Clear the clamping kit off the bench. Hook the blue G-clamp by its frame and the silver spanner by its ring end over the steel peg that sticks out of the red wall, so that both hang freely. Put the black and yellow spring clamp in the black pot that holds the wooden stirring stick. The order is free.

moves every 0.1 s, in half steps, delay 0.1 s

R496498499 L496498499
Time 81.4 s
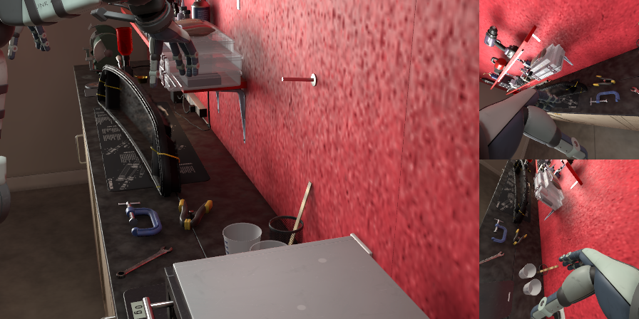C522 R467569533500600500548500588080t513490603i518589604m503590605r489590602e399538497 L384569592500600500453501412081t513510603i518411604m503411605r489410602e311540552

R500500508500502500500t500503501i500497501m500496500r500496500
R508504523500506500500t500504501i500498501m500499500r500495500e502502509
R518512547498512499500t500515503i500492502m500496500e506506524 L496500499
R527522572498518501500t500502500i500498500r500499500
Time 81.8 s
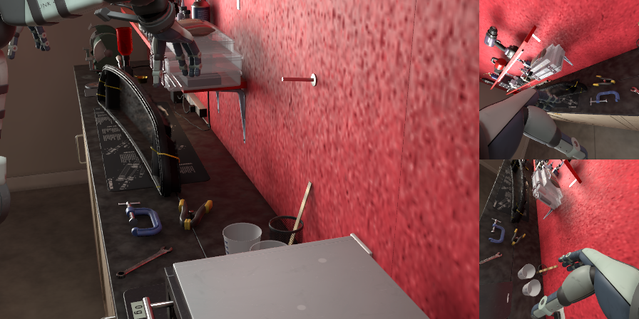C522 R468569536500600500551500586080t513493604i518587605m503588605r490586602e399538497 L384569591500600500453500412081t513510603i518411604m503411605r489410602e312540552

R535530591498522499500t500507501i500498500
R537534598500524500500t500514502i500495501m500495501
R533538597500524500500t500496500i500504499m500499500e519528572
R527542595502524499500e517532571
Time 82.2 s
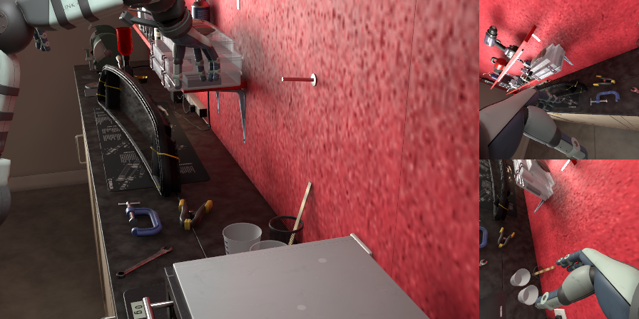C522 R476576555499600499564502577062t512505607i517577607m503583606r490585602e403542508 L384569592500600500453500412081t513510603i518411604m503411605r489410602e312540552

R523546594503522497500
R519550593505520497500i500503499m500501500
R516554592506520500500
R512558589506522500500
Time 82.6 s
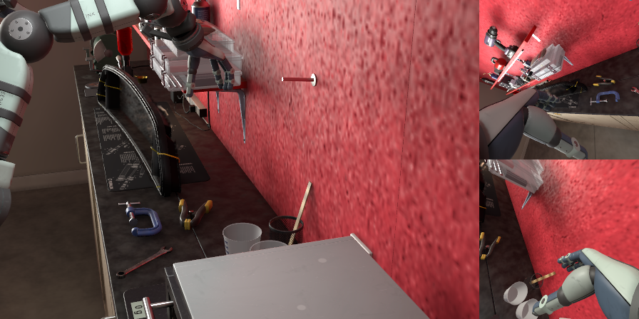C522 R481587576500600501575500566076t513495605i518583606m503584605r490585602e406549522 L384569591500600500453501412081t513510603i518411604m503411605r489410602e311540552

R508562588506522500500
R505566587509520498500
R501570584511520499500
R496574580511520499500
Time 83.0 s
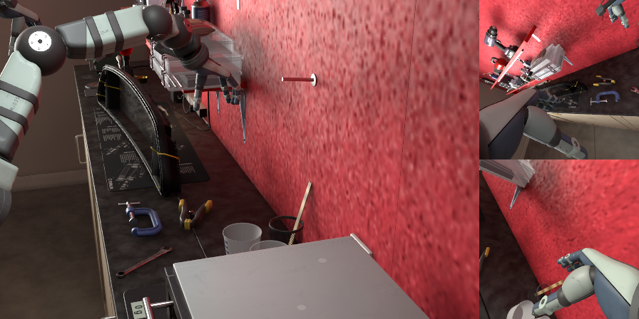C522 R483601595500600506584497554076t513494605i517582606m503585605r490585602e408557533 L384569592500600500453500412081t513510603i518411604m503411605r489410602e311540551

R491576574510520501500
R488580571512520501500
R485582568514522502500
R480588563513522504500
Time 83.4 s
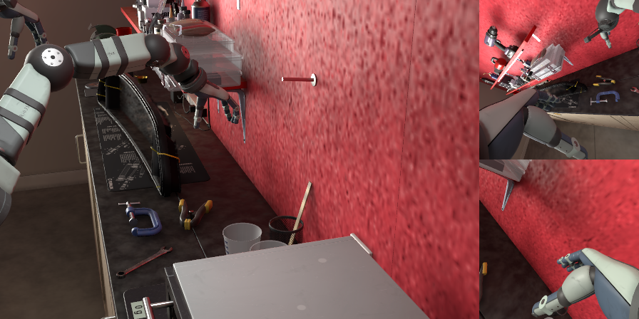C522 R482618611500599515591494540076t513494605i517582606m503585605r490585602e408567543 L384569592500600500453500412081t513510603i518411604m503411605r489410602e311540551

R475590557513524504500
R473592551513524504500
R469594543513524504500
R467596536513526504500
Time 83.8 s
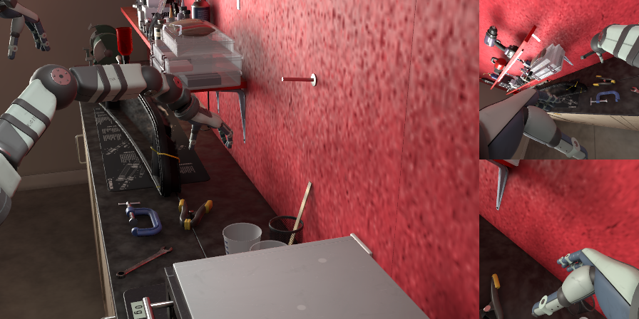C522 R477638624499597524597495524076t513494605i517582606m503585605r490585602e406579550 L384569592500600500453500412081t513510603i518411604m503411605r489410602e311540551

R463600529513528504500
R460600522515530504500
R461598514513528506500
R465592505509524505500
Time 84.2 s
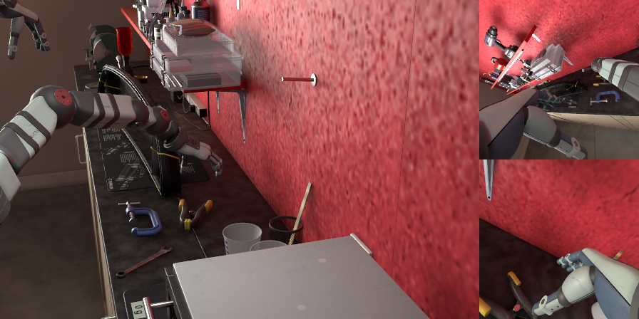C522 R469659630501594534600498502076t513494605i517582606m503585605r490585602e402591556 L384569592500600500453500412081t513510603i518411604m503411605r489410602e311540551

R477576500506516502500
R488550499504508501500
R495526496
hold
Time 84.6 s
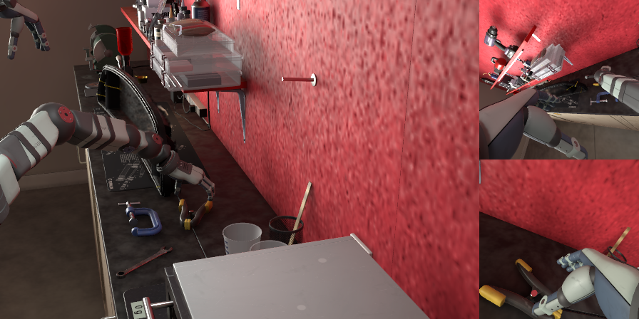C522 R465673631503593537600500492076t513494605i517582606m503585605r490585602e401601558 L384569592500600500453500412081t513510603i518411604m503411605r489410602e311540551

R497500497
hold
hold
hold
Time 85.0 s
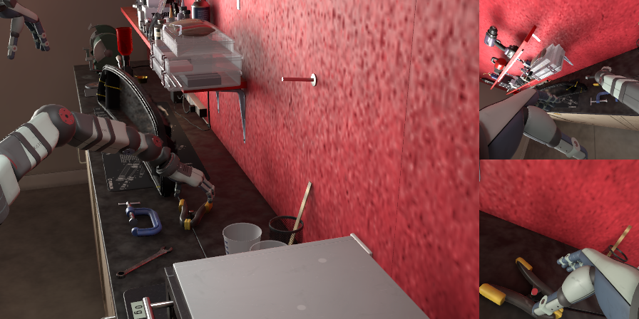C522 R465674630503593537600500492076t513494605i517582606m503585605r490585602e401602558 L384569592500600500453500412081t513510603i518411604m503411605r489410602e311540551

R499496498
R497494495
hold
hold
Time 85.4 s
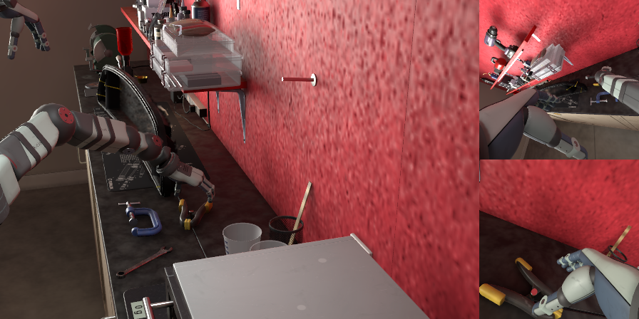C522 R465674630503593537600500492076t513494605i517582606m503585605r490585602e401601558 L384569592500600500453500412081t513510603i518411604m503411605r489410602e311540551

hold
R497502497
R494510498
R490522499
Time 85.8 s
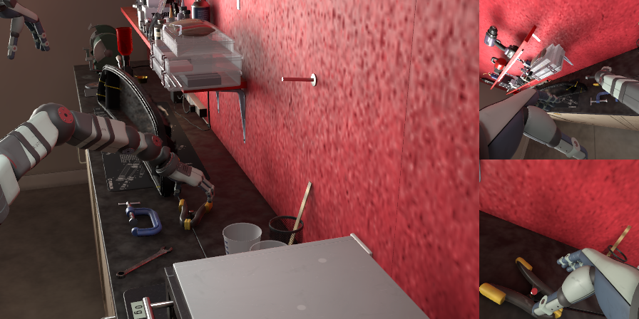C522 R465674630503593537600500492076t513494605i517582606m503585605r490585602e401601558 L384569592500600500453500412081t513510603i518411604m503411605r489410602e311540551

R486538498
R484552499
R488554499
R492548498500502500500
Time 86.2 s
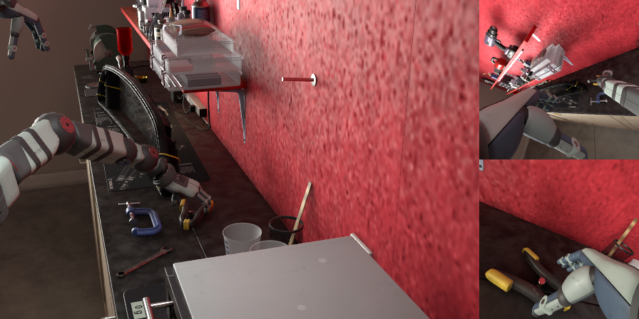C522 R462683631502593537600500492076t513494605i517582606m503585605r490585602e400606559 L384569592500600500453500412081t513510603i518411604m503411605r489410602e311540551

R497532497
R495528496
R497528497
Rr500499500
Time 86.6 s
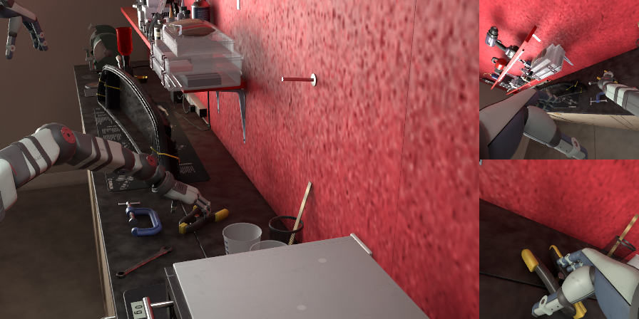C522 R462686631506592538600498491077t513494605i517582606m505585604r490586602e401612559 L383569591501600500453501412081t513510603i518411604m503411605r489410602e311540552

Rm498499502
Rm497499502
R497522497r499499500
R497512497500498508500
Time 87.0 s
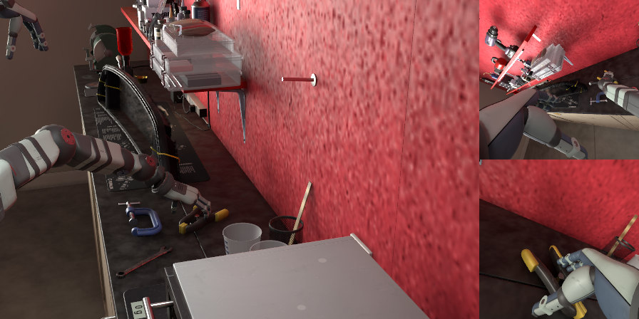C522 R462687631507592538600497491076t513494605i517582606m505585604r490586602e401613559 L383569591501600500453501412081t513510603i518411604m503411605r489410602e312540552

R497496497m497499503
R497470497r500498500e491470504
R497448497m497499502r500499500e487460502
R497438495m500499500e494456500
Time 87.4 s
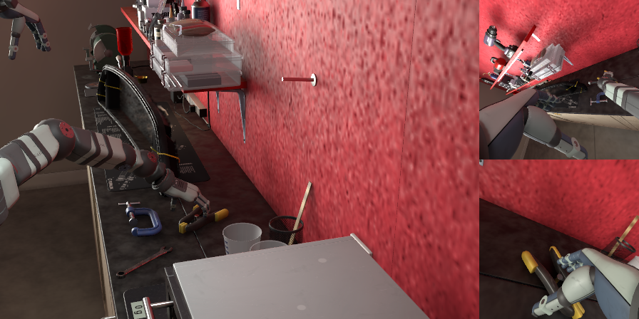C522 R462683631504593537600499492076t513494605i517582606m502584607r489584602e400610559 L384569592500600500453500412081t513510603i518411604m503411605r489410602e312540552

R495450495m501500499r500501500e505464497
R497472495e507484498
Rm501501499
hold
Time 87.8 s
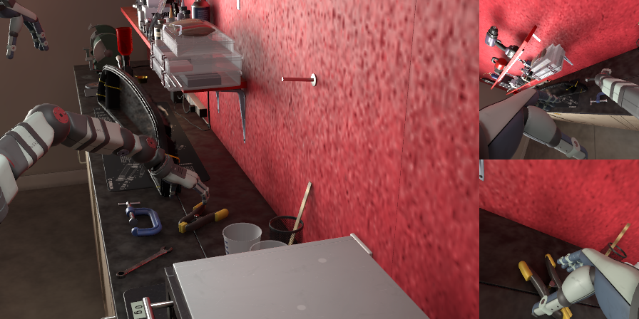C522 R462675630503593537600500492076t513494605i517582606m503584606r489585602e398602559 L383569591501600500453501412081t513510603i518411604m503411605r489410602e311540551

hold
hold
hold
hold
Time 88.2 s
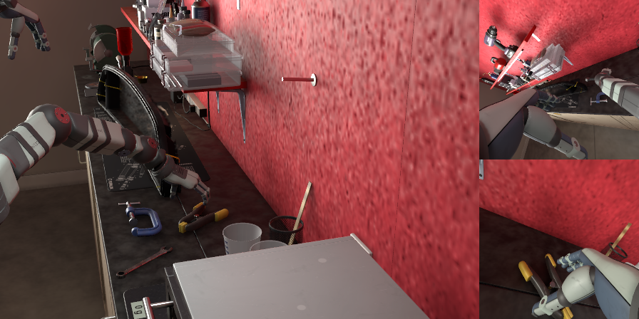C522 R462676631503593537600500492077t513494605i517582606m503585606r489585602e398602559 L384569592500600500453500412081t513510603i518411604m503411605r489410602e311540552

R497496497
hold
hold
hold
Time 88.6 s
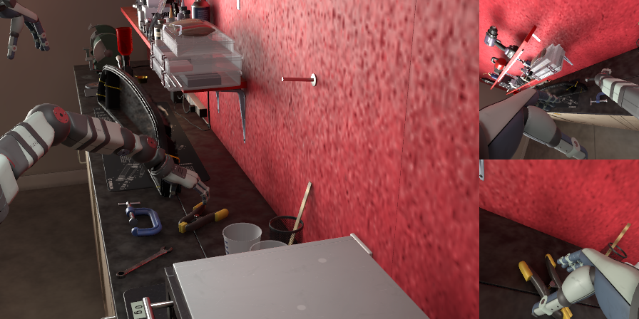C522 R462675631503593537600500492077t513494605i517582606m503585606r489585602e398601559 L384569592500600500453500412081t513510603i518411604m503411605r489410602e311540552

hold
R498500493502506499500i500502499
R498500491503512497500t500504501m500499500
R498504487505522495500t500501500i500504499
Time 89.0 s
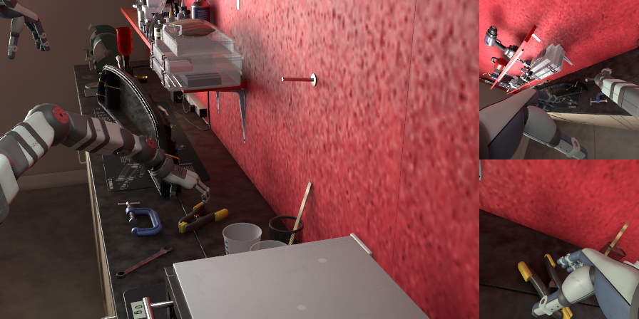C522 R462675630504592538599500489076t513494605i517582606m503585606r489585602e398601559 L384569592500600500453500412081t513510603i518411604m503411605r489410602e311540552

R499506483508530494500t500501500m501500500e502516501
R499508481508534494500t500507501i500501500m500498500e504522499
R502506480508536494500t500513502i500495501m500496500e505532504
R502508480509536492500t500497500i500499500m500500499e502542501
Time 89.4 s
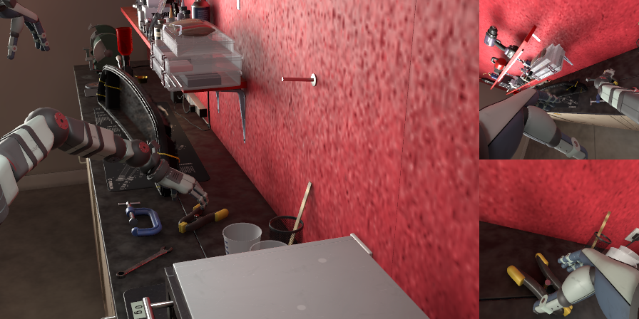C522 R463677627516590540595497468072t513499605i517584606m503583605r489585602e397604559 L384569592500600500453500412081t513510603i518411604m503411605r489410602e311540551

R500512479509534492500m500502500e506550502
R499524483505528495500
R499534487505520497500
R498542491503510497500
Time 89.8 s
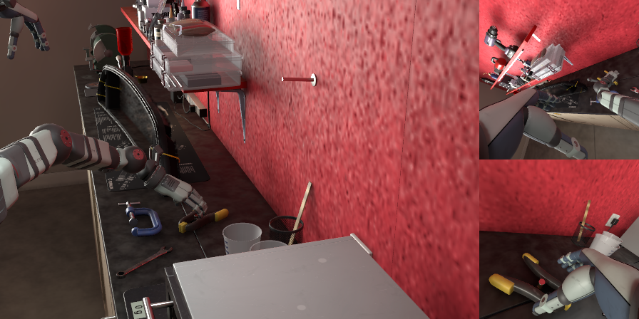C522 R463681624529587540585496447076t513495605i518584606m503584605r489585602e398613559 L383569592500600500453500412081t513510603i518411604m503411605r489410602e311540552

R500544494
R499536496
R497522495
hold
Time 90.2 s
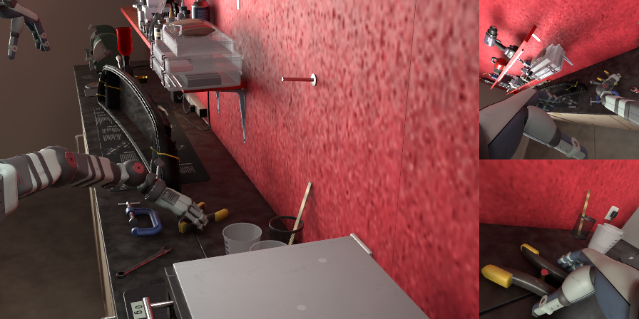C522 R464689624531586540583496445077t513494605i518584606m503585605r489585602e399624558 L384569592500600500453500412081t513510603i518411604m503411605r489410602e311540552

R497500495
hold
hold
hold
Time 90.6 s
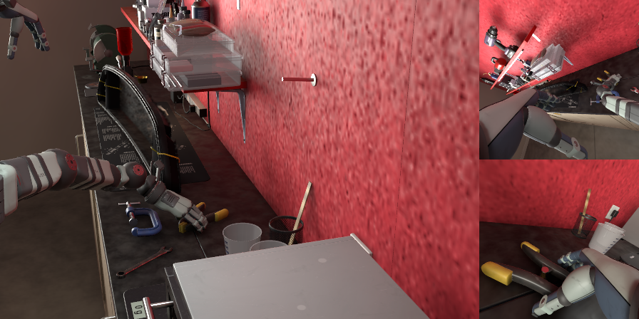C522 R463690624531586540583496445077t513494605i518584606m503585605r489585602e400626557 L384569592500600500453500412081t513510603i518411604m503411605r489410602e311540552

hold
R499496496
hold
hold
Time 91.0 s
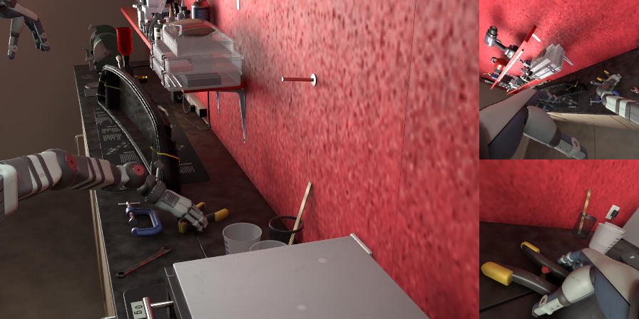C522 R464690624531586540583496445077t513494605i518584606m503585605r489585602e400626557 L384569592500600500453500412081t513510603i518411604m503411605r489410602e311540552

R499498496
hold
hold
Rt500503500i500497500m500497500r500496500
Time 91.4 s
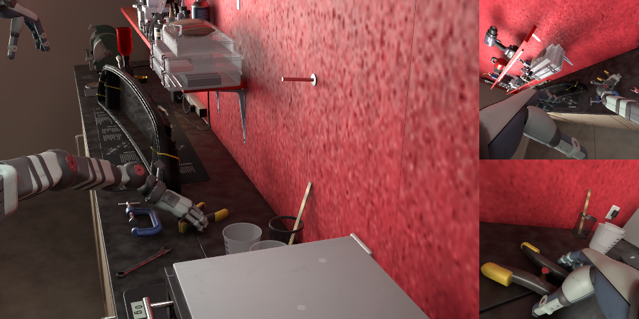C522 R464690624531586540583496445077t513494605i518584606m503585605r489585602e400626557 L384569592500600500453500412081t513510603i518411604m503411605r489410602e311540552

Rt500506500i500494500m500493500r500492500
Rt500509500i500491500m500490500r500489500
Rt500510500i500490500m500489500r500489500
Rt500510500i500490500m500490500r500494500
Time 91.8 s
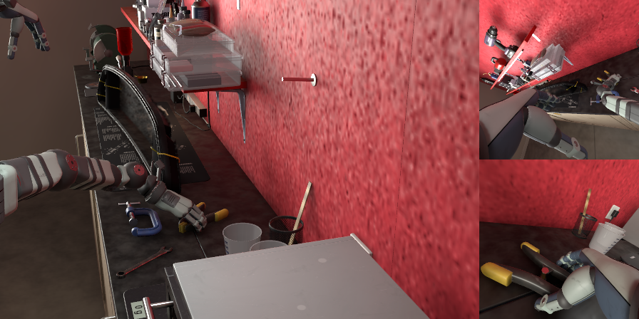C522 R464690624531586540583496445062t513502605i517576606m503576605r489576602e400626557 L384569592500600500453500412081t513510603i518411604m503411605r489410602e311540552

Rt500504500i500497500m500495500r500495500
Rt500498500i500502500m500499500r500496500
Rt500503500i500500499r500496500
Rt500508500i500496500m500498500
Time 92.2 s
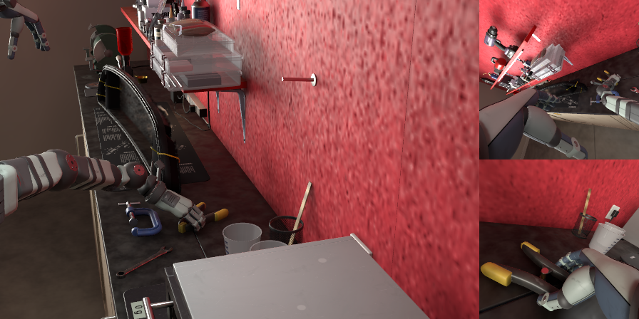C522 R464690624531586540583496445054t513505605i517572606m503571606r489569602e400626557 L384569592500600500453500412081t513510603i518411604m503411605r489410602e311540552

Rt500511499i500494499m500497499
R500496492500498500500i500495500
R503496488500492500500t500511499i500493500m500495499r501498500
R505496483500482500500t500512499m500494499
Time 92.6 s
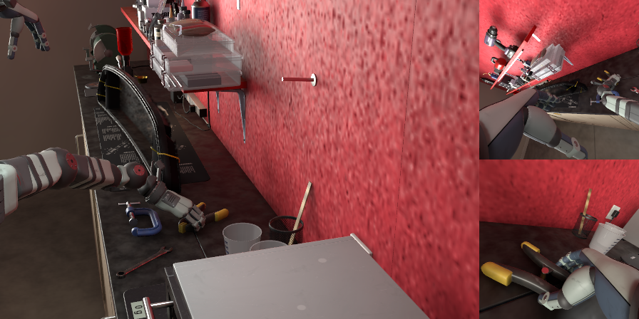C522 R464690623530586540584496446050t513507605i518571605m503570605r489568602e400625557 L384569592500600500453500412081t513510603i518411604m503411605r489410602e311540552

R505496476500472500500
R504498472500464500500r500498500e522422502
R504498470499460502500e536428491
R506498471499460502500e541440487
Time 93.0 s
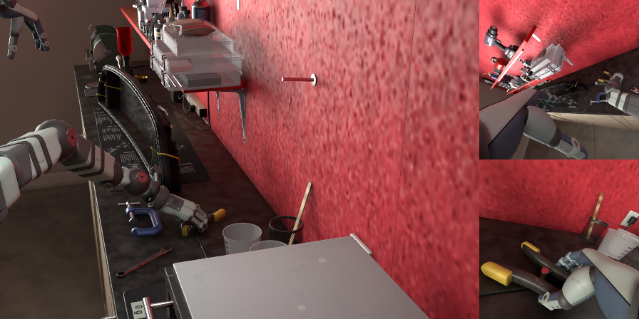C522 R465690619521586546594496465050t513507605i518570606m503570605r490567602e401610559 L383569592500600500453500412081t513510603i518411604m503411605r489410602e311539552

R506498473500460500500
R506498473500462500500
R506498473500462500500
R506498473500460500500
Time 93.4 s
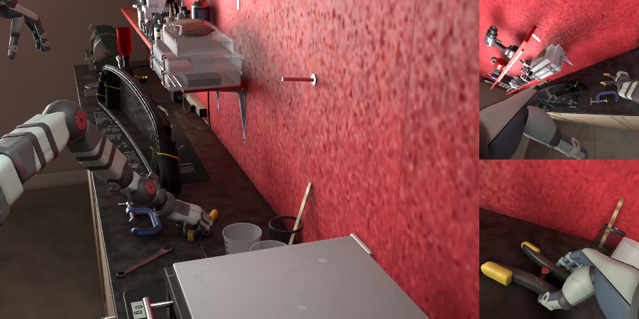C522 R466690614507587550600496493050t513507605i518570606m503569605r490567602e408599556 L384569592500600500453500412081t513510603i518411604m503411605r489410602e311540552

R508498473500460500500
R508498473499460502500
R507498475499462502500
R506498479500468500500
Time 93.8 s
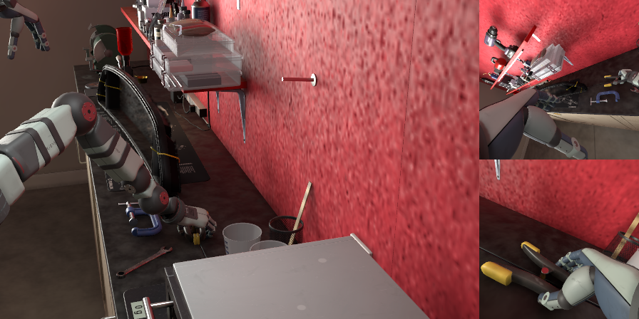C522 R468690609492587549597496522050t513507605i518570606m503569605r490567602e414594553 L384569592500600500453500412081t513510603i518411604m503411605r489410602e311540552

R502498484500476500500
R499498489500486500500t500506500i500497500m500498500r500499500
Rt500499500i500499500m500499500r500499500
Ri500501500m500501500r500501500
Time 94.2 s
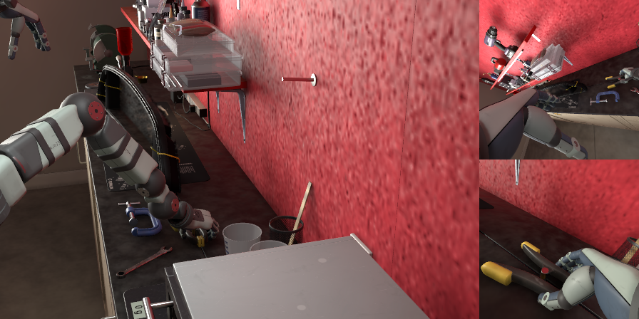C522 R469690606485587548593496537050t513507605i518571606m503570605r489567602e419593550 L384569591500600500453500412081t513510603i518411604m503411605r489410602e311540552

R498498499
Rt499500500i500502500m500502500r500502500
Rt500499500r500502500
Rt500495500i500505500m500505500r500506500
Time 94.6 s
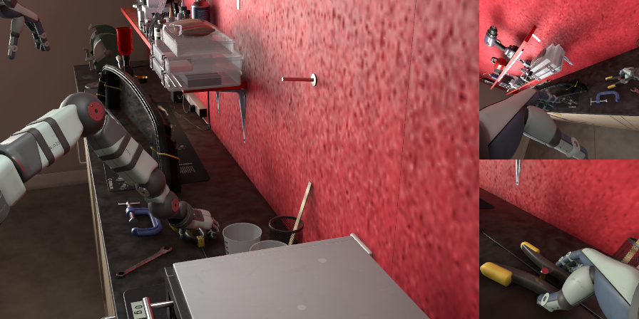C522 R469690606485587548593496537054t513505604i518572606m503571605r489569602e419593550 L384569592500600500453500412081t513510603i518411604m503411605r489410602e311540552

Rt500492500i500508500m500509500r500512500
Rt500490500i500511500m500511500r500512500
Rm500509500r500510500
Rt500497500
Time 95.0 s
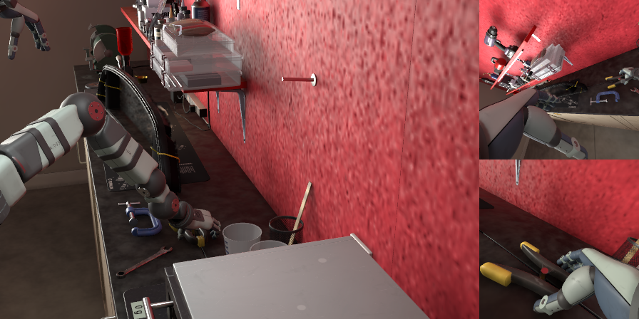C522 R469690606485587548593496537073t513496605i518583606m503581605r489581602e419593550 L384569592500600500453500412081t513510603i518411604m503411605r489410602e311540552

hold
R496490499
R496478499
R498460499
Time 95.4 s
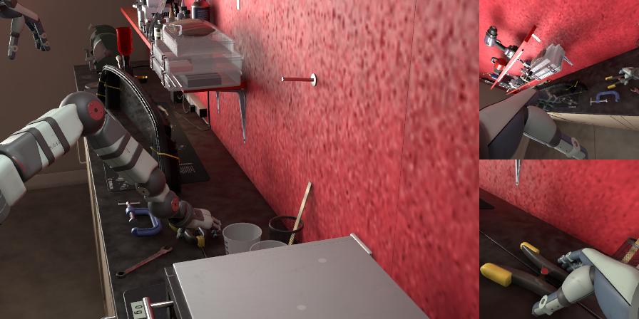C522 R469689606485587548593496537077t513494605i518585606m503584605r489584602e419593550 L384569592500600500453500412081t513510603i518411604m503411605r489410602e311540552

R498442499
R496438499e485460494
R496448499e485470496
R498468499
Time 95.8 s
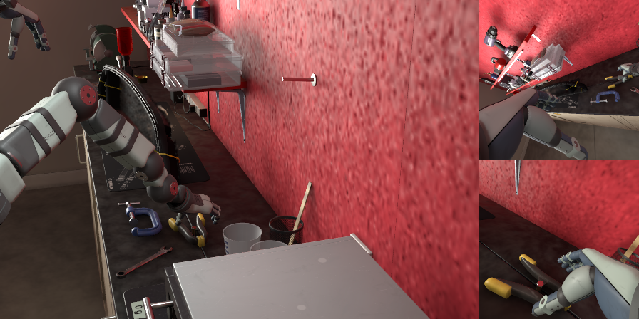C522 R469678606485587548593496537077t513494605i518585606m503584605r489584602e416585549 L384569591500600500453500412081t513510603i518411604m503411605r489410602e311540552

R498486499
hold
hold
hold
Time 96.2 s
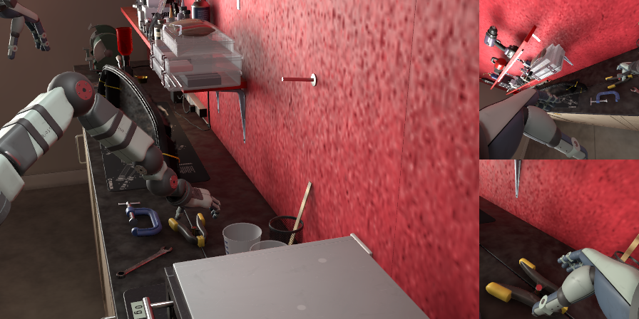C522 R469676606485587548593496537077t513494605i518585606m503584605r489584602e415582548 L384569592500600500453500412081t513510603i518411604m503411605r489410602e311540551

hold
hold
R496498501
hold
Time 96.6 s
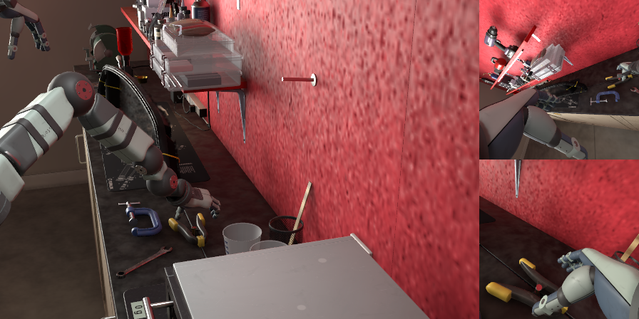C522 R469676606485587548593496537077t513494605i518585606m503584605r489584602e415582548 L384569591500600500453500412081t513510603i518411604m503411605r489410602e311540551

hold
hold
Rt500499500i500501499
Rt500493498i500508496m500505498r500502499
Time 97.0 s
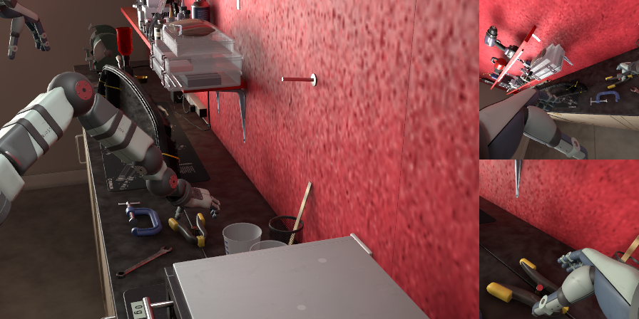C522 R468676606485587548593496537077t513494605i518585606m503584605r489584602e415582548 L384569592500600500453500412081t513510603i518411604m503411605r489410602e311540551

Rt498484493i500516492m500513495r500510496
Rt499479488i500522487m500521489r500515493
Rt500481487i500516490m500521488r500523488
Rt501489491i500511492
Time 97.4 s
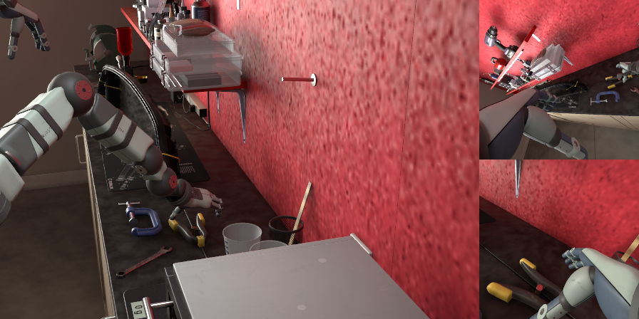C522 R468676606485587548593496537080t511477597i518603596m503600598r489596597e415582548 L384569592500600500453500412081t513510603i518411604m503411605r489410602e311540551

Rm500507495r500511492
Rt501498498r500504496
Ri500501499
R497496503498500499500t500503502i500494504m501495503r500495504
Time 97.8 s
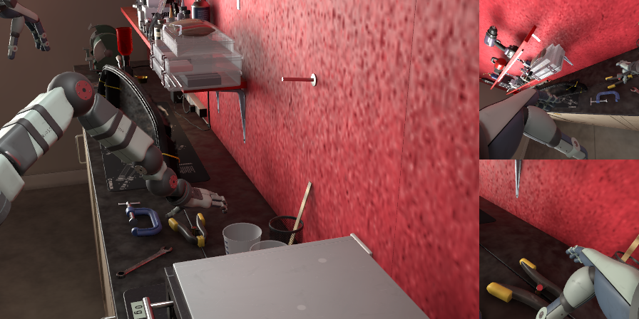C522 R468676606485587548593496537080t513469590i518610590m503611591r489610588e415582548 L384569592500600500453500412081t513510603i518411604m503411605r489410602e311540551

R497494512492498498500t500507505i500491507m501492506r500491507
R497490524485496494500t500510507i500488508m500489508r500489509
R500486537477494487500t500509507i500495504m500490508r500493505
R495484548469494485500t500507505i500495503m500495503r500496503
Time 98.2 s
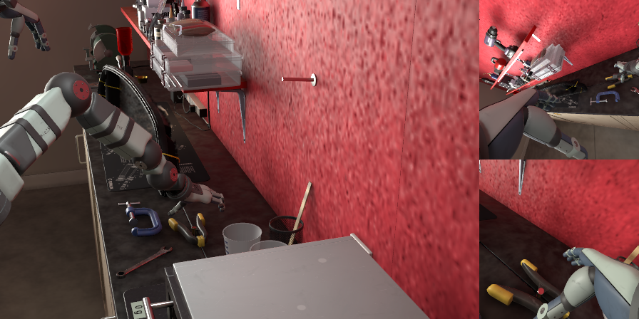C522 R469675610487590541592496539080t513476595i518600597m503602598r489601595e413583549 L384569591500600500453500412081t513510603i518411604m503411605r489410602e311540551

R489488555465496484500t500505503i500497502m500497502r500497502
R480496557465500486500t500497498
R468508555465504490500t500494496i500500501
R465514544471508494500t500498499i500499500
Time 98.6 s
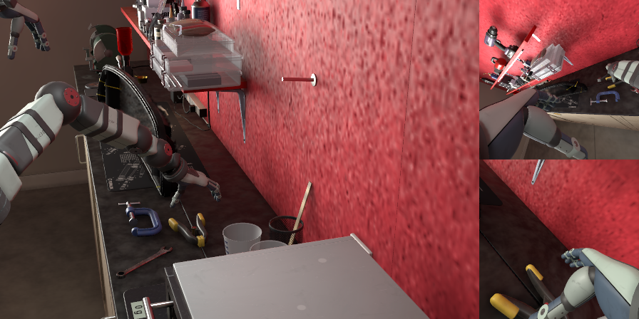C522 R466674621496599517591496542080t513480598i518597600m503597601r489598598e406588554 L384569592500600500453500412081t513510603i518411604m503411605r489410602e311540551

R467516528480508498500t500503502i500499500
R477510514489506501500t500505502i500497501m500499500
R491504504496502501500t500501500i500501500
Rt500501500i500502499
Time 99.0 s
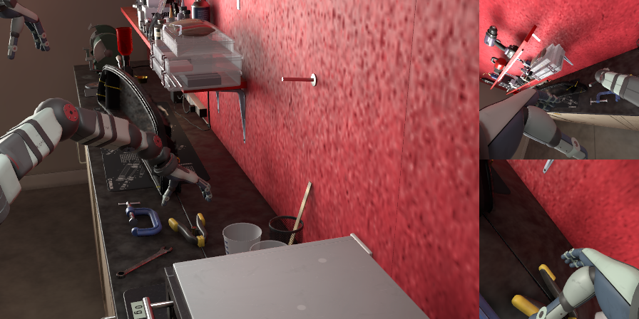C522 R460677626498600504593501537080t513482599i518595600m503597601r489597598e403598557 L384569592500600500453500412081t513510603i518411604m503411605r489410602e311540551

R499498496t500503502i500499500m500499501
Rt500500501i500499500m500500501
R499504498t500501500m500501500
R499514498t500499500i500501500
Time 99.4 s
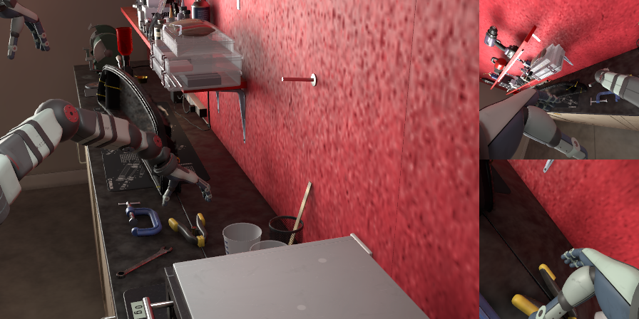C522 R460677626498600504593501538080t513483600i518595600m503596602r489597598e404599557 L384569592500600500453500412081t513510603i518411604m503411605r489410602e311540551

R501528498501502498500
R501540498
R501548496
R499544496
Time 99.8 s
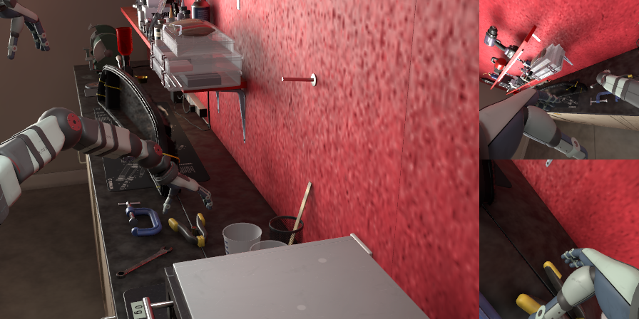C522 R461684626499600504593500537080t513482600i518596600m503597601r489597598e404603558 L384569592500600500453500412081t513510603i518411604m503411605r489410602e311540551

R499534498
R498522499
R497512497
hold
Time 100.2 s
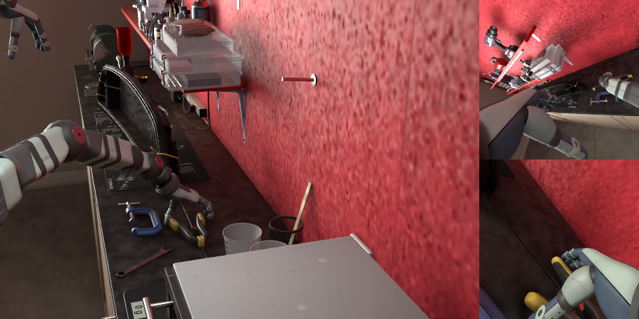C522 R461691626499600504593500537080t513482600i518596600m503597601r489597598e406610558 L384569592500600500453500412081t513510603i518411604m503411605r489410602e311540551

hold
hold
R499498498498502499500
R498498499t500505502i500498501m500498501r500498501
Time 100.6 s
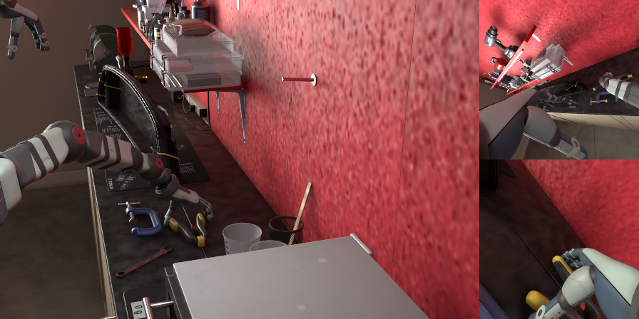C522 R461691626499600504593500537080t513482600i518596600m503597601r489597598e406610558 L384569592500600500453500412081t513510603i518411604m503411605r489410602e311540551

Rt500508504i500495503m500494503r500495503
Rt500511504i500492504m500491504r500491504
Rt500511503i500490504m500489503r500489503
Rt500512502i500489503m500489502r500489501
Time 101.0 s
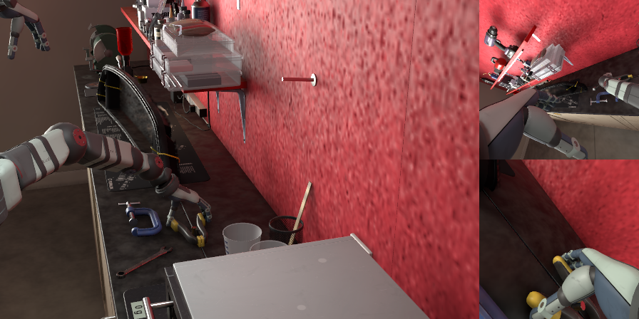C522 R461691626499600503593500536080t513490603i518590603m503590604r489591601e406612558 L384569592500600500453500412081t513510603i518411604m503411605r489410602e311540551

Rt500502500i500501499m500494500r500494500
Rt500492497i500504499m500495500r500495500
Rt500500499i500492502m500499500r500496500
Rt500511502i500486503m500498500
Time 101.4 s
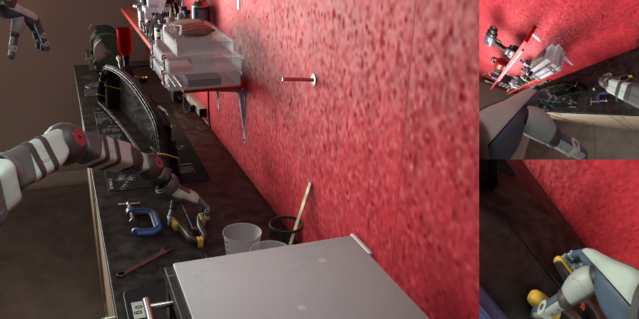C522 R461691626499600503593500536080t513490602i518590603m504583605r489581602e406611558 L384569592500600500453500412081t513510603i518411604m503411605r489410602e311540551

Rt500518503i500482503m500496500
Rt500517503i500487502
R497490495t501518503i499487501m500495500r500498500
R498478491t501517503i499485501m500491500
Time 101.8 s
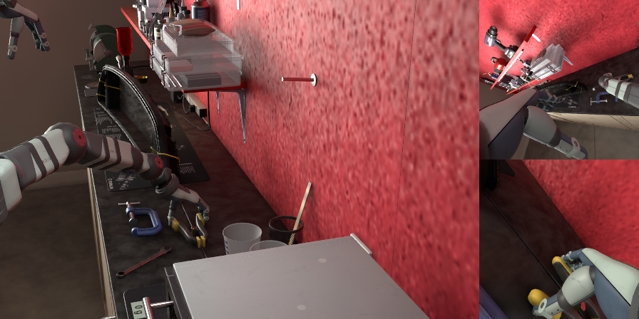C522 R461691626499600503593500536073t512495604i518581606m504580605r489579602e406611558 L384569592500600500453500412081t513510603i518411604m503411605r489410602e311540551

R501458490t501520503i499483499m500490499r500494500
R502444486r500493500
R501434484501500502500t501518502
R501434482503500503500t501516501i500488500m500494500r500496500
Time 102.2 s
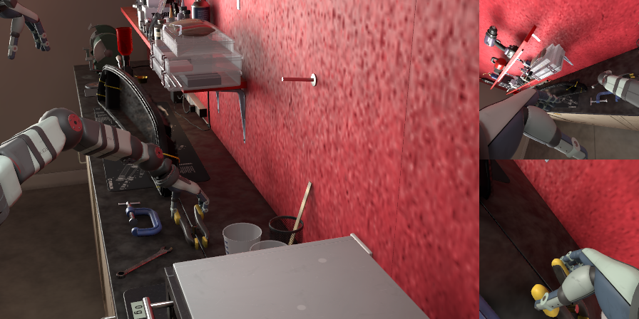C522 R462683624499600503593500536060t513501606i518574605m503574605r490573602e405603558 L384569592500600500453500412081t513510603i518411604m503411605r489410602e311540551

R505436483512500503500t500512500i500489500m500495500r500497500
R506440479521500508500t500509500i500491500m500496500
R507442477528500512500t499507500i500492500m500498500e506436479
R505446474532500513500t499505500i500494500m500499500e511440474
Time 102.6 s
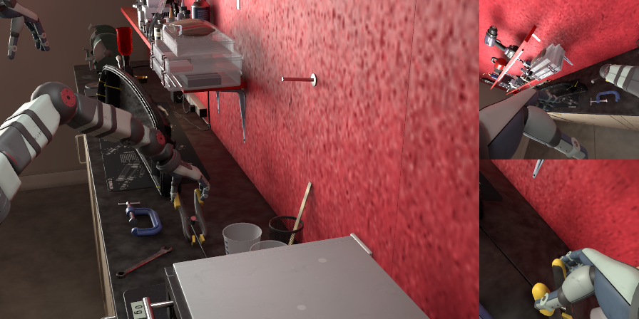C522 R463670621494599514593500536061t513500605i518574605m503573605r490569602e404589555 L384569592500600500453500412081t513510603i518411604m503411605r489410602e311540551

R505450474532500511500t499504500i500496500m500501500
R504454478532500511500t500503501i499496500
R502464484524500509500
R501476488515500506500t501508502
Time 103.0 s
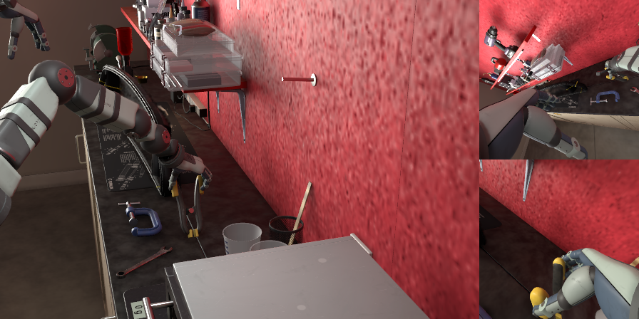C522 R464660617486592536593500536071t512493604i518578605m503576605r490569602e406576549 L384569591500600500453500412081t513510603i518411604m503411605r489410602e311540551

R500486494507500504500t501516503i500490501m500497500
Rt501524503i500487501m500495500
Rt501525502i500485500m500494500
R496498499i499485500
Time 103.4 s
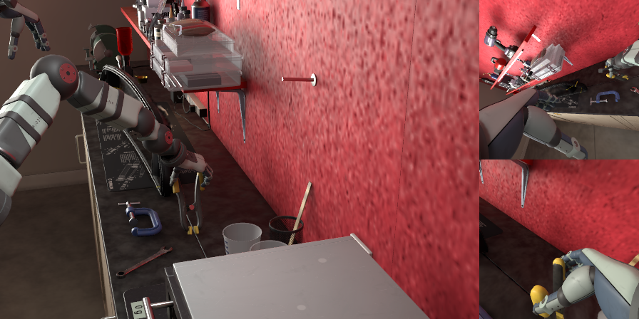C522 R465658617483590540593501536064t512499605i518576605m503575606r490569602e409573546 L384569592500600500453500412081t513510603i518411604m503411605r489410602e311540551

R497496497t501516500m500494499
R504486495501504498500t501510500i499488500
R513470491501510498500t501505500i500491500m500498499
R525448484501520496500t500503500i500494500m501499500
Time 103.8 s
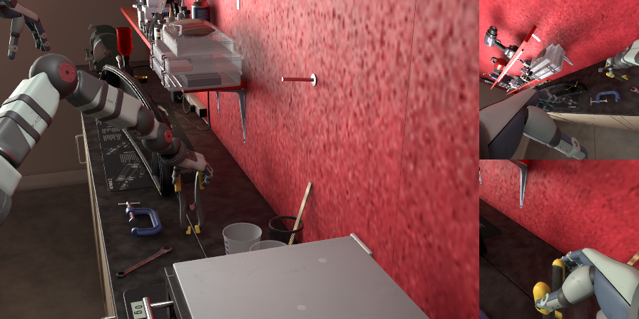C522 R465656616485590541594500534060t512501605i517574605m503573605r490569602e408573546 L384569592500600500453500412081t513510603i518411604m503411605r489410602e311540551

R534430476502528494500t500503500i500496500m501501500
R542422470502534494500t500503501i500496500
R547424468502536494500t501504501
R549432466504536493500
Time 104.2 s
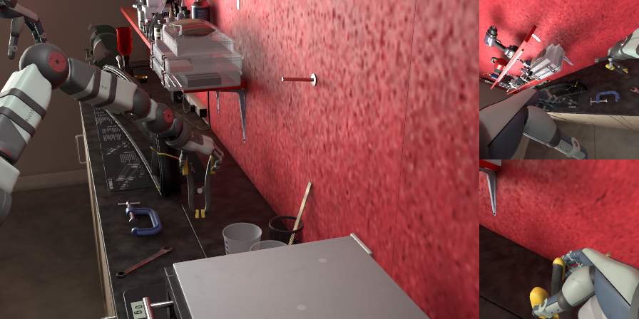C522 R474642612497590544599497514071t512492604i518578605m504576606r490569602e405567543 L384569592500600500453500412081t513510603i518411604m503411605r489410602e311540551

R551438467506536493500t501513503i499491501
R551446467506536493500t501520503i499489501m500496500
R550452464508536494500t501523503i499487501
R550460464509536492500t501523502i500485500m500494500
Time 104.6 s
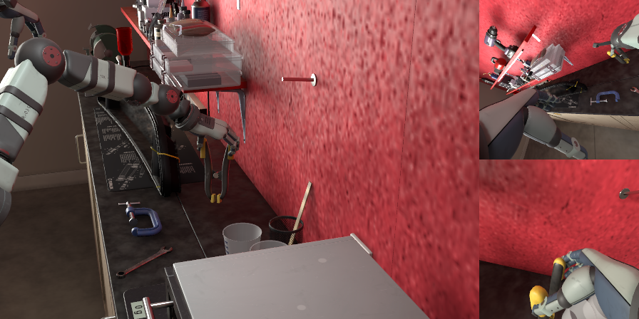C522 R486630605513588546599492488067t513496605i517577605m504575606r490569602e404564541 L384569592500600500453500412081t513510603i518411604m503411605r489410602e311540551

R548466462509534492500i500485500m500494500
R548474462509534492500t500515500m500494499
R548478462510534493500t500511500i500489499m500496499
R548486462510534493500t500507500i500491499m500498499
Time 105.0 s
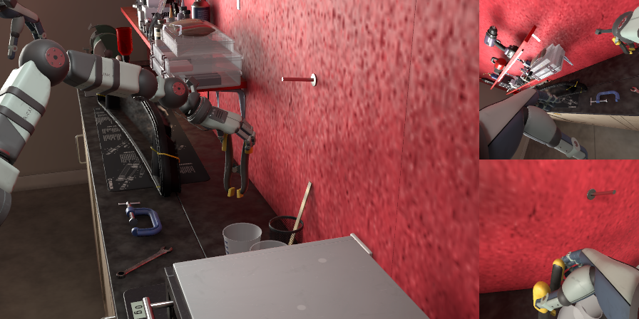C522 R498623598529583547592489462059t513502606i518574606m504572606r490569602e406565541 L384569591500600500453500412081t513510603i518411604m503411605r489410602e311540551

R549492460512534493500t500504501i500494500m500499500
R547498459513534491500t500503500i500496500m500501500e520532516
R544502461513534491500t501503500i500496500
R542510462513534491500t501505501
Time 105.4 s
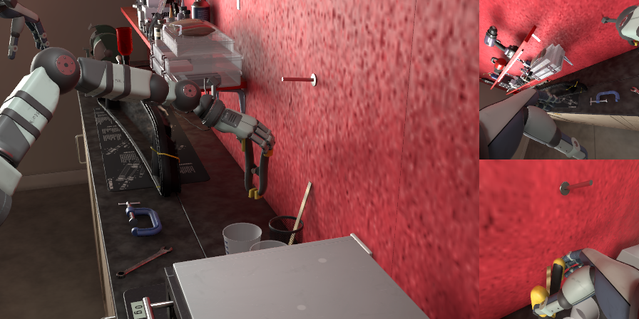C522 R509622590545577545579489440068t512494604i518576605m504575606r490569602e410569542 L384569591500600500453500412081t513510603i518411604m503411605r489410602e311540551

R543516460513532491500t501508502i500493501
R539522463511528491500t501509502
R532526469510524493500t501513503i499491501
R518524480508516494500t501519503i499489500m500497500
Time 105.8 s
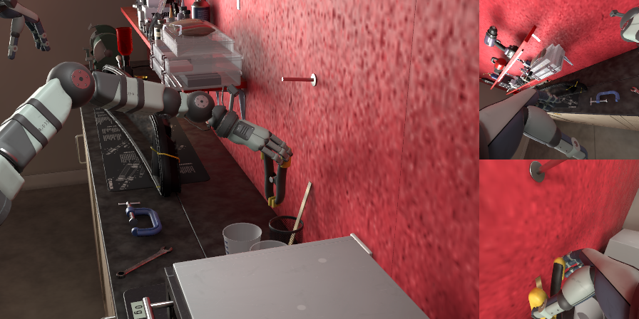C522 R519627582559570541563492423072t512492604i518578605m504576605r490569602e416576545 L384569592500600500453500412081t513510603i518411604m503411605r489410602e311540551

R505516489t502525502i499486500m500495500
R497506495501502498500i500485500m500494500
Ri500485500m500494500
R496498499t500511501i500488500r500499500
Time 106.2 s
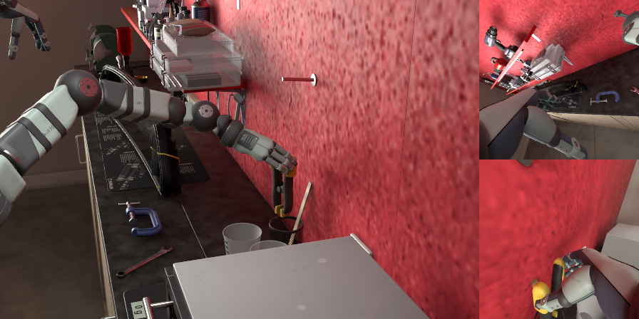C522 R521630580562568539559493420060t513502605i517575605m503574606r490569602e419580545 L384569592500600500453500412081t513510603i518411604m503411605r489410602e311540551

Rt500506501i500491500m500498500
Rt500502500i500494500m500500499
R498502499499498504500t500502500i500496500m500501500
R498510499496496507500
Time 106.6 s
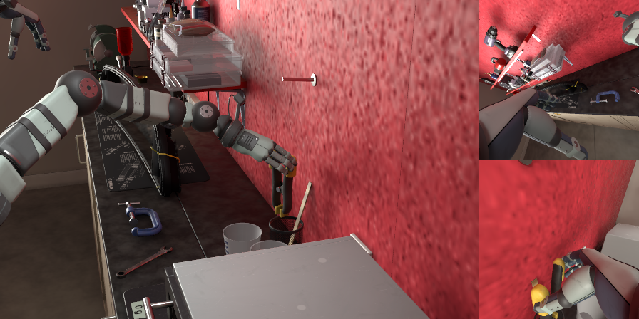C522 R521630581562568539559493420066t512496604i518576605m503574605r490568602e419581546 L384569592500600500453500412081t513510603i518411604m503411605r489410602e311540551

R500524500493496510500t501508501i500493500m500499500
R506538502492494512500t502514502i500491500m500497499
R510548501495496509500t502517503i500490501m500497500
R510552501496498505500t501513502
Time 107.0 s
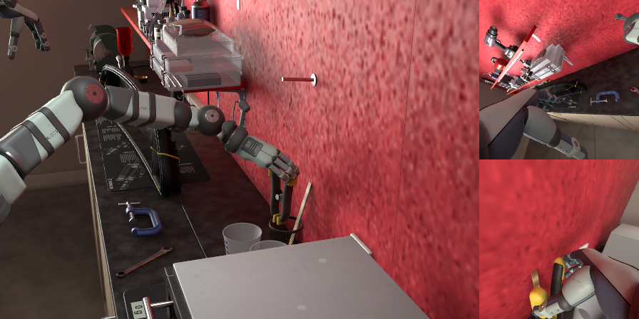C522 R523637581555575538562494422069t512494604i518577605m503575605r490568602e422584545 L384569591500600500453500412081t513510603i518411604m503411605r489410602e311540551

R506554502t501509501
R500554500t501510501i500490500m500496500
R494552498t501515502i499488500m500495500
R493552496t501514502i499489500m500496500
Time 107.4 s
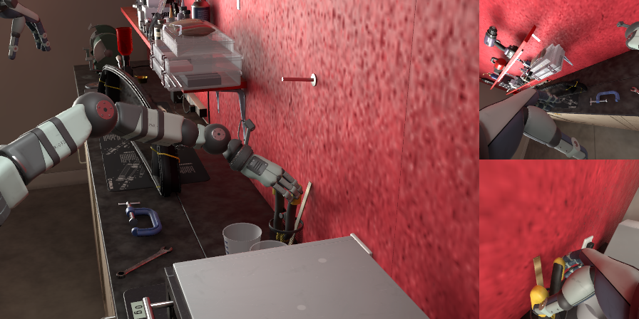C522 R524649581553576537563494422067t513496604i518576605m503575606r490568602e426592546 L384569592500600500453500412081t513510603i518411604m503411605r489410602e311540551

R495544496t501511502i500491500m500498500
R497536497t500507501i500492500
R496524499t500507501i500493500
R496514499t500506501i500495500m500499500
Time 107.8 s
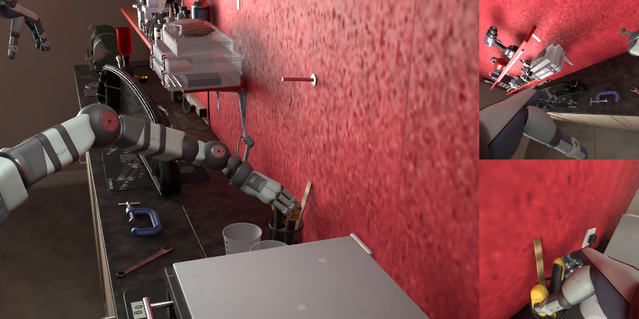C522 R524659581553576537563494422066t513496605i517576605m503574606r490568602e427598547 L384569591500600500453500412081t513510603i518411604m503411605r489410602e311540551

Rt500503501i500498500m500499500
Rt500501500i500499500m500499500
Ri500499501m500499500r500501500
Rt500504501i500498501m500499500r500502500
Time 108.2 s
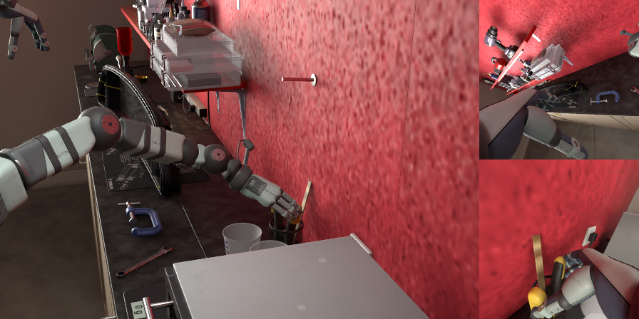C522 R524660581554576537563494422075t513490603i518580605m503577606r490568602e427600547 L384569591500600500453500412081t513510603i518411604m503411605r489410602e311540551

Rt500505502i500498501m500499500
Rt500504502i500498501m500501500r500504500
R494496498t500502501i500504501m500507500r500509500
Rt500497498i500505500m500515498r500512500
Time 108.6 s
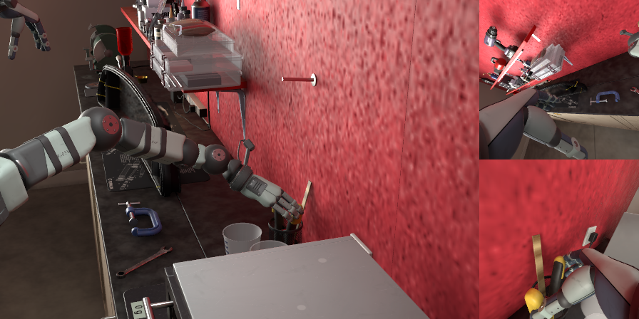C522 R524660581553576537563494422080t512489603i518583605m503579606r490572602e427600547 L384569591500600500453500412081t513510603i518411604m503411605r489410602e311540551

Rt500491495i500511496m500516496r500516499
Rt503487492i500514493m500513495r500518496
Rt498491495i500513493m500508496r500516495
Rt500497497i500508495m500504497
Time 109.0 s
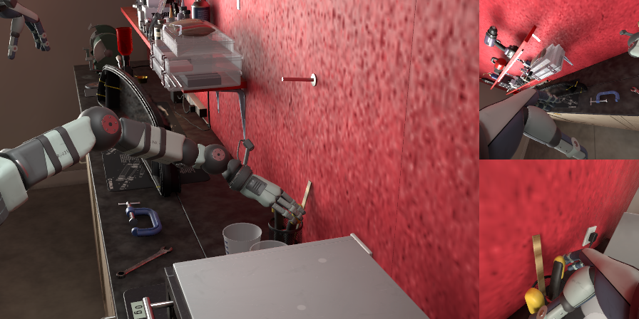C522 R524660581553576537563494422080t514479598i518595602m503596602r489592600e427600547 L384569591500600500453500412081t513510603i518411604m503411605r489410602e311540551

Rt499501500i500504497r500505498
Rt501502501i500502498
Rt503502502
Rt500501501
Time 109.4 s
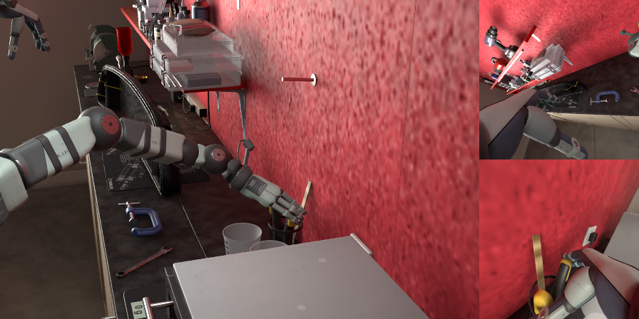C522 R524660581553576537563494422080t513479597i517598600m503599600r489599597e427600547 L384569591500600500453500412081t513510603i518411604m503411605r489410602e311540551

hold
Rt498501500
hold
R491488493
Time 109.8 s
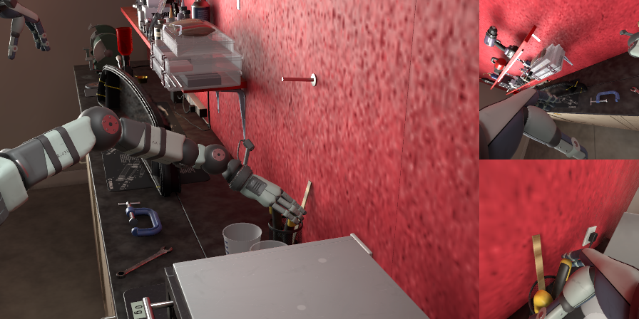C522 R524660581553576537563494422080t513481598i517597600m503599600r489599597e427600547 L384569592500600500453500412081t513510603i518411604m503411605r489410602e311540551

R484476489
R475456485
R466440482
R462424481500498500500e463426498
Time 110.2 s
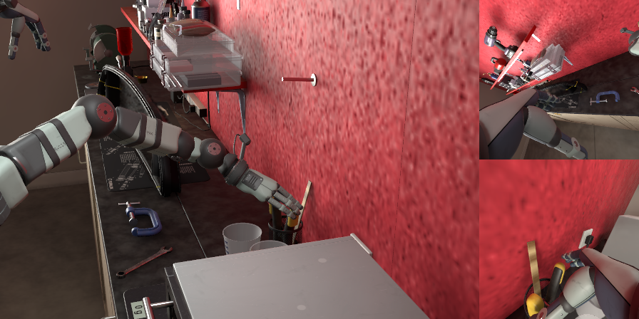C522 R521654579554576537563494422080t513481598i517597600m503599600r489599597e425593547 L384569592500600500453500412081t513510603i518411604m503411605r489410602e311540551

R462420487498496499500t500501501i500496502m500498501r500498501
R457434511495490503500t500504502m500495503r500495503
R450458538490482506500
R443486561485476508500i500499500m500499501
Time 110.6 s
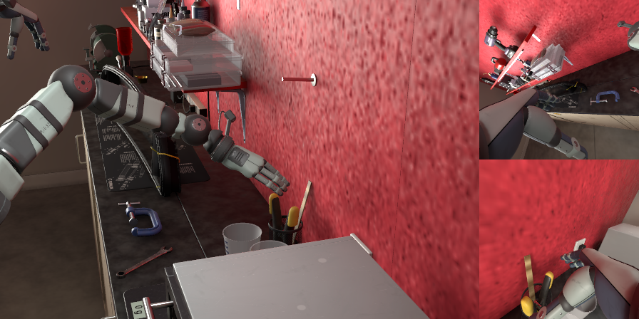C522 R513640579551577538567492426080t512483600i517594602m503596602r489596599e417578546 L384569591500600500453500412081t513510603i518411604m503411605r489410602e311540552

R435506575483470510500t500503501i500497501m500500499
R429516582483466510500t500498499i500500499m500499501
R426518579483466508500t500500501
R421520573483466508500
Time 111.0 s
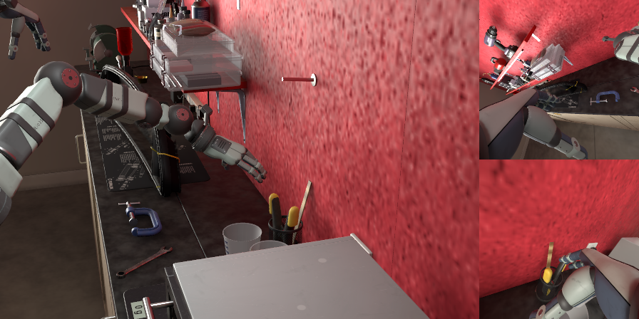C522 R499642595537585538582489444080t512485600i517589604m503595602r489594600e409577548 L384569592500600500453500412081t513510603i518411604m503411605r489410602e311540552

R420524569483466508500
R417528566485466508500
R416532561485468510500e483514510
R415534557483468508500e494512507
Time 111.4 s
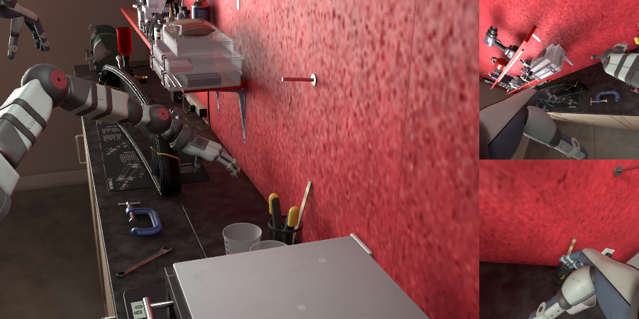C522 R481648609523591535594488467080t512485601i517589604m503594603r489594600e402579551 L384569592500600500453500412081t513510603i518411604m503411605r489410602e311540552

R414536555483466508500e498514506
R411538550485466508500e497516510
R410540545486468506500e500520508
R409540543488468507500e495522511
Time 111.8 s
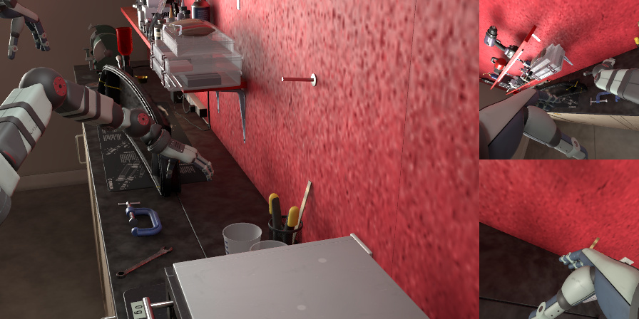C522 R462656620510596527599491492080t512485601i517589604m503594603r489594600e400581553 L384569592500600500453500412081t513510603i518411604m503411605r489410602e311540551

R408544538488468507500e492526512
R407546534486468506500e492530512
R408548530488468507500e496534513
R421552523490472507500e496538513
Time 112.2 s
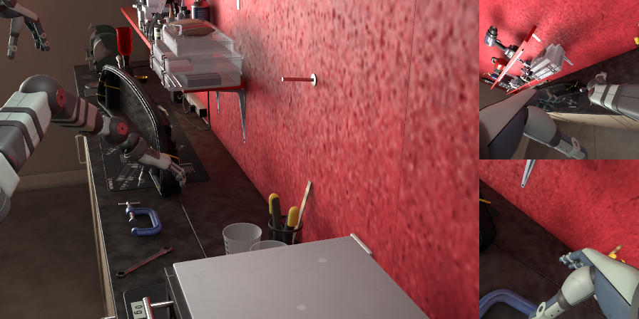C522 R442666628501598519599496516080t512485601i517589604m503594603r489594600e398585555 L384569592500600500453500412081t513510603i518411604m503411605r489410602e311540552

R439552516493480504500e494542513
R464542509495488503500e497538512
R483530501e502530507
R494516498
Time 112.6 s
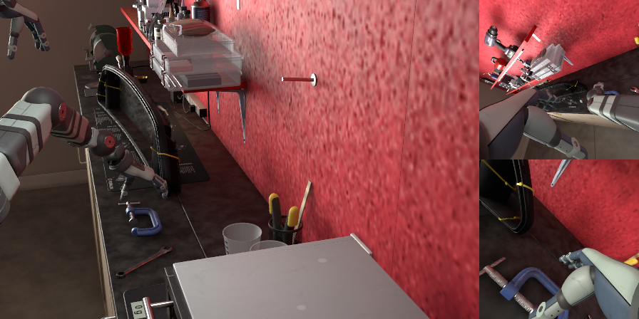C522 R431676631495599513596501529080t512485601i517589604m503594603r489594600e397592557 L383569592500600500453500412081t513510603i518411604m503411605r489410602e311540552

hold
hold
hold
hold
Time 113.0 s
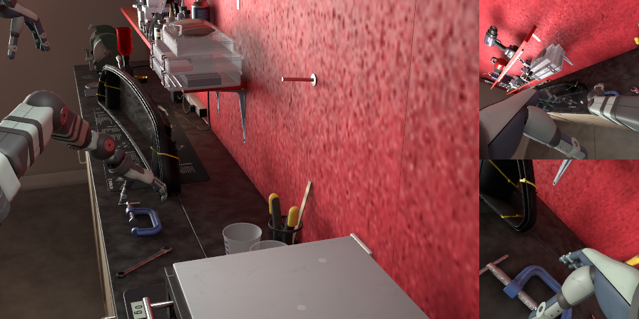C522 R431677631495599513596501529080t512485601i517589604m503594603r489594600e398594557 L384569592500600500453500412081t513510603i518411604m503411605r489410602e311540551

hold
R501498496
R503498497
hold
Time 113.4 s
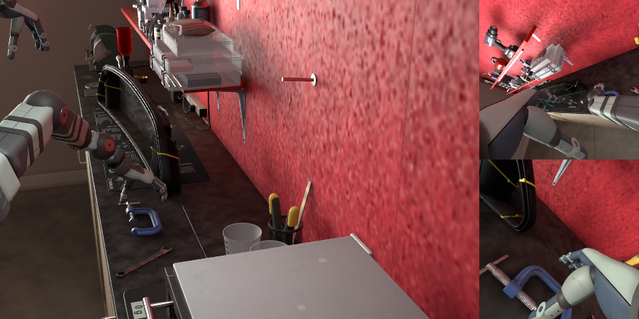C522 R431677631495599513596501529080t512485601i517589604m503594603r489594600e398594557 L384569592500600500453500412081t513510603i518411604m503411605r489410602e311540551

hold
hold
R499508496
R499522496
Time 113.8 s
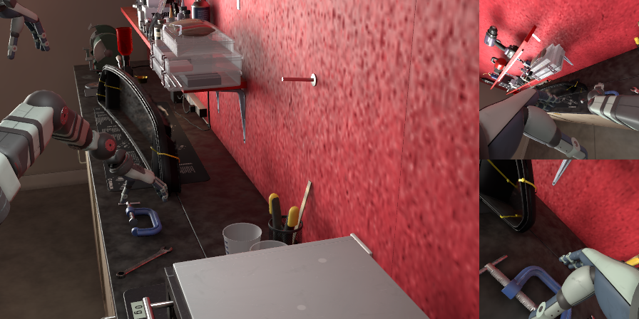C522 R431677631495599513596501529080t512485601i517589604m503594603r489594600e398594557 L384569592500600500453500412081t513510603i518411604m503411605r489410602e311540551

R501536496501500498500
R501546496
R501546496
R501540496
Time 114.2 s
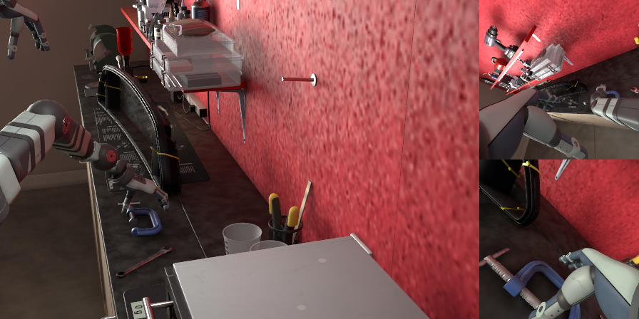C522 R432686631496599513596500529080t512485601i517589604m503594603r489594600e398599558 L384569592500600500453500412081t513510603i518411604m503411605r489410602e311540551

R499528498
R499518498
R499508498
hold
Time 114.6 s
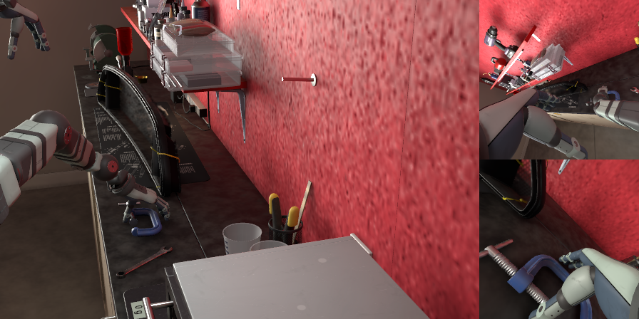C522 R432692631496599513596500529080t512485601i517589604m503594603r489594600e398605559 L384569592500600500453500412081t513510603i518411604m503411605r489410602e311540551

hold
R499500498
Rt500503502i501498501m500498501r500498501
R499500498t500507503i500495502m500494502r500495502
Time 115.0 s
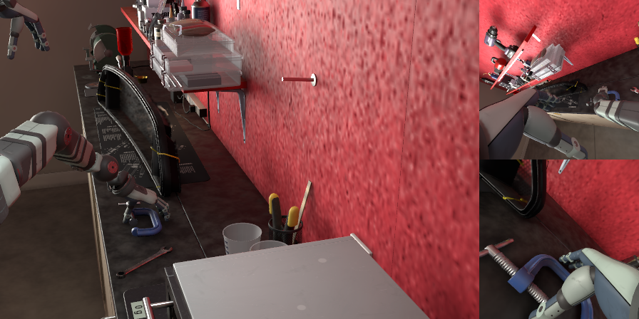C522 R432692631496599514596500529080t512485601i517589604m503594603r489594600e398606559 L384569592500600500453500412081t513510603i518411604m503411605r489410602e311540551

hold
Rt500506502i500495500m500495501r500496501
Rt500499500i500497500m500495501r500496500
R499500496i500497499r500494500
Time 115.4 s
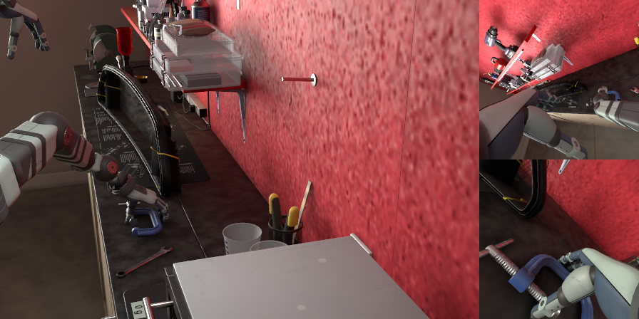C522 R432692631496599514596500529080t513491604i517582606m503590605r490589602e398606559 L383569592500600500453500412081t513510603i518411604m503411605r489410602e311540551

Ri500496500m500495501r500494500
Ri500495500m500494500r500494500
Ri500495500r500494500
Ri501500500m500495500r500494500
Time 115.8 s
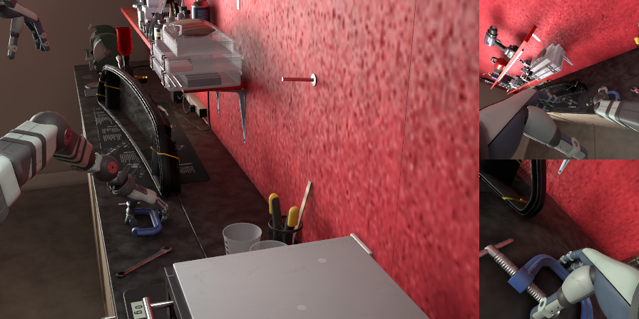C522 R432692631496599514596499529080t513489603i517579605m504586605r490581602e398606559 L384569592500600500453500412081t513510603i518411604m503411605r489410602e311540551

Ri500501500m500494500r500494500
Rr500494500
Rm500494501r500499500
Rm500494501
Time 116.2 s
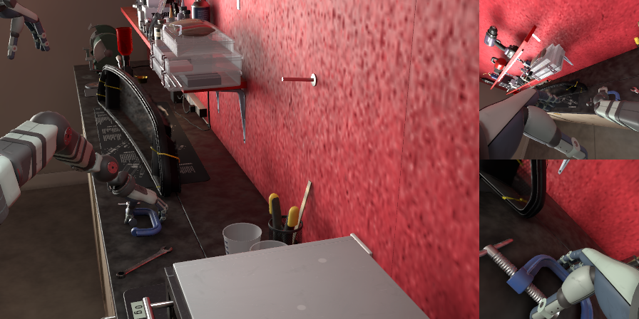C522 R432692631496599514596500529080t513488603i518579605m504582604r489576602e398606559 L384569592500600500453500412081t513510603i518411604m503411605r489410602e311540551

Rr500501500
hold
Rm499495500
Rm500495500
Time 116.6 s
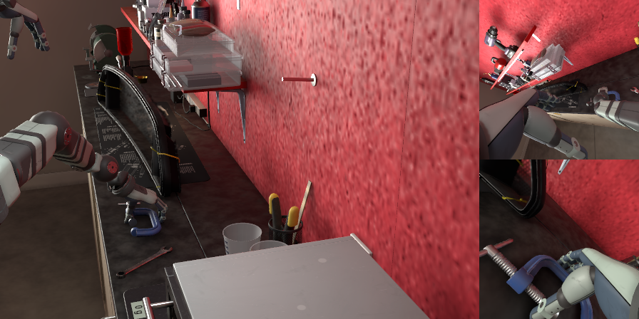C522 R432692631496599514596499529078t513488603i517579605m504580605r489577602e398606559 L384569592500600500453500412081t513510603i518411604m503411605r489410602e311540551

Rm500495500
Rm500495500
Rm500495500
Rm500495500
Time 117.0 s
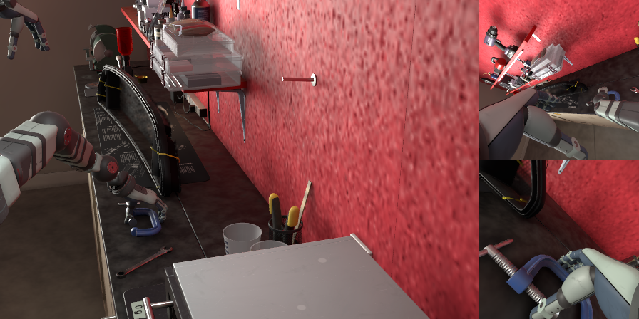C522 R432692631496599514596500529077t513488603i517579605m504577605r489578602e398606559 L384569592500600500453500412081t513510603i518411604m503411605r489410602e311540551

Rt500512503i500493500m500497500r500498500
Rt500525504i500486500m500494500r500496500
Rt501535503i500482500m500490500r500494500
R499496498m500489500
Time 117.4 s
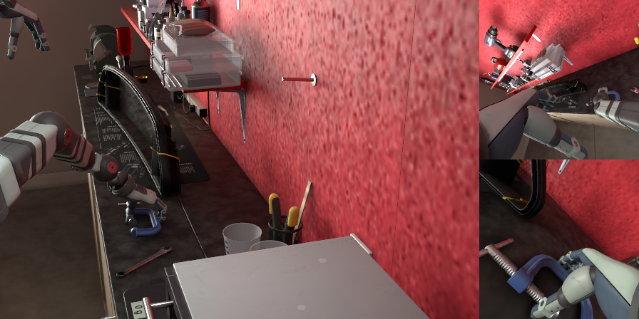C522 R432692631496599514596500529072t513492604i518577605m504577605r489577602e398606559 L384569592500600500453500412081t513510603i518411604m503411605r489410602e311540551

R499490498t500535502i500479499m500485499r500493500
R499474498t500534502
R499456498
R501438498
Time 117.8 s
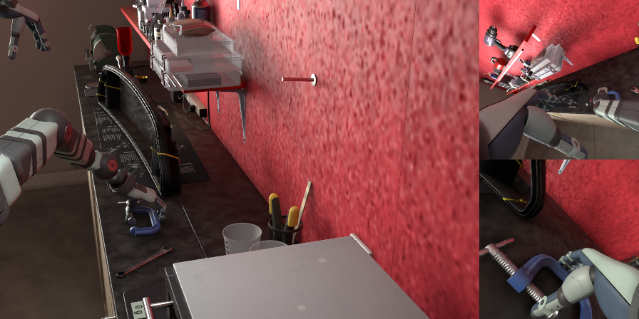C522 R432689631496599513596500529071t513492604i518576606m504576605r489576602e398604559 L384569592500600500453500412081t513510603i518411604m503411605r489410602e311540551

R499430498
R499440498
R499460496
R499480496
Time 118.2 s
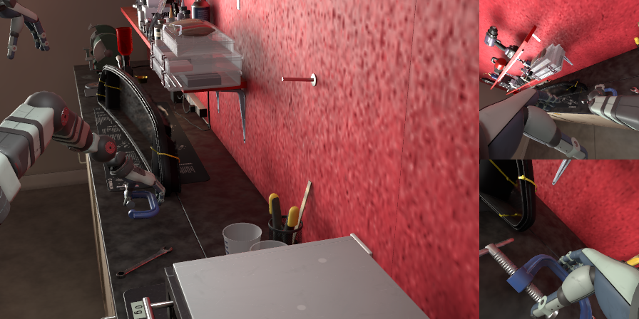C522 R432678631496599514596500529071t513492604i518576606m504576605r489576602e398594558 L383569591500600500453501412081t513510603i518411604m503411605r489410602e311540551

R501488498
Rt498535502m500487498r501494500
hold
hold
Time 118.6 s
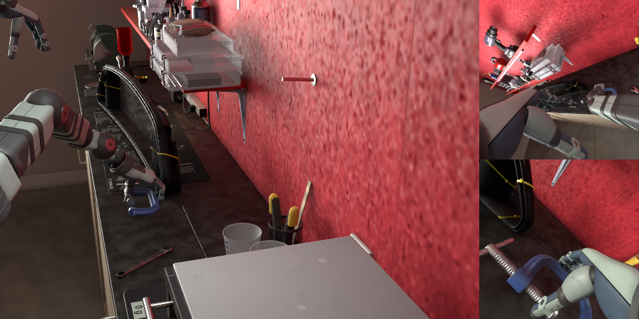C522 R432677631496599513596500529071t513492604i518576606m503576605r489576602e398593557 L384569592500600500453500412081t513510603i518411604m503411605r489410602e311540551

hold
hold
hold
hold
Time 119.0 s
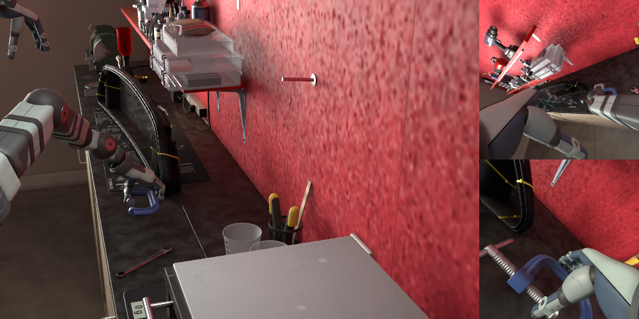C522 R432677631496599514596500529071t513492604i518576606m503576605r490576602e398593557 L384569592500600500453500412081t513510603i518411604m503411605r489410602e311540551

R505494491501506498500
R513492485503512497500
R524488476508520494500
R538482467513530489500
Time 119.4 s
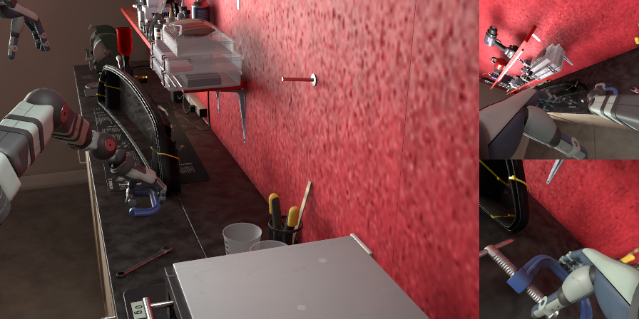C522 R434676629499599515597498523071t513492604i518576606m503576605r490576602e398593557 L384569592500600500453500412081t513510603i518411604m503411605r489410602e311540551

R552476457517538484500
R562472449521544479500
R567466446526546476500
R570460445526544474500
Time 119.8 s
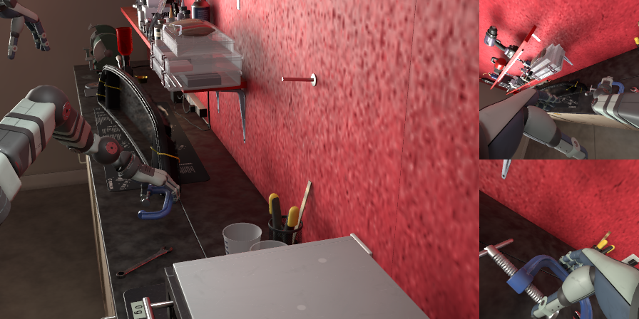C522 R447672621517595527599484493071t512492604i518576606m503576605r490576602e400591556 L384569592500600500453500412081t513510603i518411604m503411605r489410602e311540551

R572454444528542475500t500534502i499480498
R574450444529540473500
R574444446532538469500
R572440445532536468500
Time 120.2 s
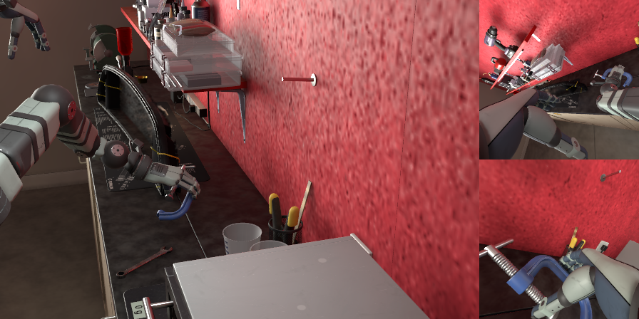C522 R464662610543582536587472460071t512491604i517575605m503575605r489576602e403590556 L384569592500600500453500412081t513510603i518411604m503411605r489410602e311540551

R572434445532532468500
R571428447535530466500
R571424449535528464500
R570422451536524462500t502535503m501488499e512518503
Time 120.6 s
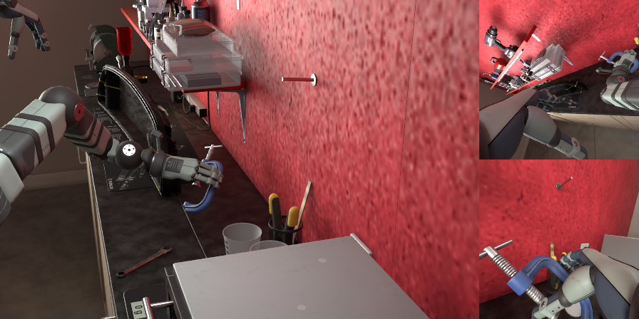C522 R480648600570559541567467434071t511491604i517575605m503575605r489576602e407591555 L384569592500600500453500412081t513510603i518411604m503411605r489410602e311540551

R569418455536520460500e504522507
R566416458537518458500e498528508
R563414462535514458500t504535503i500482499e509536507
R559412467535510458500e513540504
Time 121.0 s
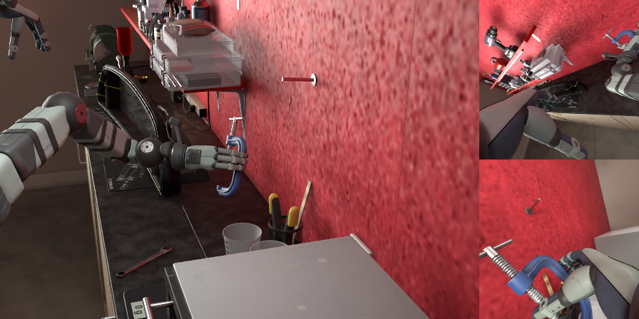C522 R497631592588525541547470417071t511491603i517575605m504575605r489576602e408594555 L384569592500600500453500412081t513510603i518411604m503411605r489410602e311540551

R552422471530508461500e519546499
R540434476526504468500e520546502
R528452483517502476500e520538497 Le503500505
R515466490511500484500
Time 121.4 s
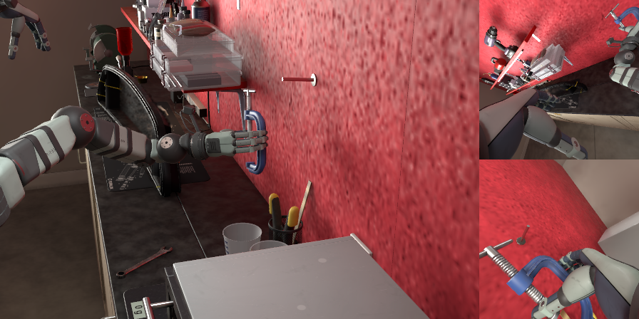C522 R508615587592493539536478409071t512491604i517575605m504574605r489575602e412602555 L384569592500600500453500412081t513510603i518411604m503411605r489410602e312541551

R504480495507500491500
hold
hold
hold
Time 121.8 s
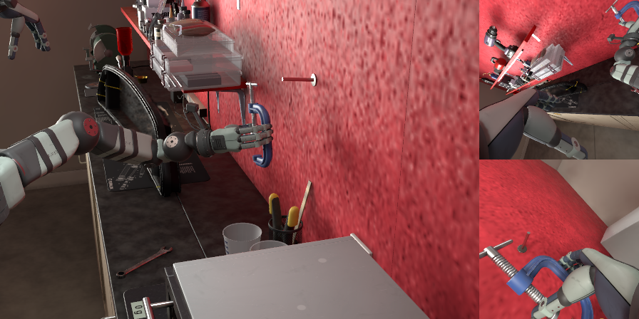C522 R510613586592487538535480409071t512491604i517575605m504574605r490575602e414605555 L384569592500600500453500412081t513510603i518411604m503411605r489410602e311540552

hold
hold
Rt504535503m500489498r500495500
R493494496
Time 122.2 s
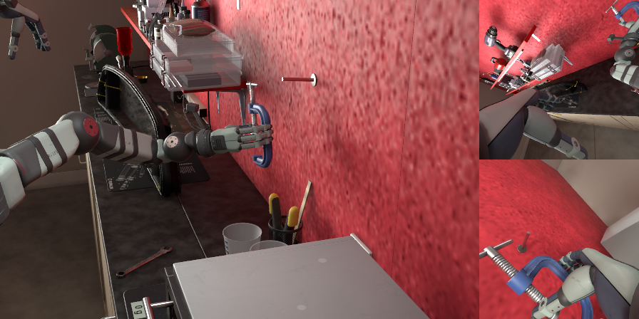C522 R510613586592487538535480409071t512491604i517575605m504574605r490575602e414605555 L384569592500600500453500412081t513510603i518411604m503411605r489410602e311540552

hold
hold
hold
R498482491
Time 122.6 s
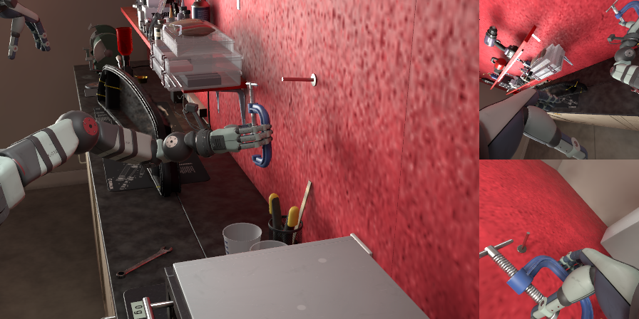C522 R509613586592487538535480409071t513491604i517575605m503574605r489575602e413604555 L384569592500600500453500412081t513510603i518411604m503411605r489410602e311540552

R502466486
R507444477
R511428470502500501500
R514414465502500499500
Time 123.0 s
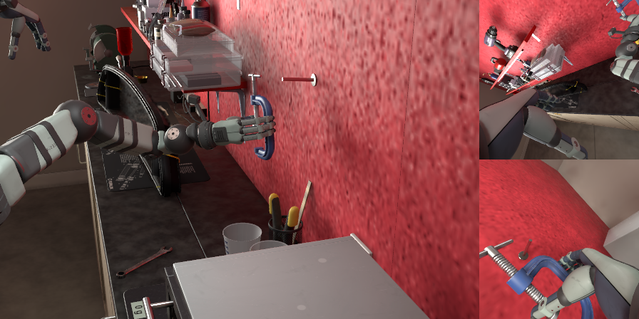C522 R511605583592487538535480409071t513491604i517575605m503574605r489575602e413598554 L384569592500600500453500412081t513510603i518411604m503411605r489410602e311540552

R516412465
R521420471
R525434478
R533460493
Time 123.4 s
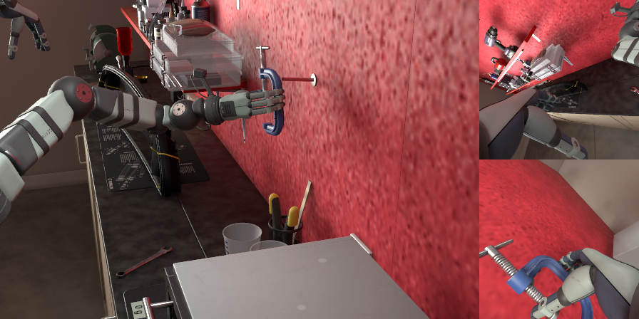C522 R516588577591486538535480409071t513491604i517575605m503574605r489575602e414585550 L384569591500600500453500412081t513510603i518411604m503411605r489410602e311540552

R543480504
R549496512
R546502513
R537508510
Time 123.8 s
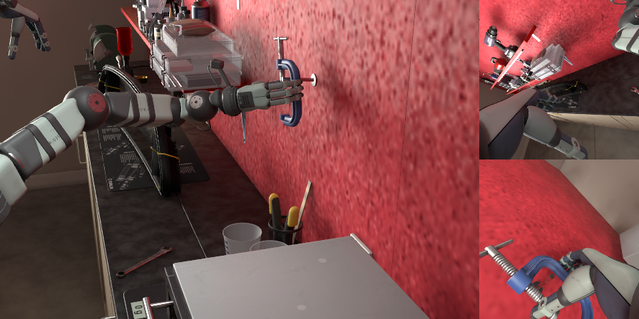C522 R527586579592487538535480408071t513490604i517575605m503574605r489575602e421589548 L384569592500600500453500412081t513510603i518411604m503411605r489410602e311540552

R523510507501498498500
R510510503
R502512501t502534503
R498510499
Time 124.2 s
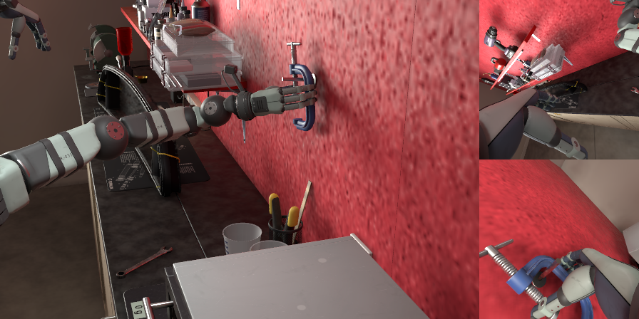C522 R533589581591486538535480409071t513490604i517575605m503574605r489575602e430604546 L384569592500600500453500412081t513510603i518411604m503411605r489410602e311540552

R497506497
R495500496
hold
hold
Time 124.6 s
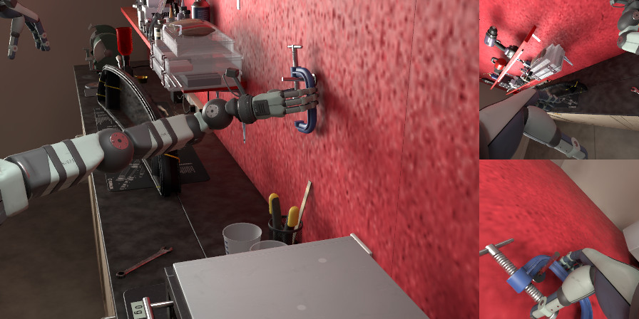C522 R533591581591486538536480409071t514491604i517575605m503574605r489575602e433610544 L384569591500600500453500412081t513510603i518411604m503411605r489410602e311540552

R493496496
hold
Rt499534503i501481499
hold
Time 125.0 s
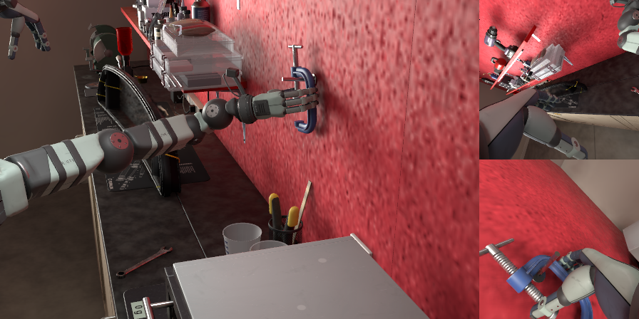C522 R534591581591486538536481409071t514491604i517575605m503574605r489575602e433610544 L384569592500600500453500412081t513510603i518411604m503411605r489410602e311540552

Rt499528503i500484499m500491498
R491498495t500512503i500493500m500496500r500498500
Rt501500500i499500500m500500501r499500500
Rt501499500i500501500m500501500r500501500
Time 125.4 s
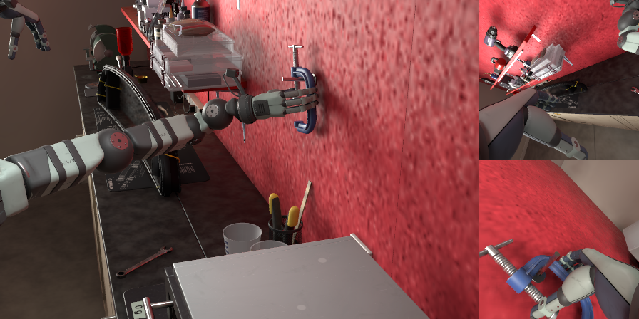C522 R533591581591486538536481409073t514490603i517576605m503575605r489575602e433610544 L384569591500600500453500412081t513510603i518411604m503411605r489410602e311540552

Rr500501500
Rt500500499i500501500m500501499r500501500
Rt499498498i500502500m500502500r500503500
Rt498493496i500507500m500507500r500507500
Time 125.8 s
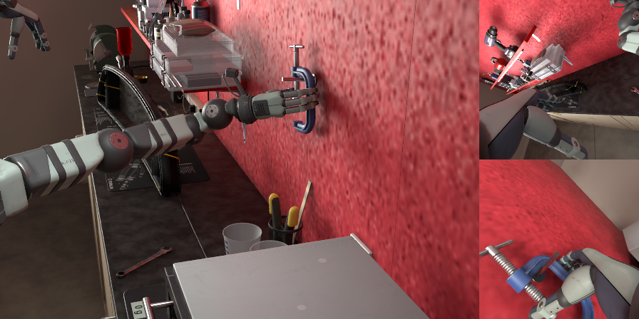C522 R533591581591486538536481409076t514489603i517578605m503577605r489576602e433610544 L384569592500600500453500412081t513510603i518411604m503411605r489410602e311540552

Rt499493496i500508500m500511500r501508500
Rt499496498i501510499m500512500r501512500
hold
R491496487t501501501
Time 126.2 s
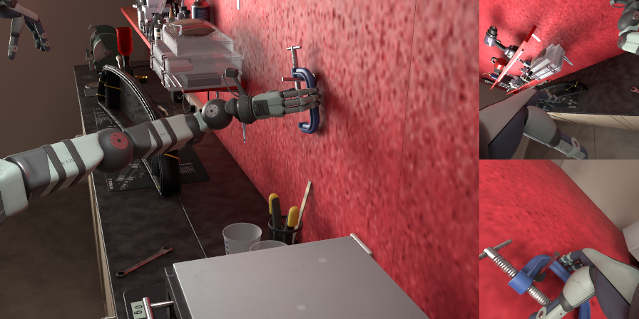C522 R533591581591486539536481409080t513482599i517589604m503589605r490588602e433610544 L384569592500600500453500412081t513510603i518411604m503411605r489410602e311540552

R483498485t500502501
R465500484t500503502
R445502482t499503502
R425504479t500503502
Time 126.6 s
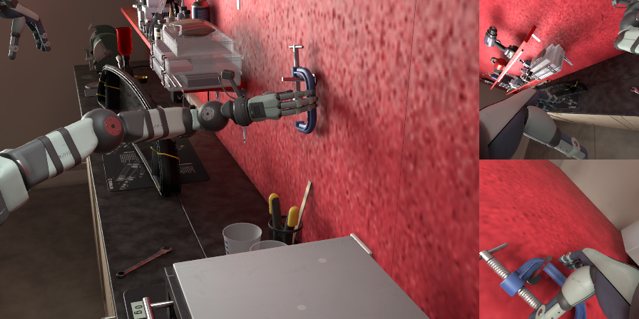C522 R530591579591486539536480409080t513484601i518589604m503591605r490591602e428600546 L384569592500600500453500412081t513510603i518411604m503411605r489410602e311540552

R416510472t500503502
R426510475t500503501
R447510481e467474507
R472506488
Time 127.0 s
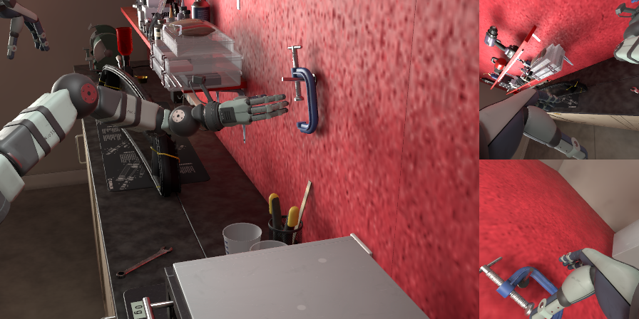C522 R514593575591486539536480409080t513487602i518589604m503591605r490591602e417583548 L383569591500600500453500412081t513510603i518411604m503411605r489410602e311540552

hold
hold
hold
hold
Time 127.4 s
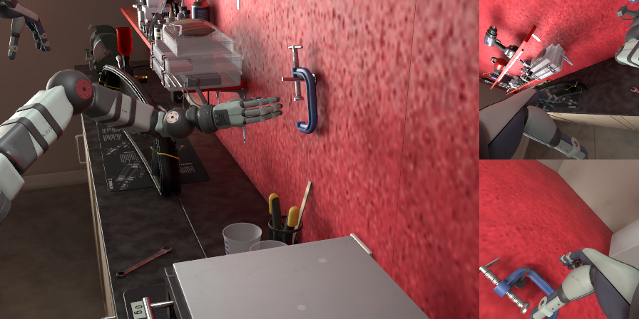C522 R512593574591486539536480409080t513488603i518589604m503591605r490591602e415581548 L384569592500600500453500412081t513510603i518411604m503411605r489410602e311540552

hold
R496498499
Ri499501499m500492501r500496501
Ri497501500m500469493r500475499
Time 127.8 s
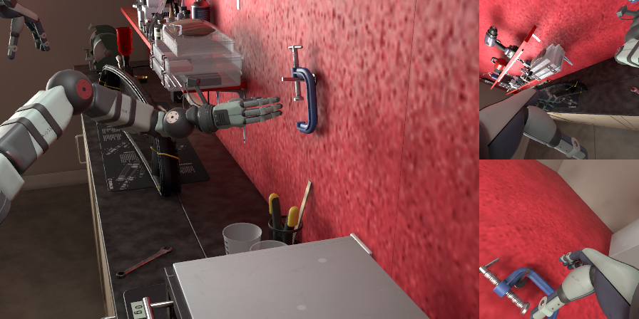C522 R512593574591486539536480409080t513488602i518589604m503590605r490591602e415581548 L384569591500600500453500412081t513510603i518411604m503411605r489410602e311540552

Rt500501501i496501500m501450471r501448481
Ri496501499m502457459r501449459
Rm502478466r500470456
Rm501495483
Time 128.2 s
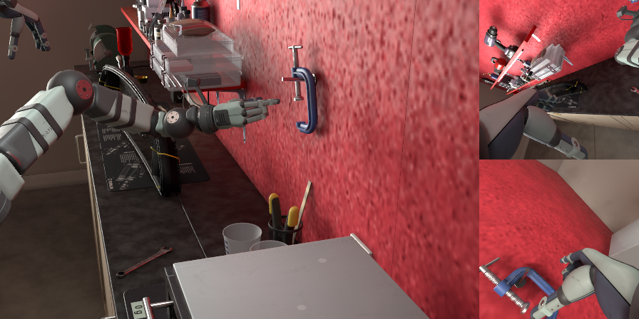C522 R512593574591486539536480409060t513490603i513587604m504539573r490535574e415581548 L384569592500600500453500412081t513510603i518411604m503411605r489410602e311540552

Rm500499494r501499492
Rm500500498r501501497
hold
Rr500501498
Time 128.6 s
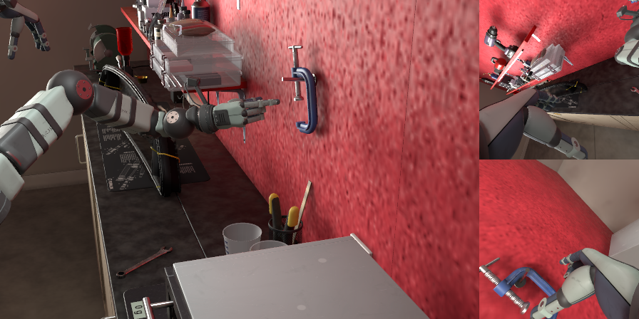C522 R512593574591486539536480409059t513489603i513586605m505537563r492534557e415581548 L384569592500600500453500412081t513510603i518411604m503411605r489410602e311540552

hold
hold
hold
R493502496496500505500
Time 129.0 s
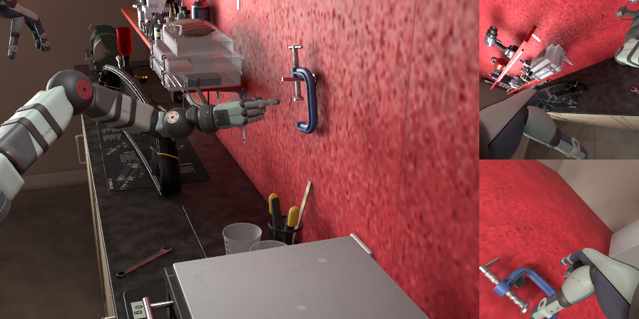C522 R512593574591486539536480409059t513489603i513586605m505537563r491534556e415581548 L384569592500600500453500412081t513510603i518411604m503411605r489410602e311540552

R488508497491500510500t500506501i500498500
R480518496482498518500t500509500i500495499
R474528495474498526500t500511496i500492495
R467538493465496534500t500511490i500491490
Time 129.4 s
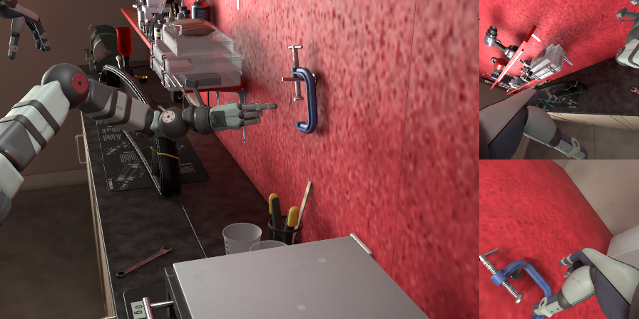C522 R510597574592498540539475411049t513497604i513581606m505537563r491534556e413578547 L384569592500600500453500412081t513510603i518411604m503411605r489410602e311540552

R460546493460494539500t500511488i500491487
R456552494455490541500t500510490i500491490
R454554495453488543500t501510495i501491495
R453558497453484541500t501510498i501490499
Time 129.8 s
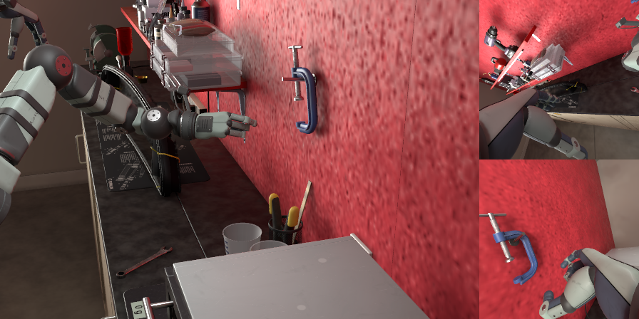C522 R502609572585535539552461424029t513510592i513568592m505537563r491534556e407568543 L384569591500600500453500412081t513510603i518411604m503411605r489410602e311540552

R451558498456480539500t500503499i500497499
R447560497456478539500t500507498i501493498m500500498r500500498
R445560497456476539500t500499500i500498500m500499500r500499500
R445558497456472537500t500501500m500500501r500500501
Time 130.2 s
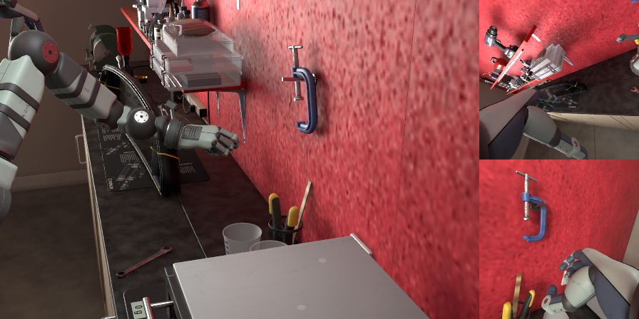C522 R491622572565569532573457447017t513518590i514560590m505537562r491534555e403560538 L384569592500600500453500412081t513510603i518411604m503411605r489410602e311540552

R442558498457468536500t501501501m500500501r500500501
R440558498459466534500t500503499i501495499m500500499
R440558498460464532500t501509497i502489496m500500497r500500497
R440554500462460531500t500501500i500499500m500501500r500500499
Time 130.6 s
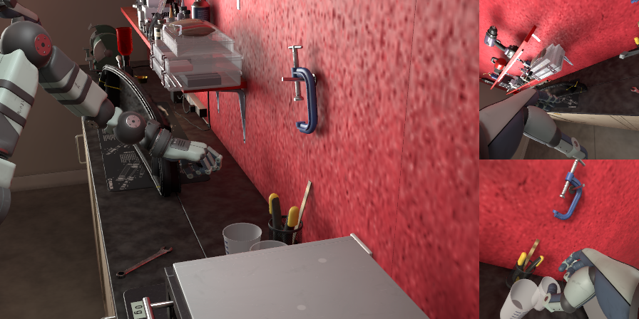C522 R479636571539590519591465479014t514520590i514557591m505536562r491534556e401555534 L384569592500600500453500412081t513510603i518411604m503411605r489410602e311540552

R440552500464458531500t500498501i499505501m500500501r500500501
R440550500467456530500i499507502
R442548498467454528500r500500501
R444546499470450527500
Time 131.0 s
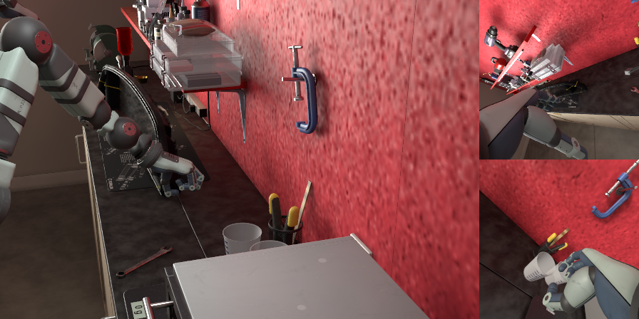C522 R466648570515599501598485516015t514520590i514559591m505536562r491534556e403553530 L384569592500600500453500412081t513510603i518411604m503411605r489410602e311540552

R444544499473450528500
R446540499476448526500
R448538500479446523500
R452536501481444522500
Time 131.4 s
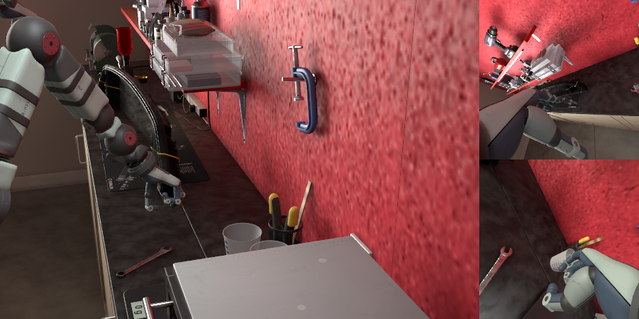C522 R454657570499599484585509551016t514519590i514559591m505536562r491534556e407552527 L384569592500600500453500412081t513510603i518411604m503411605r489410602e311540552

R454534501483442522500
R458530501488440521500
R462528502493440519500
R466526503495440517500
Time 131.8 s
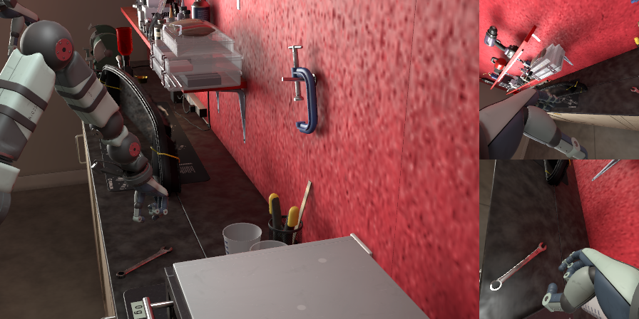C522 R445664569494596471554527579016t514519590i514559591m505536562r491534556e413554526 L384569592500600500453500412081t513510603i518411604m503411605r489410602e311540552

R470524504498440516500
R474524505500438515500
R477522506504438516500
R482520505506438514500
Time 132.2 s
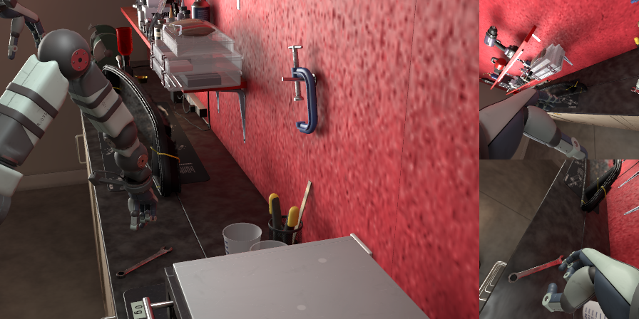C522 R439670570497594467511533594016t514519590i514559591m505536562r491534556e421557525 L384569591500600500453500412081t513510603i518411604m503411605r489410602e311540552

R488518507511440513500
R491516508515440513500
R495516509518440511500
R499514510521440508500
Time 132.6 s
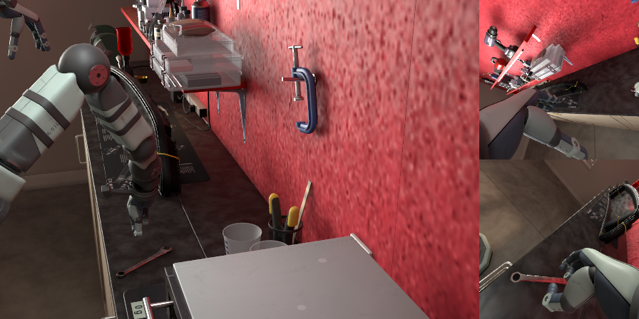C522 R437674573501597475467524591016t514519590i514559591m505536562r491534556e429564525 L384569592500600500453500412081t513510603i518411604m503411605r489410602e311540552

R503514511523442508500
R505516512523448508500
R507522510521454506500
R506524508519464505500
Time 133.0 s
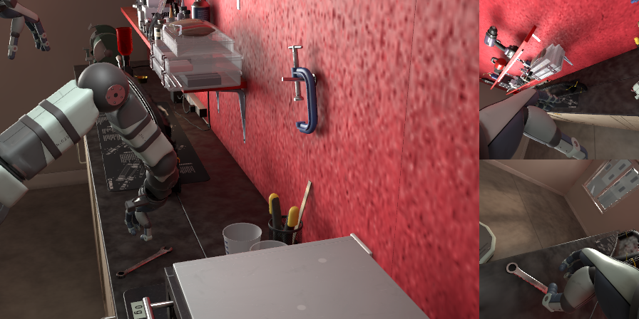C522 R439678576501600491432508573016t514519590i514559591m505536562r491534556e437572525 L384569591500600500453500412081t513510603i518411604m503411605r489410602e311540552

R505524505513474504500
R501520502508486502500
R498514501
R496506501
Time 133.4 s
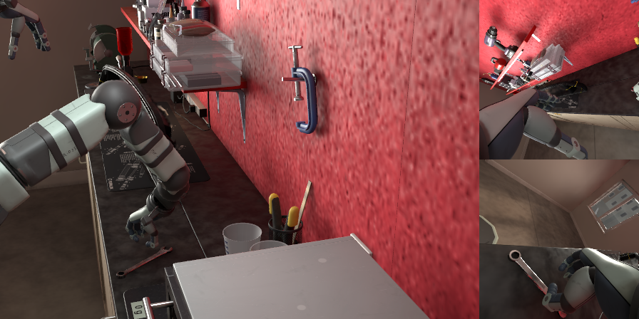C522 R440682577500600499421500561016t514519590i514559591m505536562r491534556e441581526 L384569592500600500453500412081t513510603i518411604m503411605r489410602e311540552

R496502499
hold
hold
hold
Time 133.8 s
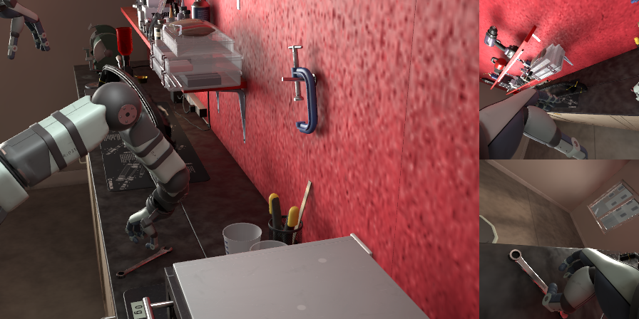C522 R440684577500600499421500561016t514519590i514559591m505536562r491534556e442582527 L384569591500600500453500412081t513510603i518411604m503411605r489410602e311540552

hold
R498498501
hold
R498498501
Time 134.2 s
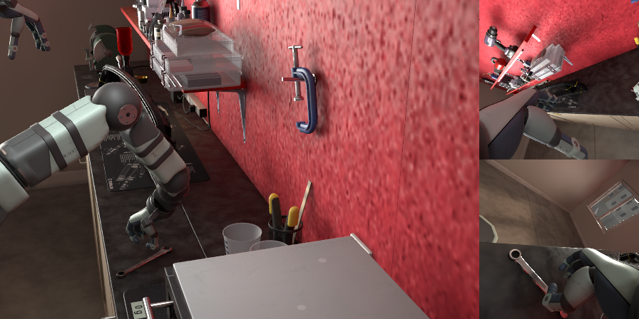C522 R440684578500600499421500561016t514519590i514559591m505536562r491534556e442582527 L384569591500600500453500412081t513510603i518411604m503411605r489410602e311540552

hold
hold
hold
R498510499502498499500
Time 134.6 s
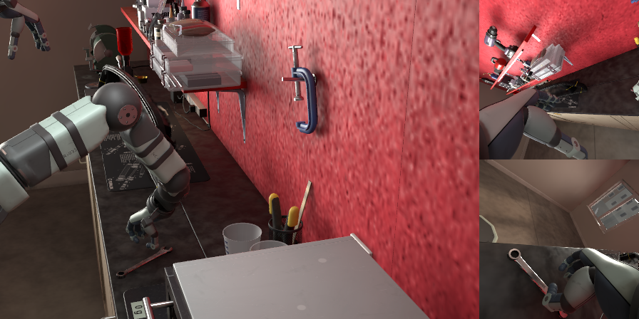C522 R440684578500600499421500561016t514519590i514559591m505536562r491534556e442582527 L384569592500600500453500412081t513510603i518411604m503411605r489410602e311540552

R498522499
R500536500
R500542500
R499540498
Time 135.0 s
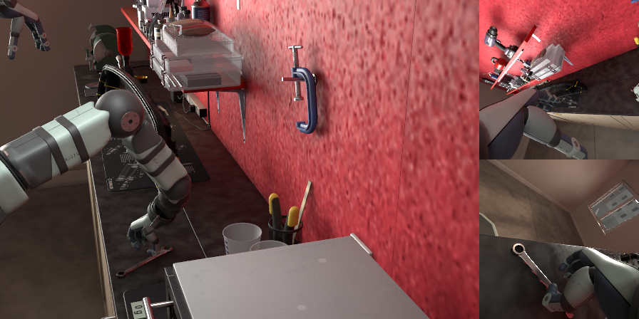C522 R440689578500600500420500560016t514519590i514559591m505536562r491534556e442586528 L384569591500600500453500412081t513510603i518411604m503411605r489410602e311540552

R499530498
R498520499501502498500
R498510499
R496504499
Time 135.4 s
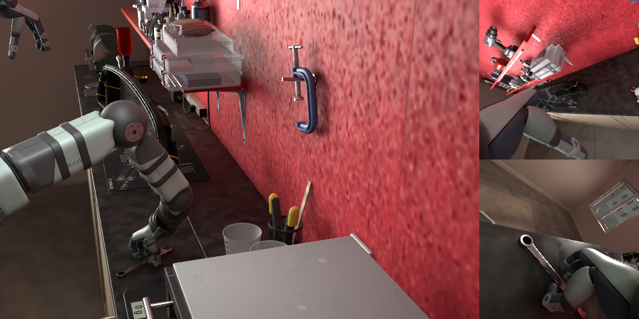C522 R441695578500600501421500561015t514519590i514559591m505536562r491534556e443592529 L384569591500600500453500412081t513510603i518411604m503411605r489410602e311540552

hold
hold
hold
Rt500503500i500497501
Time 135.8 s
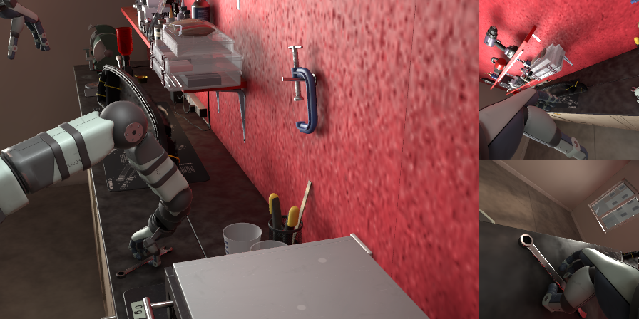C522 R440696578500600501421500561015t514519590i514559591m505536562r491534556e443592530 L384569591500600500453500412081t513510603i518411604m503411605r489410602e311540552

Rt500505500i500496501
hold
Rt501503500i501496500
Rt501502500i501495500
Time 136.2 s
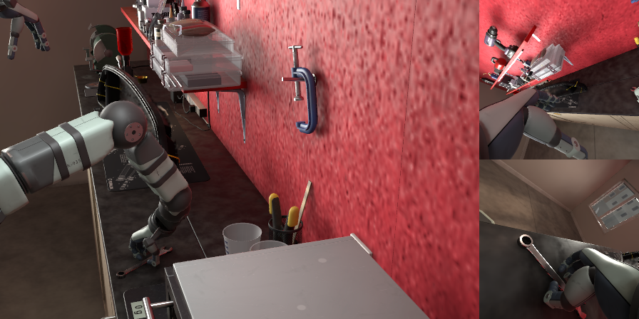C522 R440695578500600501421500561010t514524590i514556591m505536562r491534556e443592530 L384569592500600500453500412081t513510603i518411604m503411605r489410602e311540552

hold
Rt500502500i500496501
Rt500502500i500496501
Rt500503500i500496501
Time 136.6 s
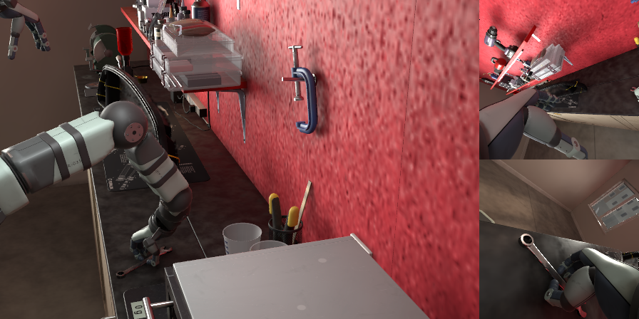C522 R440696578500600501421500561005t515526590i515551591m505536562r491534556e443592530 L384569591500600500453500412081t513510603i518411604m503411605r489410602e311540552

Rt500498500
Rt500501499i500499499
Rt501504498i501497498m500500498r500500498
Rt501507497i501496497m500500497
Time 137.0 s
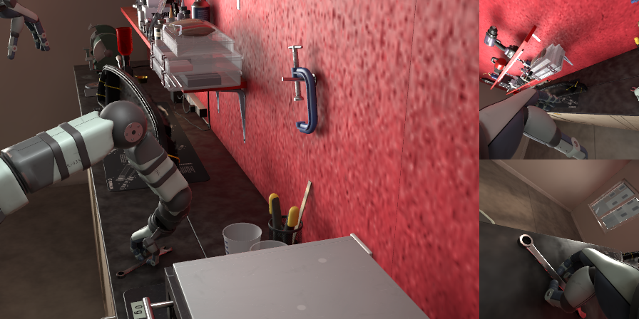C522 R440696578500600501421500561004t514525590i515549591m505536562r491534556e443592530 L384569592500600500453500412081t513510603i518411604m503411605r489410602e311540552

Rr500500497
Ri500495498m500500497
R497494497m500500497r500500498
R496486499r500500498
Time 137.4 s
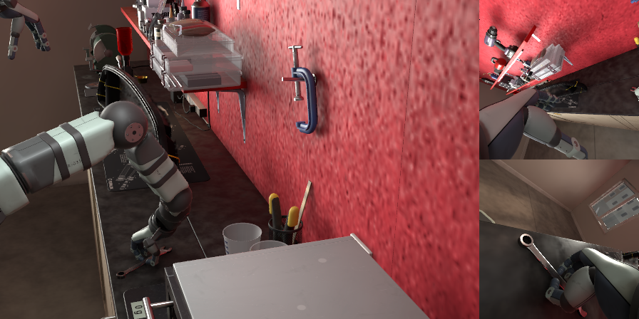C522 R440696578500600501421500561002t515527589i515548590m505536558r491534552e443592530 L384569591500600500453500412081t513510603i518411604m503411605r489410602e311540552

R498472499498500501500t500504499i501495498m500500497r500500498
R498456499t500503499i501496499r500500498
R496440499
R494440498
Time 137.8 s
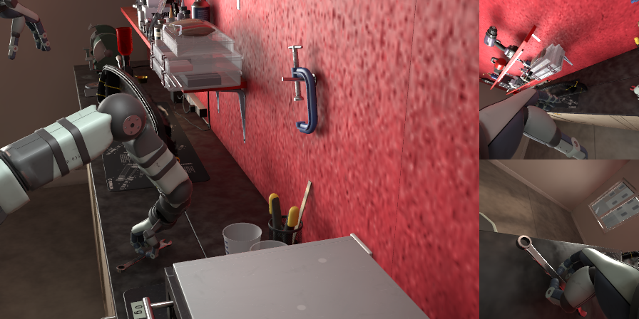C522 R441689578500600499421500561002t515527590i516548591m505536555r491534550e443588529 L384569592500600500453500412081t513510603i518411604m503411605r489410602e311540552

R496452499t500505498i500495498m500501499r500501499
R498472499
R498488499t501507497i501494497r500501499
hold
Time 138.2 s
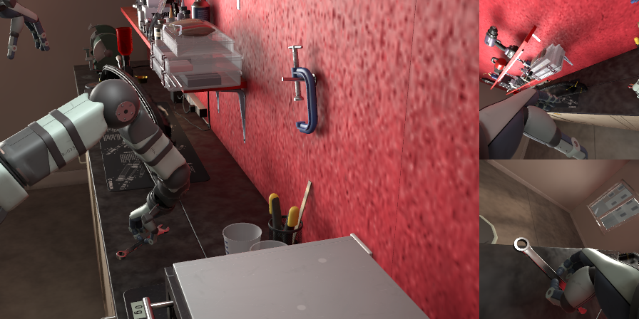C522 R440681578500600499421500561002t514527591i516547591m505537554r491535549e441580526 L384569591500600500453500412081t513510603i518411604m503411605r489410602e311540552

Rt501508497m500500499r500501498
hold
R496496499500502500500
R497494497496506499500
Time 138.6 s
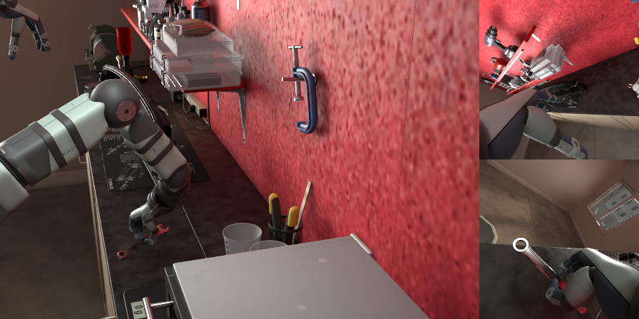C522 R441681578500600499421500561002t514527591i516546591m505537553r491536547e441580526 L384569592500600500453500412081t513510603i518411604m503411605r489410602e311540552

R497492497490516499500
R497488495486524498500
R500486494482534499500
R500482492478544498500
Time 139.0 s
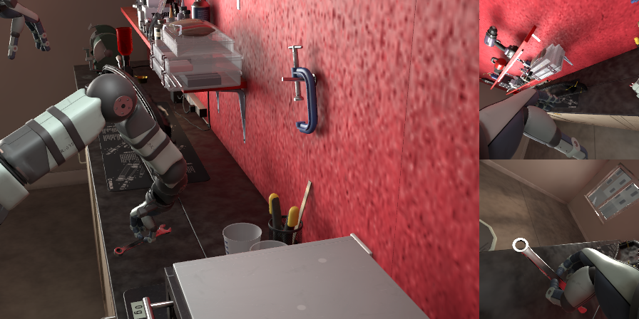C522 R441679577500600492430506571002t514527591i516546591m505537553r491536547e440578526 L384569592500600500453500412081t513510603i518411604m503411605r489410602e311540552

R501480490476548497500t502509495i501495498
R505480491476550495500
R506480493476552495500
R508480494478554496500
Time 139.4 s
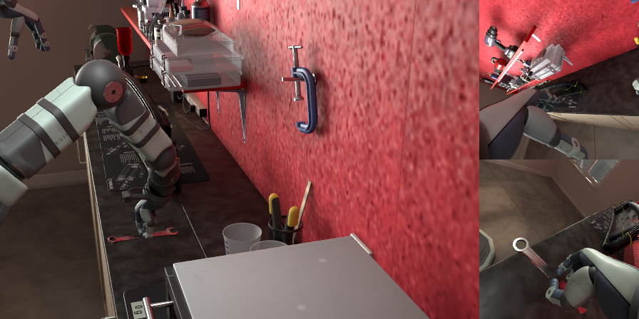C522 R442676575496597475459521589002t515527591i516546591m505537553r491536547e436571525 L384569591500600500453500412081t513510603i518411604m503411605r489410602e311540552

R510480494483554495500
R512482493485554494500
R516480494488554492500
R518480497488554492500
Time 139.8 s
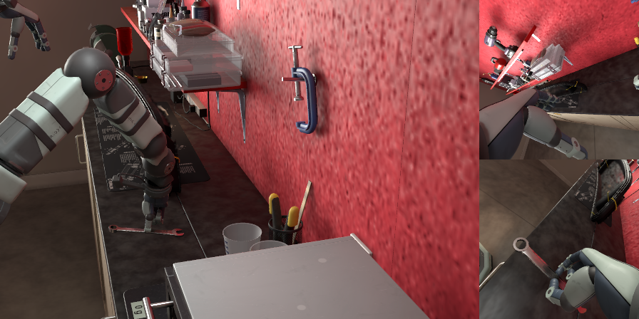C522 R445672573488593467497533594002t515527591i516546591m505537553r491536547e431566525 L384569592500600500453500412081t513510603i518411604m503411605r489410602e311540552

R518480497490554491500
R520480497493556490500
R523480498495556488500i500496499
R525478499499556489500
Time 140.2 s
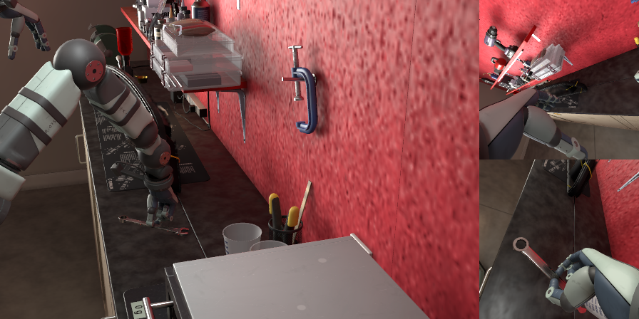C522 R449668573480592467536538585002t515527591i516546591m505537553r491536547e427562525 L384569592500600500453500412081t513510603i518411604m503411605r489410602e311540552

R528478497501554488500
R530478498502554486500
R534476499504554485500
R535474500508554486500
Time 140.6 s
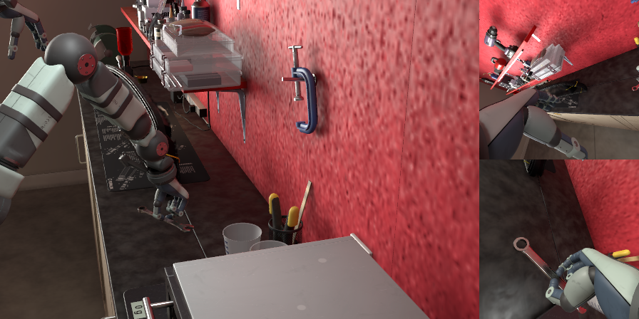C522 R456664573478595477570532564002t515527591i516547591m505537553r491536547e424559525 L384569591500600500453500412081t513510603i518411604m503411605r489410602e311540552

R535474500511554484500
R537474500511554482500
R539472501514552481500
R540470499516550480500
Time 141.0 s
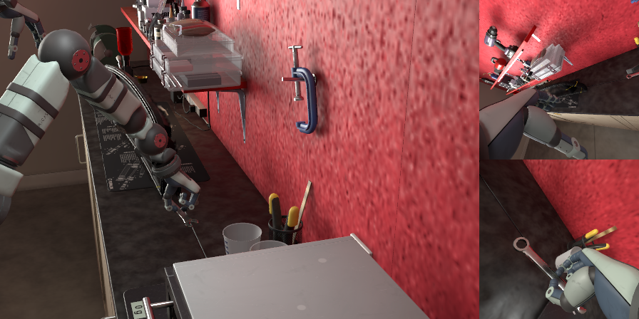C522 R464659574483598493592519533002t515527591i516547591m505537553r491536547e421558525 L384569591500600500453500412081t513510603i518411604m503411605r489410602e311540552

R542468499520550481500
R542466499522548479500
R544464498523548477500
R544464498525546478500
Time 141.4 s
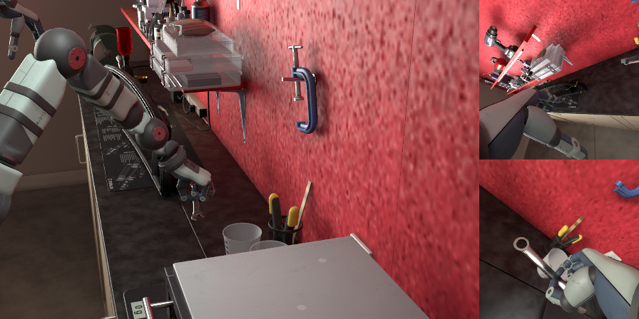C522 R474653575498599512600502500002t515527591i516547591m505537553r491536547e419557526 L384569591500600500453500412081t513510603i518411604m503411605r489410602e311540552

R544462498527544477500
R542460497530542475500
R542460497530540473500
R540458499532538474500
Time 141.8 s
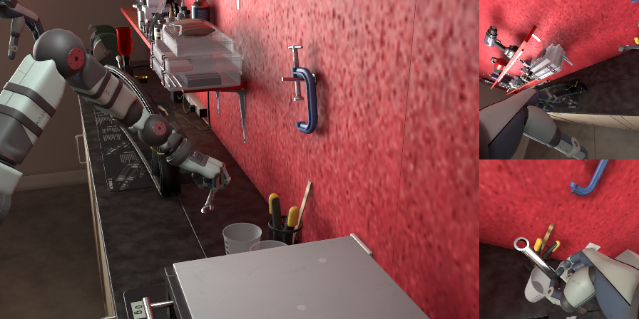C522 R485645575520593530594490468002t515527591i516547591m505537553r491536547e418558528 L384569592500600500453500412081t513510603i518411604m503411605r489410602e311540552

R540456499535536472500
R538454498537534473500
R537454496537532471500
R536452498540530470500
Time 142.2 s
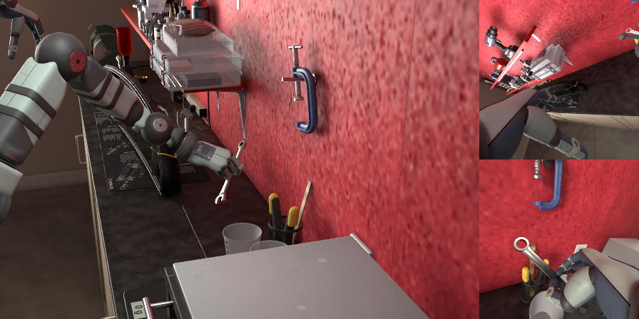C522 R495635576546577544580485442002t515527591i516547591m505537553r491536547e417560531 L384569592500600500453500412081t513510603i518411604m503411605r489410602e311540552

R534452497542528470500
R530454496542526470500
R528452497542522468500
R525452499542520468500
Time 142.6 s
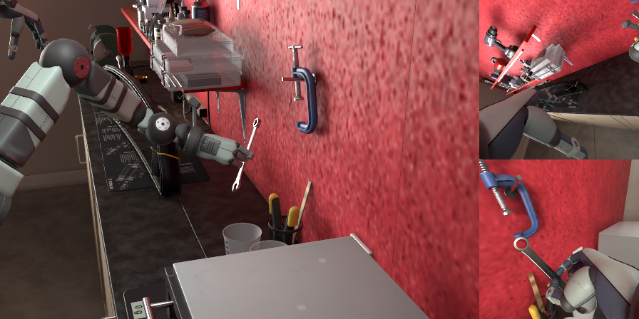C522 R503625576569550552564491423002t515527591i516547591m505537553r491536547e418563534 L384569592500600500453500412081t513510603i518411604m503411605r489410602e311540552

R523452498542516468500
R521454498540514470500
R519458499534510474500
R516464501526508480500
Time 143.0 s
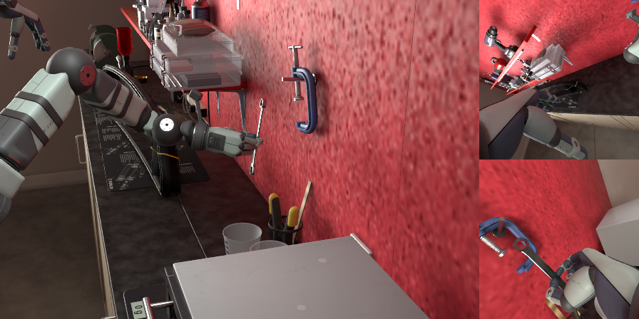C522 R509614576583518553554503416002t515527591i516547591m505537553r491536547e420568537 L384569592500600500453500412081t513510603i518411604m503411605r489410602e311540552

R513472499518504488500
R508480500508502494500
R502488499503500497500
hold
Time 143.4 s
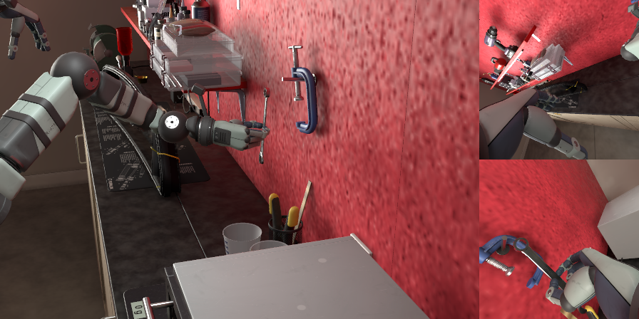C522 R512609577585506552552508415002t515527591i516547591m505537553r491536547e421570538 L384569592500600500453500412081t513510603i518411604m503411605r489410602e311540552

hold
hold
R498496499500498500500
R499494498501494502500
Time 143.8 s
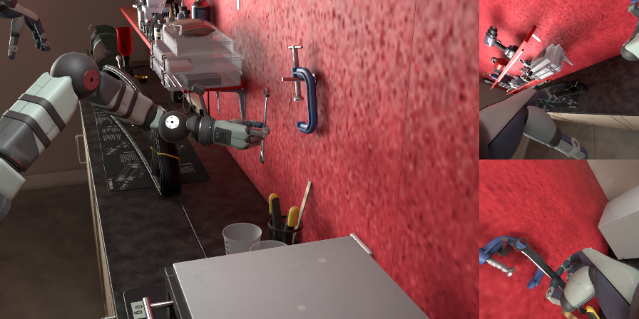C522 R512609577585505553552508415002t515527591i516547591m505537553r491536547e421570538 L384569591500600500453500412081t513510603i518411604m503411605r489410602e311540552

R499492498501486504500
R499488496501480504500
R499488496503478505500
R499488498502476507500
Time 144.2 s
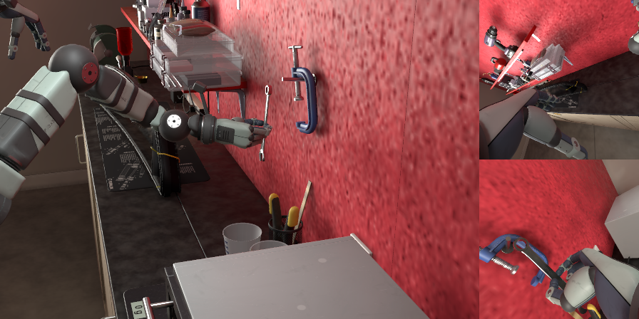C522 R513607577578507562561510421002t515527591i516547591m505537553r491536547e422566534 L384569592500600500453500412081t513510603i518411604m503411605r489410602e311540552

R498488499500476506500
R499488498500476506500
R499488498502476507500
R500488500502476507500
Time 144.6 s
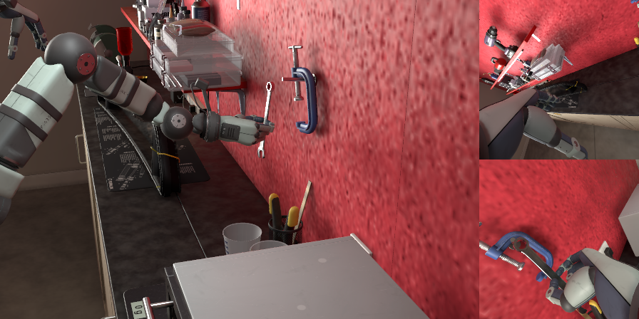C522 R513606577566510574573514433002t515527591i516547591m505537553r491536547e424559525 L384569592500600500453500412081t513510603i518411604m503411605r489410602e311540552

R501488498503476505500
R500488500503474505500
R498486499502474507500
R501486498500476506500
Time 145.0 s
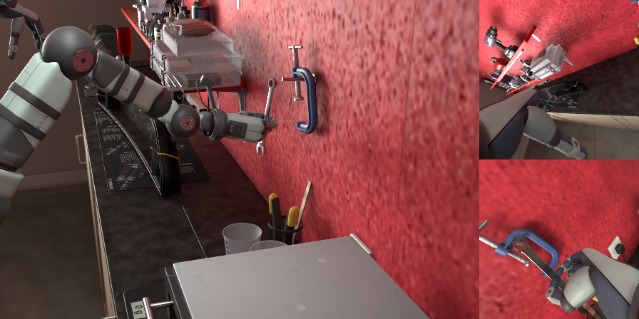C522 R514603577551511585583518447002t515527591i516547591m505537553r491536547e426554514 L384569591500600500453500412081t513510603i518411604m503411605r489410602e311540552

R502490499501480504500
R504492501501484502500
R509494505501490502500
R513496504
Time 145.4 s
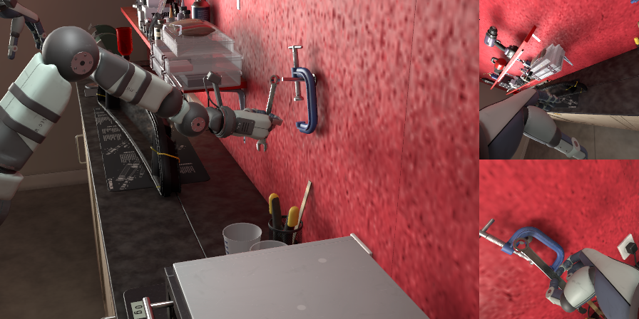C522 R515602578539512591589521459002t515527591i516547591m505537553r491536547e429553506 L384569591500600500453500412081t513510603i518411604m503411605r489410602e311540552

R515500504500498500500
R517500505
R519500505
R520500504
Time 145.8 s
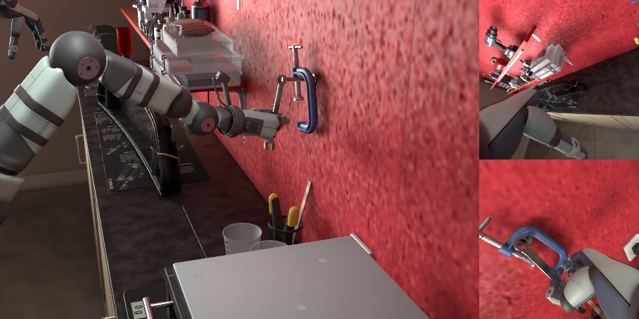C522 R519602579538512592589522460002t515527591i515547591m505537553r491536547e432555507 L384569592500600500453500412081t513510603i518411604m503411605r489410602e311540552

R516502502t501509494i500496499
R513500504
R508502502
R502502501
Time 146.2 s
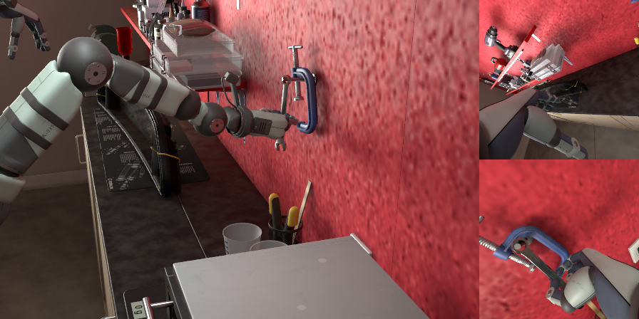C522 R523603580538512592589522460002t514527591i515547592m505537553r491536547e434558508 L384569591500600500453500412081t513510603i518411604m503411605r489410602e311540552

hold
hold
hold
R499500498500506500500
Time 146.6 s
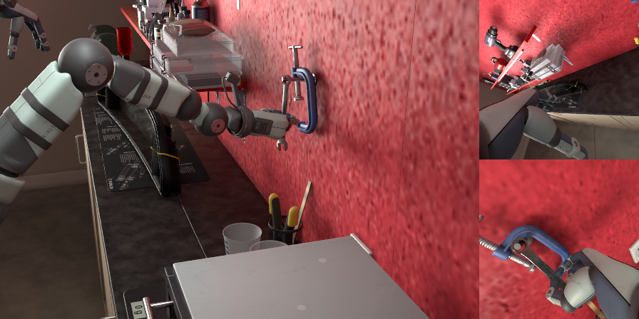C522 R523603581538512592589522460002t514527591i515547592m505537553r491536547e434558508 L384569591500600500453500412081t513510603i518411604m503411605r489410602e311540552

R498498499500512500500
R496498501498518499500
R494496500499522498500
R496496499501526498500
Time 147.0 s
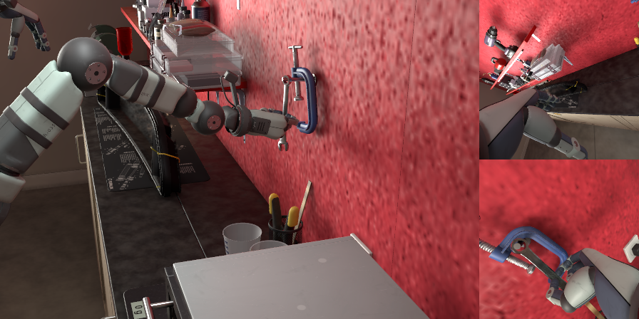C522 R523603581547513588585521452002t514527591i515547592m505537553r491536547e433558511 L384569591500600500453500412081t513510603i518411604m503411605r489410602e311540552

R498496499501526498500
R498496499501526498500
R498496499501528498500
R498496501501528498500
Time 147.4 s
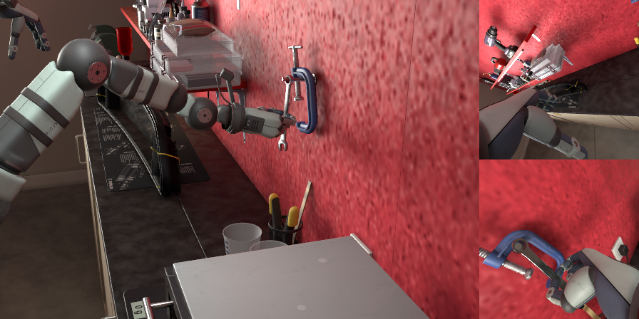C522 R524603580563512577575520437002t514527591i515547592m505537553r491536547e431561519 L384569592500600500453500412081t513510603i518411604m503411605r489410602e311540552

R498496501501528498500
R499496502499526496500
R502498501499524496500
R504498501501514498500
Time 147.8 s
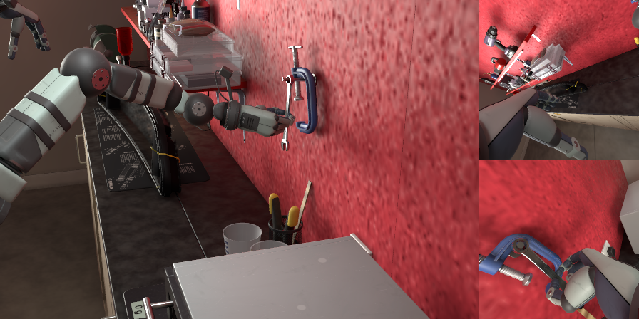C522 R525603581577511563561519423002t514528591i515548592m505537553r491536547e429566528 L384569592500600500453500412081t513510603i518411604m503411605r489410602e311540552

R506498502
R507498498500502500500
R505498497
R501500498
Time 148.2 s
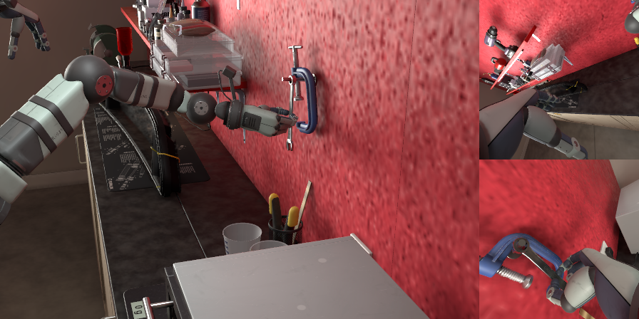C522 R527603581580510560557519420002t514528591i515548592m505537553r491536547e429571532 L384569591500600500453500412081t513510603i518411604m503411605r489410602e311540552

R498502499
R496502499
hold
hold
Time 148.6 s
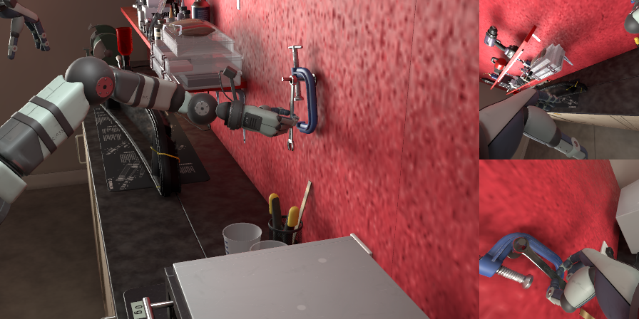C522 R527603581580510560558518420002t514527591i515548592m505537553r491536547e429571533 L384569592500600500453500412081t513510603i518411604m503411605r489410602e311540552

hold
Rt501505498i500497499
Rt499500500i500499500
Rt500499500i500501500
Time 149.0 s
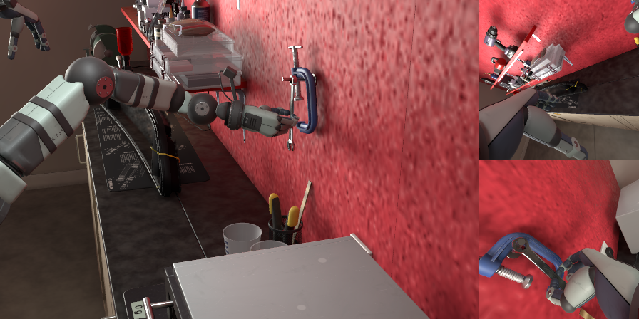C522 R527604581580510560557518420003t514527591i515548592m505537553r491536547e429571533 L384569591500600500453500412081t513510603i518411604m503411605r489410602e311540552

hold
R496498499t501499499i500502500
Ri500502500
Rt500495500i499505500
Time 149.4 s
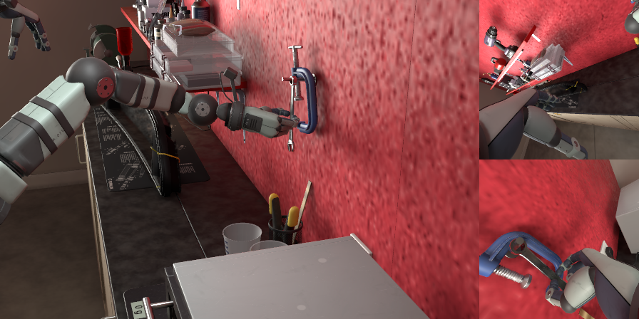C522 R528604581580511560557519420005t514526591i515549592m505537553r491536547e429572533 L384569591500600500453500412081t513510603i518411604m503411605r489410602e311540552

Rt499493500i499509499m500499504r500499504
Rt499495500m500500505r500498505
Rt500498500m500500505r500498506
Rm500500505r500499505
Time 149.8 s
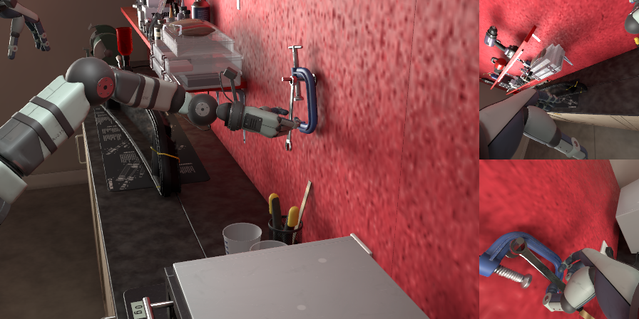C522 R527604581579510560557519420014t514520590i514557591m505537557r492534551e429572533 L384569591500600500453500412081t513510603i518411604m503411605r489410602e311540552

Rt500501500m500500504
R492496498m500500503
R488496497
R479498494
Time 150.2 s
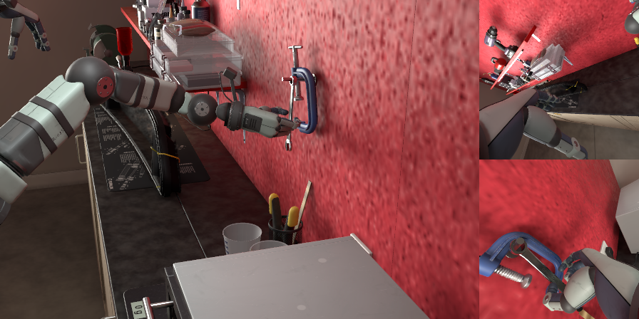C522 R527604581579510560558519420014t514520590i514558591m505537562r492534555e429571533 L384569592500600500453500412081t513510603i518411604m503411605r489410602e311540552

R465498490e484482499
R448496485t500496500i500504500e474470495
R431496480t499493500i499507500e470462489
R419498477t498491501i499510500e466460486
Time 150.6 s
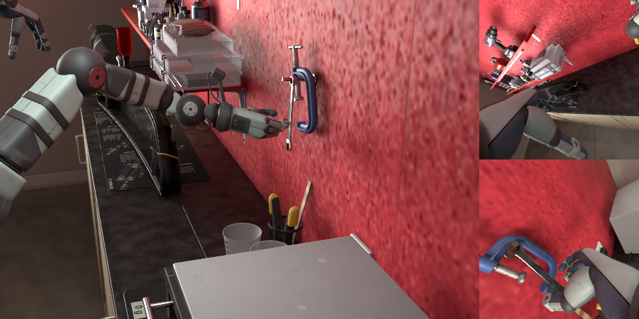C522 R519604579579510560558519420017t514519590i514560591m505537562r492534555e426567531 L384569592500600500453500412081t513510603i518411604m503411605r489410602e311540552

R414498474t499489503i499511503e462462487
R423498478t499488507i499511507
R444498484t500488510i499511510
R469498491t500491509i500505509
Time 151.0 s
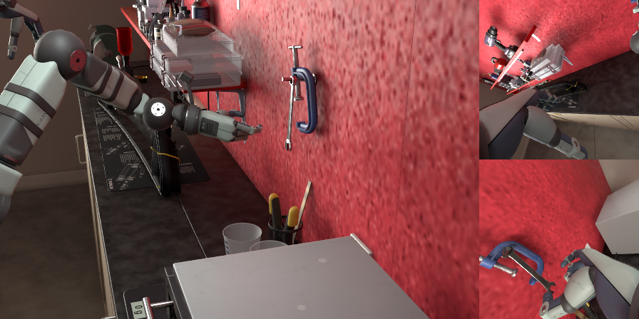C522 R503604574579510560558518421037t512505596i513574597m505537562r492534555e418558528 L384569591500600500453500412081t513510603i518411604m503411605r489410602e311540552

R487500496t500495506
Ri500501503
Ri500502501
hold
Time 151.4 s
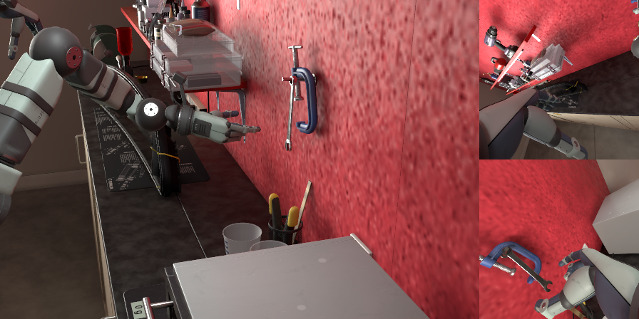C522 R501604573579510560558518420047t512499603i512579604m505537562r492534555e416557528 L384569592500600500453500412081t513510603i518411604m503411605r489410602e311540552

R496496499t500499500
hold
hold
hold
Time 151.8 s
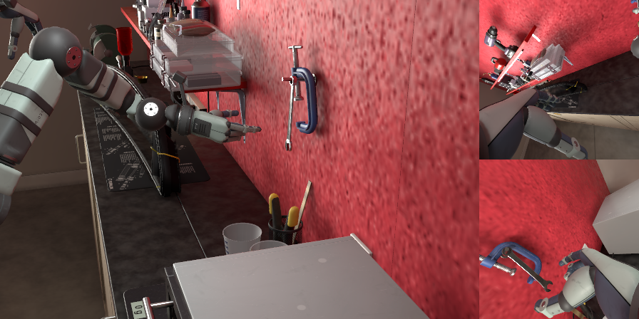C522 R501604573579510560558518420048t512498604i512580604m505537562r492534555e416557528 L384569591500600500453500412081t513510603i518411604m503411605r489410602e311540552

hold
hold
hold
hold
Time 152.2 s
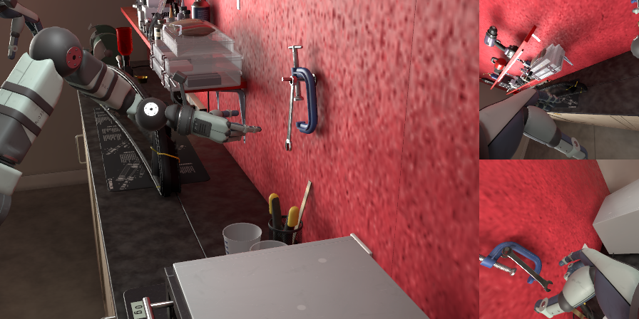C522 R501604573579510560558518420048t512498604i512580604m505537562r492534555e416557528 L384569592500600500453500412081t513510603i518411604m503411605r489410602e311540552

hold
hold
hold
hold
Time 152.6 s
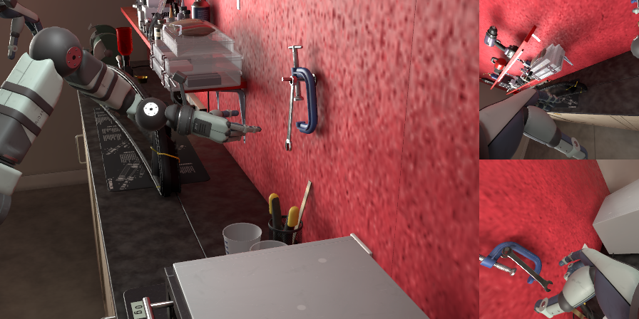C522 R501604573579510560558518420048t512498604i512580604m505537562r492534555e416557528 L384569592500600500453500412081t513510603i518411604m503411605r489410602e311540552

done
